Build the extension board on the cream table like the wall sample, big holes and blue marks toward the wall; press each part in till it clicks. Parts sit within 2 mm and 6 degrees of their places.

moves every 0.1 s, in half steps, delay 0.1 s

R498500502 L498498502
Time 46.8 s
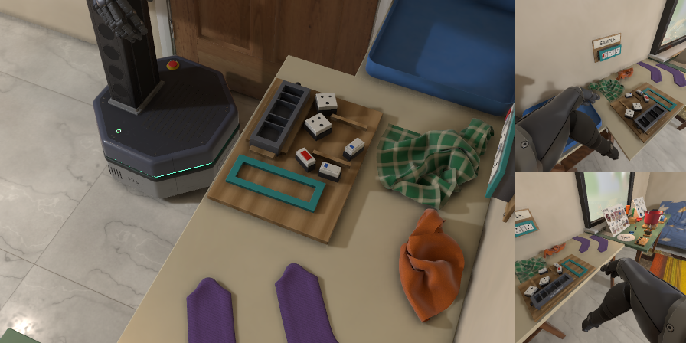C554 R443713508566575494497494400096t515488623i521606624m504606625r487607622l472604602e419718602 L551690557469585458422503563096t515512623i521394624m504394625r487393622l472396602e511705636

B501498500
B504491500
B507483501
B511474502
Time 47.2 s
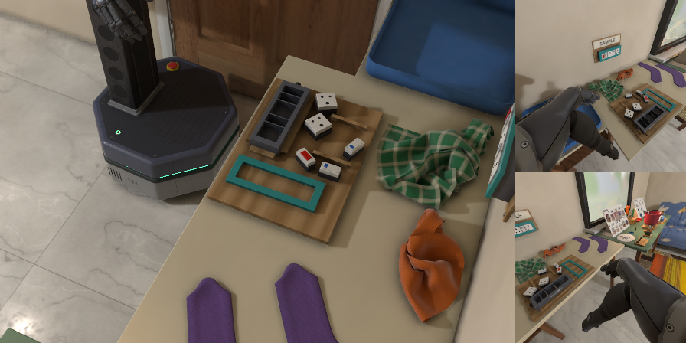C554 R443712506566575493497494400096t515488623i521606624m504606625r487607622l472604602e419718601 L551690556469585457422503563096t515512623i521394624m504394625r487393622l472396602e511704634

B514466502
L496500492 B517459502
B520453502
B523447502
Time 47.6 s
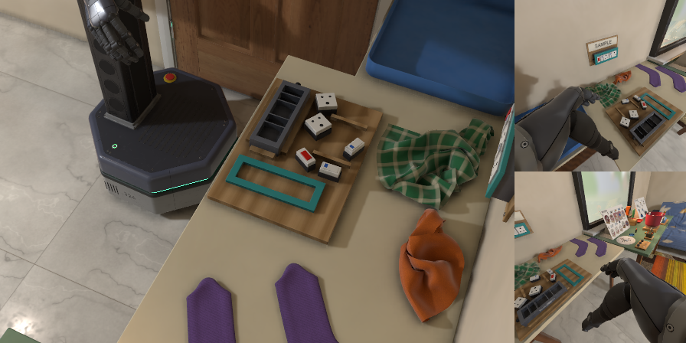C554 R443713489566575494498494400096t515488623i521606624m504606625r487607622l472604602e418718586 L550690539469585458422503562096t515512623i521394624m504394625r487393622l472396602e510704620

B524443503
B525440503
B526437503
B527436503
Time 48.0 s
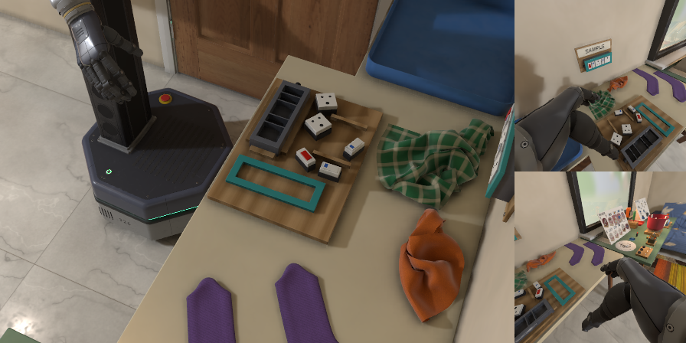C554 R442713461566575495499494400096t515488623i521606624m504606625r487607622l472604602e417718559 L549690512470585457421503562096t515512623i521394624m504394625r487393622l472396602e508704594

B527436503
R498498500 B526438503
B525440503
B524444503
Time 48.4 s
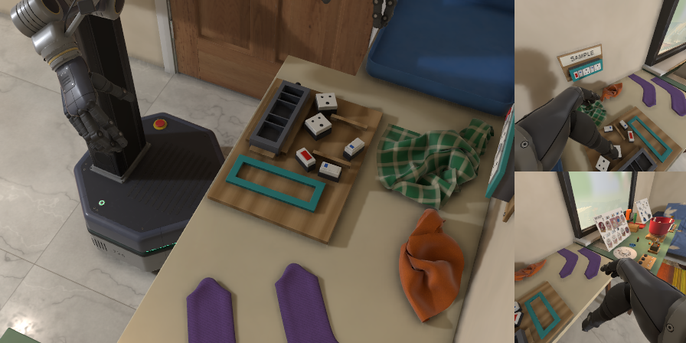C554 R442713431566575495500494400096t515488623i521606624m504606625r487607622l472604602e416718529 L548691483470585457421503561096t515512623i521394624m504394625r487393622l472396602e507704565

B522449503
B519455502
B516461502
B513469502
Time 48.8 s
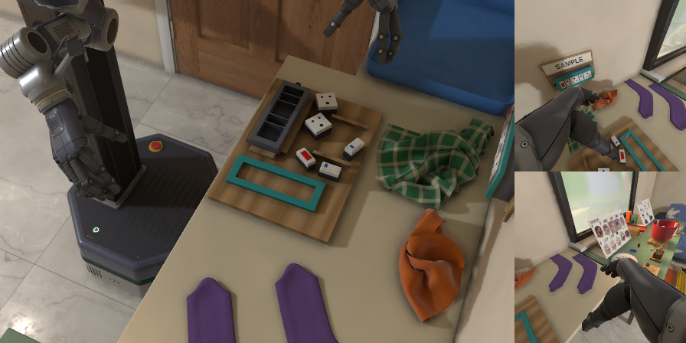C554 R442713408566575496500494400096t515488623i521606624m504606625r487607622l472604602e415718504 L548691461470585457420503560096t515512623i521394624m504394625r487393622l472396602e506704541

B510477501
B506485500
hold
hold
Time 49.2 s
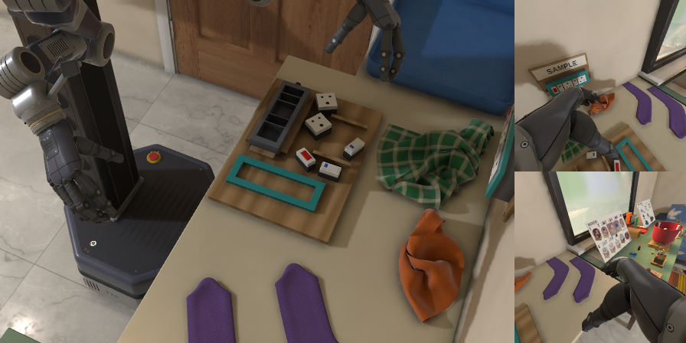C554 R442713398566575496501494400096t515488623i521606624m504606625r487607622l472604602e415718493 L548691451470585457420503560096t515512623i521394624m504394625r487393622l472396602e505705529

hold
hold
hold
hold
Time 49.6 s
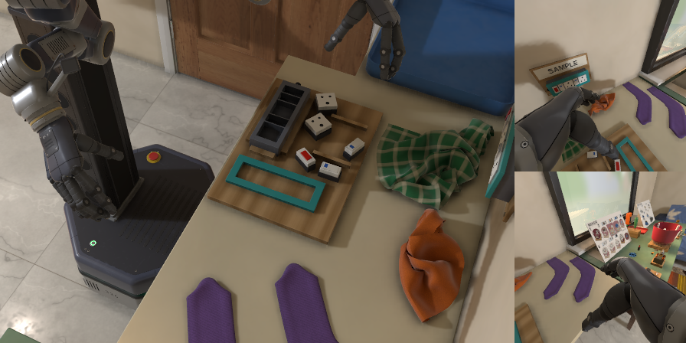C554 R442713399566575496501494400096t515488623i521606624m504606625r487607622l472604602e415718493 L548690453470585457420503560096t515512623i521394624m504394625r487393622l472396602e505704529

hold
hold
hold
hold
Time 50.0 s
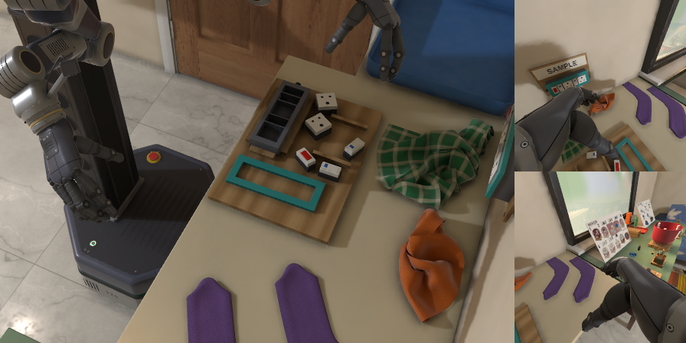C554 R442713399566575496501494400096t515488623i521606624m504606625r487607622l472604602e415718492 L548690452470585457420503560096t515512623i521394624m504394625r487393622l472396602e505704529

hold
Li499500500m500505500r500501500
Li497500500m500529496r500518501l500505503
Li495500500m501553477r501547490l503533506
Li495500500m502553460r502563461l507560489
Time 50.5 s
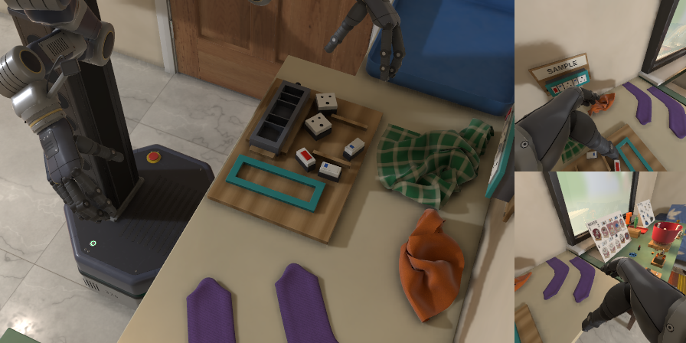C554 R442713399566575496501494400096t515488623i521606624m504606625r487607622l472604602e415718492 L548690452470585457420503560096t515512623i520394624m504403625r487398622l472397603e505704529

Lm502532455r502545450l507558460
Lr501518457l502530455
Lm500501489l500506469
Lm500500497r501500493l501498489
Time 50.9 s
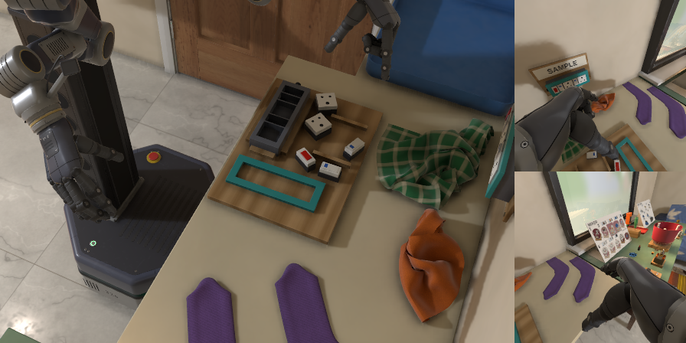C554 R442713399566575496501494400096t515488623i521606624m504606625r487607622l472604602e415718492 L548690452470585457420503560072t515512623i515395624m506456578r489460574l478463572e505704529

Ll501500496
Lr500500499
Lr500500499l500500499
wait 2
L500510502504510496500t500492502i500514502
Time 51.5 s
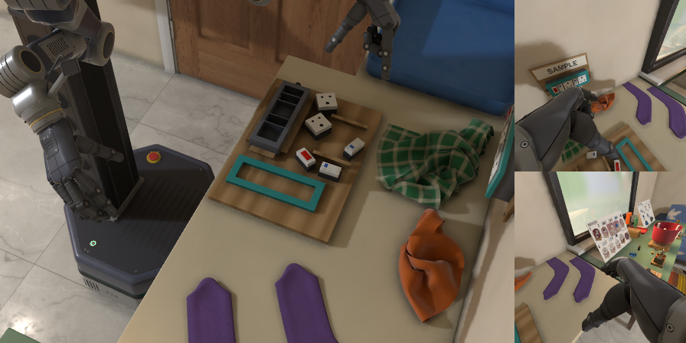C554 R442713399566575496501494400096t515488623i521606624m504606625r487607622l472604602e415718492 L548690452470585457420503560072t515512623i515395624m506456575r490460566l478461560e505704529

L502524504510522492500t500488502i500517502
L506540508515532487500t500489501i500515501
L508552510519542481500t500489500i500509500
L508562510521552475500t500491500i500504500
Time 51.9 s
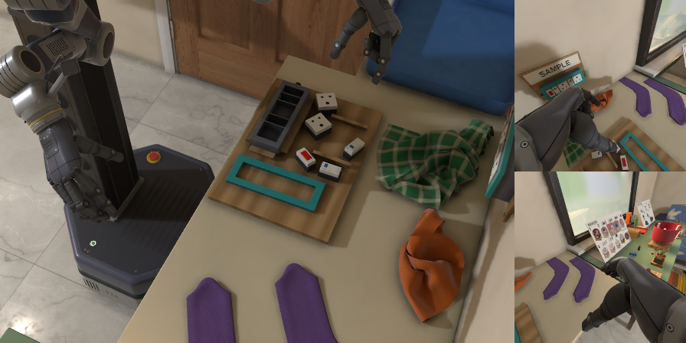C554 R442713399566575496501494400096t515488623i521606624m504606625r487607622l472604602e415718492 L549696453470590467430502571053t515502625i515411626m506456575r490460566l478461560e506704530

L507568512519556471500t499500500i500501500
L507572512517558469500t500489500i501513499m500500498r500500499l500500499
L507572514512558467500t500499500i500501500m500500499r499500500
L507572516508558464500r500500501l501500500
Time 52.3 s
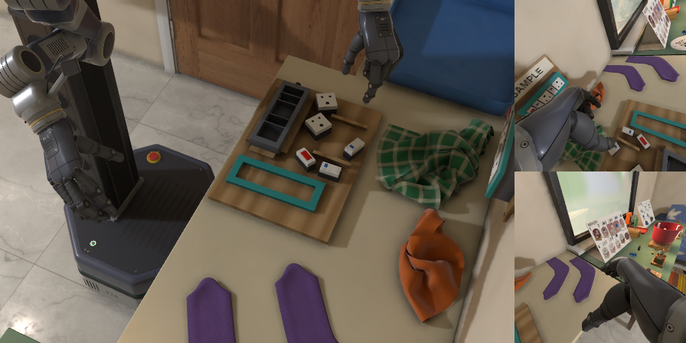C554 R442713399566575496501494400096t515488623i521606624m504606625r487607622l472604602e415718492 L551711456481598492465501594043t515495625i515417626m506456574r490460566l478461560e509702532

L505574516506560464500t500500499m500500501r500500501
L505576516502560464500
L505576518496558464500
L505578520492558464500
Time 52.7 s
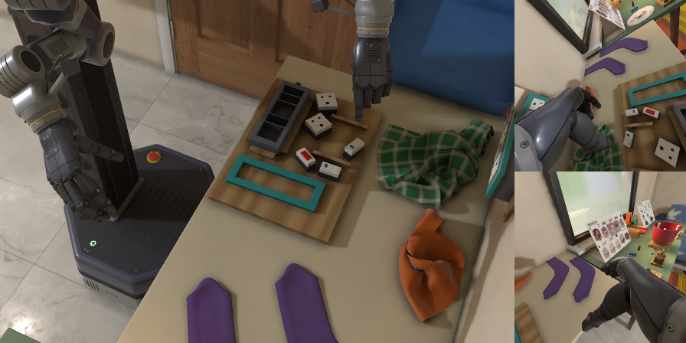C554 R442713399566575496501494400096t515488623i521606624m504606625r487607622l472604602e415718492 L554727459506600500509500600040t515491624i515416626m506456574r490460566l479461560e507705536

L507580522490558464500
L507582522486558467500
L507582522485558469500
L507576520483550475500
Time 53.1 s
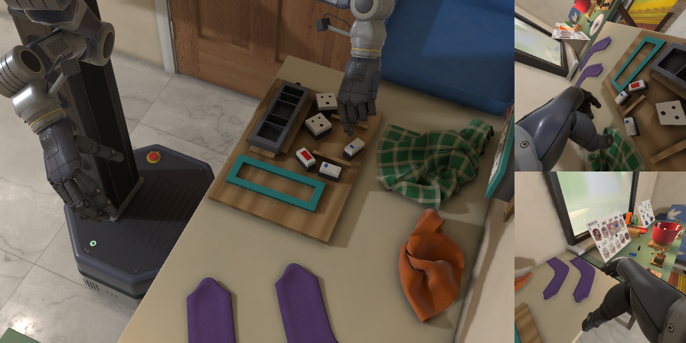C554 R442713399566575496501494400096t515488623i521606624m504606625r487607622l472604602e415718492 L556745463528595485550499587040t515490624i515416626m506456574r490460566l479461560e503710542

L505568516485540481500
L504554510489526486500
L502538506494514492500
L500522502
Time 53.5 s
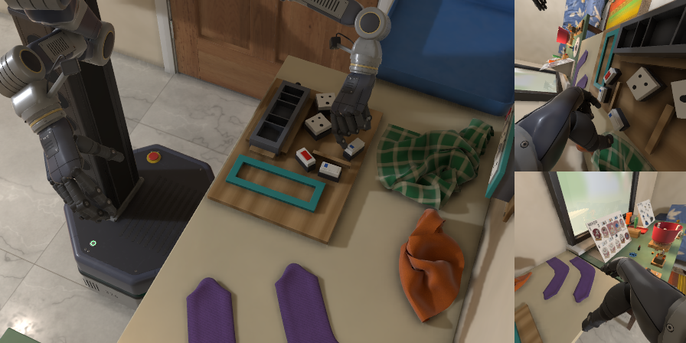C554 R442713399566575496501494400096t515488623i521606624m504606625r487607622l472604602e415718492 L558760466534587466573498568040t515490624i515416626m506456574r490460566l479461560e501712543

L498508500
hold
L498498502500502500500
hold
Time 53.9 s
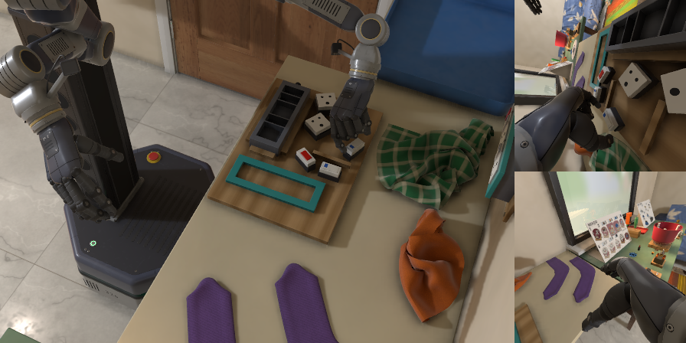C554 R442713399566575496501494400096t515488623i521606624m504606625r487607622l472604602e415718492 L558763466534587464575498566040t515490624i515416626m506456574r490460566l479461560e501712543

hold
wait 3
L496498500
hold
L498498502
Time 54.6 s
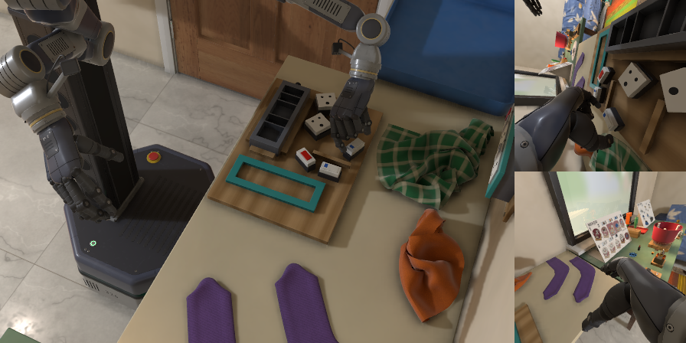C554 R442713399566575496501494400096t515488623i521606624m504606625r487607622l472604602e415718492 L558763466534587463575498566040t515490624i515416626m506456574r490460566l479461560e501711543

hold
hold
L498510498500496498500t500494501i500504500
L500522494500492498500
L498520496t500495500i500504500
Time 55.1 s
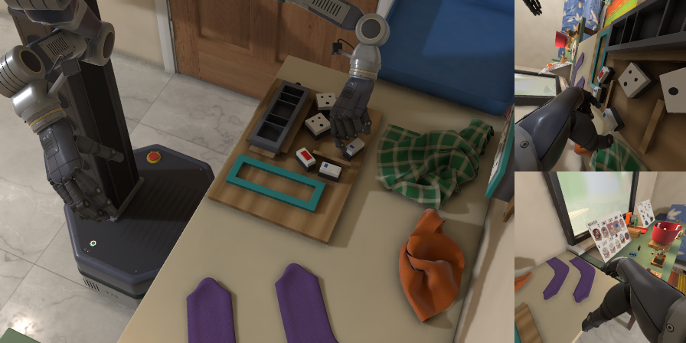C554 R442713399566575496501494400096t515488623i521606624m504606625r487607622l472604602e415718492 L558764466535586464575498566038t515489624i515416626m506456574r490460566l479461560e501712543

L498510500t500497500i500505500
L498504500t500497500i500505500
Lt500497500i500505500
Lt500496500i500506500
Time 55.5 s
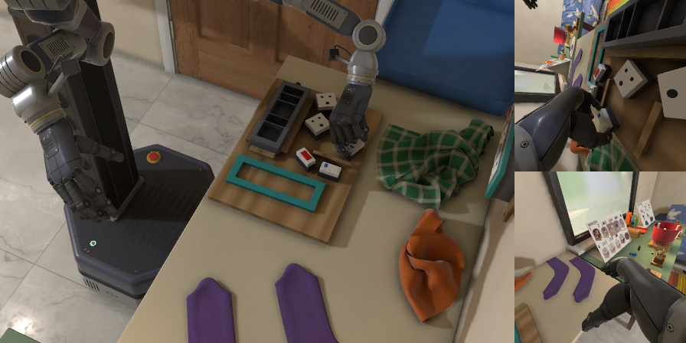C554 R442713399566575496501494400096t515488623i521606624m504606625r487607622l472604602e415718492 L558767465536586465573498568029t515484625i515423626m506456574r490460566l479461560e500712542

L498498502t500496500i500506500
L498496502t500499500i500503500
L496484502500498500500t500494499i500506499m500500499r500500499l500500499
L494472502500496500500t501487497i501513497m500500497r500500497l500500498
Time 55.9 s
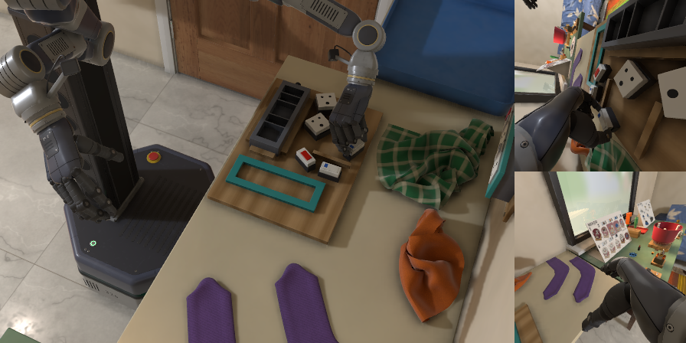C554 R442713399566575496501494400096t515488623i521606624m504606625r487607622l472604602e415718492 L558767465536586465573498568026t515482625i515426626m506456574r490460566l479461560e500712543

L488462509500484500500t501481496i502518496l501500497
L479458517500470502500i502517496m500500497r500500497
L465462526502454502500t501481496i502518495m500500497r500500497l501500497
L457468530502440502500m500500497r500500497
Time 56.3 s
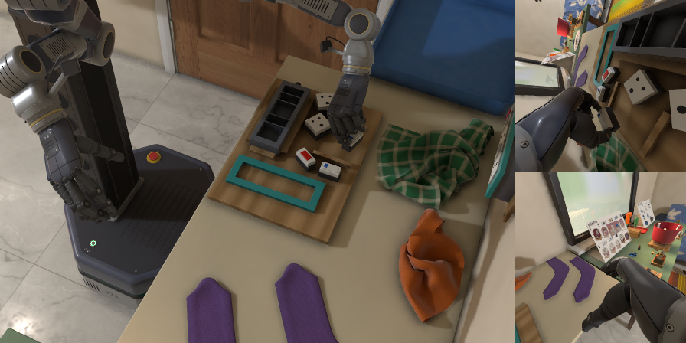C554 R442713399566575496501494400096t515488623i521606624m504606625r487607622l472604602e415718492 L556760467539587469564498577023t515480624i515428626m506456571r490460563l479461557e495716546

L453474532500432502500i502518496m500500497r500500497l500500498
L454480534500430502500m500500497r500500497l500500498
L454484534500430502500
L456486534500430502500m500500497r500499497l500499498
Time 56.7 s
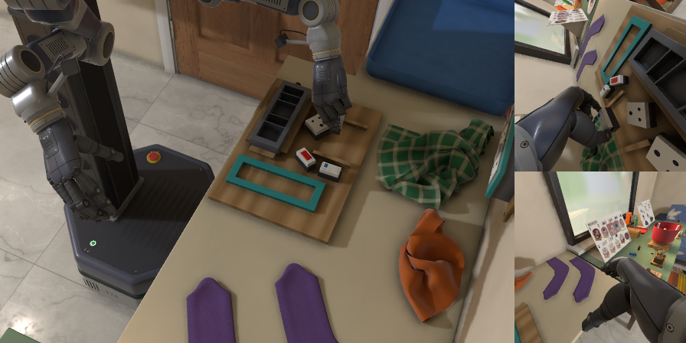C554 R442713399566575496501494400096t515488623i521606624m504606625r487607622l472604602e415718492 L547754475547588492521498598023t515480624i515428625m506456567r490460560l479461554e474725551

L458490534500432502500
L458492534500432502500m500500497
L456494534500430502500
L458496534500430502500m500499498r499499499l500499499
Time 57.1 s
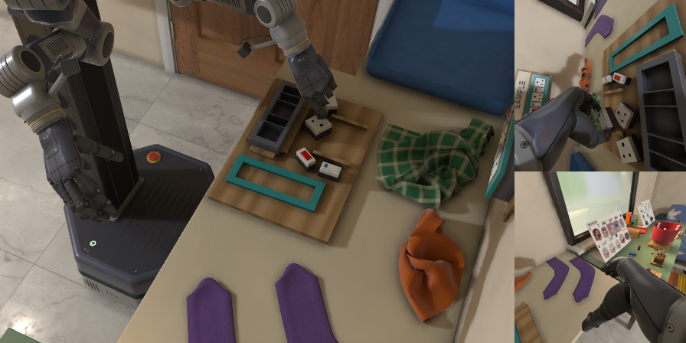C554 R442713399566575496501494400096t515488623i521606624m504606625r487607622l472604602e414718492 L537752483544589515470498595023t515480624i515428625m506456564r490459557l479460552e458727554

L460498536500430502500
L460500536500430502500
L460504536500432500500r500498499l500499499
L464508534500438500500
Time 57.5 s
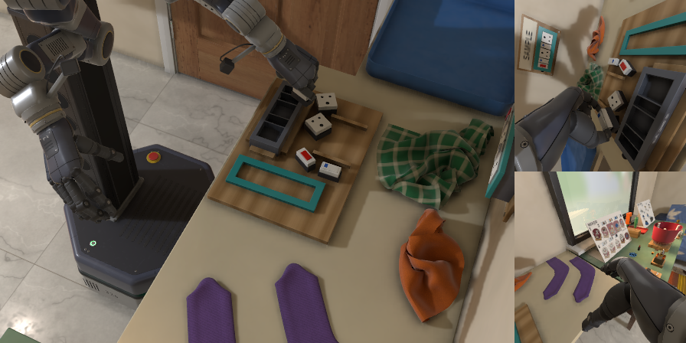C554 R442713399566575496501494400096t515488623i521606624m504606625r487607622l472604602e414718492 L528751492529590534427498568024t515480624i515428625m506455562r490459557l478459551e455727556

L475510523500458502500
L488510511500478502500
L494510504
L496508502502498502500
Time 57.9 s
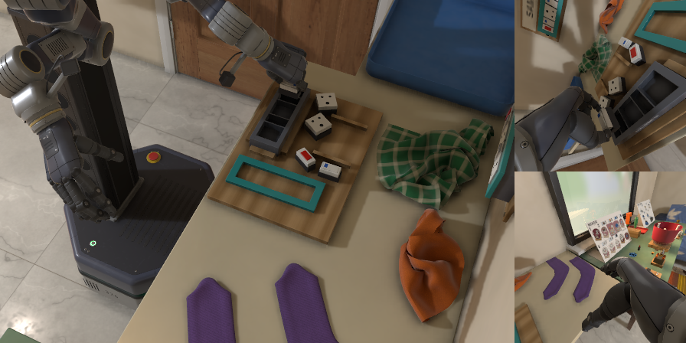C554 R442713399566575496501494400096t515488623i521606624m504606625r487607622l472604602e414718492 L522753497517590540409499541024t515480624i515428625m506455562r490457556l478458551e457727555

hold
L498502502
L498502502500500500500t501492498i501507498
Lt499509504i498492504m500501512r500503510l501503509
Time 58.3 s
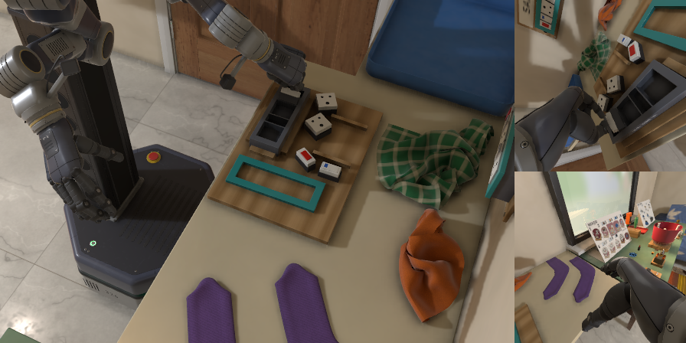C554 R442713399566575496501494400096t515488623i521606624m504606625r487607622l472604602e414718492 L522754497516590541408498540000t516463621i517445622m506455562r490457556l478458551e457727555

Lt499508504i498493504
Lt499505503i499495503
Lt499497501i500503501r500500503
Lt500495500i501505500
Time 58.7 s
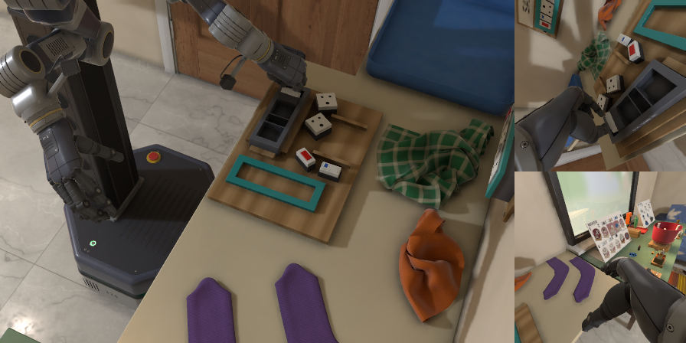C554 R442713399566575496501494400096t515488623i521606624m504606625r487607622l472604602e414718492 L522755497516590541408498540006t515469624i516439625m506456573r490460565l479461559e457727555

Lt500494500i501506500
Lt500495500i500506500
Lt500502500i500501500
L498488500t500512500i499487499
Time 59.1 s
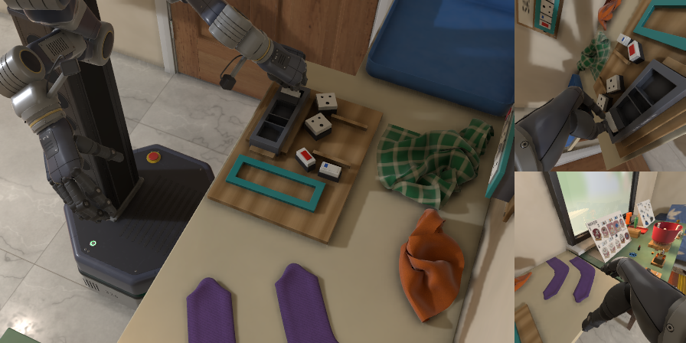C554 R442713399566575496501494400096t515488623i521606624m504606625r487607622l472604602e414718492 L522755497516590541408498540000t515462624i516445626m506456574r490460566l479461560e457727555

L498474500t500521500i499476500
L498456498t500525500i499472499
L498442494
L496440490
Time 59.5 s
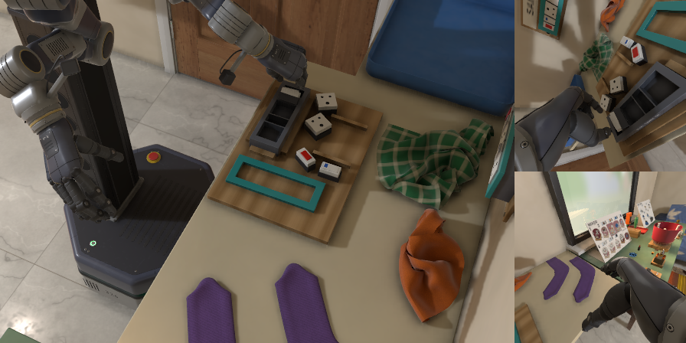C554 R442713399566575496501494400096t515488623i521606624m504606625r487607622l472604602e414718492 L522749497516590541408498540025t515481625i515424627m506456574r490460566l479461560e459727554

L493444488
L493456488
L496468490
L498482496
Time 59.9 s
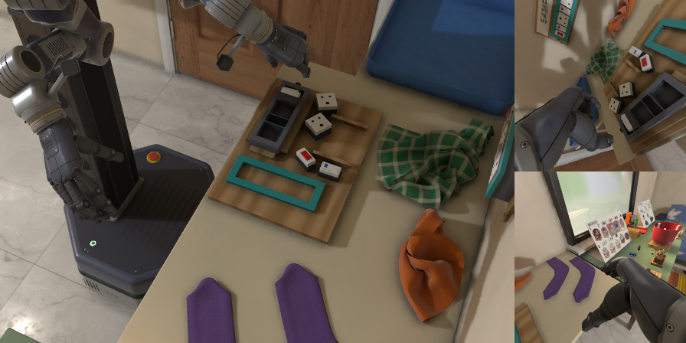C554 R442713399566575496501494400096t515488623i521606624m504606625r487607622l472604602e414718492 L521738494516590541408498540040t515491624i515416626m506456574r490460566l479461560e466726550

L498492500
hold
hold
L500506506490500502500
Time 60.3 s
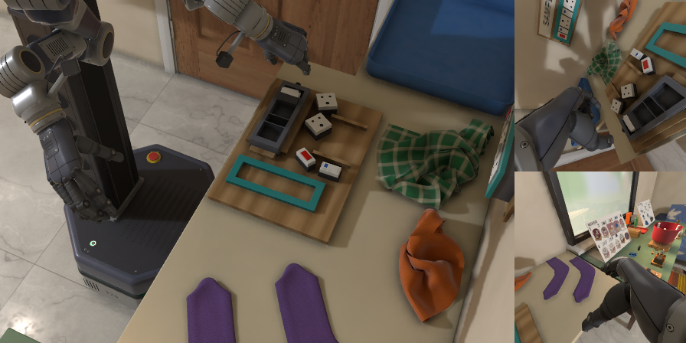C554 R442713399566575496501494400096t515488623i521606624m504606625r487607622l472604602e414718492 L521735494516590541408498540040t515491624i515416626m506456574r490460566l479461560e468726548

L502512510480500507500
L503520518469498513500
L505528520459500518500
L505536524451500520500
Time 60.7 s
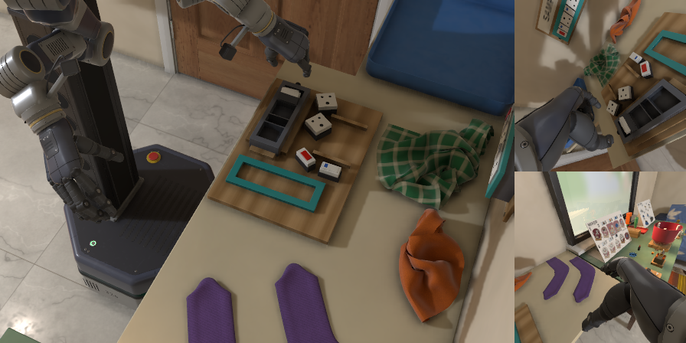C554 R442713399566575496501494400096t515488623i521606624m504606625r487607622l472604602e414718492 L521738495510595528408498540040t515491624i515416626m506456574r490460566l479461560e462727552

L507540528447500522500
L507542528445500525500
L507542526445498523500
L507542524451498518500
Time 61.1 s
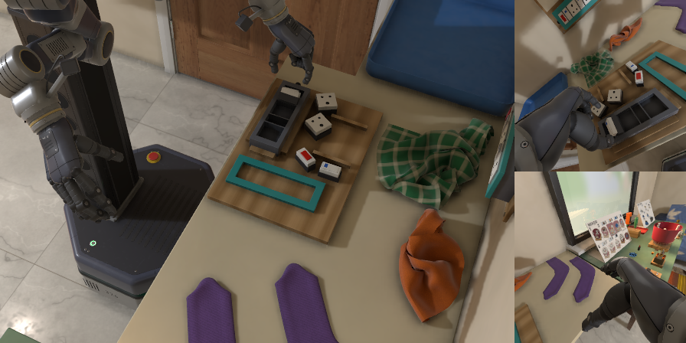C554 R442713399566575496501494400096t515488623i521606624m504606625r487607622l472604602e414718492 L522747499493599491409497541040t515491624i515416626m506456574r490460566l479461560e445726557

L505538520459500516500
L503528512472500511500
L500518506484498505500
L498510502
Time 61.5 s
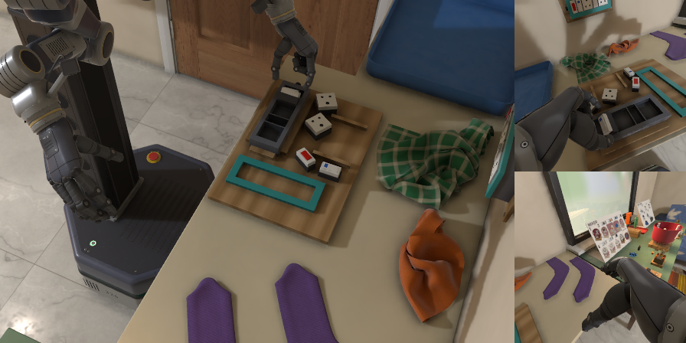C554 R442713399566575496501494400096t515488623i521606624m504606625r487607622l472604602e414718492 L523755502481590462409498541040t515491624i515416626m506456574r490460566l479461560e437724556

L498504500498500502500
hold
hold
hold
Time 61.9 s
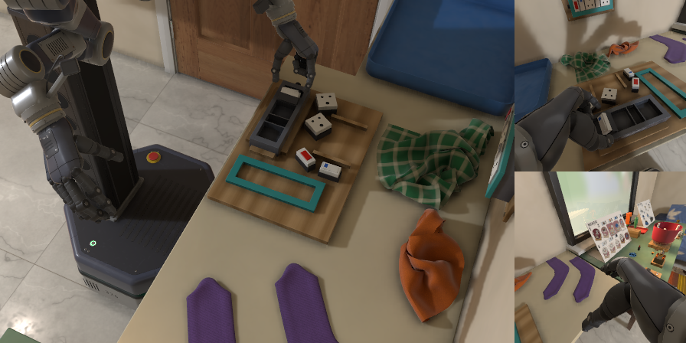C554 R442713399566575496501494400096t515488623i521606624m504606625r487607622l472604602e414718492 L523756502480589459408499540040t515491624i515416626m506456574r490460566l479461560e437724555

L500516502496502504500t500494500i500503500
L502530504494502508500
L502526504i500503500
L500514502t500496500i500504500
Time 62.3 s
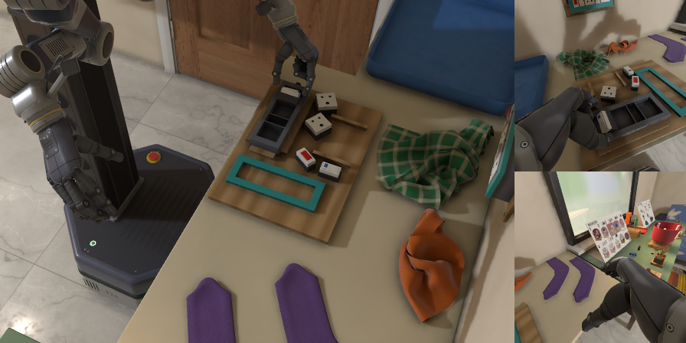C554 R442713399566575496501494400096t515488623i521606624m504606625r487607622l472604602e414718492 L524760502477587457409496541035t515487624i515418626m506456574r490460566l479461560e438724555

Lt500497500i500505500
Lt500497500i500505500
Lt500497500i500506500
Lt500496500i500507500
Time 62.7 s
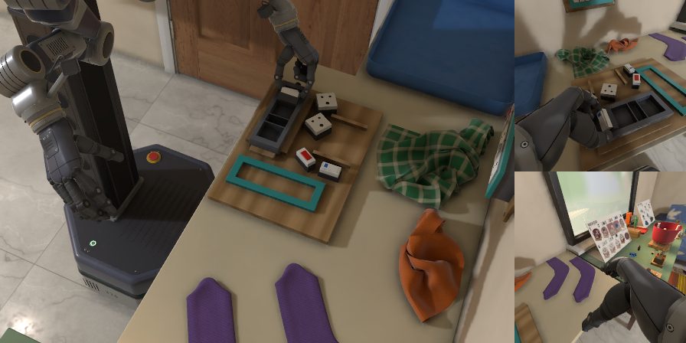C554 R442713399566575496501494400096t515488623i521606624m504606625r487607622l472604602e414718492 L524762502477587457409496541028t515483624i515423626m506456574r490460566l479461560e438724555

L498500500t500496500i500503500
Lt500499500i500503499
Lt501493499i501509498m500500499r500500499l500499499
L498496498502500498500t501486497i502516496m500500497r500500497l500500497
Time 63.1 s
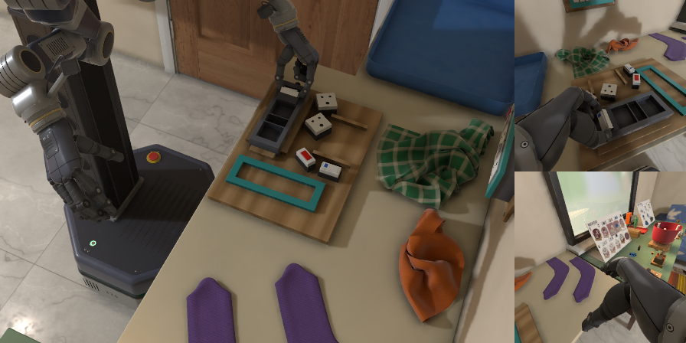C554 R442713399566575496501494400096t515488623i521606624m504606625r487607622l472604602e414718492 L524762502477587457409496541025t515481625i515426626m506456574r490460566l479461560e438724555

L498490496508502496500t501482496i502519496l501500497
L494484492524502489500m500500497r500500497l501499497
L491478488541502480500m500500497r500500497l501499497
L489474482553502476500m500500497
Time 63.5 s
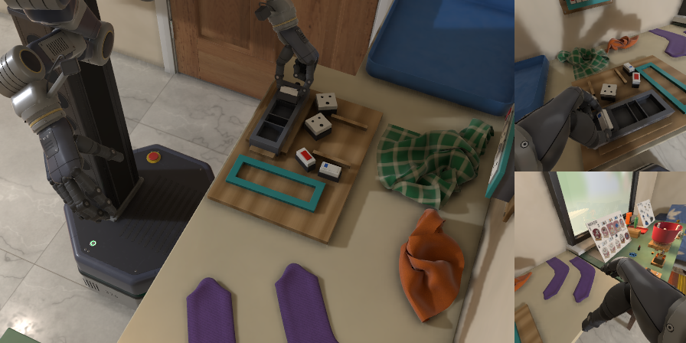C554 R442713399566575496501494400096t515488623i521606624m504606625r487607622l472604602e414718492 L523760502480591465409496542023t515480624i515428625m506456571r490460563l479461556e438724556

L489472480559502471500t502484497i502517496m500500497r500500497l500500498
L489478480557500473500t502487497i502514496m500500497r500500497l500500498
L491484484547500476500t502492498i501510497m500500497l500500498
L496492492529500485500t501499500i500501500m500500497r500499498l500499499
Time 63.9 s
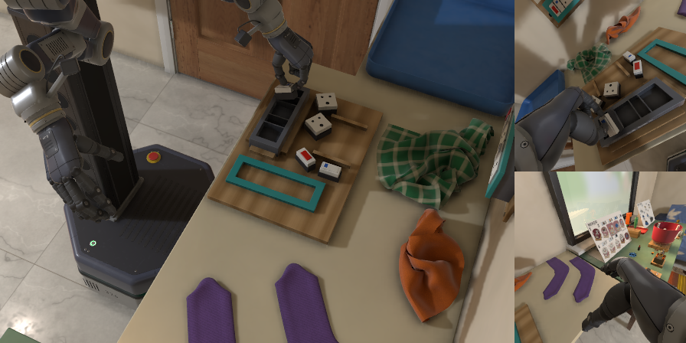C554 R442713399566575496501494400096t515488623i521606624m504606625r487607622l472604602e414718492 L522755499499600504409497541004t514467622i517441623m506456567r490460559l479460554e444726559

L498498498512500493500t500503502i499497502m500499500r499498500l500499500
Lt500503502i499497502m500500502r500499501l500500501
L498500500502500500500t501499500i500502500l500500502
Lt500500502i499497502m500501509r500501508l500502507
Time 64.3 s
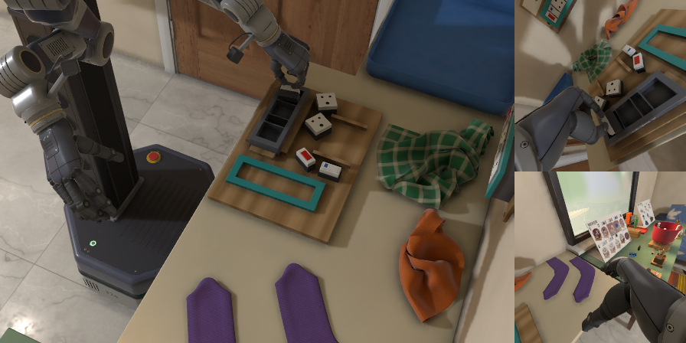C554 R442713399566575496501494400096t515488623i521606624m504606625r487607622l472604602e414718492 L522754499506598518409498541004t515467623i516441624m507456566r490459559l479459553e448726558

L500500500t500498502i500499502r500501507
Li500500501
Lt500495500i501505500
Lt500493499i500505500
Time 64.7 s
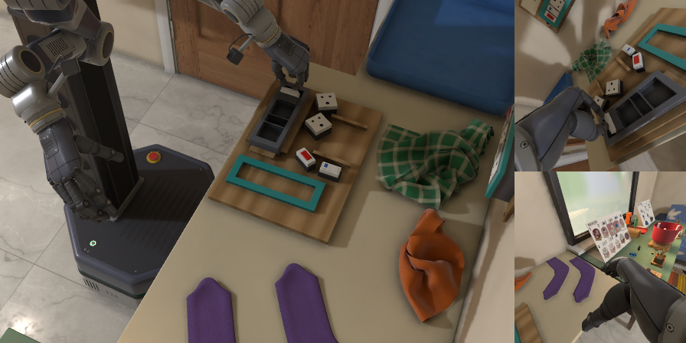C554 R442713399566575496501494400096t515488623i521606624m504606625r487607622l472604602e414718492 L522754498506598519409498541002t515466625i516440626m507457574r490460566l478461560e448726558

Li500504500
Lt500499500i500502500
L498500502494500502500t500513500i499489500
L500500506484500507500t500521500i499480500
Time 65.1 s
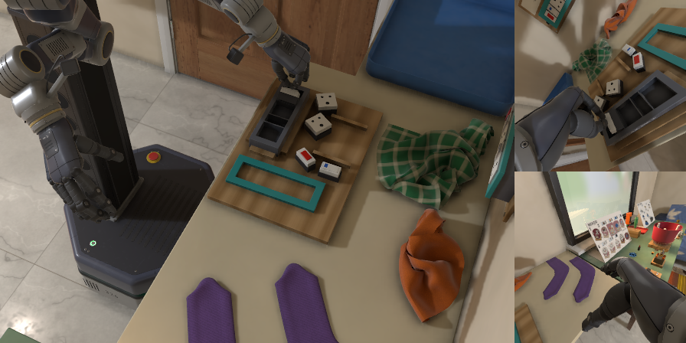C554 R442713399566575496501494400096t515488623i521606624m504606625r487607622l472604602e414718492 L522754499506598518409498541000t515460624i516445626m507457574r490460566l478461560e448726558

L500502510471500513500t500525500i499475500
L503504514461500518500
L505506516453500520500
L505508518447500522500
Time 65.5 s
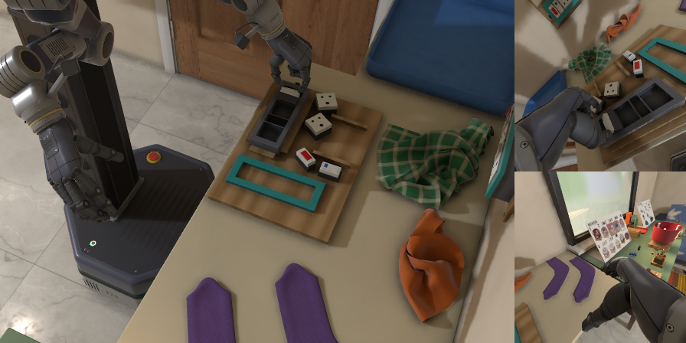C554 R442713399566575496501494400096t515488623i521606624m504606625r487607622l472604602e414718492 L522755499497600499409497541030t515484625i515421626m507457575r490460566l478461560e443725559

L505506516449500522500
L505504512455500518500
L504504510465500514500
L502504506474500511500
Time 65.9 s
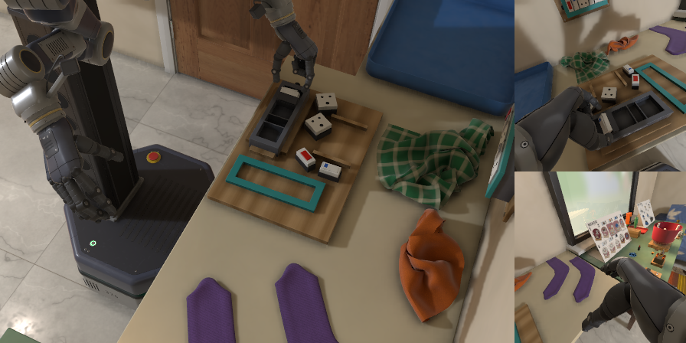C554 R442713399566575496501494400096t515488623i521606624m504606625r487607622l472604602e414718492 L523756501482591464409498542035t515488624i515419626m507457575r490460566l478461560e437724556

L500502504486500507500
L498500502494500502500
hold
hold
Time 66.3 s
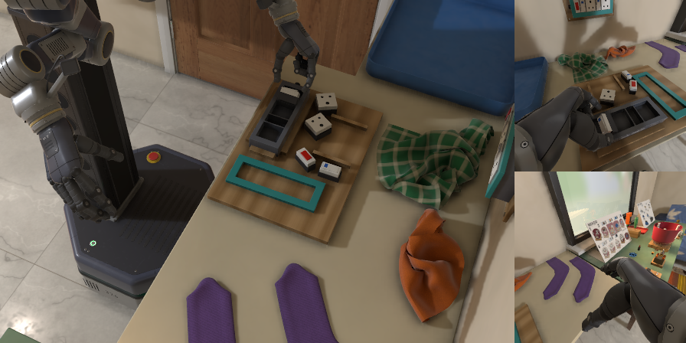C554 R442713399566575496501494400096t515488623i521606624m504606625r487607622l472604602e414718492 L524756502477585453409499542035t515488624i515419626m507457575r490460566l478461560e438724555

L500510500500498500500
L500522498500496500500
L498526498
L498524500
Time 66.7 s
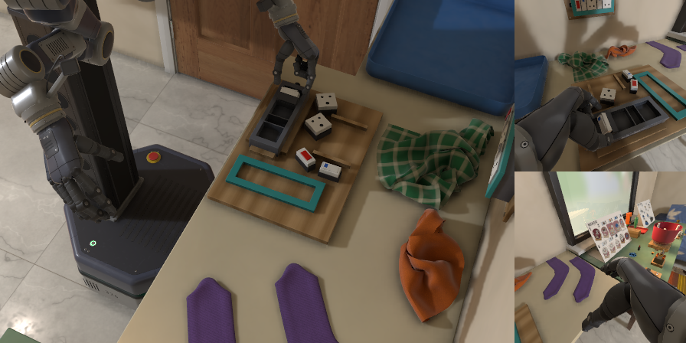C554 R442713399566575496501494400096t515488623i521606624m504606625r487607622l472604602e414718492 L524759502477585452409499541035t515488624i515419626m507457575r490460566l478461560e437724555

hold
L498504502
hold
hold
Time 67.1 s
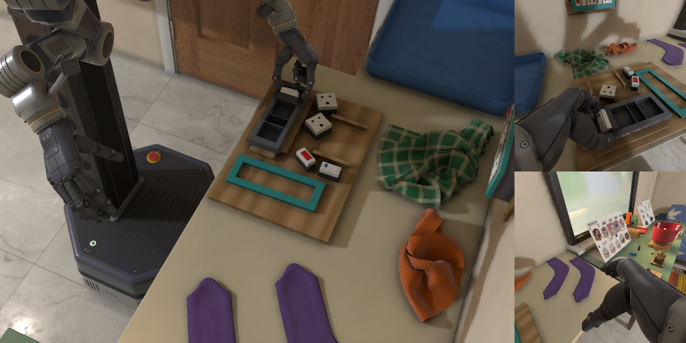C554 R442713399566575496501494400096t515488623i521606624m504606625r487607622l472604602e414718492 L524762502478585452409499541035t515488624i515419626m507457575r490460566l478461560e437724555

L500500500t500495500i500504500
L500502500t500494500i500505500
Li500505500
L498500500t500496500i500506500
Lt500496500i500506500
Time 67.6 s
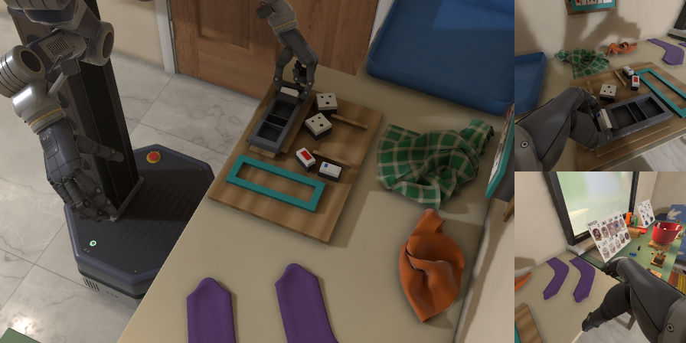C554 R442713399566575496501494400096t515488623i521606624m504606625r487607622l472604602e414718492 L524763502478585452409499541028t515483624i515423626m507457575r490460566l478461560e437724555

Li500506500
L498498500t500496499i501506499m500500499
L498492500t501487498i502514497m500500497r500500498l501499498
L498484500502500500500t502479495i503521494r500500497
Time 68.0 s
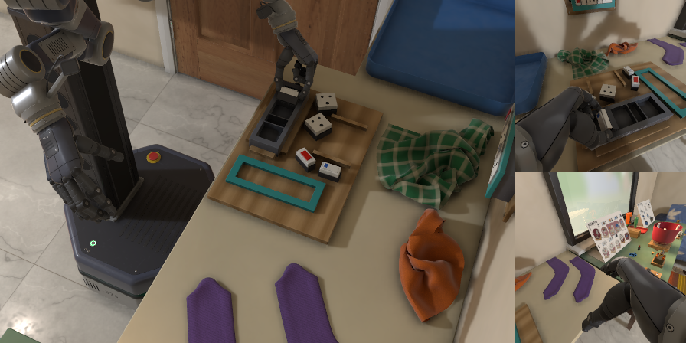C554 R442713399566575496501494400096t515488623i521606624m504606625r487607622l472604602e414718492 L524763502478585452409499541025t515482625i515427626m507457574r490460566l478461560e437724555

L498482500508500498500t502477494i503522493m500500497l501499497
L498482498514500493500t502476494i503523493m500500497r500500497
L496482492528500489500m500500497r500500497l500500498
L491484488541500482500m500500497r500500497l500500498
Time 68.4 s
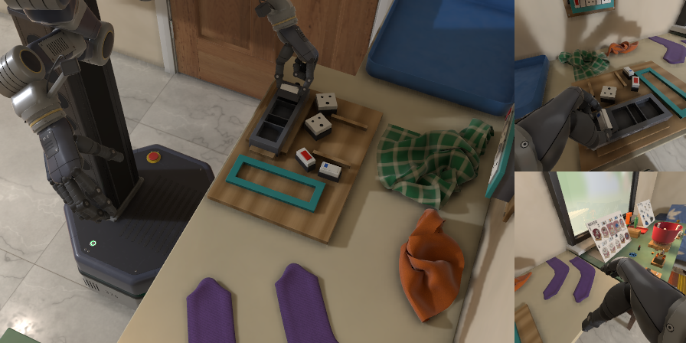C554 R442713399566575496501494400096t515488623i521606624m504606625r487607622l472604602e414718492 L524759502480588457409499540023t516480624i516428625m507457570r490460563l479460557e437724556

L491484484553502478500m500500497r500500497l500500498
L491484482559502475500
L495486484555500475500m500500497r500499497l500499498
L497490488547500478500
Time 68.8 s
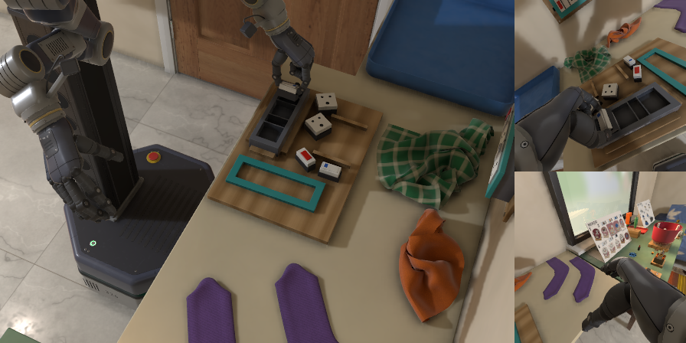C554 R442713399566575496501494400096t515488623i521606624m504606625r487607622l472604602e414718492 L522757500494599492409497541023t515480624i516428625m507457567r490460559l479460554e441725559

L498492492535500484500
L496494496526500489500m500499498r499499498l500499498
L498498498514500493500
L498500500506500498500
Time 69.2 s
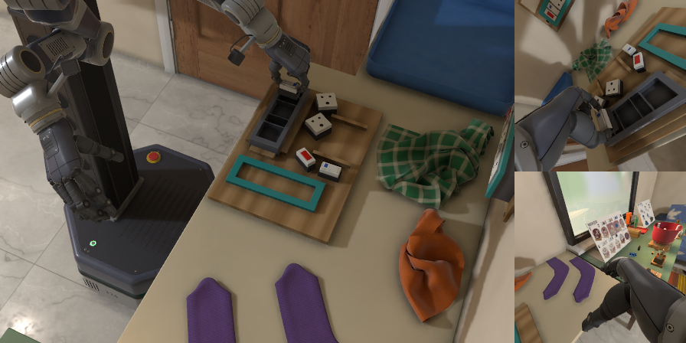C554 R442713399566575496501494400096t515488623i521606624m504606625r487607622l472604602e414718492 L522755498506598520408498540023t515480624i516428625m507456564r490459557l478459552e449726558

Lm500499499r500498499
hold
hold
L500508504488496505500
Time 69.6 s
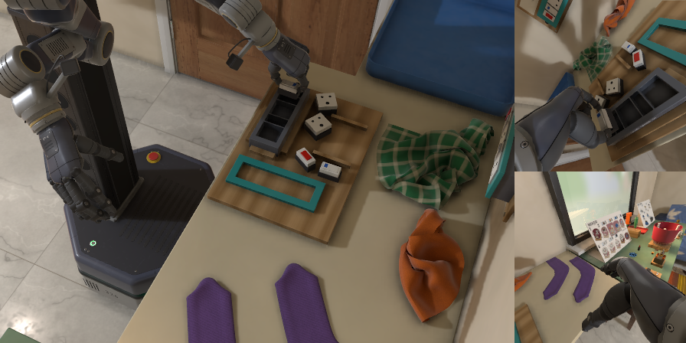C554 R442713399566575496501494400096t515488623i521606624m504606625r487607622l472604602e414718492 L522755498507597522408498540024t515480624i516428625m507455563r490457556l478458551e450726558

L500518508480494507500
L498520508484496505500
L498516504
L500512504500500500500t503476494i501523494
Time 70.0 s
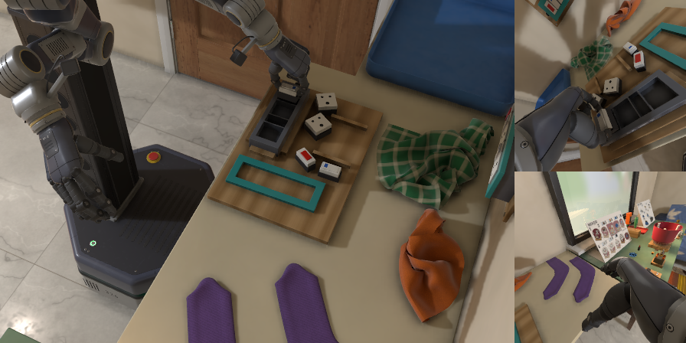C554 R442713399566575496501494400096t515488623i521606624m504606625r487607622l472604602e414718492 L522759499503599513407498537024t515480624i516428625m507455563r490457556l478458551e446726559

L500506504506500498500
L498506500514500493500
L496506494520500491500
L494506492520500493500
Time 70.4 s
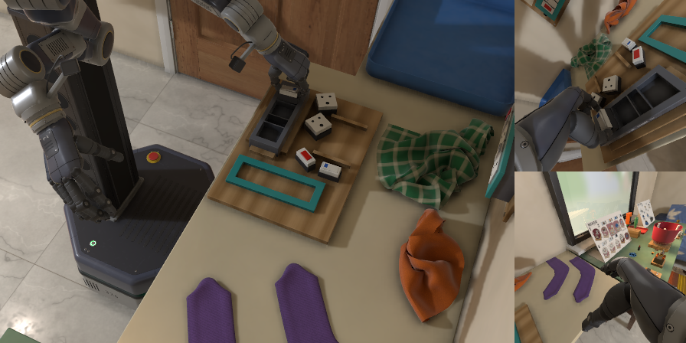C554 R442713399566575496501494400096t515488623i521606624m504606625r487607622l472604602e414718492 L523760499506598519407499537024t516480624i514428625m507455563r490457556l478458551e446726559

L494506492516500493500
L496506496
hold
L496506500
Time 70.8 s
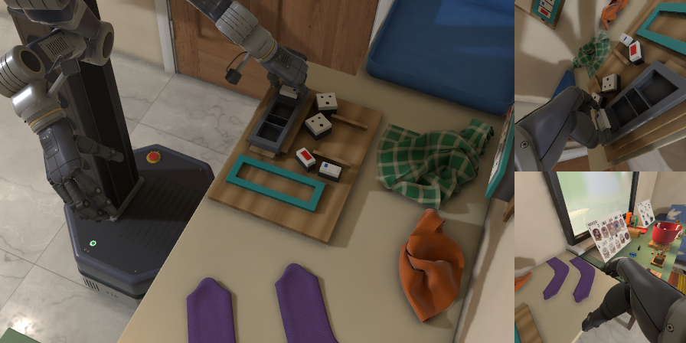C554 R442713399566575496501494400096t515488623i521606624m504606625r487607622l472604602e414718492 L522760498510595528407499537023t515479624i514428625m507455563r490457556l478458551e450726558

hold
hold
L496496500
L496486500
L498478500496500502500
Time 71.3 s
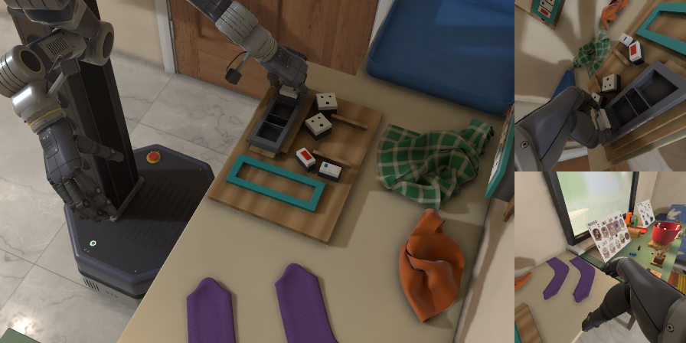C554 R442713399566575496501494400096t515488623i521606624m504606625r487607622l472604602e414718492 L522760498510595528407499537023t515479624i514428626m507455563r490457556l478458551e450726558

L500474500492500502500
L502478504492500502500
L500486504492500504500
L500492502t500477494i504524493
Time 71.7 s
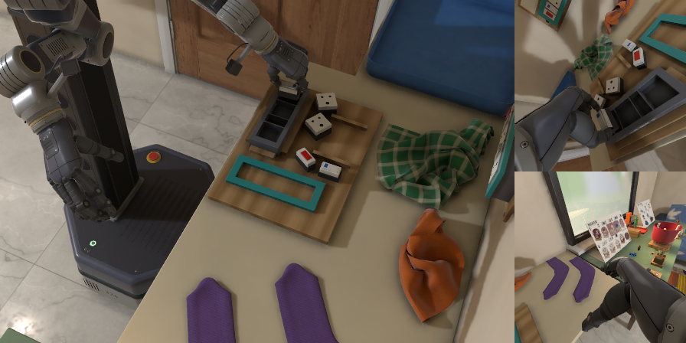C554 R442713399566575496501494400096t515488623i521606624m504606625r487607622l472604602e414718492 L522756498508597524407499537023t517480624i514428625m507455563r490457556l478458551e450726558

hold
hold
hold
L498510502500506504500
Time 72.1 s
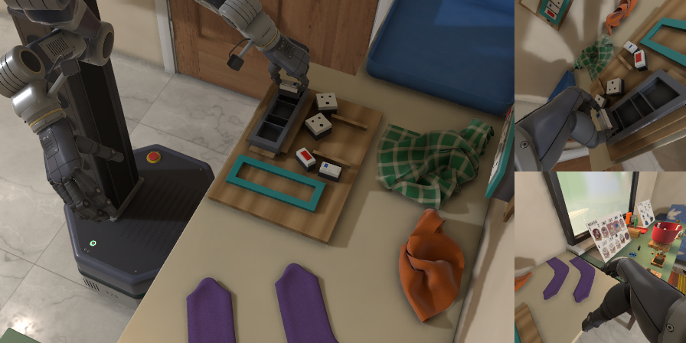C554 R442713399566575496501494400096t515488623i521606624m504606625r487607622l472604602e414718492 L522755498507597522407498537023t516480624i514428625m507455563r490457556l478458551e450726558

L498520502500510508500
L498522502498508506500
L500518502
L500512504502500500500
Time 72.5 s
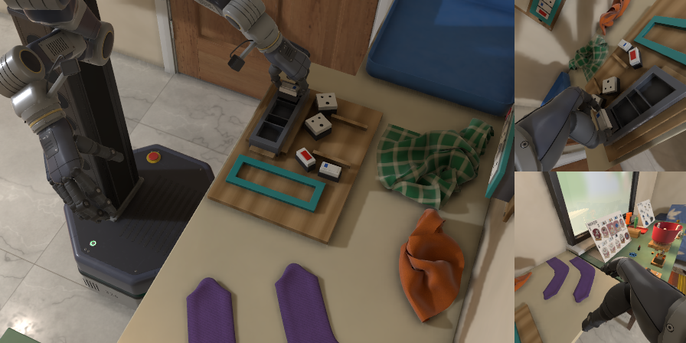C554 R442713399566575496501494400096t515488623i521606624m504606625r487607622l472604602e414718492 L522758498504598522409495542023t516480624i514428625m507455563r490457556l478458551e449726558

L500506504506500498500
L498504498512500493500
L494506492520500491500
L494508492520500491500
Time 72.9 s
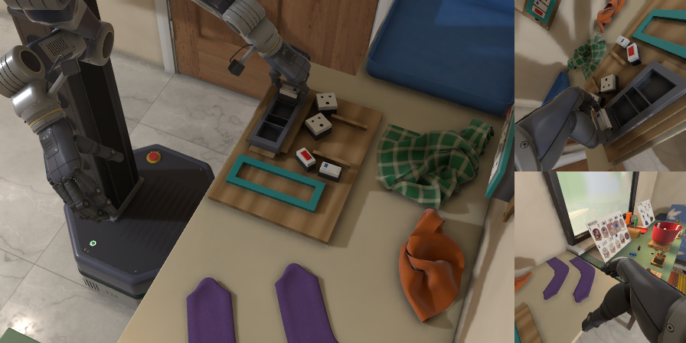C554 R442713399566575496501494400096t515488623i521606624m504606625r487607622l472604602e414718492 L523760499506596526409495542023t516480624i514428625m507455563r490457556l478458551e450726558

L496506494516500493500
L496504498
hold
hold
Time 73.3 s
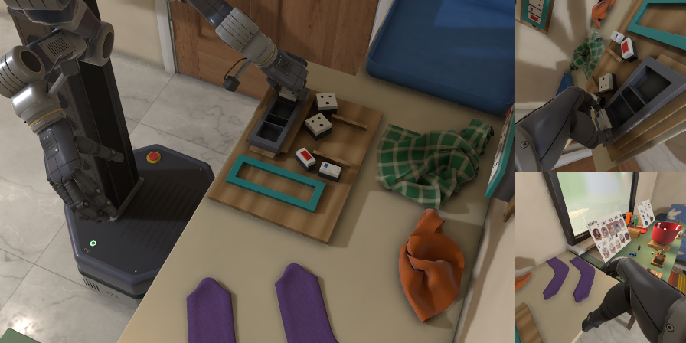C554 R442713399566575496501494400096t515488623i521606624m504606625r487607622l472604602e414718492 L522761498511592537409494541023t515480624i514428625m507455563r490457556l478458551e454727556

L498492502
L496482502t500477494
L496474502496500502500
L498472500492502502500
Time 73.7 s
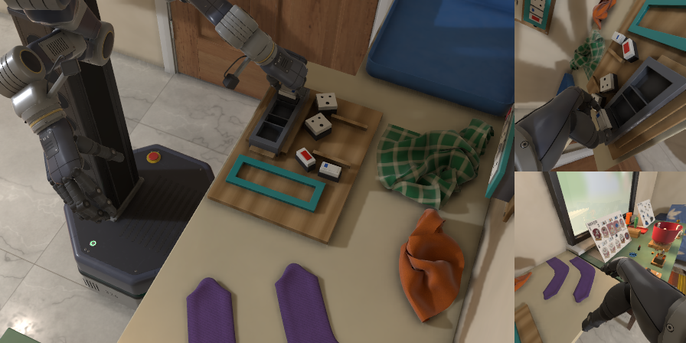C554 R442713399566575496501494400096t515488623i521606624m504606625r487607622l472604602e414718492 L522759498510593536409494541023t515480624i514428625m507455563r490457556l478458551e454727556

L498478502492502502500
L498486502492500502500
hold
hold
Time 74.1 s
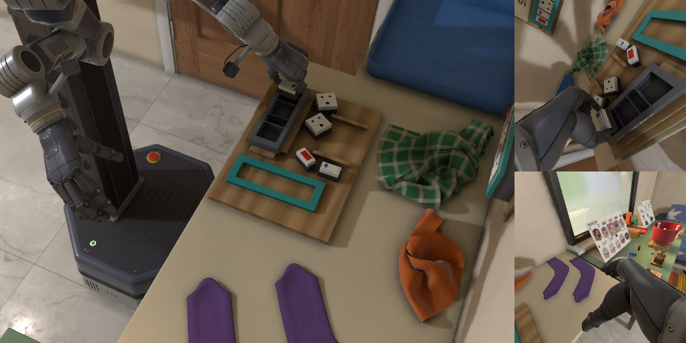C554 R442713399566575496501494400096t515488623i521606624m504606625r487607622l472604602e414718492 L522755498509595531409495542023t514480624i514428625m507455563r490457556l478458551e454727557

hold
L502506508490496498500
L505516516482492497500
L503520514486494497500
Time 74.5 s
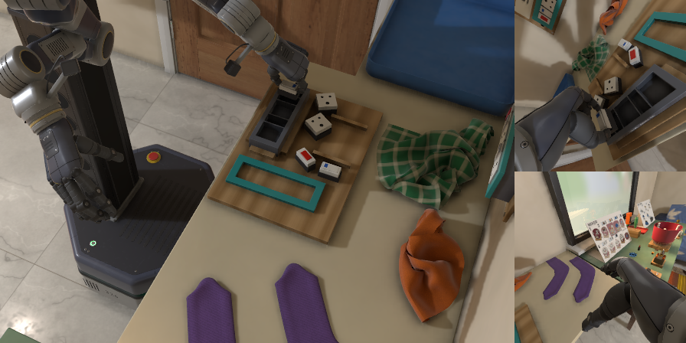C554 R442713399566575496501494400096t515488623i521606624m504606625r487607622l472604602e414718492 L522756498509596526409497540023t514480624i514428625m507455563r490457556l478458551e452727557

L500518504
L500512504502500498500
L500506504506500498500
L498506498514500495500
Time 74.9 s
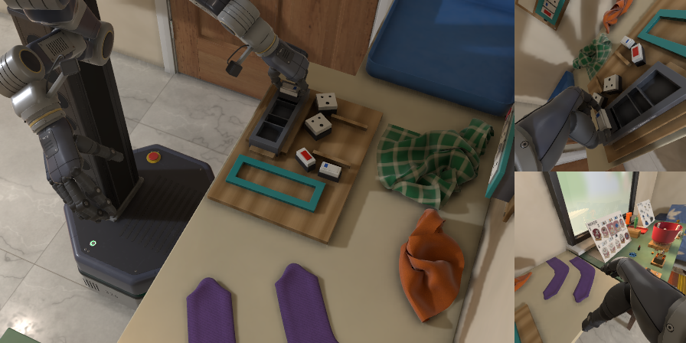C554 R442713399566575496501494400096t515488623i521606624m504606625r487607622l472604602e414718492 L523759500510597524408500539023t514480624i514428625m507455563r490457556l478458551e447726559

L494510494520500491500
L494510492520500491500t503477494
L496510494516500495500
hold
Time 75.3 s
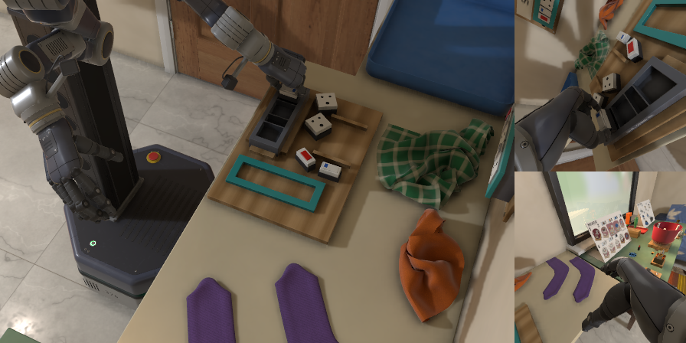C554 R442713399566575496501494400096t515488623i521606624m504606625r487607622l472604602e414718492 L522760498515592536408500539023t514480624i514428625m507455563r490457556l478458551e451726558

L498508502502500500500
hold
hold
hold
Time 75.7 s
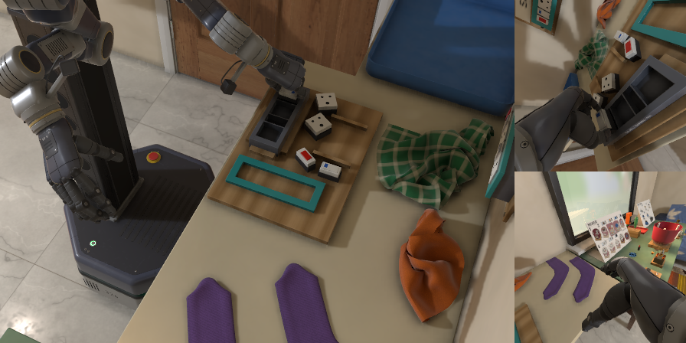C554 R442713399566575496501494400096t515488623i521606624m504606625r487607622l472604602e414718492 L522760498516591537408500539024t514480624i514428625m507455563r490457556l478458551e453727557

L500496504
L498486506
L498478502496500502500
L498474500492502502500
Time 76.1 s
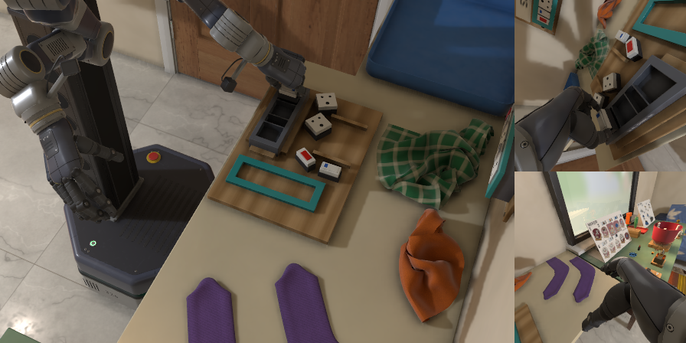C554 R442713399566575496501494400096t515488623i521606624m504606625r487607622l472604602e414718492 L522759498515591537408499539024t515480624i514428625m507455563r490457556l478458551e453727557

L498478500492502502500
L498486500492500502500
L498492500
L498496500
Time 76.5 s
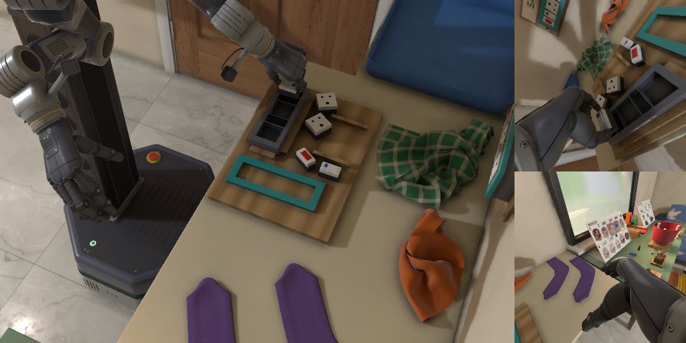C554 R442713399566575496501494400096t515488623i521606624m504606625r487607622l472604602e414718492 L522755498514594532408500540024t515480624i514428625m507455563r490457556l478458551e452727557

hold
hold
hold
L498504502492500502500
L500508502482502507500
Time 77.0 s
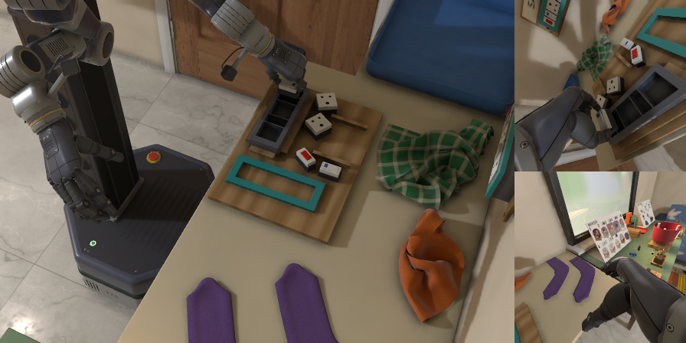C554 R442713399566575496501494400096t515488623i521606624m504606625r487607622l472604602e414718492 L522755498514594531408500540024t515480624i514428625m507455563r490457556l478458551e452727557

L500510504480504507500
L500510504482502505500
L498514502488502503500
L498516502
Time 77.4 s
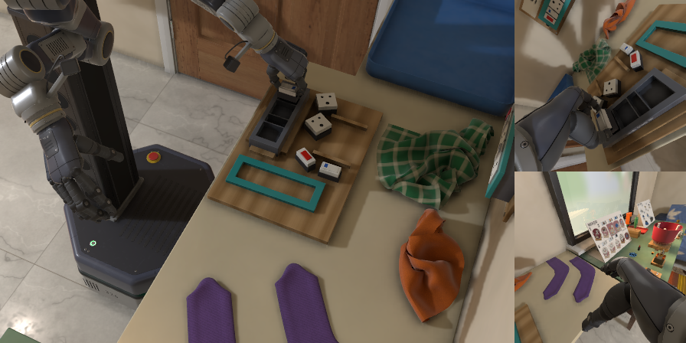C554 R442713399566575496501494400096t515488623i521606624m504606625r487607622l472604602e414718492 L522758498509598518409501541024t515480624i514428625m507455563r490457556l478458551e447726559

L500512504500500500500
L500508504504500498500
L498506500514500495500
L494506492522500491500
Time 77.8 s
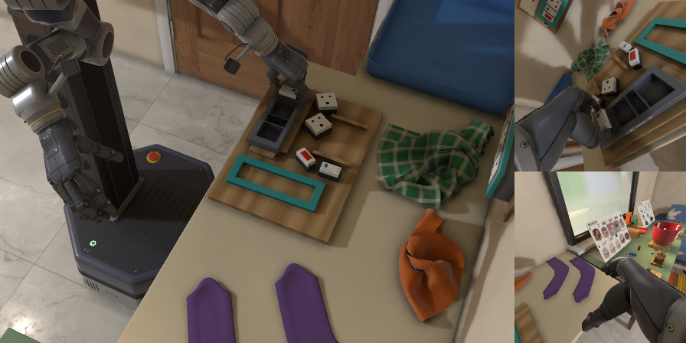C554 R442713399566575496501494400096t515488623i521606624m504606625r487607622l472604602e414718492 L522760498510597520409501542024t515480624i514428625m507455563r490457556l478458551e445726560

L494508490520500491500
L494508492514500493500
L496510496508500498500
hold
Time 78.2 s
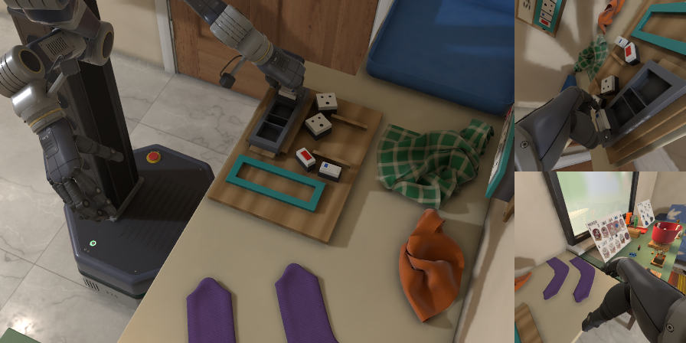C554 R442713399566575496501494400096t515488623i521606624m504606625r487607622l472604602e414718492 L522760497516593532409501541024t512480624i514428625m507455563r490457556l478458551e450726559

hold
L498500500500500500500t506477495
L498490502
L500482504494502502500
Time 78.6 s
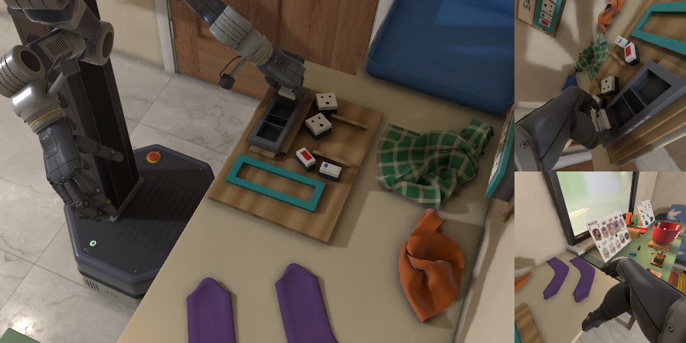C554 R442713399566575496501494400096t515488623i521606624m504606625r487607622l472604602e414718492 L522760497516593532409501541024t514480624i514428625m507455563r490457556l478458551e451726558

L502478508488502503500
L502482508488502501500
L500488508490502500500t501476494
hold
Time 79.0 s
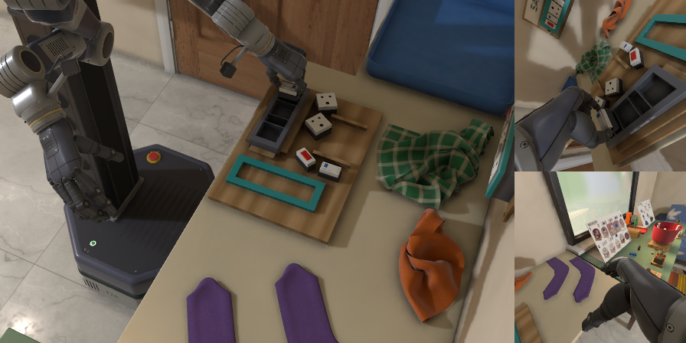C554 R442713399566575496501494400096t515488623i521606624m504606625r487607622l472604602e414718492 L522756498515596525410503543024t517480624i514428625m507455563r490457556l478458551e448726559

L500498502498500500500
hold
hold
hold
L498504504488504501500
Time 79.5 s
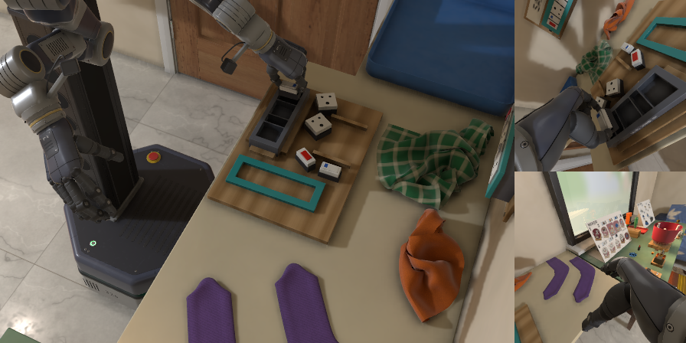C554 R442713399566575496501494400096t515488623i521606624m504606625r487607622l472604602e414718492 L522756498515596524410503543024t516480624i514428625m507455563r490457556l478458551e447726560

L498510508480506499500t500476494
L498514508486504499500
L498514504
L498512504
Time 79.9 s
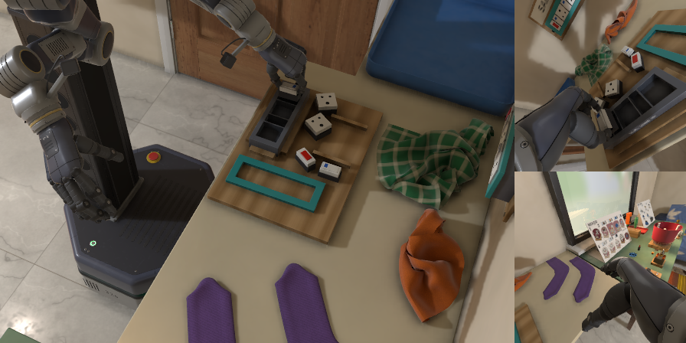C554 R442713399566575496501494400096t515488623i521606624m504606625r487607622l472604602e414718492 L522758499516598514411508545024t515480624i514428625m507455563r490457556l478458551e441725562

L498508506506500500500
L498506500516500499500
L498506492524500499500
L500508490522500499500
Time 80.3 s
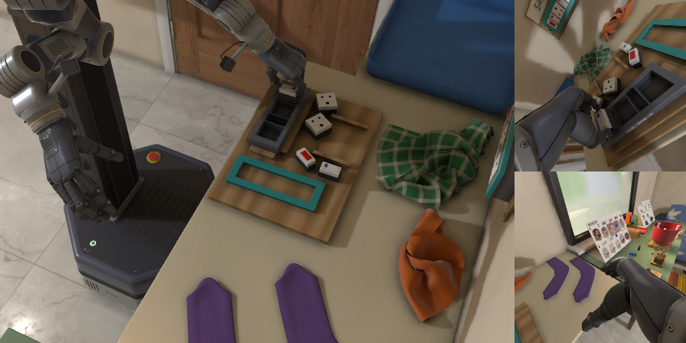C554 R442713399566575496501494400096t515488623i521606624m504606625r487607622l472604602e414718492 L522760499516597519411505545024t515480624i514428625m507455563r490457556l478458551e442725561

L500508492516500499500
L498508496510500500500
hold
hold
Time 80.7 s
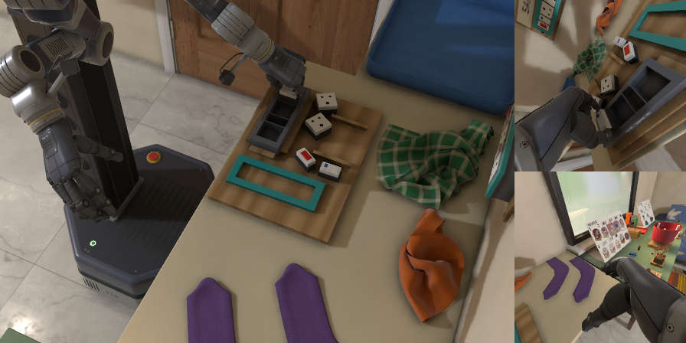C554 R442713399566575496501494400096t515488623i521606624m504606625r487607622l472604602e414718492 L522760498517593531411501545024t515480624i514428625m507455563r490457556l478458551e449726559

L496504500
hold
L496504500500504502500
L496504500500506502500
L496506500500498502500
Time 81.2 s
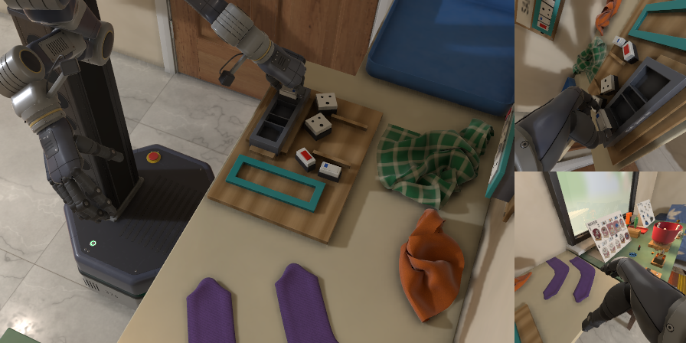C554 R442713399566575496501494400096t515488623i521606624m504606625r487607622l472604602e414718492 L522760498517593532411501546024t515480624i514428625m507455563r490457556l478458551e449726559

L498506502500490500500
L498506502500494500500
L500504500500504502500
hold
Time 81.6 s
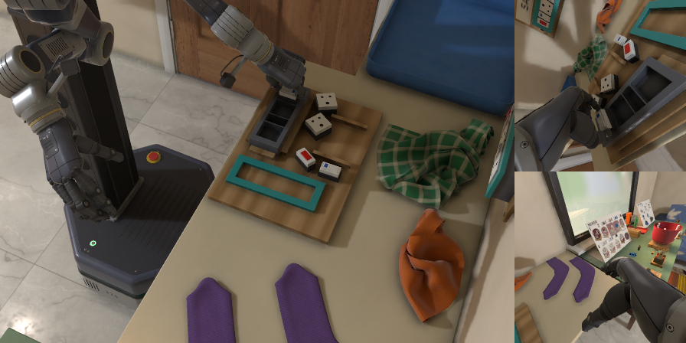C554 R442713399566575496501494400096t515488623i521606624m504606625r487607622l472604602e414718492 L522761498516593532410501543024t515480624i514428625m507455563r490457556l478458551e449726559

hold
hold
Lt500477494
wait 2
L498508500t501464488i506535487m500500501r500500501
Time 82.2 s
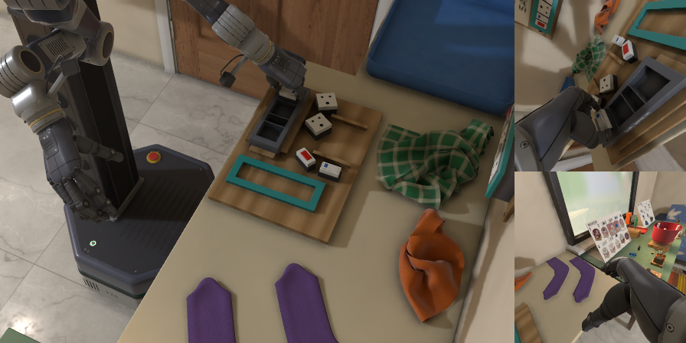C554 R442713399566575496501494400096t515488623i521606624m504606625r487607622l472604602e414718492 L522761498516593532411500545024t515480624i514428625m507455563r490457556l478458551e449726559

L498514500t503454480i508544478
L496522500t504453479i508545477
L494532500t504453479i508546476
L496528500t504455480i508548476m500500499r500500499
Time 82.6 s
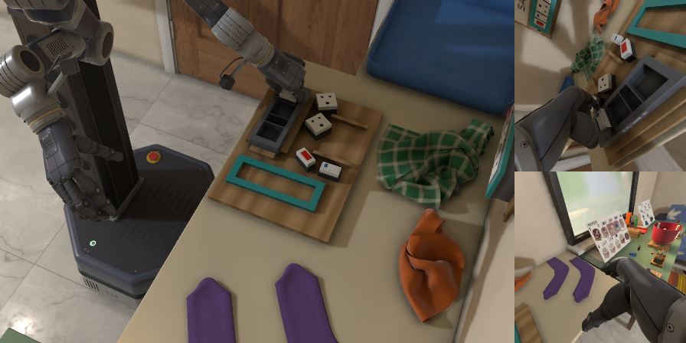C554 R442713399566575496501494400096t515488623i521606624m504606625r487607622l472604602e414718492 L522763498516593532411500545022t515478624i515427625m507455563r490457556l478458551e449726559

L498526502t506455480i509548477
L504528508500502502500
L509530512
L509534512
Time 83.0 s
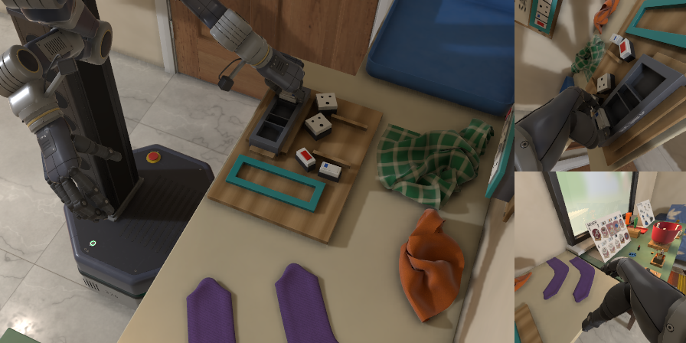C554 R441713399566575496501494400096t515488623i521606624m504606625r487607622l472604602e414718493 L522764498517593531411501545021t514477623i514426625m507455563r490457556l478458551e448726559

L506534510
L504520506
L502506502
L502502500
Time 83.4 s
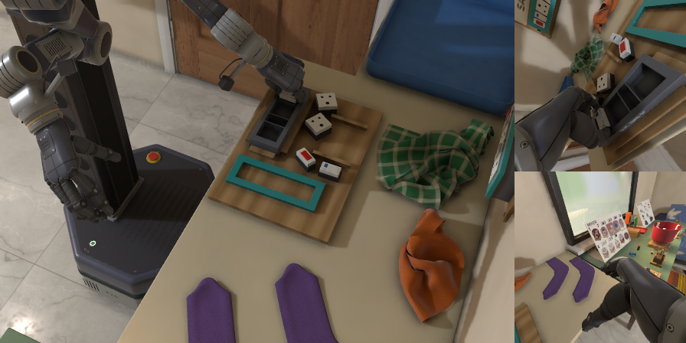C554 R441713399566575496501494400096t515488623i521606624m504606625r487607622l472604602e414718493 L522764498516593532411500545021t514477623i514426625m507455563r490457556l478458551e448726559

hold
hold
L500502500t504465487i507538486
L502498500t501488498i502514498
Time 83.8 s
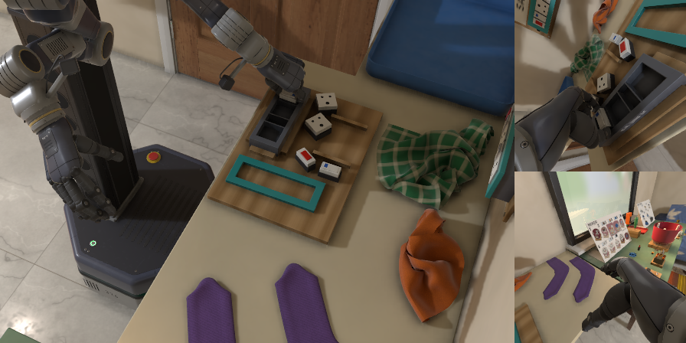C554 R441713399566575496501494400096t515488623i521606624m504606625r487607622l472604602e415718492 L522763498516593532411500545021t515477624i514426625m507455563r490457556l478458551e448726559

L502486500t500501500i500499500
L500474500t500502500i500498500
L496468502t499502500i500496500
L488470507t499503500i500496500
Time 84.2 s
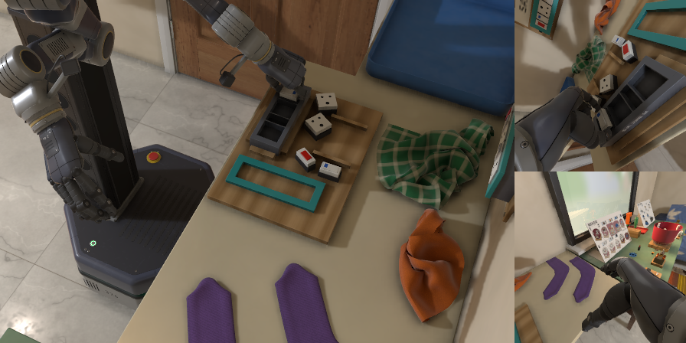C554 R442713399566575496501494400096t515488623i521606624m504606625r487607622l472604602e414718492 L522760498516593532411500545025t515480624i514424625m507455563r490457556l478458551e449726559

L467482518t500511500i501491500m500501505r500502504l500502504
L449494524i501494500m500502507r500501504l500501503
L459502520t500507500i501497500m500501508r500502507l501502506e455490518
L480504511t500502500m500500506r500501504
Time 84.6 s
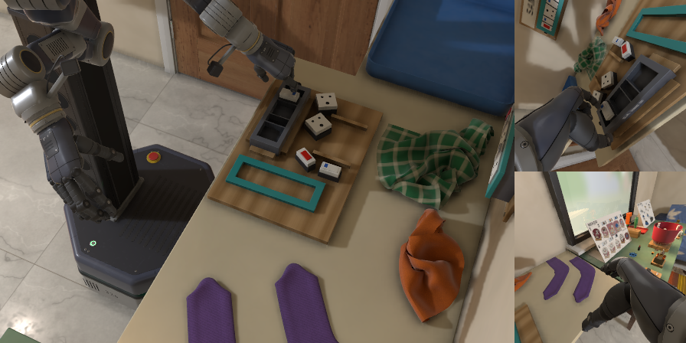C554 R442713399566575496501494400096t515488623i521606624m504606625r487607622l472604602e414718492 L515757502516593532411500546038t515489624i515416625m507456568r490458559l478460554e444725562

L494508504m500500505r500500503l500500503
L498514502r500500502l500500502
L502520502r500500502
L502522504r500500502
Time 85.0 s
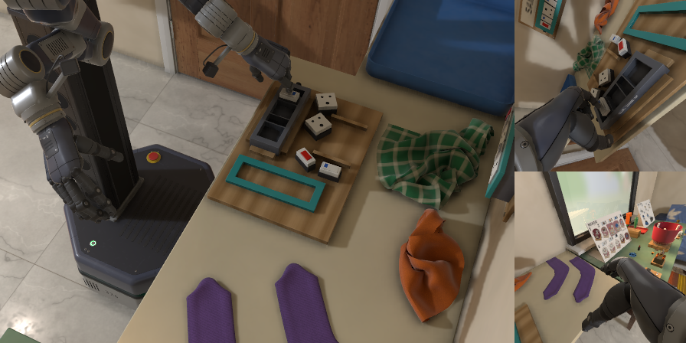C554 R442713399566575496501494400096t515488623i521606624m504606625r487607622l472604602e414718492 L514759502517593532411501545038t515490624i515418625m507457574r490459564l478461558e440724563

L500528506i501498501r500500502l501500501
L500532506i502497501r500501501
L500530508
Li503495501
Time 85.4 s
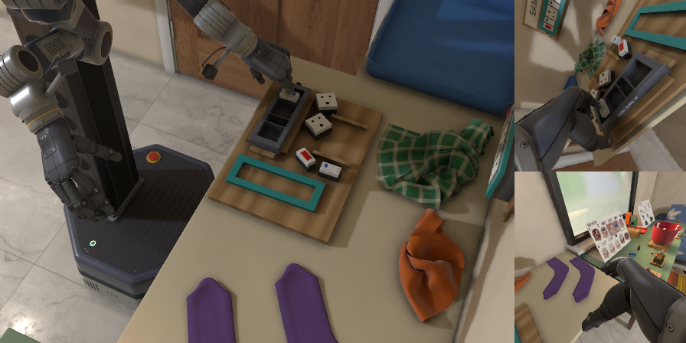C554 R441713399566575496501494400096t515488623i521606624m504606625r487607622l472604602e414718492 L514761502519593531411503546038t515490624i513418625m507457574r490460566l479461559e439724564

L500522508i503497501
Li503496502
Li504496502
hold
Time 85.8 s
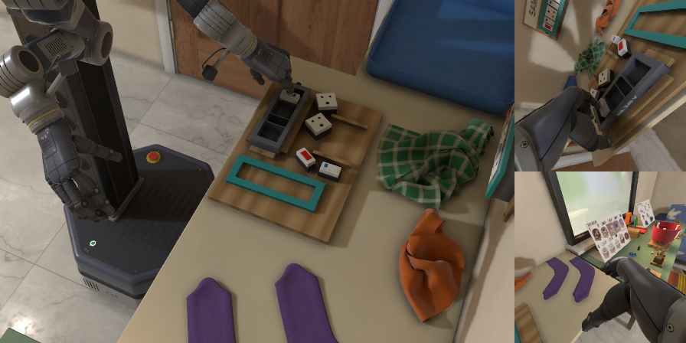C554 R441713399566575496501494400096t515488623i521606624m504606625r487607622l472604602e414718492 L514760502520593530411504546038t515490624i514418625m507457574r490460566l479461559e438724564

L500520506t500501500i504494501
L498504504
L496488500i504493500
L500482498500500506500
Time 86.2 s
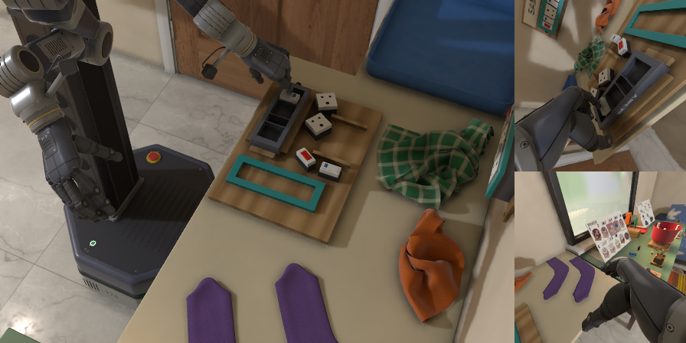C554 R441713399566575496501494400096t515488623i521606624m504606625r487607622l472604602e414718492 L514760503518593531411502545040t515491624i516415626m507457574r490460566l479461559e438724564

L504480496496502506500i500500499
L516480489485510513500i497503499
L531480481473518519500i497504500
L547486472461524526500
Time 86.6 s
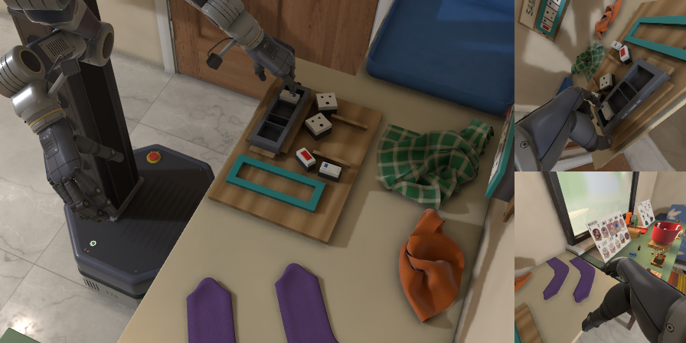C554 R442713399566575496501494400096t515488623i521606624m504606625r487607622l472604602e415718492 L516756500512597523413499550041t515491624i516414625m507457574r490460566l479461559e440724562

L556492465455528532500
L562496461452528538500
L564502459452530542500
L564508461454530544500
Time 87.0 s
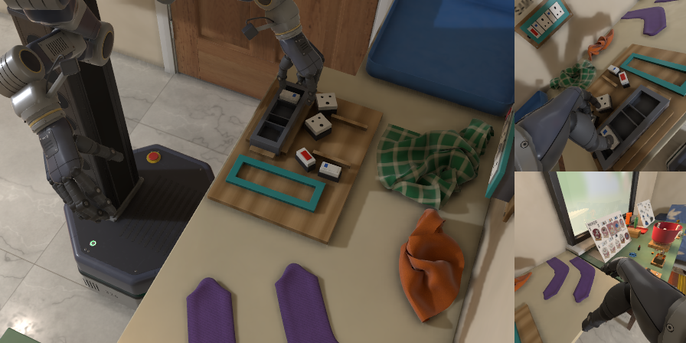C554 R442713399566575496501494400096t515488623i521606624m504606625r487607622l472604602e414718492 L527755491488599491426498567040t515491624i515416626m507457574r490460566l479461559e451727556

L562514461458528544500
L551520468468522538500
L533524478479516527500
L516524489489508515500
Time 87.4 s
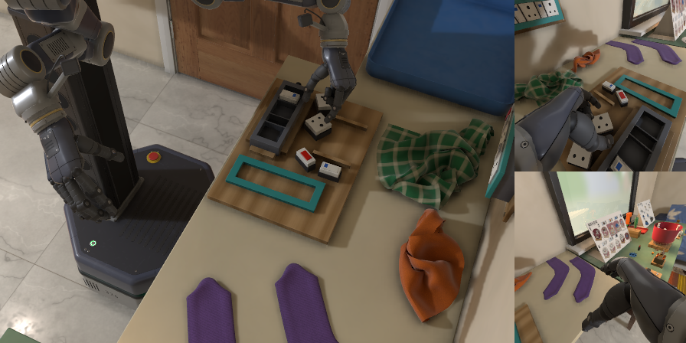C554 R442713399566575496501494400096t515488623i521606624m504606625r487607622l472604602e414718492 L539758483457585471441498581040t515491624i515416626m507457574r490460566l479461559e475725550

L504520494494504506500
L498516498
L498510500
L498506502
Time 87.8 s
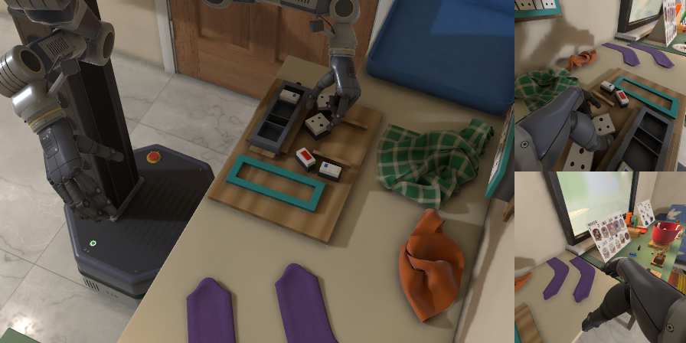C554 R442713399566575496501494400096t515488623i521606624m504606625r487607622l472604602e415718492 L540762481452582469444498583040t515491624i515416626m507457574r490460566l479461559e481723549

hold
L498502500
hold
hold
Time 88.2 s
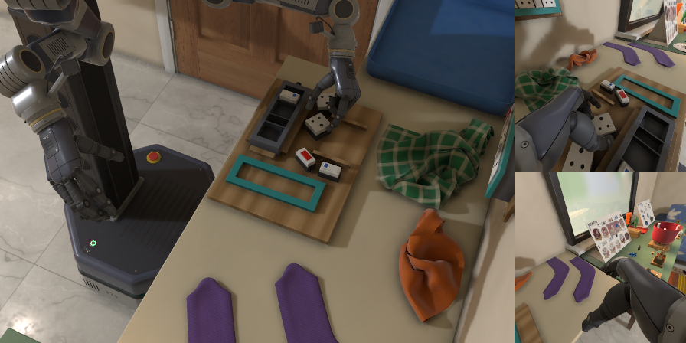C554 R442713399566575496501494400096t515488623i521606624m504606625r487607622l472604602e414718492 L540762481452582469443498582040t515491624i515416626m507457574r490460566l479461559e480723549

L498500502t500499501
L500512502t500495501i500504500
L500524502t500495500
L500522502t500497500i500504500
L498512502t500497500i500505500
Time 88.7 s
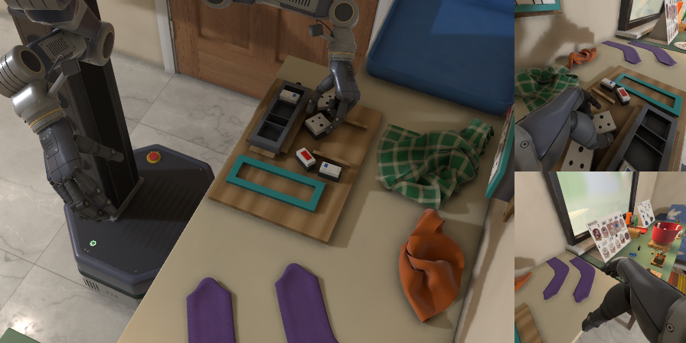C554 R442713399566575496501494400096t515488623i521606624m504606625r487607622l472604602e415718492 L540765481452582469443498582035t515488625i515419626m507457574r490460566l479461559e480723549

L498504500t500497500i500505500
Li500505500
Lt500496500i500506500
Lt500496500i500506500
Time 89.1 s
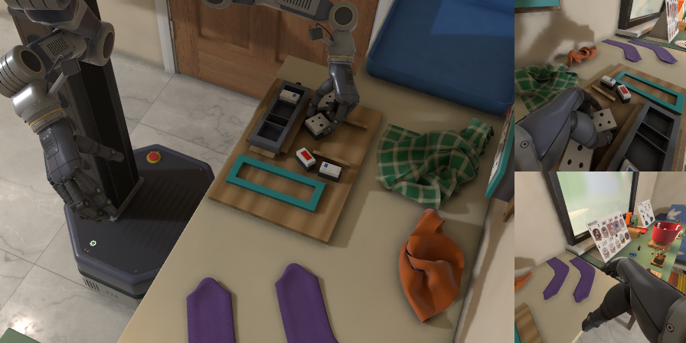C554 R442713399566575496501494400096t515488623i521606624m504606625r487607622l472604602e415718492 L540767482452582469443498582029t515484625i515424626m507457574r490460566l479461559e480723549

Lt500496500i500506500
L498496502i500505499
L498482502t501489498i502512497m500500498r500499498l500500498
L494466500500498500500t502481496i503519495m500500497r500500497
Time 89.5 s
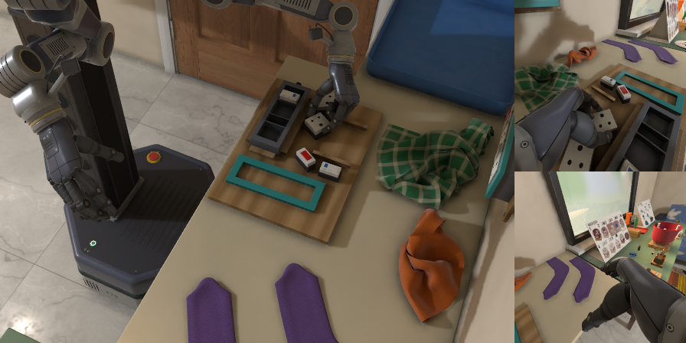C554 R442713399566575496501494400096t515488623i521606624m504606625r487607622l472604602e415718492 L540767482452582469443498582026t515483625i515428626m507457574r490460566l479461559e480723549

L482452497502490500500t502478495i503520494m500500497l500500497
L462444492502480498500t502478495i502521494m500500497r500500497
L431448483504466496500m500500497r500500497l501499498
L405460478506452496500m500500497r500500497l501499498
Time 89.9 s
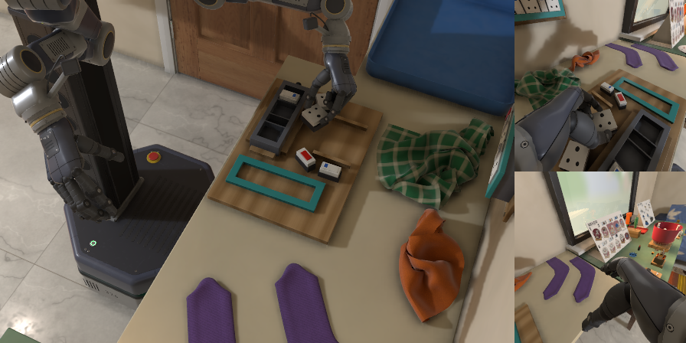C554 R442713399566575496501494400096t515488623i521606624m504606625r487607622l472604602e415718492 L536757481455583466437498578024t515481624i516429625m507456571r490460563l479461556e474725550

L395476475506444496500m500500497r500500497l501499498
L399488475504444496500
L429498483502462498500t501479495m500500497r500499497l500500498
L468504492500482500500
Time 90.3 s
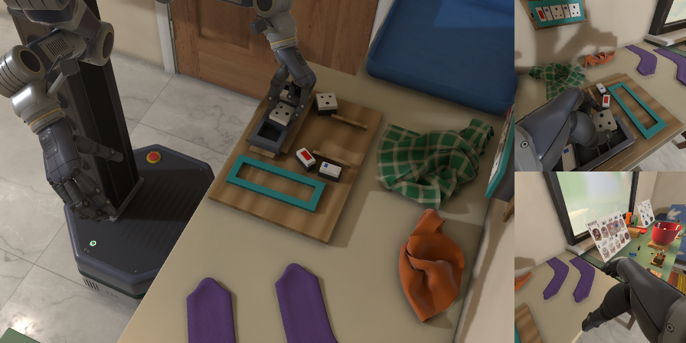C554 R441713399566575496501494400096t515488623i521606624m504606625r487607622l472604602e414718492 L516752475474586456412498548024t515481624i515429625m507456567r491460559l479460554e447726557

L492510496m500500497l500500498
L498510500
L498506502500500500500m500499498r499499499l500499499
L498504502
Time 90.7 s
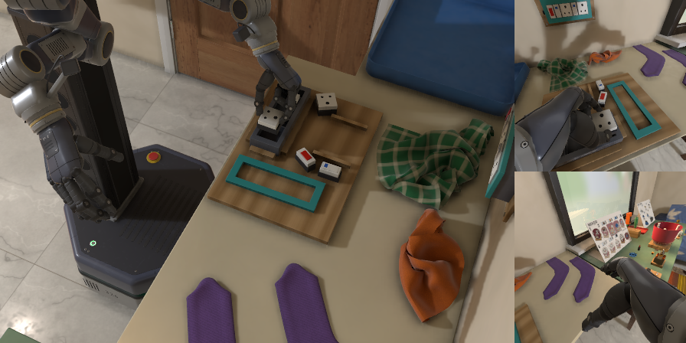C554 R442713399566575496501494400096t515488623i521606624m504606625r487607622l472604602e414718492 L512754474477586454409498541024t515481624i515429625m507456564r491459557l479460552e442725560

hold
Lm500499500r500498499l500499499
hold
hold
L500510498506500498500
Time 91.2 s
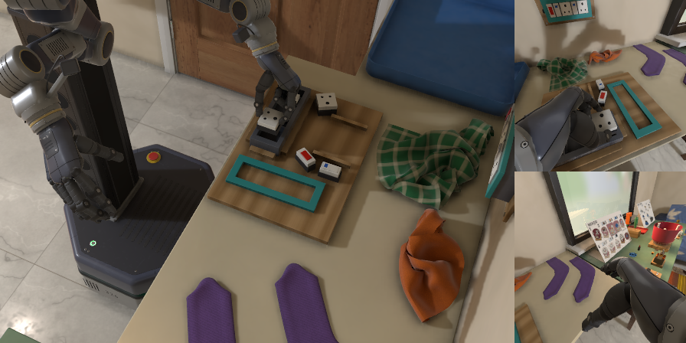C554 R442713399566575496501494400096t515488623i521606624m504606625r487607622l472604602e414718492 L512754474477586454409498540024t515481624i515429625m507455563r490457556l478458551e442725560

L500520496512500495500
L498520496508500496500
L498516498
L496512498
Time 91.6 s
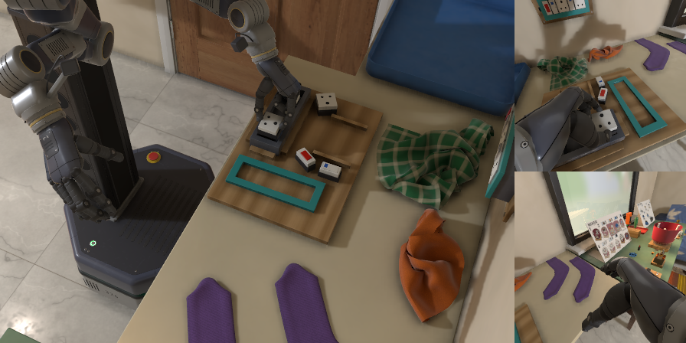C554 R442713399566575496501494400096t515488623i521606624m504606625r487607622l472604602e414718492 L512758473479589458408498540024t515481624i515429625m507455563r490457556l478458551e443725560

L496506498496500500500
L498506502490500504500
L502508508484500509500
L502508508484500507500
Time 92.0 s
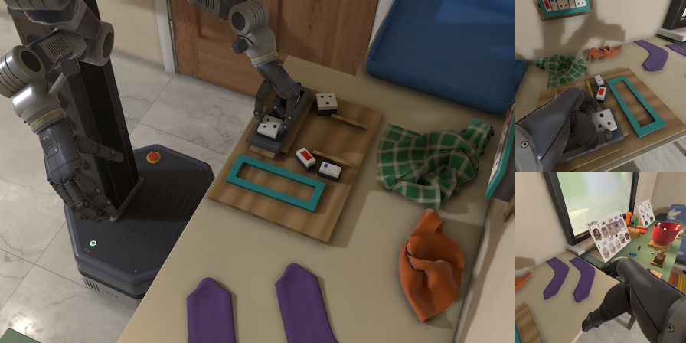C554 R442713399566575496501494400096t515488623i521606624m504606625r487607622l472604602e414718492 L512760473478586454409498540024t515481624i515429625m507455563r490457556l478458551e442725560

L502506508488500505500
L500504506494500502500
L498504502
hold
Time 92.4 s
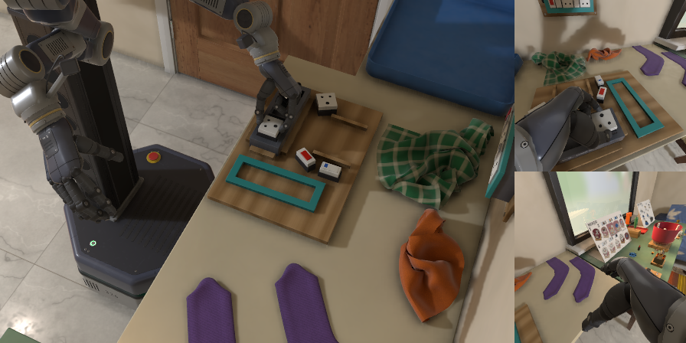C554 R442713399566575496501494400096t515488623i521606624m504606625r487607622l472604602e414718492 L512761474475582448409498541024t515481624i515429625m507455563r490457556l478458551e440725560

hold
L498502502500500500500
hold
hold
L498508500t501474493i504525492l500500501
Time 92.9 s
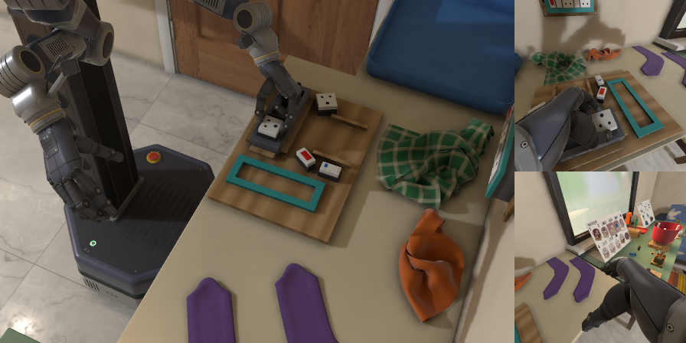C554 R442713399566575496501494400096t515488623i521606624m504606625r487607622l472604602e414718492 L512761474475581448409498540024t515481624i515429625m507455563r490457556l478458551e440725560

L500516502t503459485i507538483m500501501r500501501
L498524502t504452480i508544478
L496526500t504452479i508545477
L496528500m500499499r500499499
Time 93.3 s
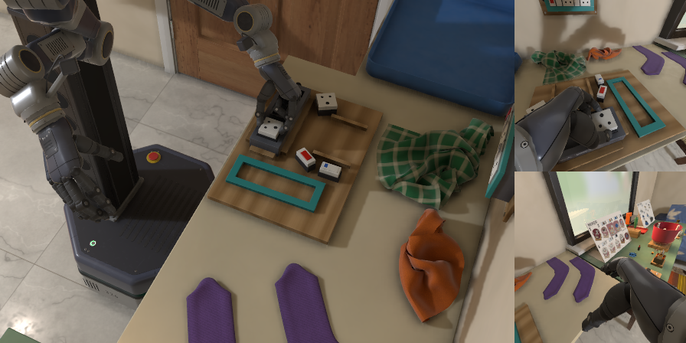C554 R441713399566575496501494400096t515488623i521606624m504606625r487607622l472604602e414718492 L512763474475581447409499541023t516481624i515430625m507456564r490458557l478458551e440725560

L496530498t505452479i508545477
L496530490
L495532484
L495530488
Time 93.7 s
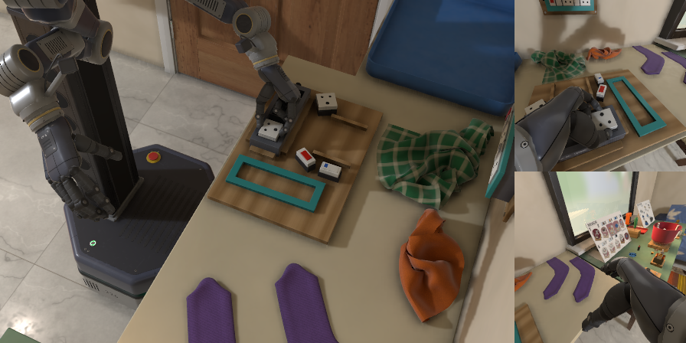C554 R441713399566575496501494400096t515488623i521606624m504606625r487607622l472604602e414718493 L512764474476581447409499540023t517480624i516429624m507455563r490457556l478458551e440724560

L494530492
L496516498
L500502502
L500500504
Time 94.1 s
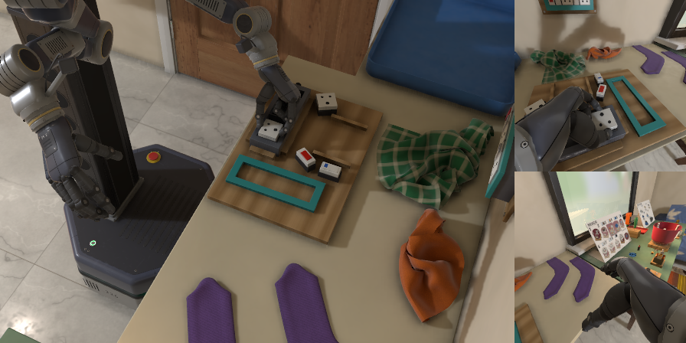C554 R441713399566575496501494400096t515488623i521606624m504606625r487607622l472604602e414718493 L512764474475581447409499541023t517480624i516429624m507455563r490457556l478458551e440725560

hold
L500500502
hold
Lt503464488i506537486
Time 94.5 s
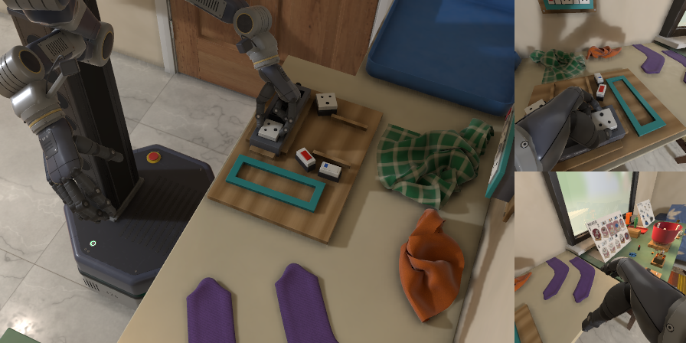C554 R442713399566575496501494400096t515488623i521606624m504606625r487607622l472604602e414718492 L512764474475581448409498541023t516479624i515429625m507455563r490457556l478458551e440725560

L502498502t501487497i502513497
L500496502t500501500i500499500
L500492502t501502500i501497500
L498486500t500502500i500497500
L496480502t500503499i500496500
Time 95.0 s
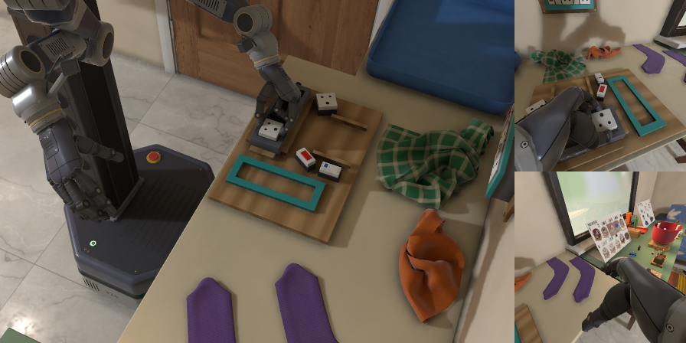C554 R442713399566575496501494400096t515488623i521606624m504606625r487607622l472604602e414718492 L512763474475582448409498541027t516482624i515426625m507455563r490457556l478458551e440725560

L486480507t500510500i500490501m500501505r500502503l501502503
L467486516t499508500i500492500m500502507r500504505l500501503
L449496522t499505500i500495500m500502507r500501505l501502505
L459504518t499500500m499500506r500501503l500501503
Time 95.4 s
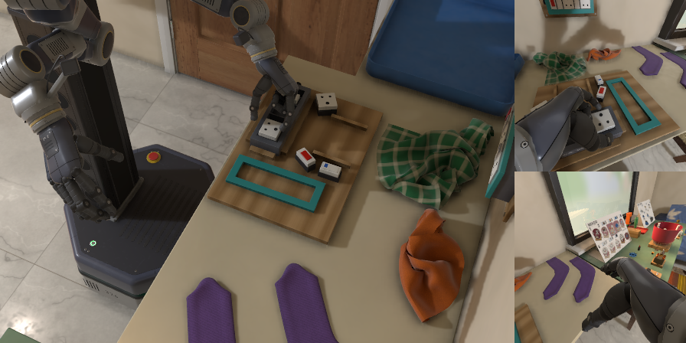C554 R442713399566575496501494400096t515488623i521606624m504606625r487607622l472604602e414718492 L509759476475582448409498540038t516490624i515418625m507456567r490459559l478459554e437724561

L480510509m499500505r500500502l500500503
L494516500r500500502l500500502
L498518496m500500502r500500502
L496520496r500500502
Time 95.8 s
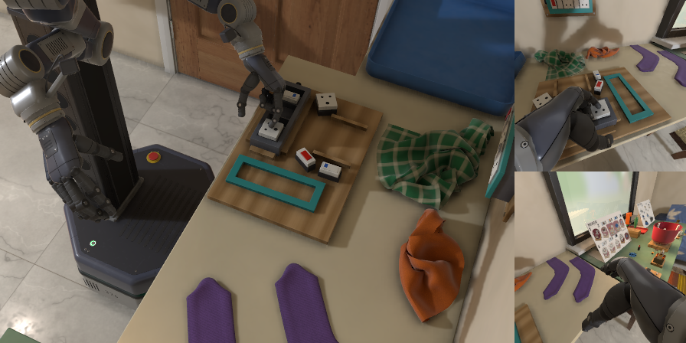C554 R441713399566575496501494400096t515488623i521606624m504606625r487607622l472604602e414718492 L504761478476581447408499540038t515490624i515418625m506457574r490460562l478460557e431721564

L494520496i499497501r500500502l500500501
Lr500500502
Li498495501
Ll501501501
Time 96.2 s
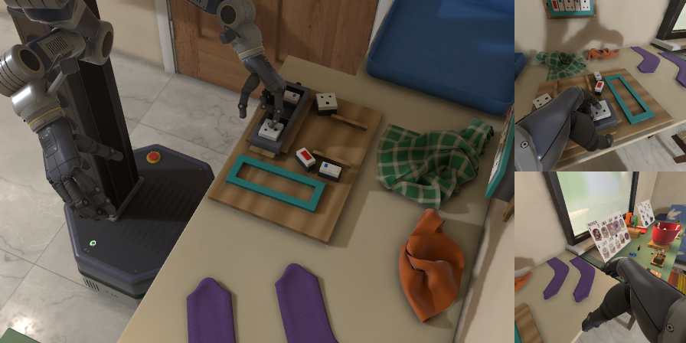C554 R441713399566575496501494400096t515488623i521606624m504606625r487607622l472604602e414718492 L504761478478581446408501540037t515490624i516420625m506456574r490459565l478460559e431721564

Li498494500
L494518496t500499500i499499500
L494506498t501494500i500505500m500500499l500500499
L494492502t501489499i500511499m500500497r500500498l500500498
L496484500t501484499i501517498r500500497l501500497
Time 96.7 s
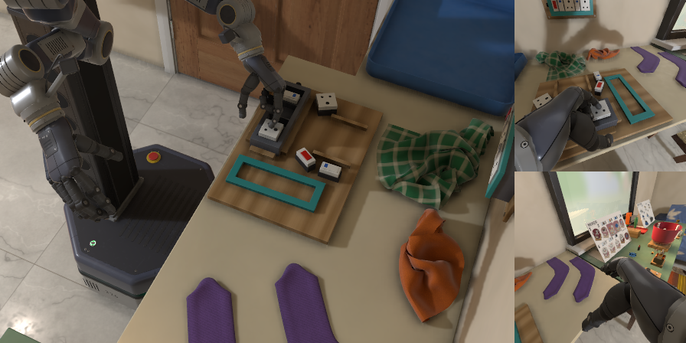C554 R441713399566575496501494400096t515488623i521606624m504606625r487607622l472604602e414718492 L504761478477581447408500540036t515488624i515419625m506456574r490460566l479461559e431721564

L506480496504500500500t500502500i500497500m500500501r500500501l500500501
L525478479516500495500
L546476460528500489500i499489501l500500502
L569480443541500482500
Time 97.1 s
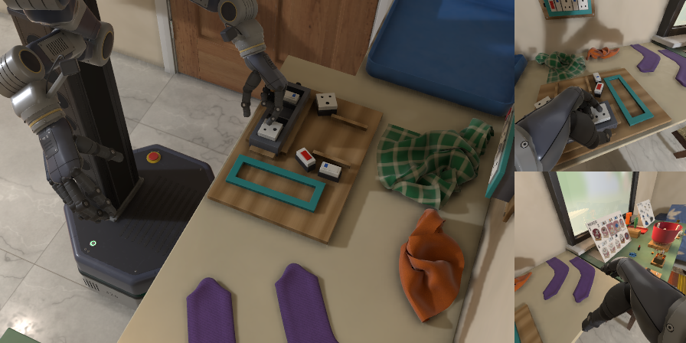C554 R441713399566575496501494400096t515488623i521606624m504606625r487607622l472604602e414718492 L506757476477584452409498540028t515483624i516424625m506456573r491460565l479461559e435723562

L583488432551498480500
L591494426555498477500
L591498424553498476500
L583504428549498478500
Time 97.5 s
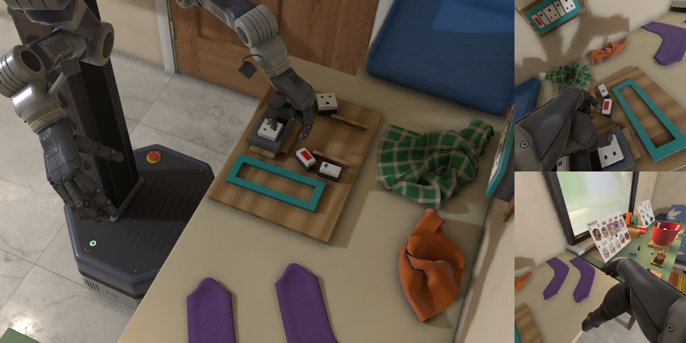C554 R442713399566575496501494400096t515488623i521606624m504606625r487607622l472604602e414718492 L523756463490598485408497539033t515486624i515420625m506456574r490460566l479461560e469726549

L575510436545500480500
L562514449537500482500
L540518466526500489500
L519520483512500493500
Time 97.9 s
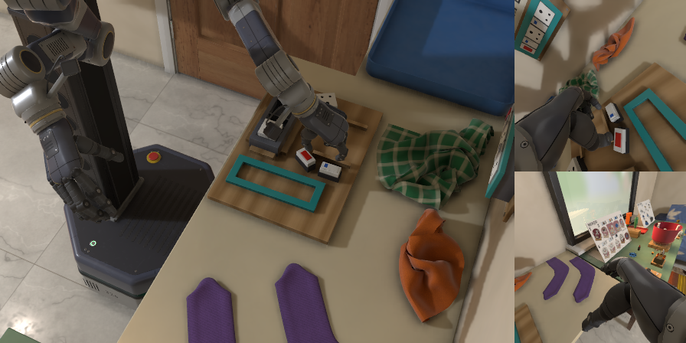C554 R442713399566575496501494400096t515488623i521606624m504606625r487607622l472604602e415718492 L541758451505598519407498537033t515486624i515420625m506456574r490460566l479461560e490714526

L506520496504500498500
L500514500
L500510502
L500506502
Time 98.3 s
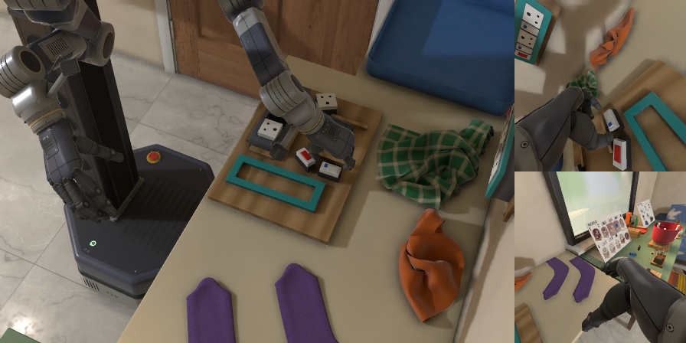C554 R442713399566575496501494400096t515488623i521606624m504606625r487607622l472604602e415718492 L544761448507596525407498536033t515486624i515420625m506456574r490460566l479461560e492710521

hold
hold
L498500502
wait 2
L498506500500502500500
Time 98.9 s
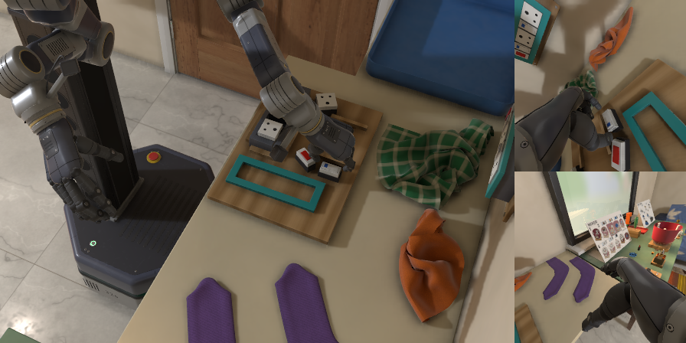C554 R442713399566575496501494400096t515488623i521606624m504606625r487607622l472604602e415718492 L544763448507597525407498536033t515486624i515420625m506456574r490460566l479461560e492710521

L496512498
L496516498500502500500
L498516500
hold
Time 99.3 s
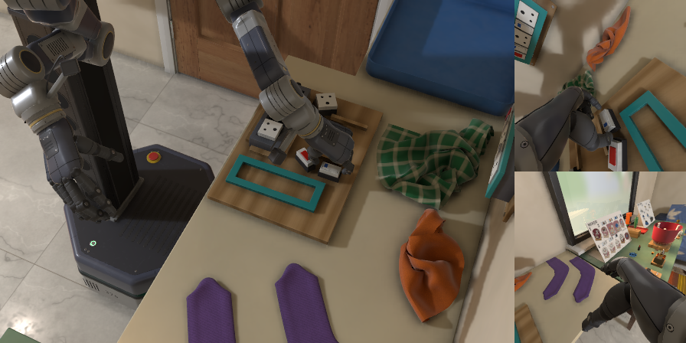C554 R442713399566575496501494400096t515488623i521606624m504606625r487607622l472604602e415718492 L544765448508597525407498538033t515486624i515420625m506456574r490460566l479461560e492710521

L498502502
hold
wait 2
L500500502t500495500i500504500
L500502502t500494500i500505500
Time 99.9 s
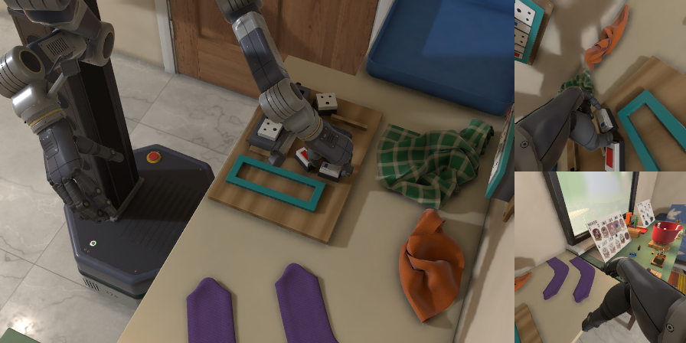C554 R442713399566575496501494400096t515488623i521606624m504606625r487607622l472604602e415718492 L544766448508597525407498538033t515486624i515420625m506456574r490460566l479461560e491711521

Li500505500
Lt500496500i500505500
Lt500497500i500505500
Lt500501500i500501500
L498496502t500493499i501507499m500500499r500500499l500500499
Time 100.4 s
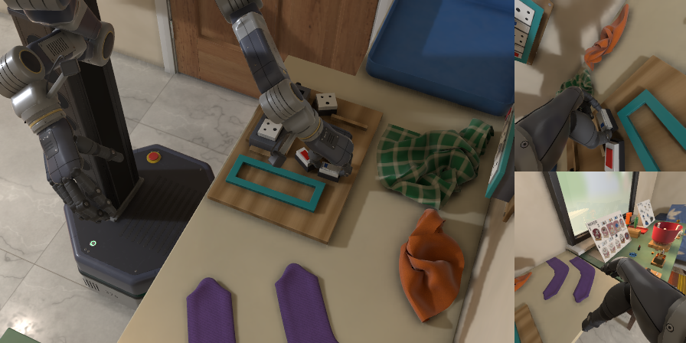C554 R442713399566575496501494400096t515488623i521606624m504606625r487607622l472604602e415718492 L544767448508597525407498538025t515481624i515425625m506456574r490460566l479461560e491710521

L498484502500502498500t501485497i502514497m500500497r500500497l500500497
L496470504500508500500t501480496i502519496l501500497
L490460510500524500500m500500497r500500497e506514536
L483460519500542500500t502480496i502520496m500500497r500500497l501499497e501524558
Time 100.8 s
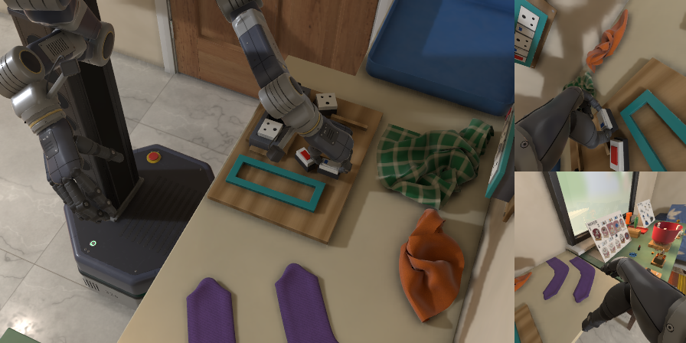C554 R442713399566575496501494400096t515488623i521606624m504606625r487607622l472604602e415718492 L543763448509597524409498542023t515479624i516427625m506456571r491460563l479461557e491711522

L477468527498558502500i502520495m500500497
L475474531498570502500m500500497r499500497
L474478533500574502500m500500497r499500497l500500498
L473482531500576502500
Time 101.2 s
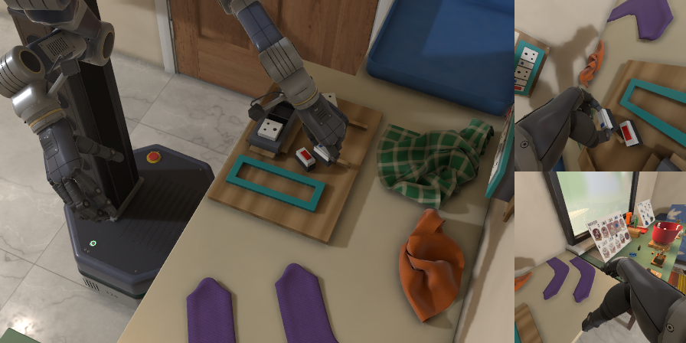C554 R442713399566575496501494400096t515488623i521606624m504606625r487607622l472604602e415718492 L539756454518597517437498578023t516479624i515427625m506456568r490460560l479460554e489718537

L473488531498576502500t501480495m500500497r500499497l500500498
L475490531498576502500
L475490531500576502500
L475492531502578502500m500499498r500499499l500499499
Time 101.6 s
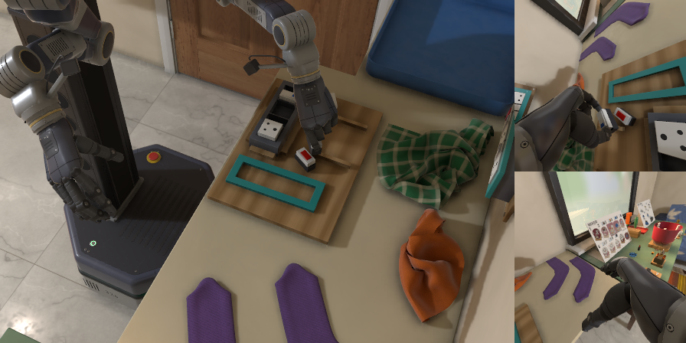C554 R442713399566575496501494400096t515488623i521606624m504606625r487607622l472604602e414718492 L534753460524597504489498599023t515479624i515427625m506456564r490459557l479460552e485721548

L475494531502578502500
L476496533502576504500
L478496533502576504500r500498499l500499499e543478510
L477496531502576504500e548474506
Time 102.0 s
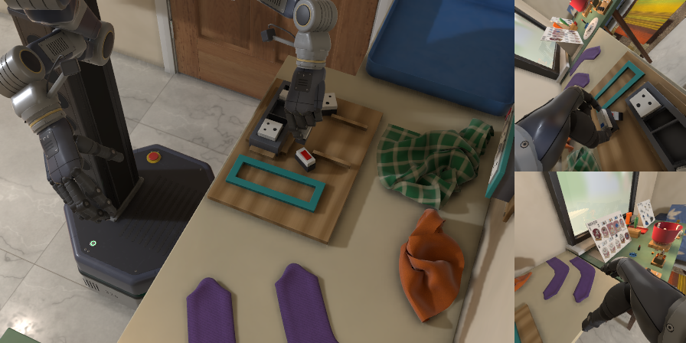C554 R442713399566575496501494400096t515488623i521606624m504606625r487607622l472604602e414718492 L528752466522597492545498589023t515479624i515427625m506455563r490458556l478459551e489720552

L477496531502576504500
L478498533504578502500
L477498531504578502500
L477498531504576502500
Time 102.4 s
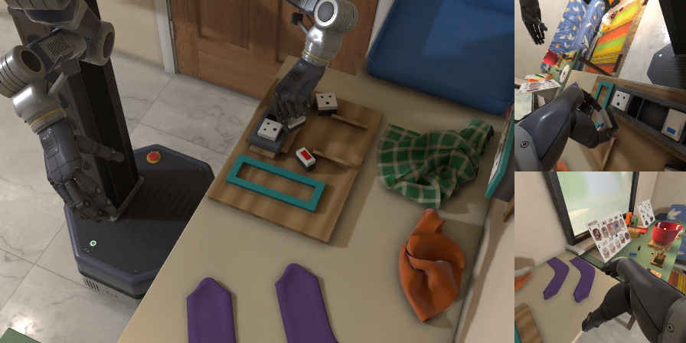C554 R442713399566575496501494400096t515488623i521606624m504606625r487607622l472604602e415718492 L523751472513597482586497550023t515479624i515427625m506455563r490457556l478458550e498714553

L477500531504576502500
L477502529504576502500
L477504527504576500500
L479506527502572500500e539462484
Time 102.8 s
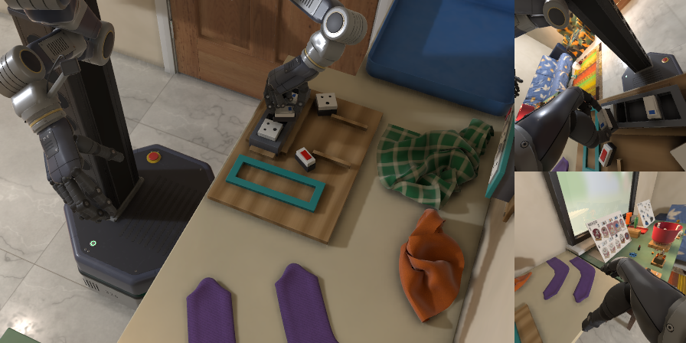C554 R442713399566575496501494400096t515488623i521606624m504606625r487607622l472604602e415718492 L518751478502598480600497496023t515479624i515427625m506455563r490457556l478458550e506708548

L483506521502554500500e540460494
L491508514502532500500e528470497
L494508508502516500500e514484495
L498506504
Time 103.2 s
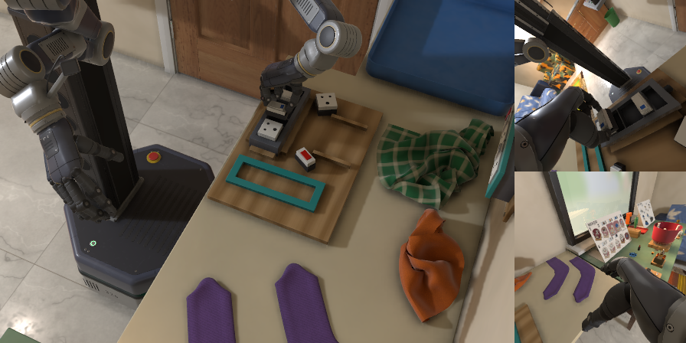C554 R442713399566575496501494400096t515488623i521606624m504606625r487607622l472604602e415718492 L515753482495598482592497461023t515479624i515427625m506455563r490457556l478458550e513701547

L498504500
hold
L498500500500500500500
L498500502
hold
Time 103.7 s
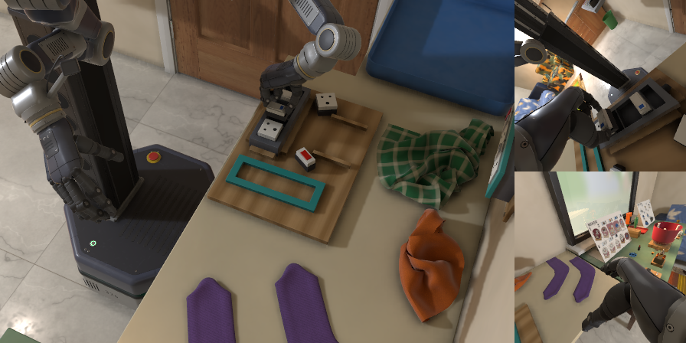C554 R442713399566575496501494400096t515488623i521606624m504606625r487607622l472604602e415718492 L515754482495598482592498460023t515479624i515427625m506455563r490457556l478458550e513701546

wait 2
L498508500504502498500
L498518500508502498500
L498520498508500498500
L498518500
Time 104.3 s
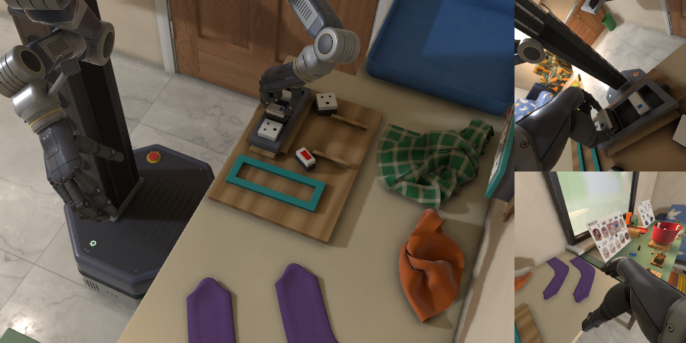C554 R442713399566575496501494400096t515488623i521606624m504606625r487607622l472604602e415718492 L515756482495599485591498459023t515479624i515427625m506455563r490457556l478458550e513701545

L498510498498500500500
L498506498494500502500
L498504502486500505500
L500504510478500509500
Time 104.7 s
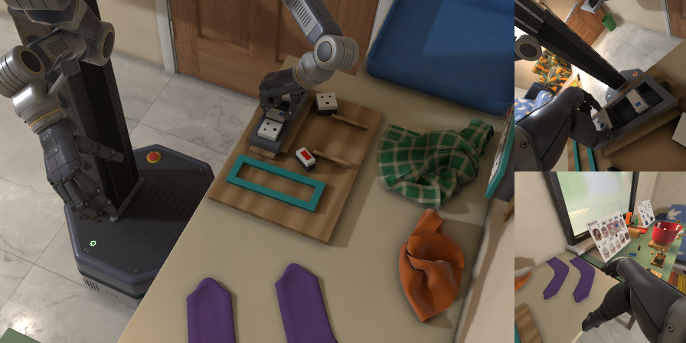C554 R442713399566575496501494400096t515488623i521606624m504606625r487607622l472604602e415718492 L515759481495599485591498459023t515479624i515427625m506455563r490457556l478458550e513701544

L502504510480500509500
L502506508484500507500
hold
L498502502
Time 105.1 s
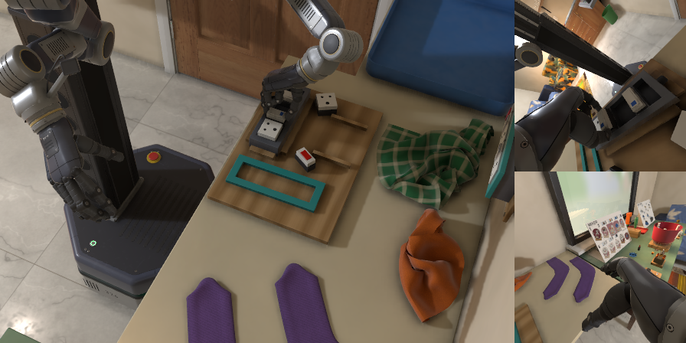C554 R442713399566575496501494400096t515488623i521606624m504606625r487607622l472604602e415718492 L515760482489595472591498460023t515479624i515427625m506455563r490457556l478458550e511704549

hold
hold
hold
L498508500t503468490i504531490m500500501r499500501l500500501
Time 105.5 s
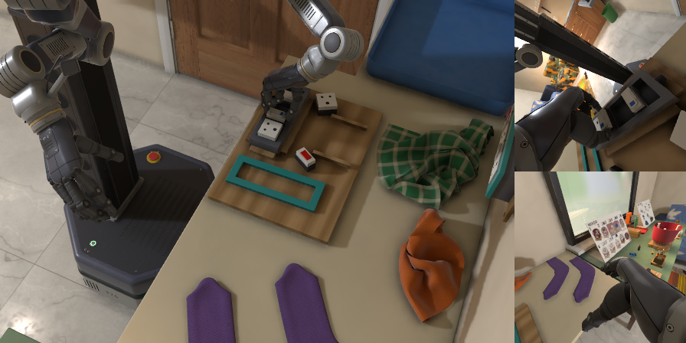C554 R442713399566575496501494400096t515488623i521606624m504606625r487607622l472604602e415718492 L515760483489595471592498460023t515479624i515427625m506455563r490457556l478458550e510704550

L498514500t506455480i507543480
L500522500t506454479i508544479
L500526500t506453479i508545478
L498526502i509546478m500500499r500500499
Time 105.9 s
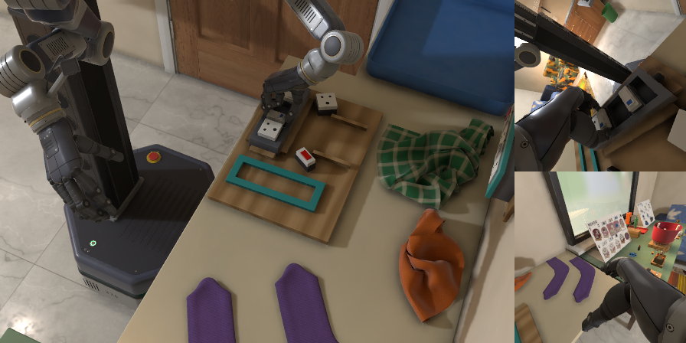C554 R442713399566575496501494400096t515488623i521606624m504606625r487607622l472604602e415718492 L516763482489595470591498460021t515477624i514426625m506455564r489457557l478458551e510704549

L496524500t506456480i509548478
L492524494
L490526490
L490528492
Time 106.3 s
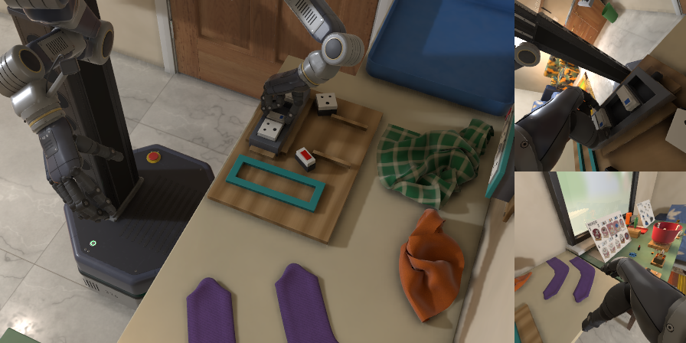C554 R442713399566575496501494400096t515488623i521606624m504606625r487607622l472604602e414718493 L516764482488595471591499460021t515477624i514426624m506455563r490457556l478458551e510704548

hold
L492516498
L494502502
L494498502
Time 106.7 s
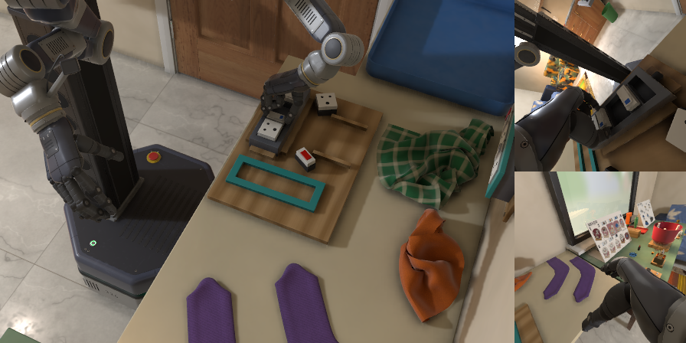C554 R442713399566575496501494400096t515488623i521606624m504606625r487607622l472604602e414718493 L516764482489595471592498460021t515477624i514426624m506455563r490457556l478458551e510704548

hold
hold
hold
L496498502t503465487i506537487
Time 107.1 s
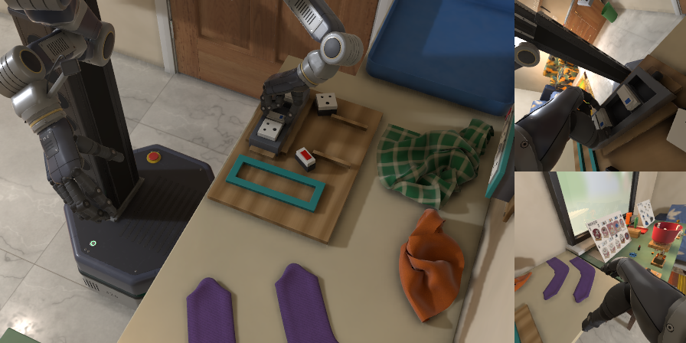C554 R442713399566575496501494400096t515488623i521606624m504606625r487607622l472604602e415718492 L515763482489595471592498460021t516477624i515426624m506455563r490457556l478458551e510705549

L496494502t501487497i502513498
L496488500t500501500i500499500
L496482500t501501500i501497500
L502476500t500502500i500496500
L510474498t500504500i500496500m500500501r500500501
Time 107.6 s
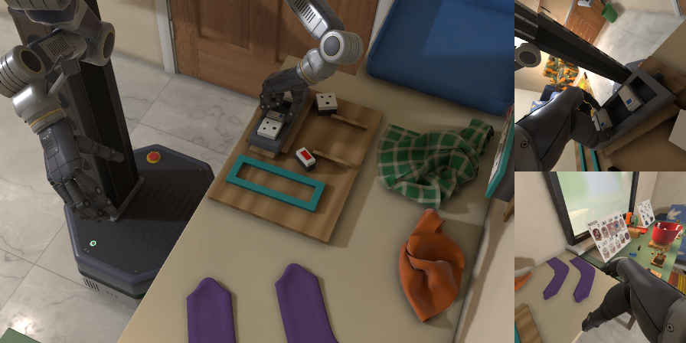C554 R442713399566575496501494400096t515488623i521606624m504606625r487607622l472604602e415718492 L515762482489595471591498460024t516479624i514424625m506455563r490457556l478458551e510705549

L530484489t499512500i500491500m500501505r500500503l500500503e523474481
L545496480t499510500i500494500m500502507r500502506l501502505
L535504484i501498500m500502508r500501503l501503504
L516510493m500500506r500502505l501502504
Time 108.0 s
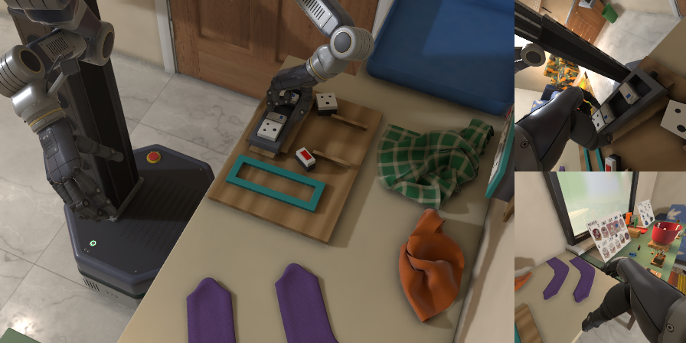C554 R442713399566575496501494400096t515488623i521606624m504606625r487607622l472604602e414718492 L521758480489595471592498460037t515488624i515416625m506456567r490458559l478459554e514700545

L502514498m500499504r500502504l501501503
L496514500l500500503
L496514500i500499501r500500502l500500502
L496516498m500500501
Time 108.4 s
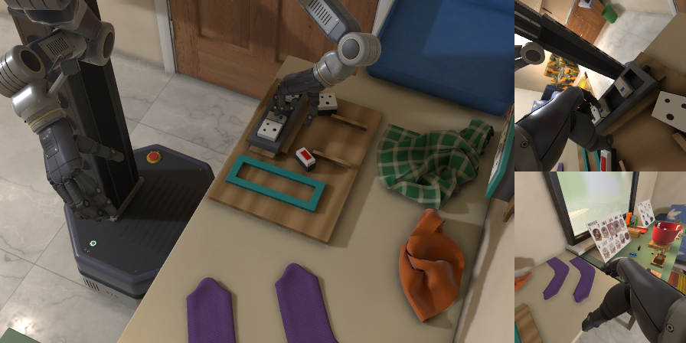C554 R442713399566575496501494400096t515488623i521606624m504606625r487607622l472604602e415718492 L523760479489595471591499459038t515490624i515418624m506456573r490460565l479461558e514699543

Lt500499500r500500501
hold
Li500497501
Li501497501
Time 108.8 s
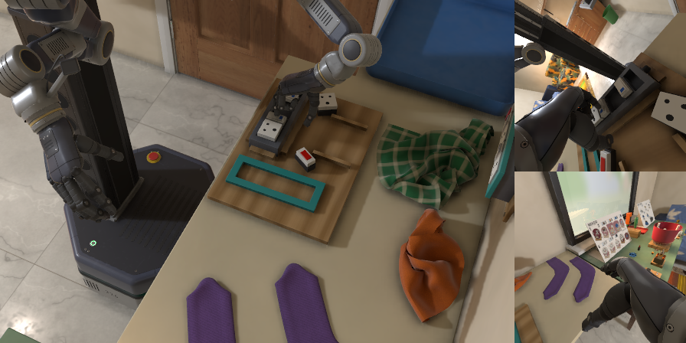C554 R442713399566575496501494400096t515488623i521606624m504606625r487607622l472604602e414718492 L523760479487595471591500459038t515490624i515418625m506456574r490460566l478461559e515699542

L496512498t500501500i501496501
L498500498i501495501
L498488500
L498480500500494496500i501496500
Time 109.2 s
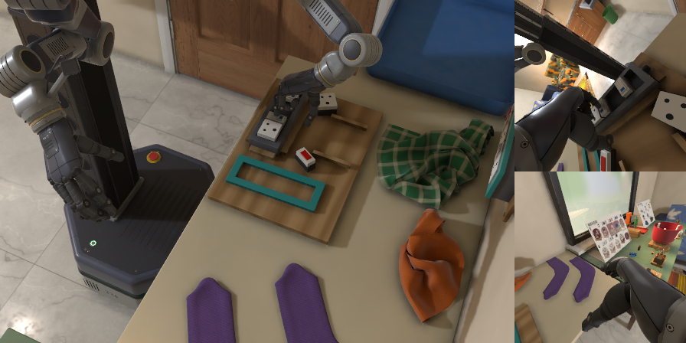C554 R442713399566575496501494400096t515488623i521606624m504606625r487607622l472604602e414718492 L523760479488595471591499459040t515490624i515415626m506456574r490460566l478461559e515699542

L498478498504486496500i500501499
L500482490512466495500
L501486484518446495500i499502500
L503490480522434497500
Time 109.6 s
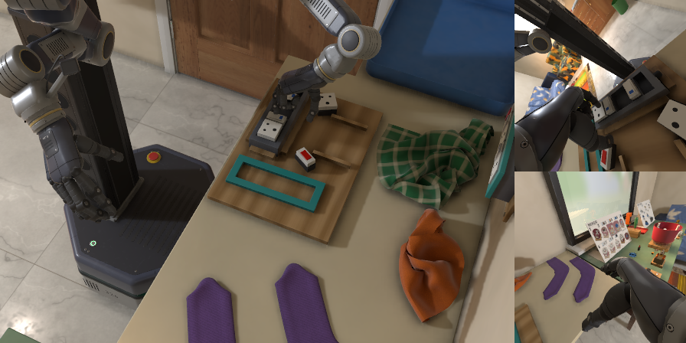C554 R442713399566575496501494400096t515488623i521606624m504606625r487607622l472604602e415718492 L524756477496597476597498477040t515491624i515415625m506456574r490460566l478461559e514699544

L505492478524430499500e496504502
L505494476524430503500
L505496478524430505500
L507498478522430509500
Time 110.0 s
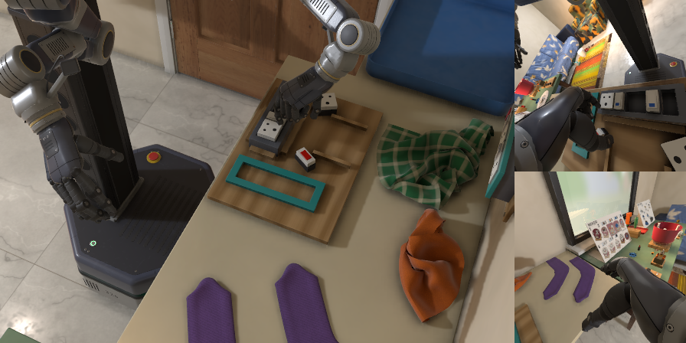C554 R442713399566575496501494400096t515488623i521606624m504606625r487607622l472604602e415717493 L526754473503600494596498528040t515491624i515415626m506456574r490460566l478461559e513701545

L509498478521430511500
L509498480521430515500e498504500
L509498480519432517500e498504502
L511500479515432519500e492508506
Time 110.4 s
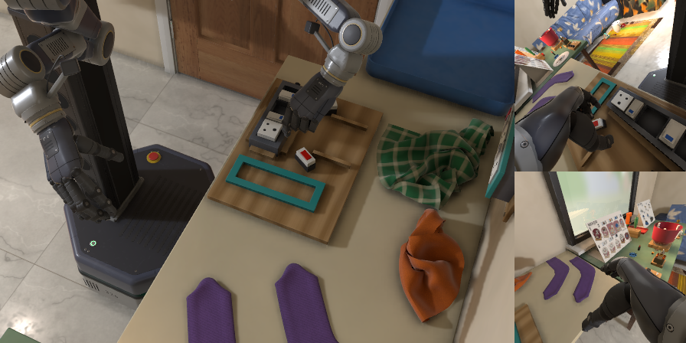C554 R442713399566575496501494400096t515488623i521606624m504606625r487607622l472604602e415718493 L527754469492599510569498572040t515491624i515415626m506456574r490460566l478461559e512702544

L509502482511430522500
L509502484509430522500
L509504484507430522500
L509504484503430524500
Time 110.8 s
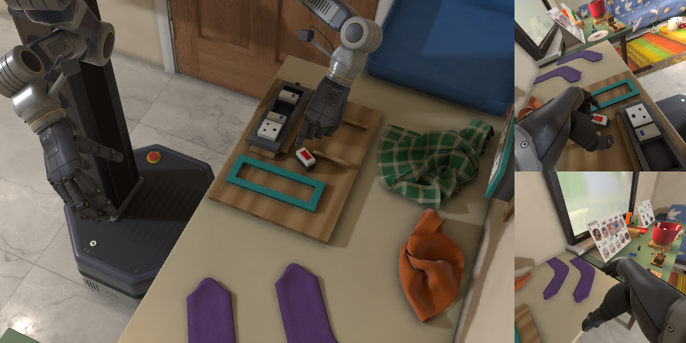C554 R442713399566575496501494400096t515488623i521606624m504606625r487607622l472604602e415718492 L529754464471595509524498597040t515491624i515415626m506456574r490460566l478461559e509705546

L509506486501430526500
L509510488497430524500
L507512488495432522500e453534526
L506516490493442518500e455530522
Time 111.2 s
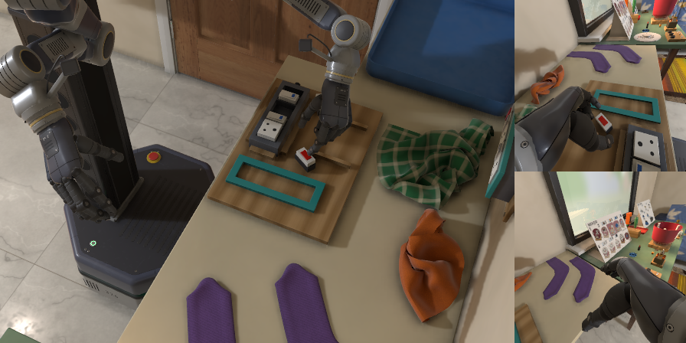C554 R442713399566575496501494400096t515488623i521606624m504606625r487607622l472604602e415718492 L531756460454588488472498596040t515491624i515415626m506456574r490460566l478461559e501712550

L504520492493454514500
L502522496494470510500
L498520498496484504500
L498514500
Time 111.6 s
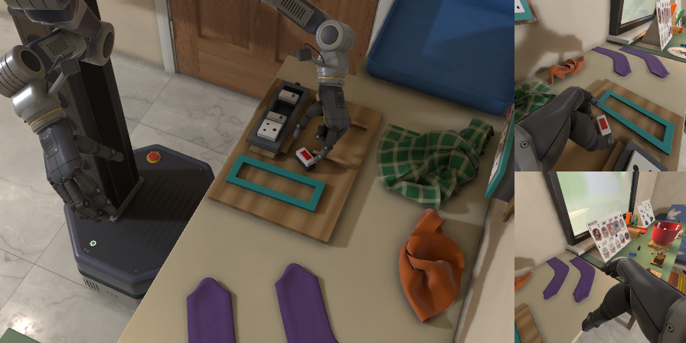C554 R442713399566575496501494400096t515488623i521606624m504606625r487607622l472604602e415718492 L532760458451582470445498583040t515491624i515415626m506456574r490460566l478461559e493718554

L498508500
L500502500500500500500
L500500500
L498500500
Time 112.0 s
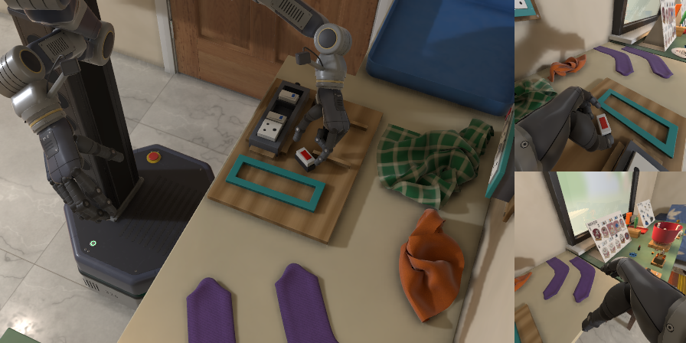C554 R442713399566575496501494400096t515488623i521606624m504606625r487607622l472604602e414718492 L532762458451582469443498582040t515491624i515415626m506456574r490460566l478461559e491718554

hold
hold
L498514502502498500500t500495501i500504500
L498528502
L496524500500498498500t500496500
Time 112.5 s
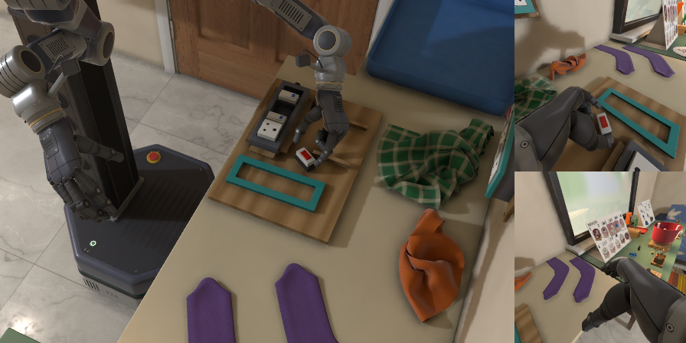C554 R442713399566575496501494400096t515488623i521606624m504606625r487607622l472604602e415718492 L532764458452582469443497582037t515489624i515417626m506456574r490460566l478461559e491719553

L498512500t500497500i500505500
Li500505500
L498500502t500497500i500505500
Lt500496500i500506500
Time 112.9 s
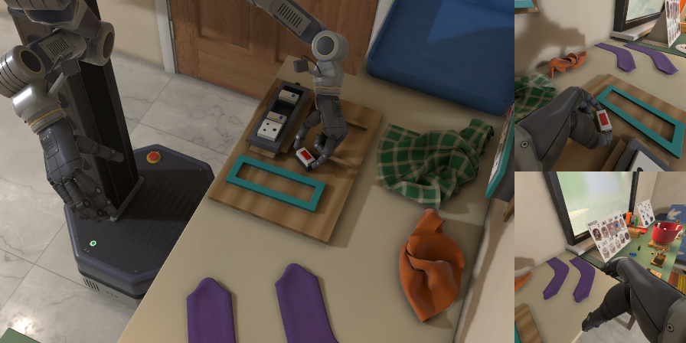C554 R442713399566575496501494400096t515488623i521606624m504606625r487607622l472604602e415718492 L532767458453582468442498582030t515485625i515423626m506456574r490460566l478461559e490719553

Lt500496500i500506500
Lt500496500i500507500
Lt500499499i500503499
Lt500491499i501510498m500500499r500499499l501500499
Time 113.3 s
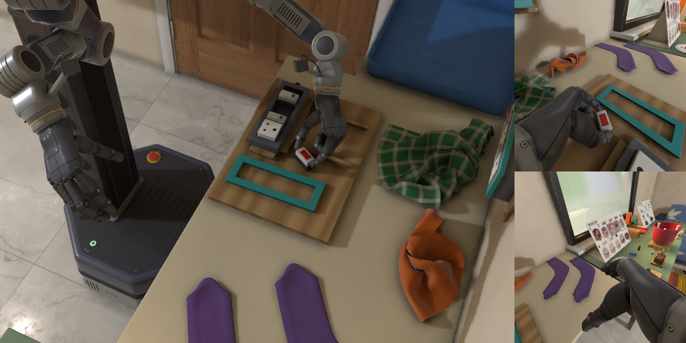C554 R442713399566575496501494400096t515488623i521606624m504606625r487607622l472604602e415718492 L532767458453582468442498582026t515482625i515427626m506457574r490460566l478461559e490719553

L498496500t501483497i502516496m500500497r500500497l501500497
L498484502t502478496i503520495
L498468506m500500497r500500497
L495456520502494500500t502479495i503521494m500500497r500500497l501499497
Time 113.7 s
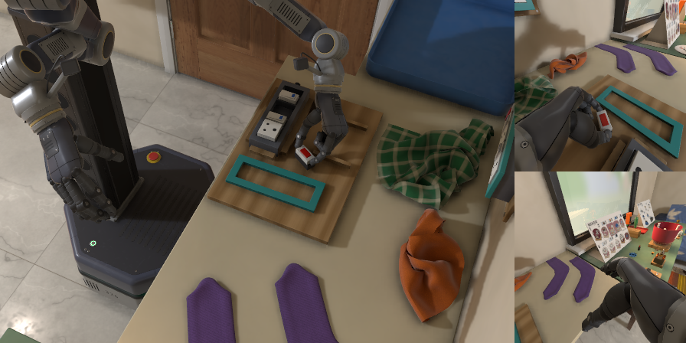C554 R442713399566575496501494400096t515488623i521606624m504606625r487607622l472604602e415718492 L532765458453582468442498582023t515481624i516429625m506456571r490460563l479461557e490719553

L492452540502488500500m500500497
L486452577502476498500m500500497r500500497
L481456611502466496500m500500497r500499497l500500498
L478466629504460496500
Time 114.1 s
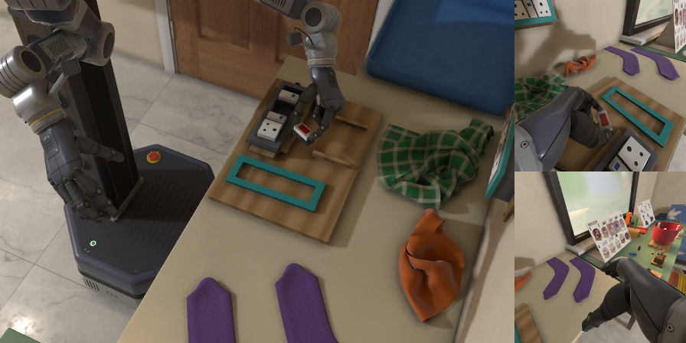C554 R442713399566575496501494400096t515488623i521606624m504606625r487607622l472604602e415718492 L530755470458583463432498573023t515481624i516429625m506456568r490460560l479460554e480723558

L478480633504458498500i502521494m500500497r500499498l500500498
L480494629506458498500
L482506619506462498500
L486512579504476500500m500499498r500499498l500499499
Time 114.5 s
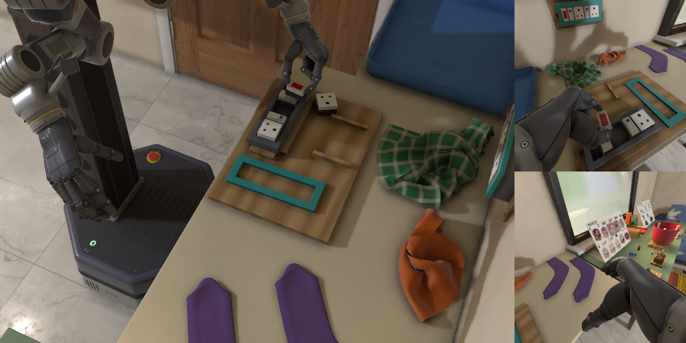C554 R442713399566575496501494400096t515488623i521606624m504606625r487607622l472604602e414718492 L526751498474585454412499547023t515481624i516429625m506456564r490459558l479460552e447726551

L492512536
L499510512502498502500
L498508504r499498499l500499499
L498506502
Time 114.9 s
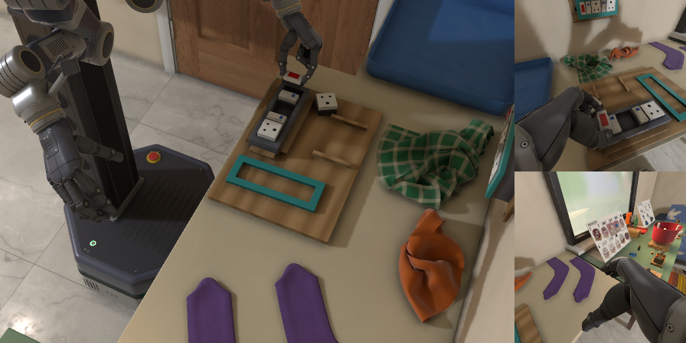C554 R442713399566575496501494400096t515488623i521606624m504606625r487607622l472604602e414718492 L525754505478586453408498540024t515481624i515429625m506455563r490458556l478459551e438724545

hold
L498500500
hold
hold
L498510496508500496500
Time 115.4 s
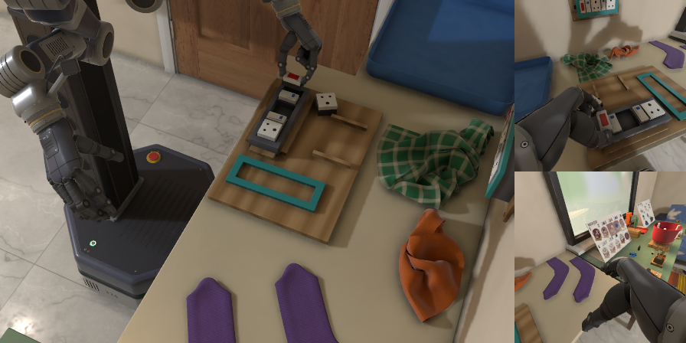C554 R442713399566575496501494400096t515488623i521606624m504606625r487607622l472604602e414718492 L525754505477586454409498540024t515481624i515429625m506455563r490457555l478458550e438724544

L498520494514500493500
L496522494510500496500
L498518498
L498512500498498500500
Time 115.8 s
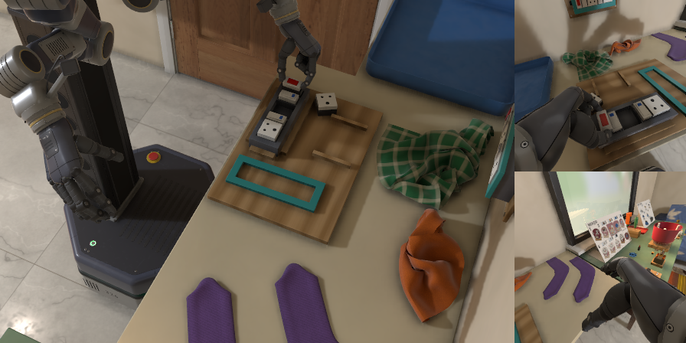C554 R442713399566575496501494400096t515488623i521606624m504606625r487607622l472604602e414718492 L525758504480589459408498540024t515481624i515429625m506455563r490457555l478458550e436724544

L498506500496498502500
L500506502488500507500
L500508506480502509500
L502510510480500509500
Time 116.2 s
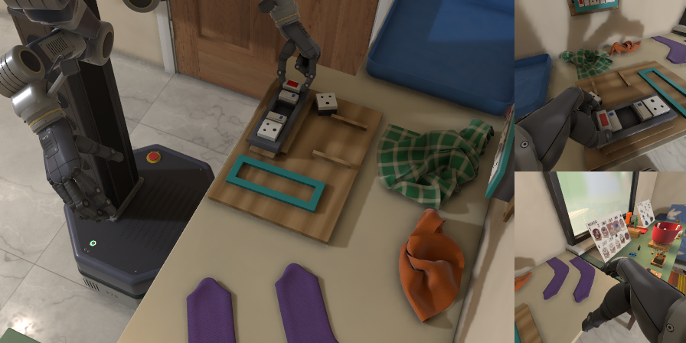C554 R442713399566575496501494400096t515488623i521606624m504606625r487607622l472604602e414718492 L525760505478586454408498540024t515481624i516429625m506455563r490457555l478458550e437724544

L502510508484500507500
L500504504490500504500
L498502502
L498502500500500500500
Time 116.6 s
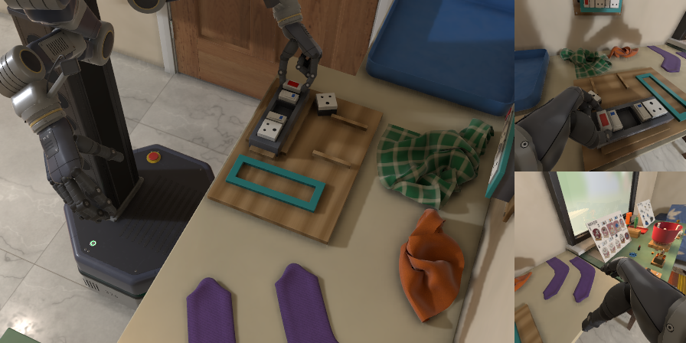C554 R442713399566575496501494400096t515488623i521606624m504606625r487607622l472604602e414718492 L526761506474580446408498540024t515481624i515429625m506455563r490457555l478458550e439724544

hold
hold
L498508500t504466490i504532489m500500501r500501501l501500501
L500514500t506453480i507544479
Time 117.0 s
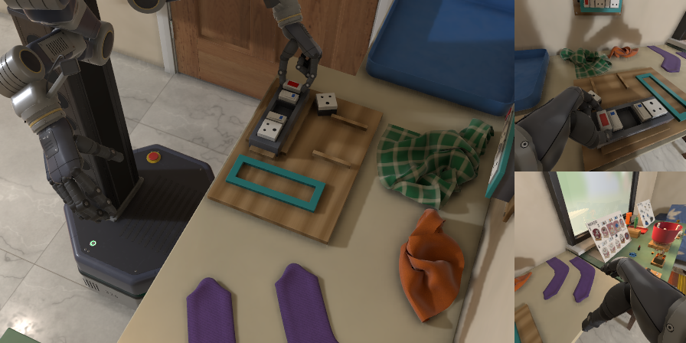C554 R442713399566575496501494400096t515488623i521606624m504606625r487607622l472604602e414718492 L526761505474580446408498540024t516481624i515429625m506455563r490457556l478458550e439724544

L498522500t505452479i509544478l500500501
L496526500i509545477m500500499r500499500
L496528498i509546477r500499499
L498526496
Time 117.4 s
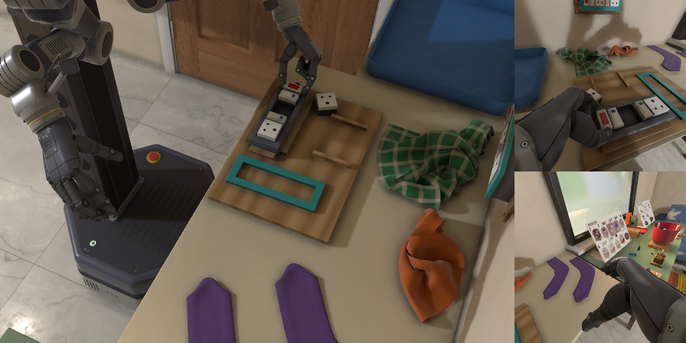C554 R441713399566575496501494400096t515488623i521606624m504606625r487607622l472604602e414718492 L525764506475580445408498540022t518478624i515428625m506455563r490457556l478458551e439724544

L498528490
L495530484
L495532484
L495530488
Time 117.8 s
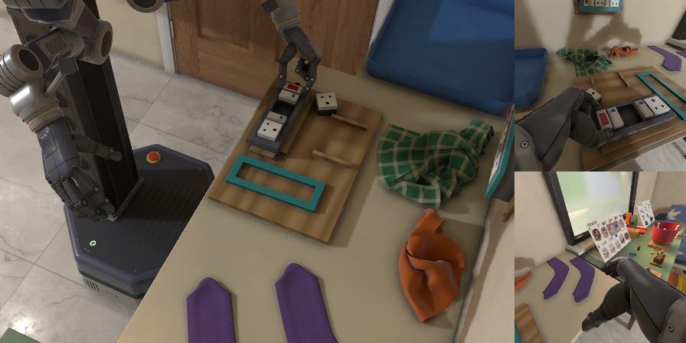C554 R441713399566575496501494400096t515488623i521606624m504606625r487607622l472604602e414718493 L526764506476580445408500540022t518479624i515429624m506455563r490457556l478458551e439724544

L498516494
L500502500
L502498500
hold
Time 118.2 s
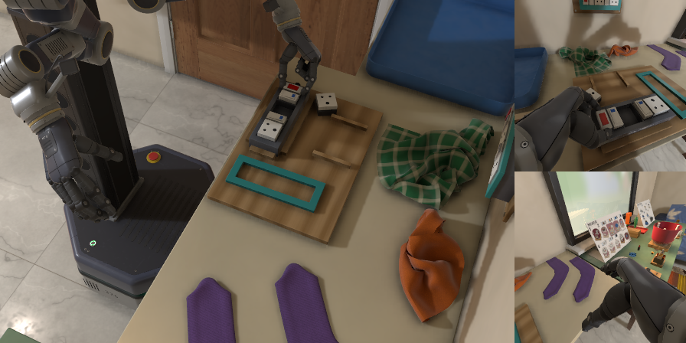C554 R442713399566575496501494400096t515488623i521606624m504606625r487607622l472604602e414718492 L526764505474580446409498541022t516479624i515428624m506455563r490457556l478458551e439724545

hold
hold
Lt503464487i506537486
L500496502t501487497i502514497e502500492
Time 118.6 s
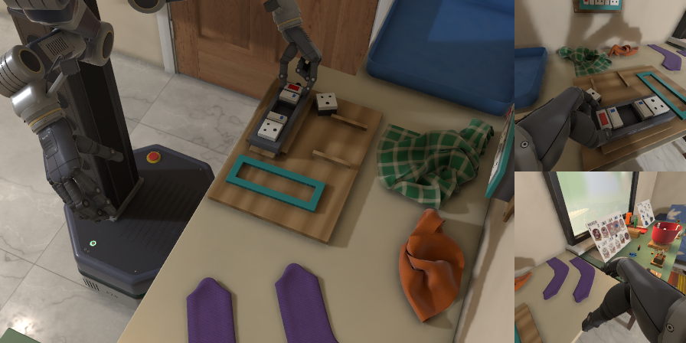C554 R442713399566575496501494400096t515488623i521606624m504606625r487607622l472604602e414718492 L526764505474580446409498540022t516479624i515428624m506455563r490457556l478458551e439724545

L500490502t500501500i500499500
L498482500t500502500i499498500
L494476500t500502500i499497500
L486474507t501503500i500497500
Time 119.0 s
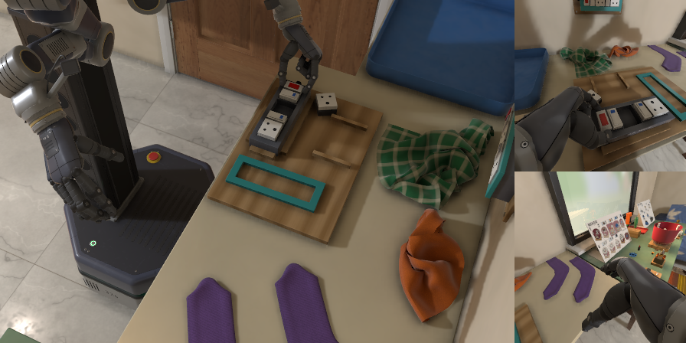C554 R442713399566575496501494400096t515488623i521606624m504606625r487607622l472604602e414718492 L526761505474580446408498540026t516481624i515426625m506455563r490457556l478458551e439724544

L465484516t500511500i500490500m500501505r500502503l501502504
L449496522t500509500i501492500m500502507r500501503l500501503
L459504518t499505500m500501509r500502506l501502505
L480510507m500500506r500501504l500500503
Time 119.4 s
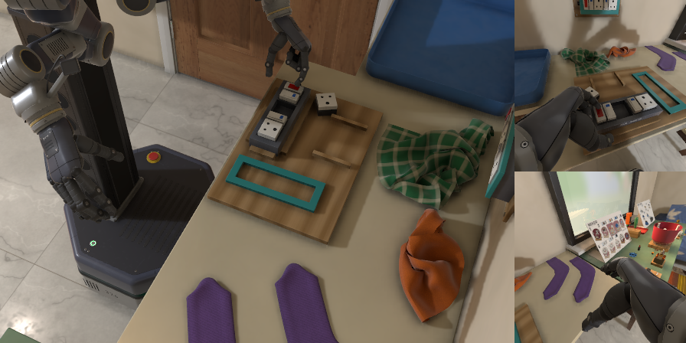C554 R442713399566575496501494400096t515488623i521606624m504606625r487607622l472604602e414718492 L518759509475580446408498540038t516490624i515417625m506457568r490458559l478460554e433722539

L494514500m500499504l500500503
L498518498r500500502l501500502
L498518496i499500501m500500502r500500502l501500502
L496516496i498499501r500500502
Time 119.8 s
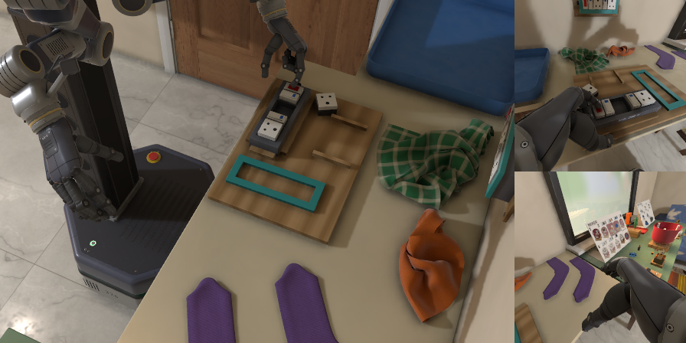C554 R442713399566575496501494400096t515488623i521606624m504606625r487607622l472604602e414718492 L517760509475580445408499540038t515490624i517418625m506456573r490459563l478460558e431721538

Lr500500502l500500501
Ll500501501
Li497498500
Li497497500r500501501
L496512496t500501500i497496500
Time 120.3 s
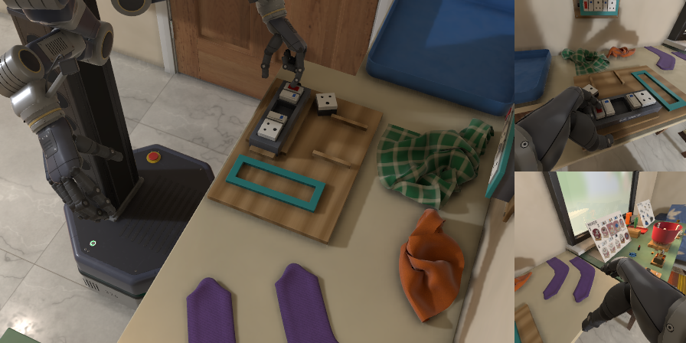C554 R441713399566575496501494400096t515488623i521606624m504606625r487607622l472604602e414718492 L517760509477580445408500540038t515490624i516418625m506457574r490459565l478461560e431721537

L496502498i497495500
L498488502
L500482502504502504500i498496500
L504480500506506500500i501500500
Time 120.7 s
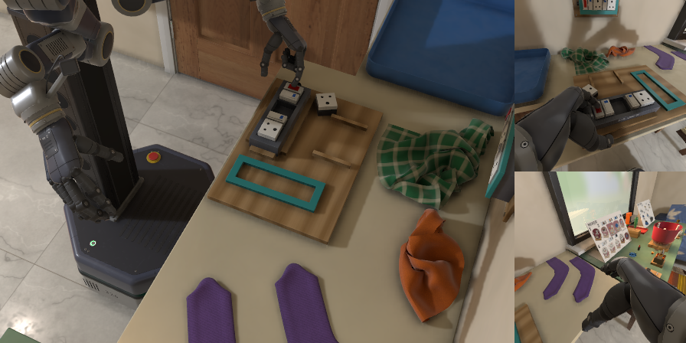C554 R442713399566575496501494400096t515488623i521606624m504606625r487607622l472604602e414718492 L517759509475580446408498540041t515491624i513414625m506457574r490460566l478461560e431721538

L514480493516516493500i501502500
L523480487525528487500i502502500
L531484481533538478500
L535488478539542472500
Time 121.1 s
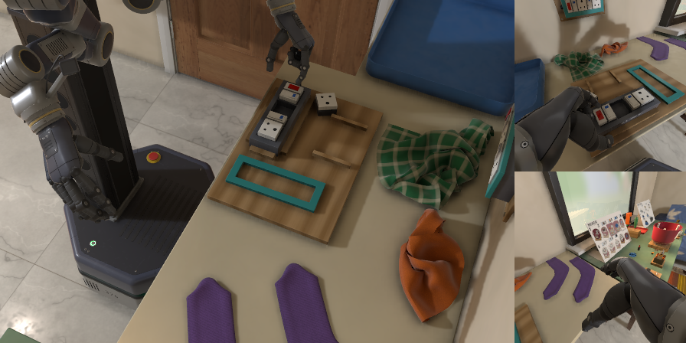C554 R442713399566575496501494400096t515488623i521606624m504606625r487607622l472604602e414718492 L521755508474589462415498553040t515491624i515415625m506457574r490460566l478461560e436724543

L535492478539544468500
L535494478534544464500
L533496478530544463500
L531500481528546459500
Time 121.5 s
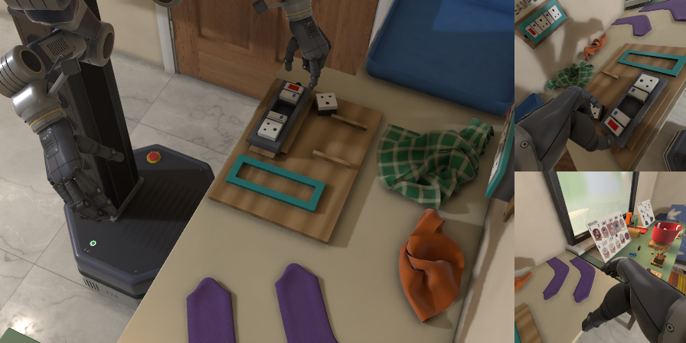C554 R442713399566575496501494400096t515488623i521606624m504606625r487607622l472604602e414718492 L529754504490599495437498578040t515491624i515415625m506457574r490460566l478461560e450727553

L531504483524546457500
L529506483522544455500
L529510485518544453500
L527516485512544455500
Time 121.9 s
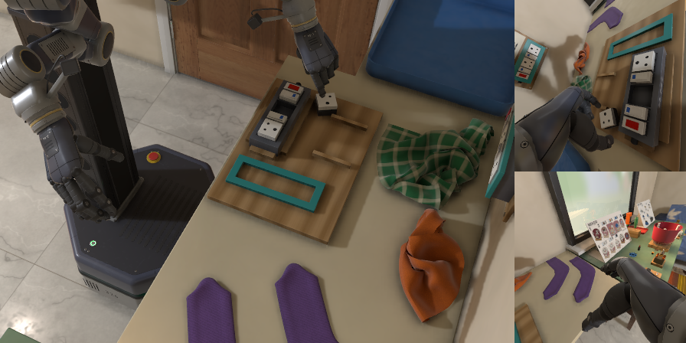C554 R442713399566575496501494400096t515488623i521606624m504606625r487607622l472604602e414718492 L538755501524596511466497594040t515491624i515415625m506457574r490460566l478461560e456727555

L522522491508534464500
L516522495505522474500
L508520498501512486500
L502518500500504494500
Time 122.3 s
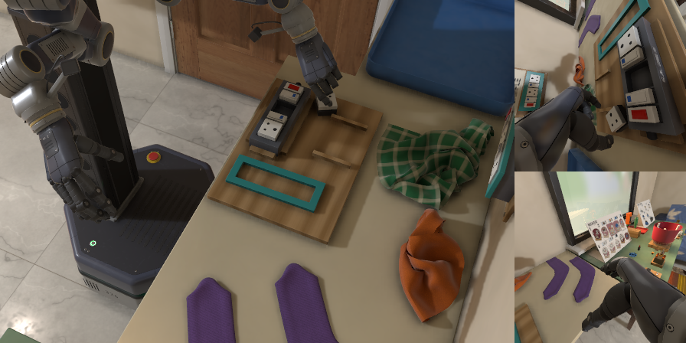C554 R442713399566575496501494400096t515488623i521606624m504606625r487607622l472604602e414718492 L544759499548587509488497599040t515491624i515415625m506457574r490460566l478461560e452727554

L498512500
L498506500
L498504502
hold
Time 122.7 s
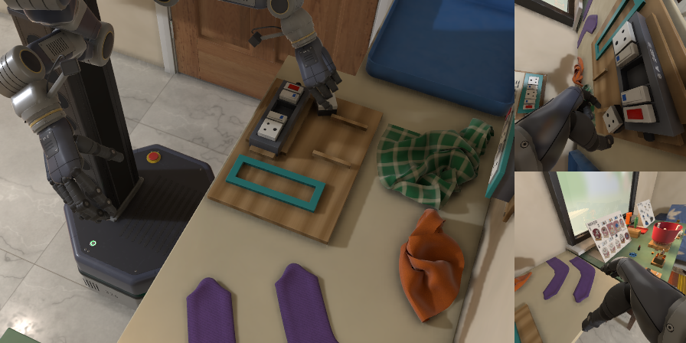C554 R442713399566575496501494400096t515488623i521606624m504606625r487607622l472604602e414718492 L544762498550586508488497599040t515491624i515415625m506457574r490460566l478461560e451727554

hold
hold
L496514502498502500500t500495500i500505500
L494528502
L496524502t500495500i500505500
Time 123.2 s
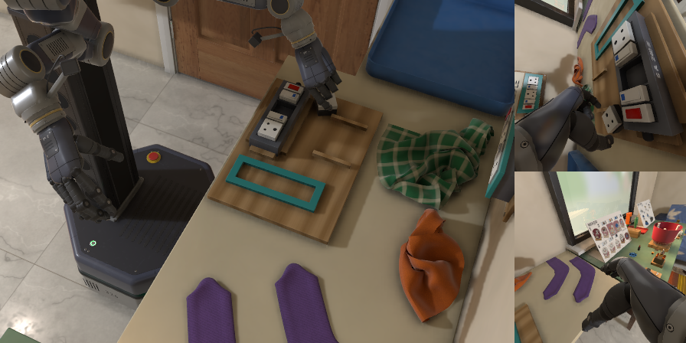C554 R442713399566575496501494400096t515488623i521606624m504606625r487607622l472604602e414718492 L544763499550587507489498599039t515490624i515416625m506457574r490460566l478461560e450727554

L498512502t500496500i500505500
L500504502t500497500i500505500
Lt500497500i500505500
Lt500496500i500505500
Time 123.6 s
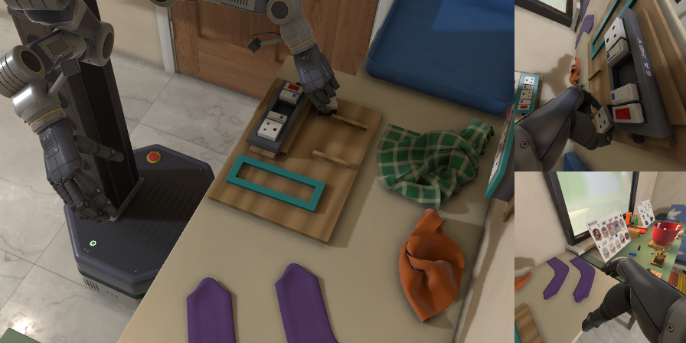C554 R442713399566575496501494400096t515488623i521606624m504606625r487607622l472604602e414718492 L543767499550587507489498599030t515485624i515423625m506457574r490460566l478461560e449727553

Lt500496500i500505500
Lt500496500i499505500
Li500505499
Lt501489498i501512497m500500497r500499498l501499498
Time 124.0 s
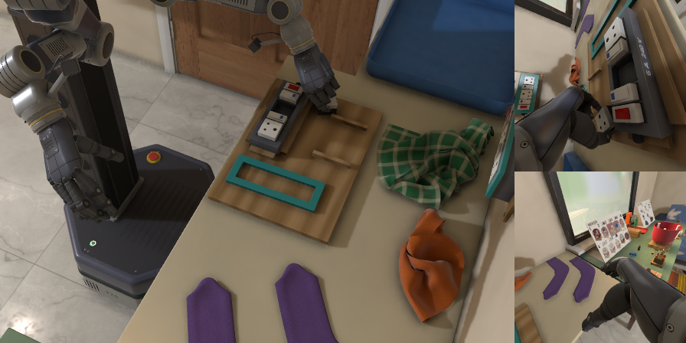C554 R442713399566575496501494400096t515488623i521606624m504606625r487607622l472604602e414718492 L543767499550587507489498599026t515482624i515427626m506457574r490460566l478461560e449727553

L498496500t502481496i503518495r500500497
L496482500t502480495i503518495m500500497r500500497l501499497
L494464498500496500500t501479495i502519495m500500497r500500497
L484452495500482500500m500500497r500500497l500500498
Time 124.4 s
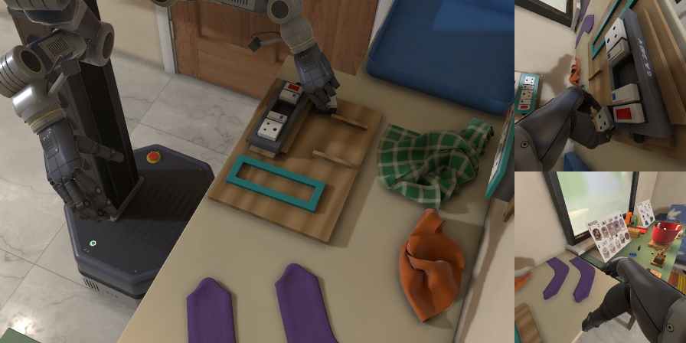C554 R442713399566575496501494400096t515488623i521606624m504606625r487607622l472604602e414718492 L543766499549587507489498599023t515481624i516429625m506457571r490460563l479460558e449727553

L471448489500468502500t501480496i502520495m500500497r500500497l500500498
L455454482500450504500m500500497r500500497l500500498e465494488
L445462479498436504500e457492474
L445472477496432502500m500500497r500499497l500499498e467492474
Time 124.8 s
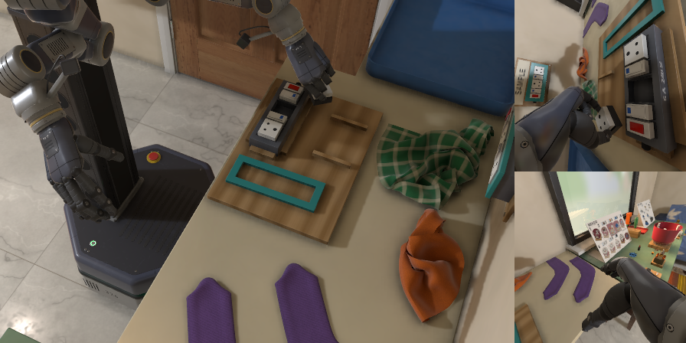C554 R442713399566575496501494400096t515488623i521606624m504606625r487607622l472604602e414718492 L537756497545588518467497594023t515481624i515429625m506457568r490460560l479460555e444726552

L445480477496434502500e489496480
L445490479498432504500m500500497l500499498e488494467
L445500481498428502500e463482432
L457502482496442500500m500499498r500499499l500499498e457476428
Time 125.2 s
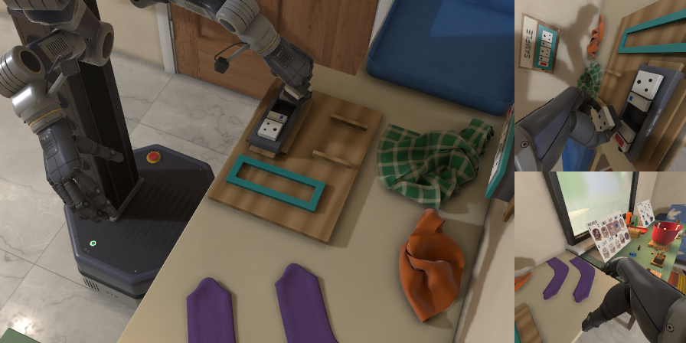C554 R442713399566575496501494400096t515488623i521606624m504606625r487607622l472604602e414718492 L525752493528589535425498567023t515481624i515429625m506457565r490459557l478459553e439725546

L473504487498466500500
L488508497500484500500
L494510500m500499500r499499499
L496508502
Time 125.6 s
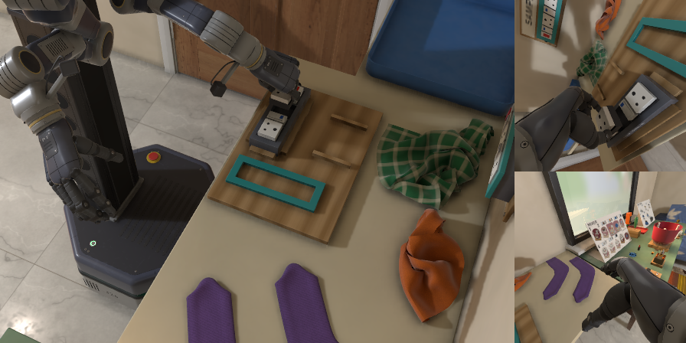C554 R442713399566575496501494400096t515488623i521606624m504606625r487607622l472604602e414718492 L518753490517590541409498541024t515481624i515429625m506456563r490458557l478458551e433721535

L498504502500500500500
hold
L500500500
hold
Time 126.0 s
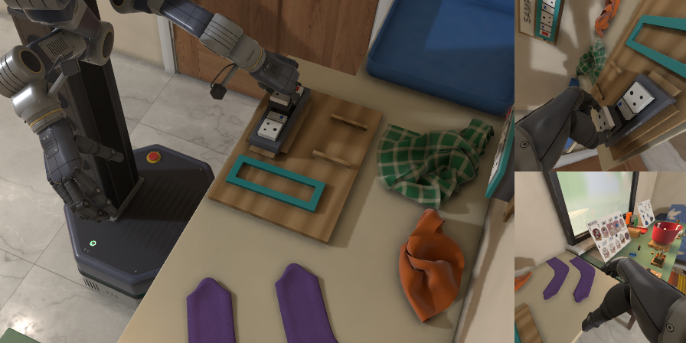C554 R442713399566575496501494400096t515488623i521606624m504606625r487607622l472604602e414718492 L518754490516590541409498541024t515481624i515429625m506455563r490458556l478458551e433721536

L498500502
hold
hold
L500500502498500500500
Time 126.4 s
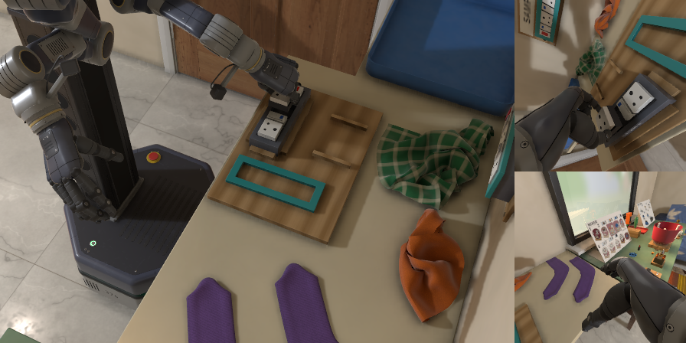C554 R442713399566575496501494400096t515488623i521606624m504606625r487607622l472604602e414718492 L518754490516590541409498541024t515481624i515429625m506455563r490458556l478458551e433721536

L504508502492500502500
L506516502486500503500
L504518504
L500518502496500500500
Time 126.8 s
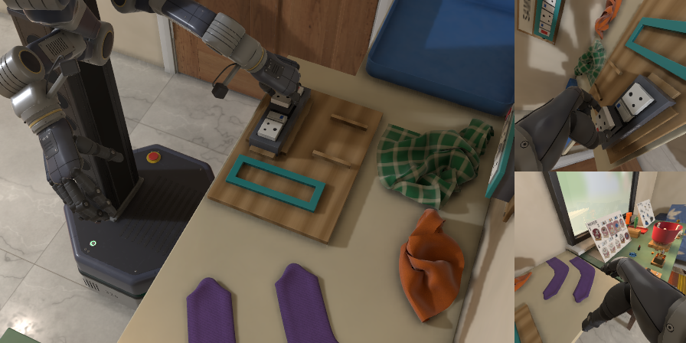C554 R442713399566575496501494400096t515488623i521606624m504606625r487607622l472604602e414718492 L519756490515592536409499541024t515481624i515429625m506455563r490458556l478458551e433722538

L500512504
L500506506504500500500
L498506500510500496500
L496508494516500493500
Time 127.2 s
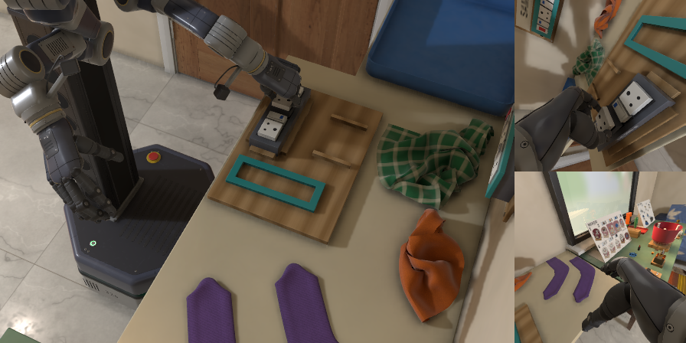C554 R442713399566575496501494400096t515488623i521606624m504606625r487607622l472604602e414718492 L519759490515592535409499541024t515481624i515429625m506455563r490458556l478458551e434722539

L496508494516500493500
L496506496512500493500
L496504498
L498504500502500500500
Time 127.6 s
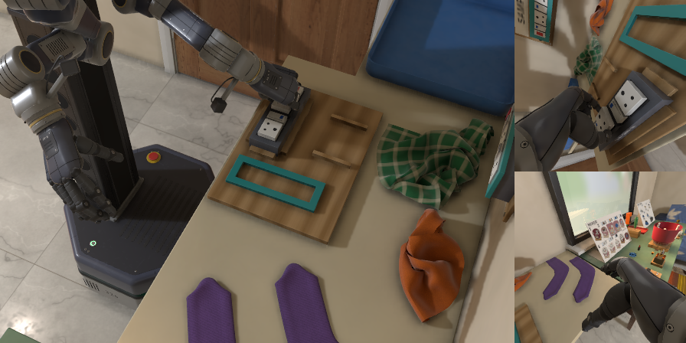C554 R442713399566575496501494400096t515488623i521606624m504606625r487607622l472604602e414718492 L519761489520587545409500541024t515481624i515429625m506455563r490458556l478458551e434721536

hold
hold
hold
L498508502t503468490i504531489m500500501r500500501l501500501
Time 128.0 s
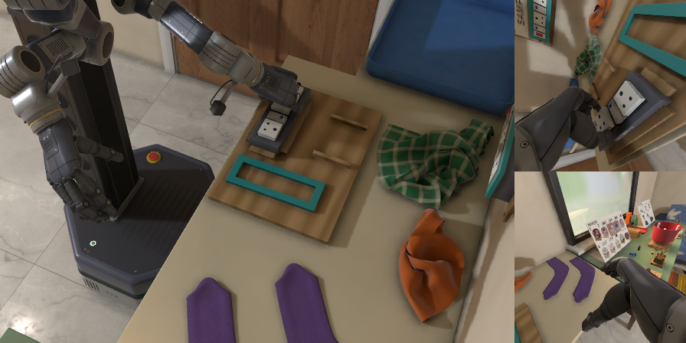C554 R442713399566575496501494400096t515488623i521606624m504606625r487607622l472604602e414718492 L518761489520587546409499541024t514481624i515428625m506455563r490458556l478458551e433721536

L498514502t505454481i507544479
L500522504t506453480i509544478r500499500
L500526504i509546477m500500499
L500526506l500500499
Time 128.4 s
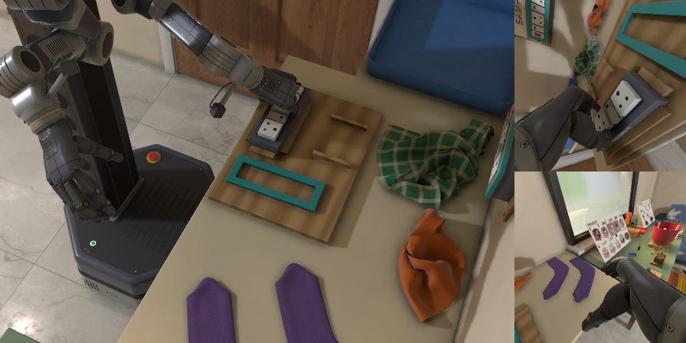C554 R442713399566575496501494400096t515488623i521606624m504606625r487607622l472604602e414718492 L518763489520587546409500541023t513479624i514429625m506455564r490457557l478458552e434721536

L502528508t507454480i509546478
L507528512
L513530515
L513534515
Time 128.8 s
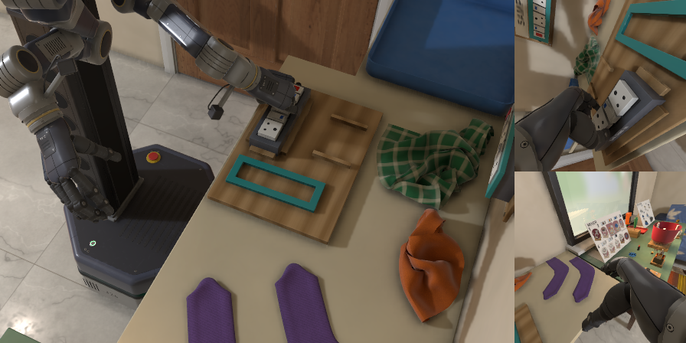C554 R441713399566575496501494400096t515488623i521606624m504606625r487607622l472604602e414717493 L518764489521587545409501541022t513477623i514427625m506455563r490457556l478458551e434721537

L509532514
L506516508
L504502504
L504500502
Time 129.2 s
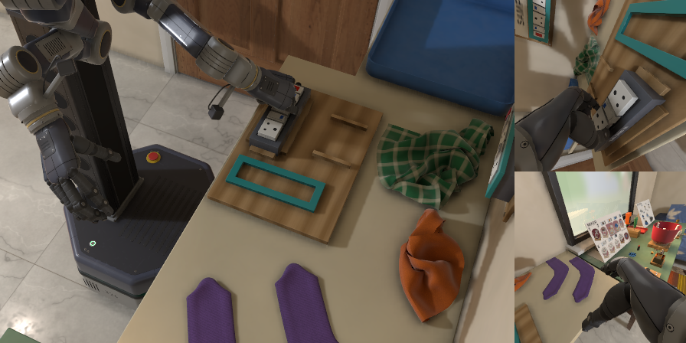C554 R441713399566575496501494400096t515488623i521606624m504606625r487607622l472604602e414718493 L518764489521587545409501541022t513477623i514427624m506455563r490457556l478458551e434722537

hold
L502502504500500500500
hold
Lt504465487i506537486
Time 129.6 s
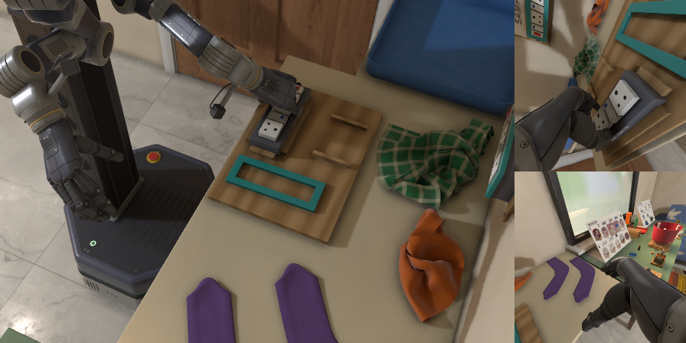C554 R442713399566575496501494400096t515488623i521606624m504606625r487607622l472604602e414718492 L518763489520587546409500540022t514478624i514427624m506455563r490457556l478458551e434721536

L502502502t501487498i502514498
L502498502t500501500i499499500
L500490502t499502500i498498500
L500480504t500502500i499497500
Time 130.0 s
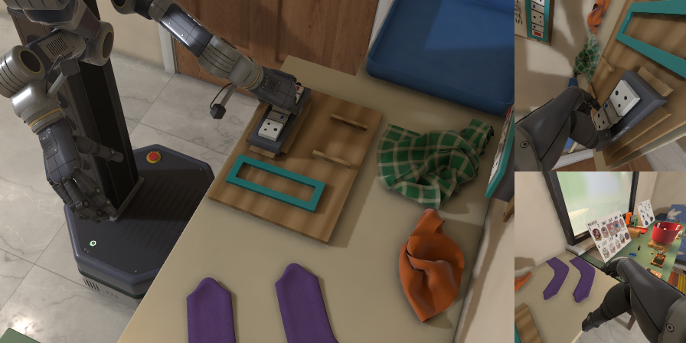C554 R442713399566575496501494400096t515488623i521606624m504606625r487607622l472604602e414718492 L518763489520587546409500540024t514480624i515426625m506455563r490457556l478458551e433721536

L496472506t500503500i500497500e500502504
L486474509t500512500i500490500m500501505r500502503l500502504
L467484522t501510500i501493500m500502507r500501503l500501503
L451494532t501506500i501496500m500501508r500502506l501502506
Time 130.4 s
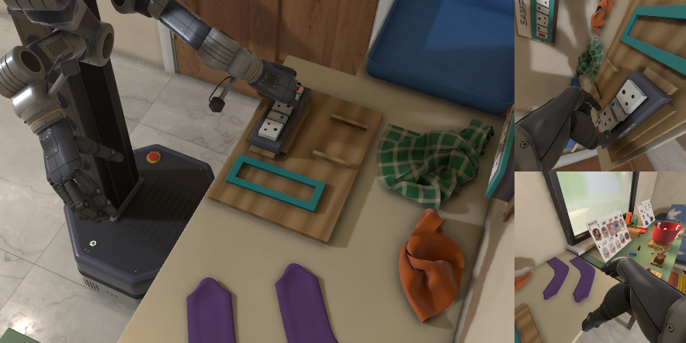C554 R442713399566575496501494400096t515488623i521606624m504606625r487607622l472604602e414718492 L517758490520587546409500541031t514484624i514421625m506455563r490457557l478459551e433722537

L463500526m500500506r500501503l501500503
L481504515m500500505l500500503
L492508506r500500502l500500502
L498512502
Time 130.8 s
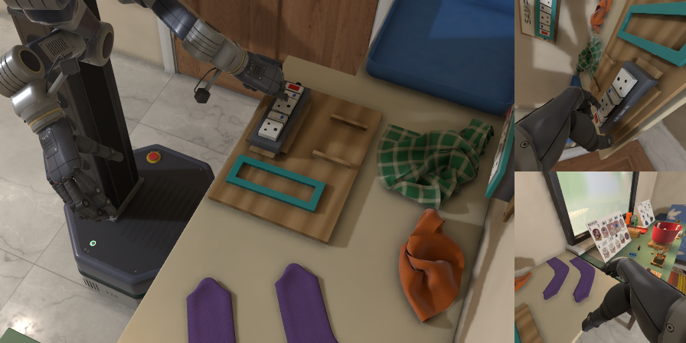C554 R442713399566575496501494400096t515488623i521606624m504606625r487607622l472604602e414718492 L510758495520587545409500541039t515490624i515416625m506456573r490459562l478460556e432723547

L502518504r500500502
L504522506r500500502l501500501
L502528508i501499501r500500502
L502532510
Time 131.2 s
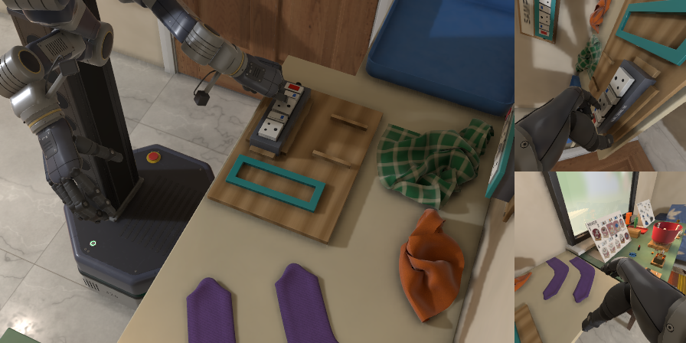C554 R441713399566575496501494400096t515488623i521606624m504606625r487607622l472604602e414718492 L510760494522587545409501541038t515490624i513418624m506457574r490459564l478460558e433723548

L502530510i503498502r500501501l500501501
hold
Li504497502
hold
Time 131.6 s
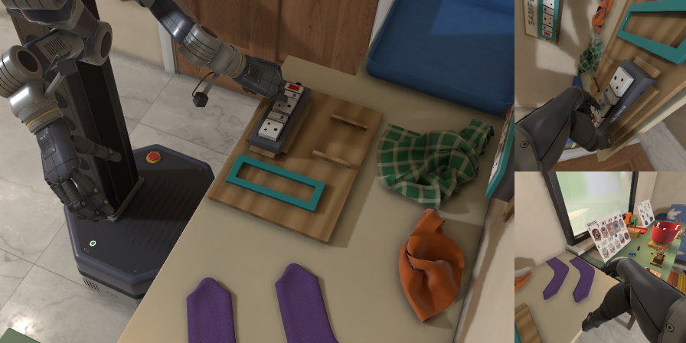C554 R441713399566575496501494400096t515488623i521606624m504606625r487607622l472604602e414718492 L510760495524586544409504541038t515490624i513418625m506457574r490460566l479461560e433723549

L502530510i505496501
hold
L502526510i506496501
L500506506i506496501
L496486500i506496501
L486484495i505497501
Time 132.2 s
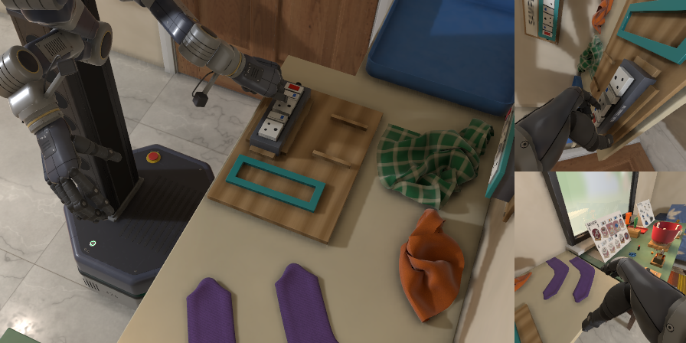C554 R441713399566575496501494400096t515488623i521606624m504606625r487607622l472604602e414718492 L510760495523586545409503541038t515490624i515417625m506457574r490460566l478461560e432723548

L476488493i500499500
L478496495i497502499
L488500499i496503499
L496508500
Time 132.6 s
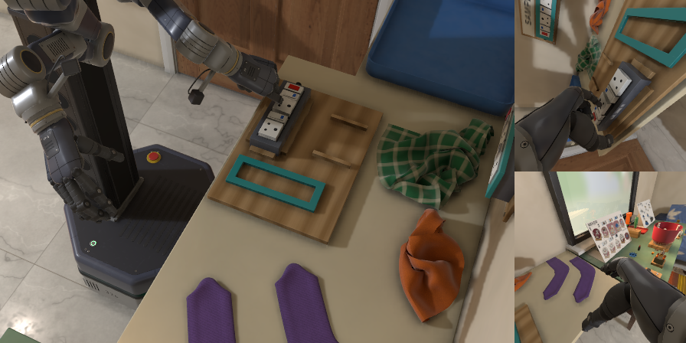C554 R442713399566575496501494400096t515488623i521606624m504606625r487607622l472604602e415718492 L507758494520587546409500541040t515490624i518415626m506457574r490460566l478461560e431722547

L500514502
L504518504
L504522506
L502528510
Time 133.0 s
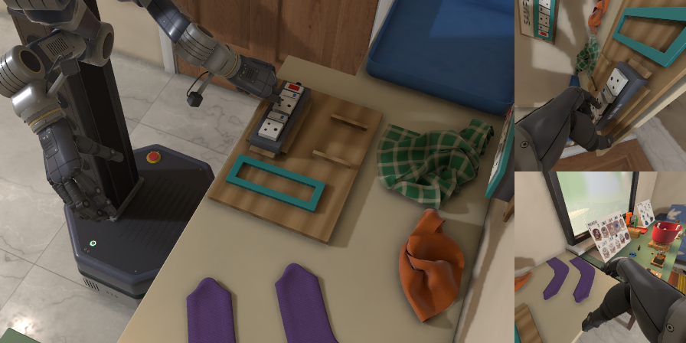C554 R442713399566575496501494400096t515488623i521606624m504606625r487607622l472604602e414718492 L507759493521587545409500541038t515490624i514418625m506457574r490460566l478461560e431722547

L503532512i502498501
L506524510i502497501
Li503497501
hold
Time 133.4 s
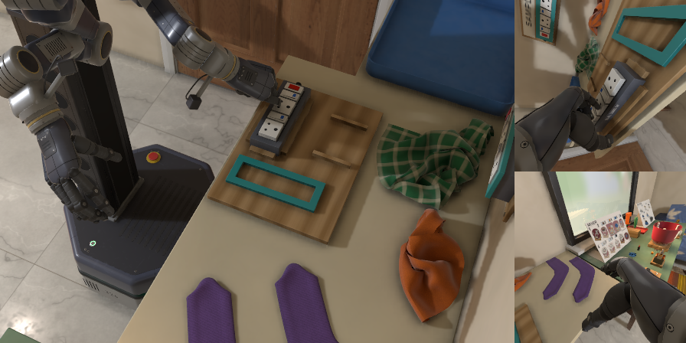C554 R441713399566575496501494400096t515488623i521606624m504606625r487607622l472604602e414718492 L507761493523587544409503542037t515490624i513419624m506457574r490460566l478461560e431722549

Li504496502
Li504495502
Li505495502
hold
Li505494501e522508507
Li505493501e537512514
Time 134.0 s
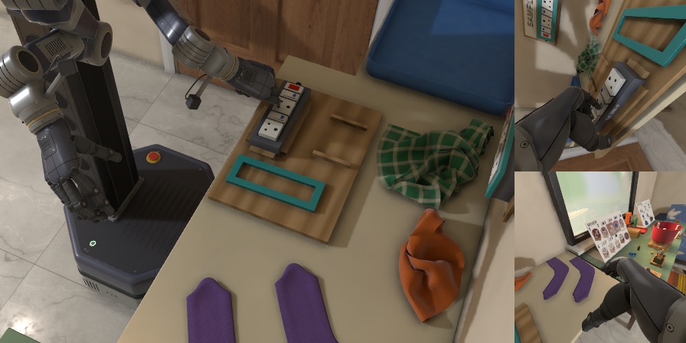C554 R441713399566575496501494400096t515488623i521606624m504606625r487607622l472604602e414718492 L507761493523587544409503541037t515490624i514419625m506457574r490460566l478461560e431723549

Lt500499500i505494501e541512516
L502512508t500508500i506484500
L500492502t500513500i507476498e518504495
L500482498i507474497e512502491
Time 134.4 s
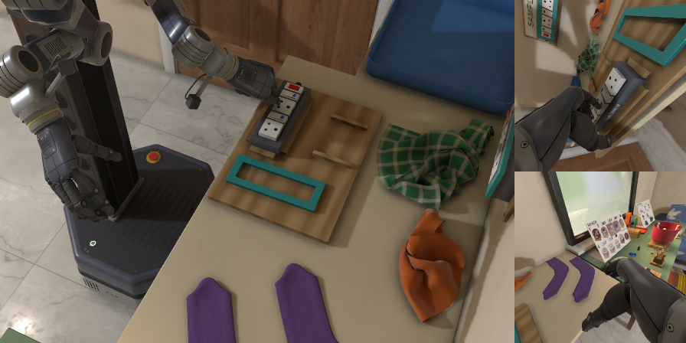C554 R441713399566575496501494400096t515488623i521606624m504606625r487607622l472604602e414718492 L506761494523587545409503541039t515491624i515418626m506457574r490460566l478461560e438725552

L502480498502502504500i501488498
L499482488496514506500i495504501
L501480470488530509500i494509502
L506480452484546511500i496508501
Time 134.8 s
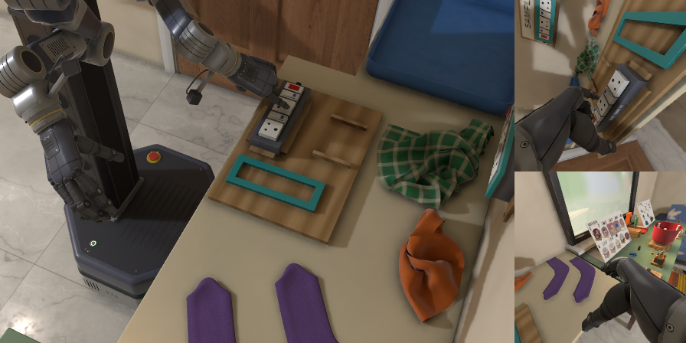C554 R442713399566575496501494400096t515488623i521606624m504606625r487607622l472604602e415718492 L507757492521587544411499545062t515503624i519395624m506457574r490460566l478461560e440725552

L509486438481558515500
L511490429479566519500
L513492427481568521500
L515498429485566521500
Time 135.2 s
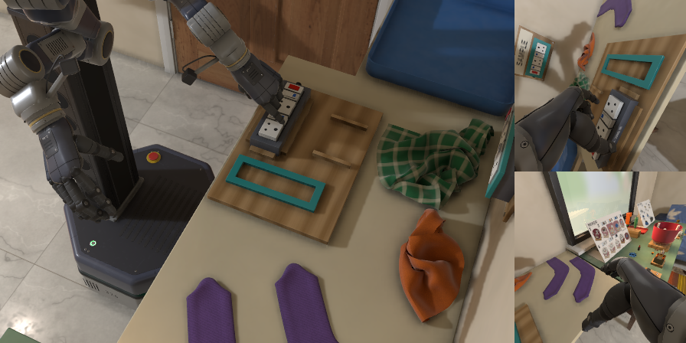C554 R442713399566575496501494400096t515488623i521606624m504606625r487607622l472604602e414718492 L508755478524594522436498577058t515503624i515403625m506457574r490460566l478461560e448726555

L515502429487564525500
L513504429491564526500
L513508427493566528500
L515512427495564528500
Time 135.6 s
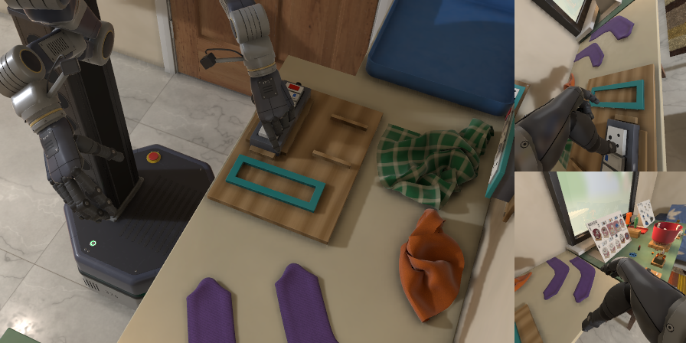C554 R442713399566575496501494400096t515488623i521606624m504606625r487607622l472604602e414718492 L511755462514599505480498598058t515503624i515403625m506457574r490460566l478461560e483722559

L515518429499560528500
L513524435501554524500
L510530447501540518500
L505534468501526512500
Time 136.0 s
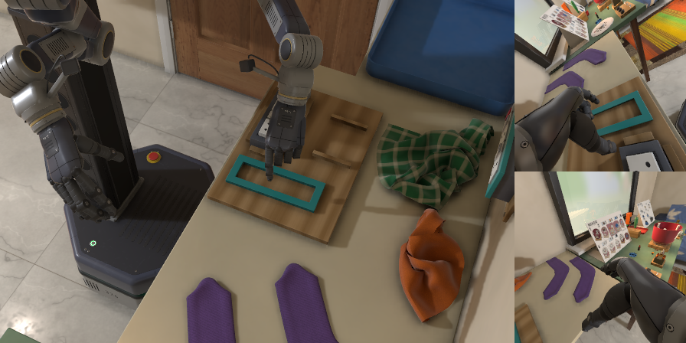C554 R442713399566575496501494400096t515488623i521606624m504606625r487607622l472604602e414718493 L513759447496600503525498597058t515503624i515403625m506457574r490460566l478461560e506708544

L501534486500514506500
L500528496
L498518502
L498510502
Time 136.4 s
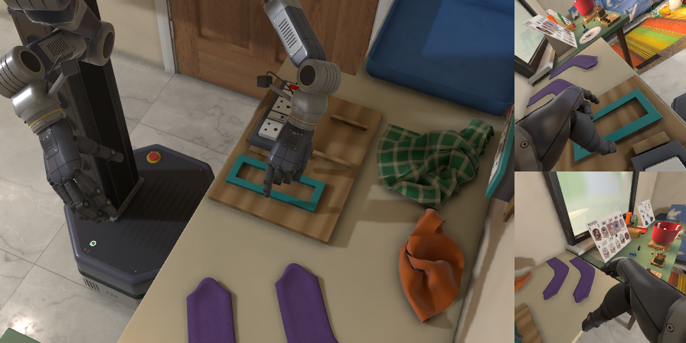C554 R442713399566575496501494400096t515488623i521606624m504606625r487607622l472604602e415718493 L514766442490599505538499593058t515503624i515403625m506457574r490460566l478461560e507705535

L500504502
hold
hold
hold
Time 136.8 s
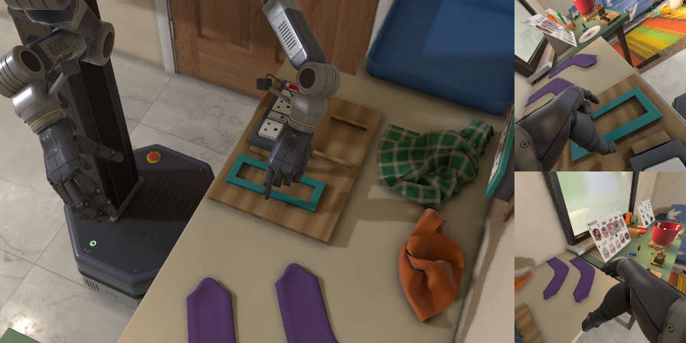C554 R442713399566575496501494400096t515488623i521606624m504606625r487607622l472604602e415718493 L514768442490599504537500593058t515503624i515403625m506457574r490460566l478461560e506705535

L498508502
L498516502
L498518502
L500514502
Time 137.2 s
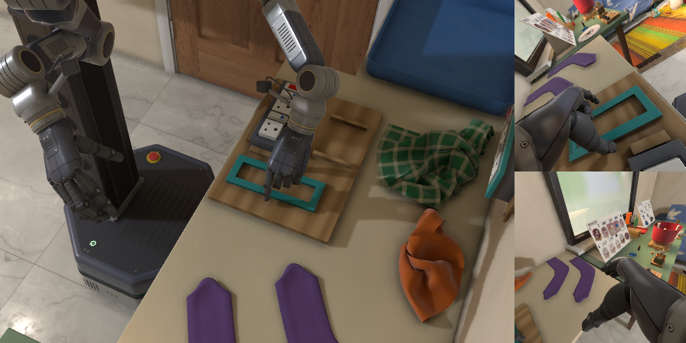C554 R442713399566575496501494400096t515488623i521606624m504606625r487607622l472604602e415718492 L514770442490599504537499593058t515503624i515403625m506457574r490460566l478461560e506705534

L500508502
hold
L498500500
hold
hold
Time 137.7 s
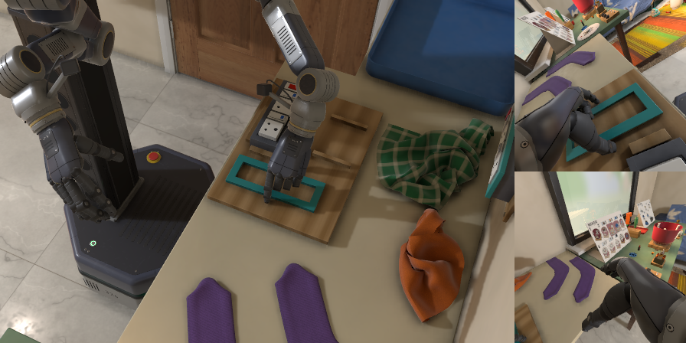C554 R442713399566575496501494400096t515488623i521606624m504606625r487607622l472604602e415718492 L514772442490599505537499593058t515503624i515403625m506457574r490460566l478461560e505706534

hold
Lt500493500i500506500
hold
Lt500494500i500506500
Lt500498500i500502500
Lt500491501i500510501m500500499r500499499l500500499
Lt501482501i501518501m500500497r500500497l501500497
Lt501477500i501523500
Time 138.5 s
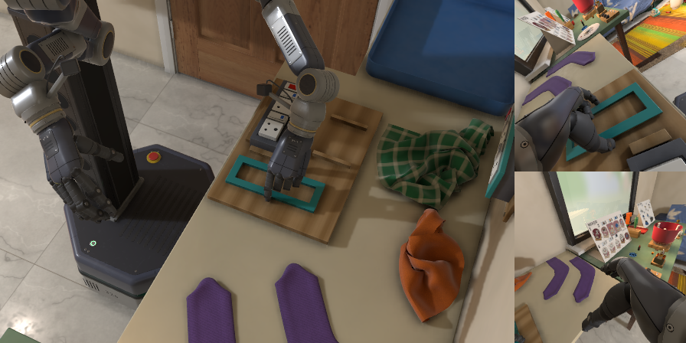C554 R442713399566575496501494400096t515488623i521606624m504606625r487607622l472604602e415718492 L514772442490599504537499593050t515497624i515409625m506457574r490460565l478461559e505706534

Lm500500497r500500497l501499497
L498490502t501478499m500500497r500500497l501499497
L498474504m500500497
L500456510500492500500m500500497r500500497l500500498
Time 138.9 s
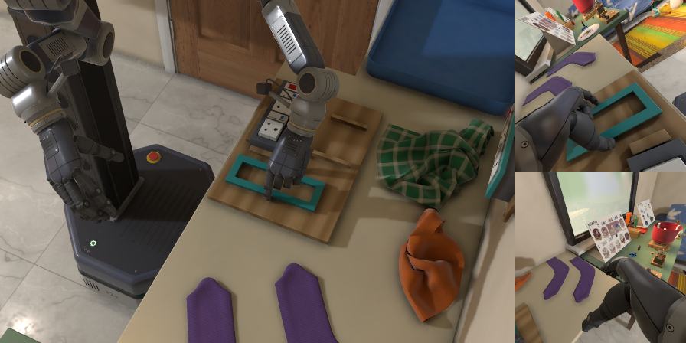C554 R442713399566575496501494400096t515488623i521606624m504606625r487607622l472604602e415718493 L514770442490599504537500593049t515497625i515409625m506457569r490460561l479460555e506706534

L501440522500480498500e510504548
L502440540502464498500m500500497r500499497l500500498
L503450560504446500500
L503464572504434500500m500500497r500499498l500499498
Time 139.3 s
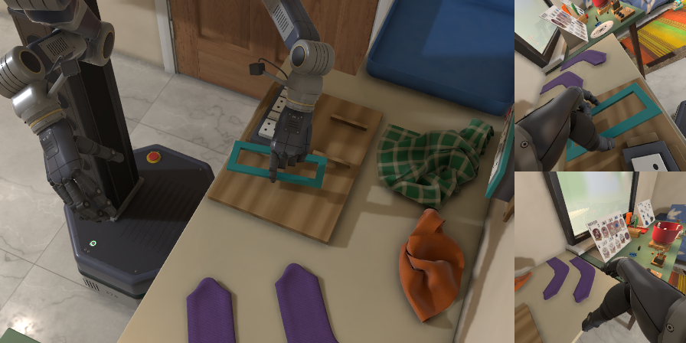C554 R442713399566575496501494400096t515488623i521606624m504606625r487607622l472604602e415718492 L515759448491600503518498598049t515496625i515409625m506457566r490460558l479460553e507707544

L503476574504428500500
L503484572504426500500
L505490572506426500500t500478499m500499499r500499499l500499499
L505494574506428502500
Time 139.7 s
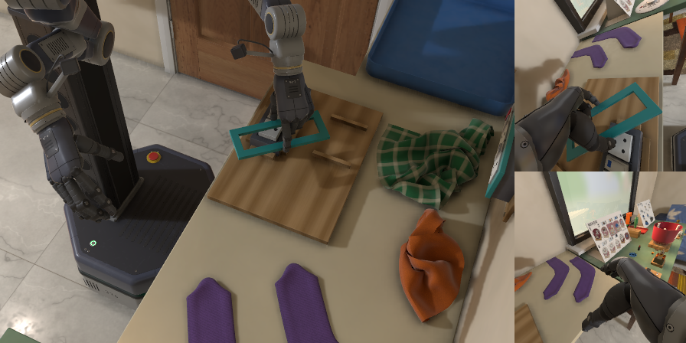C554 R442713399566575496501494400096t515488623i521606624m504606625r487607622l472604602e415718492 L516754464490600500465497593049t515496625i515409625m506457564r490459557l478459552e492718560

L506500576506428502500
L506506576506428502500m500499499r499498499
L503510574506428504500
L503514562506442504500
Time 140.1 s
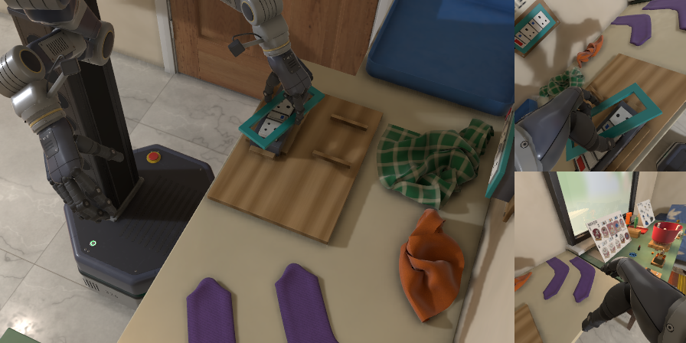C554 R442713399566575496501494400096t515488623i521606624m504606625r487607622l472604602e414718492 L518753480489599497421494561049t514496625i515409625m506455563r490457556l478458551e465726560

L500516538504464502500
L499516518504484500500
L498512508504494500500
L498508504
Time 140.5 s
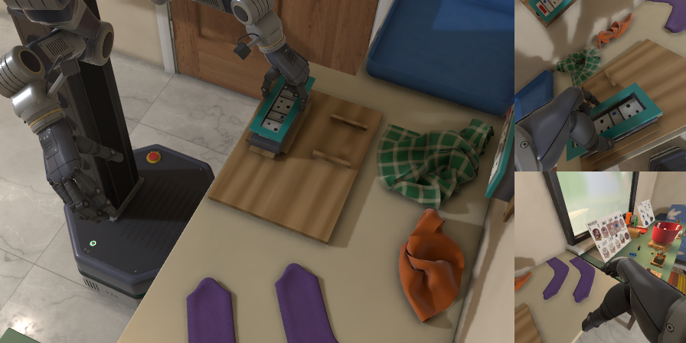C554 R442713399566575496501494400096t515488623i521606624m504606625r487607622l472604602e414718492 L519756487489599496409491540049t514496625i515409625m506455562r490457556l478458551e448726554

L496506502
hold
hold
L498500500
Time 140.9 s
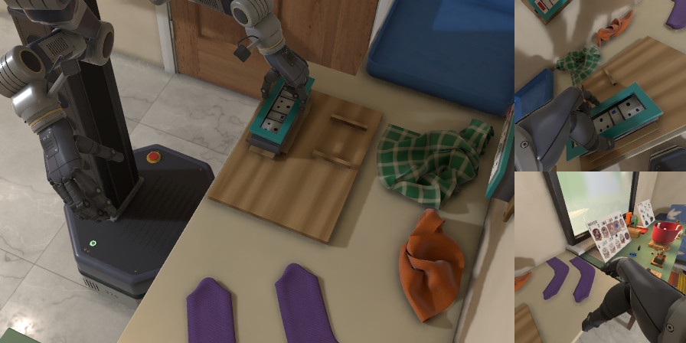C554 R442713399566575496501494400096t515488623i521606624m504606625r487607622l472604602e414718492 L518757487489599497409491540049t514496625i515409625m506455562r490457556l478458551e447726553

hold
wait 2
L500506500498500498500
L500514500e469496481
L498514500498498498500e473496483
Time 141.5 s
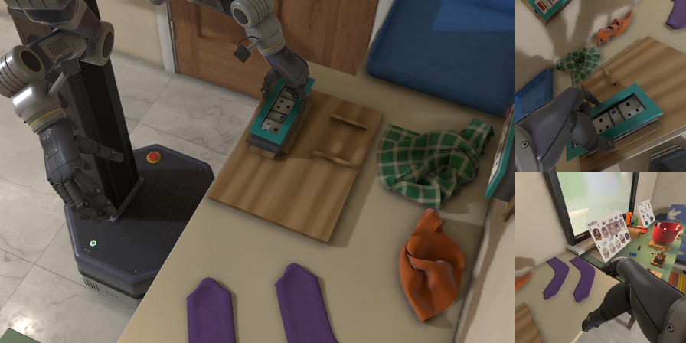C554 R442713399566575496501494400096t515488623i521606624m504606625r487607622l472604602e414718492 L519758487489599496409492540049t514496625i515409625m506455562r490457556l478458551e446726553

L498510500e484498491
L496506504
L494504508498500498500
L494506506494500492500
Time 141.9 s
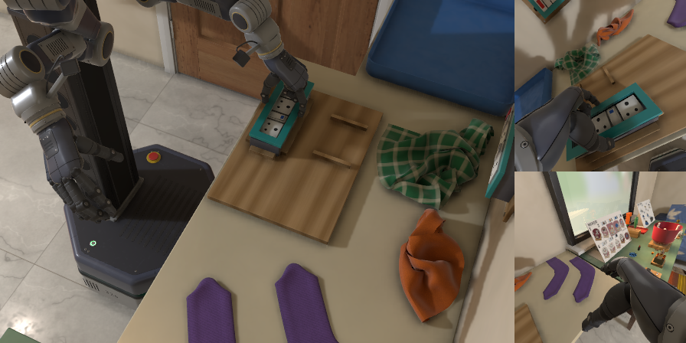C554 R442713399566575496501494400096t515488623i521606624m504606625r487607622l472604602e414718492 L518761487490599495408493539049t514496625i515409625m506455562r490457556l478458551e442725550

L494508504492500490500
L496508504494500490500
L498508502496500494500
hold
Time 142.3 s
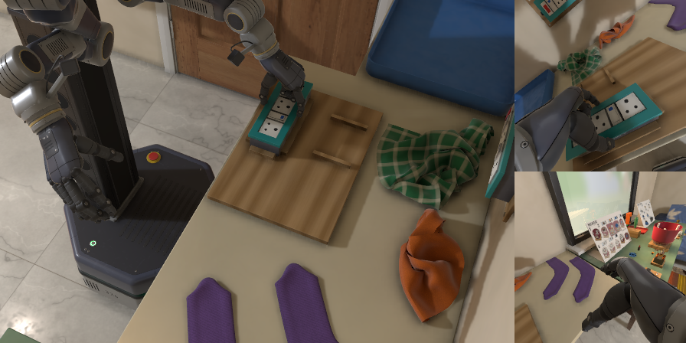C554 R442713399566575496501494400096t515488623i521606624m504606625r487607622l472604602e414718492 L518762488496599490408500539049t514496625i515409625m506455562r490457556l478458551e432722546

L500502500
hold
hold
hold
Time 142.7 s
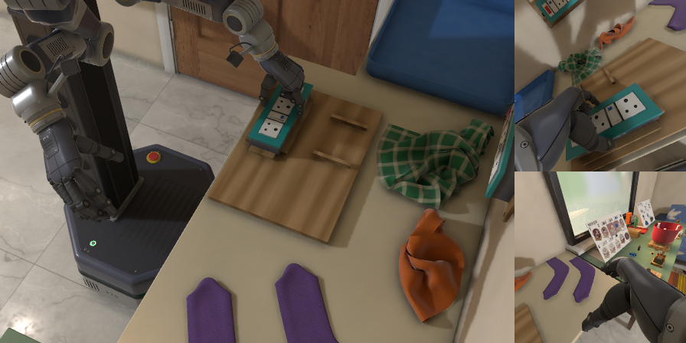C554 R442713399566575496501494400096t515488623i521606624m504606625r487607622l472604602e414718492 L518763488496599490408501539049t514496625i515409625m506455562r490457556l478458551e431722546

Lt501489500i501511500
L498496502t500501500i500501500
L498488500t500502500i500498500
L500482500500502502500t500502500i500497500
L500480502t500503500i500497500
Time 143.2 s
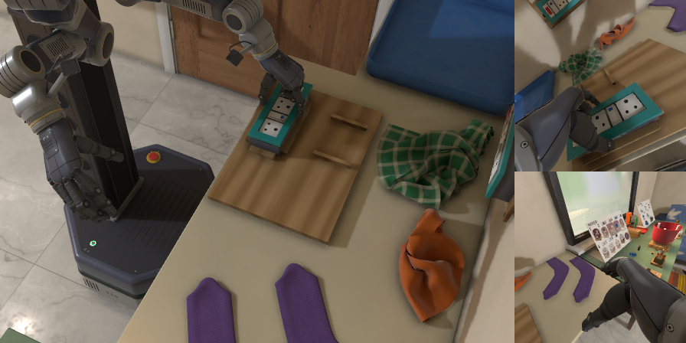C554 R442713399566575496501494400096t515488623i521606624m504606625r487607622l472604602e414718492 L518762488496599490408500540053t514499624i514407625m506455562r490457556l478458551e431722546

L500484502t500503500i500497500m500500501
L498492500t500503500m500501505r500501502l500501501
Lm500501506r500502506l501502505
Lt501501500m500500506r500502504
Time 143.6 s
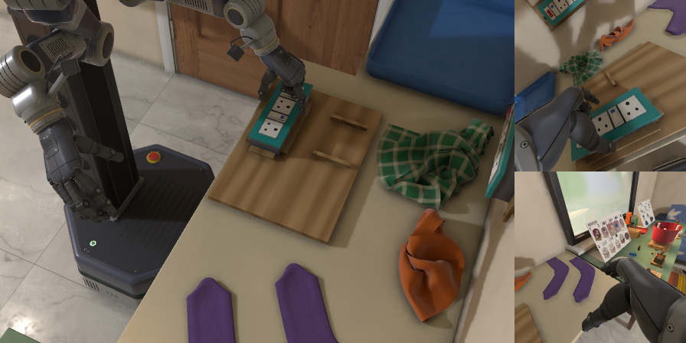C554 R442713399566575496501494400096t515488623i521606624m504606625r487607622l472604602e414718492 L518759488495599490408500540058t514502624i514404625m506456565r490457557l478459551e433723547

Lm500500506r500502506
Lt501496500i501505500m500501506r500501506l500501505
L500500502t500488500i500513500
L500502502i500512500
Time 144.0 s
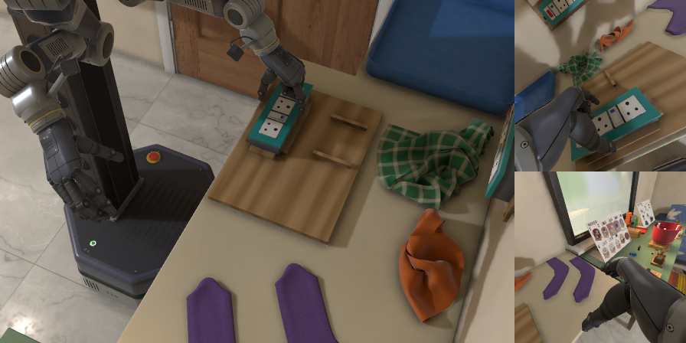C554 R442713399566575496501494400096t515488623i521606624m504606625r487607622l472604602e414718492 L518759488495599490408500540054t515500625i515407625m506456573r490460565l478461558e433723547

L500504502t500489500i500512500
L498504500t500491500i500505500
L498504500t500497500i500505500
L498506500t500498500
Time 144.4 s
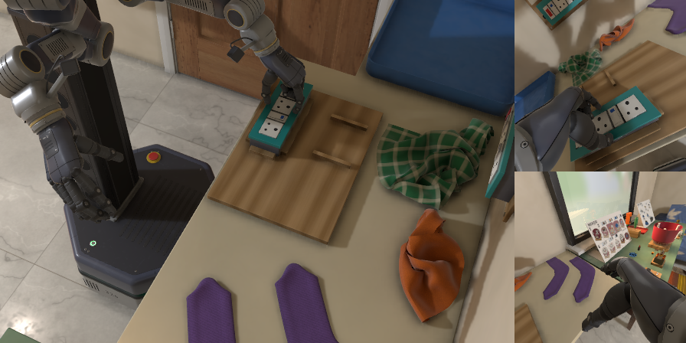C554 R442713399566575496501494400096t515488623i521606624m504606625r487607622l472604602e414718492 L518760488495599490408500540034t515487625i515420625m506457574r490460566l478461560e433723547

L498514500t500502500i500501500
L498520500t500492499i501509499m500500499r500500499l501499499
L498524502502500502500t501481497i502519497m500500497r500500497l501499497e494498494
L498530502t502474496i503525495
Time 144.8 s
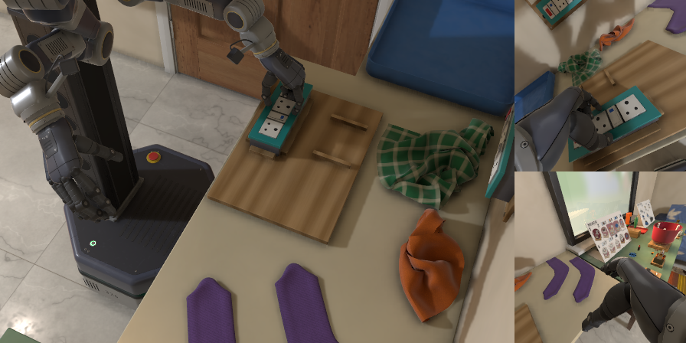C554 R441713399566575496501494400096t515488623i521606624m504606625r487607622l472604602e414718492 L518761488496599490408500540033t515487624i515422625m506457574r490460566l479461559e433723547

L498530500i502520496m500500497r500500497l501500497
L500530500t500500501i499491501m500500502r500500502l500500502
Li499489501r500500502l500500502
Li499487502
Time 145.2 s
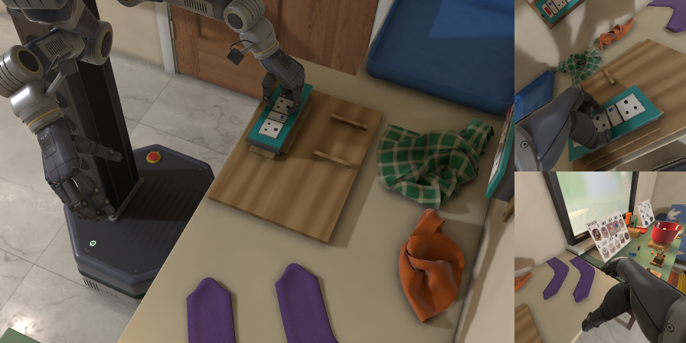C554 R441713399566575496501494400096t515488623i521606624m504606625r487607622l472604602e414718493 L518761488495599490408499540022t515481624i516431624m506457572r490460564l479461558e433723546

Lt500504501i499487501r500500501l500500501
Lt500505501i499486501m500500501r500500501
R504500500 L504502500i498485501
Lt499506501i498486501
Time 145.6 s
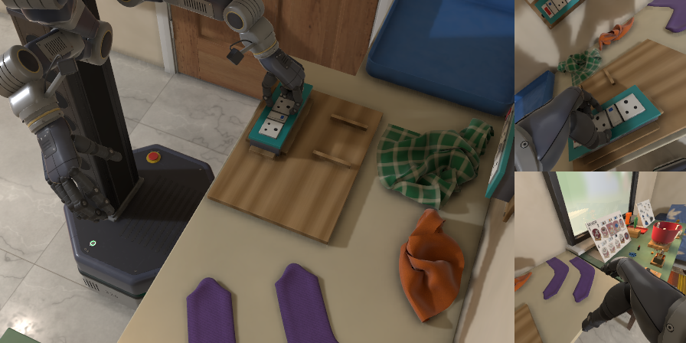C554 R441713399566575496501494400096t515488623i521606624m504606625r487607622l472604602e414718492 L517761488495599490408499540025t515481624i516425625m506457574r490460566l478461559e433723546

R504500500 Lt500503500i499491500
Lt500499500i501504500
Li501508500
Lt500498500
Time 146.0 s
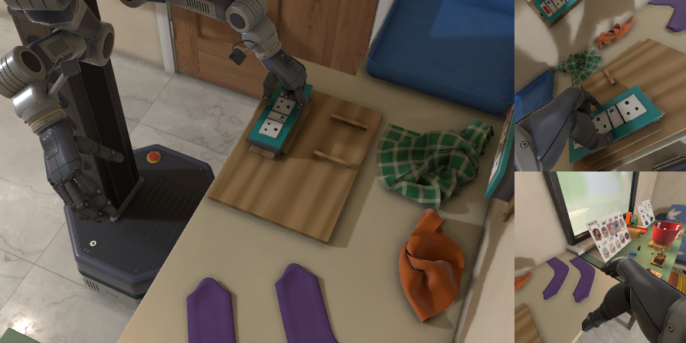C554 R442713399566575496501494400096t515488623i521606624m504606625r487607622l472604602e414718492 L518761488494599491408498540035t515486625i515416625m506457574r490460566l478461559e434723547

L498500500t500509500i500494500
L498496500t500520499i500484499
L498484500t500524499i500480499
L498462502t500513499i500488499
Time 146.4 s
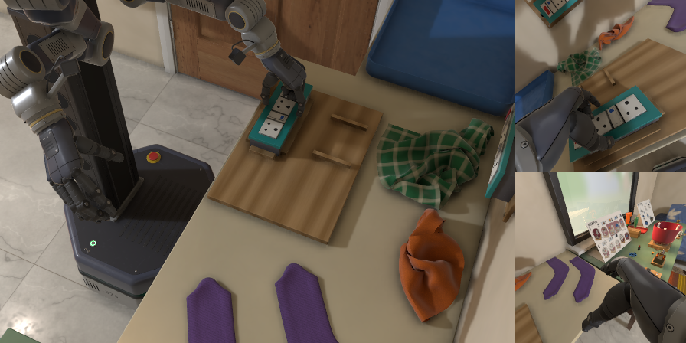C554 R442713399566575496501494400096t515488623i521606624m504606625r487607622l472604602e414718492 L518761487494599491408499540052t515499625i515407625m506457574r490460566l478461559e434723547

L498440510t500502500i500499500
L497420524t500496500
L496412542i500503500
L491418566e492496490
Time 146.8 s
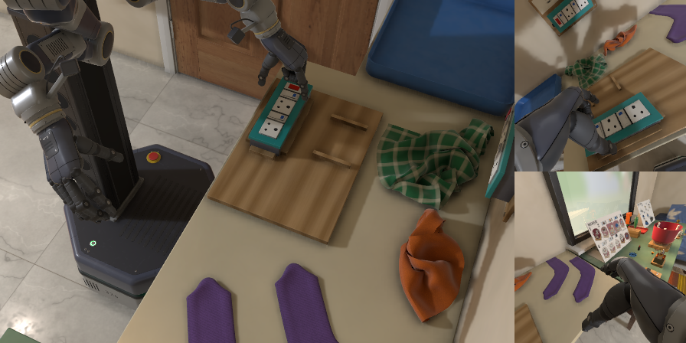C554 R442713399566575496501494400096t515488623i521606624m504606625r487607622l472604602e414718492 L518747491495599490408499540060t515505624i515402625m506457574r490460566l478461559e437724548

L490434583e475492479
L490452583
L491468570
L494480552
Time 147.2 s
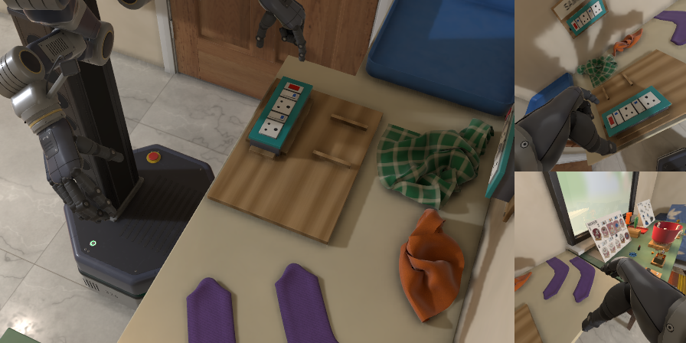C554 R442713399566575496501494400096t515488623i521606624m504606625r487607622l472604602e414718492 L516734507495599490408499540059t515504624i515403625m506457574r490460566l478461559e434723545

L498490534
L499496516
hold
L498500502
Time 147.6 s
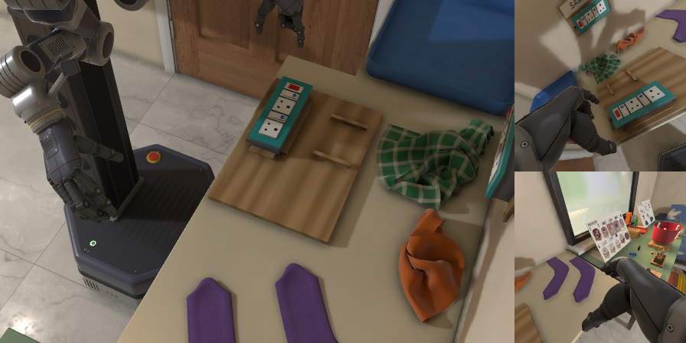C554 R442713399566575496501494400096t515488623i521606624m504606625r487607622l472604602e414718492 L516732513495599490408499540059t515504624i515403625m506457574r490460566l478461559e432722543

hold
hold
hold
hold
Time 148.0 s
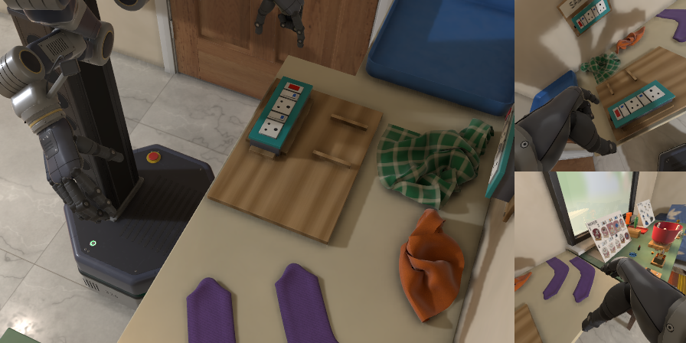C554 R442713399566575496501494400096t515488623i521606624m504606625r487607622l472604602e414718492 L516732513495599491408499540059t515504624i515403625m506457574r490460566l478461559e432722543

hold
hold
hold
hold
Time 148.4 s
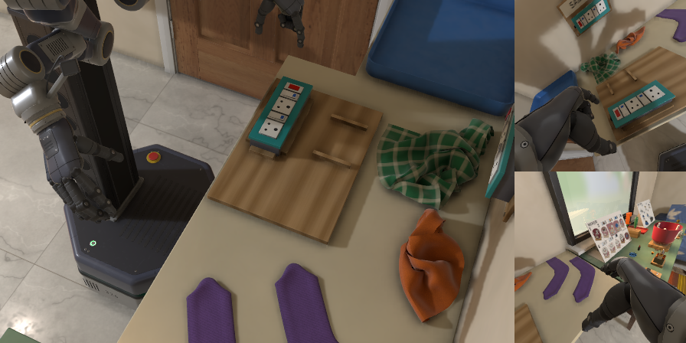C554 R442713399566575496501494400096t515488623i521606624m504606625r487607622l472604602e414718492 L516732513495599491408499540059t515504624i515403625m506457574r490460566l478461559e432722543

done
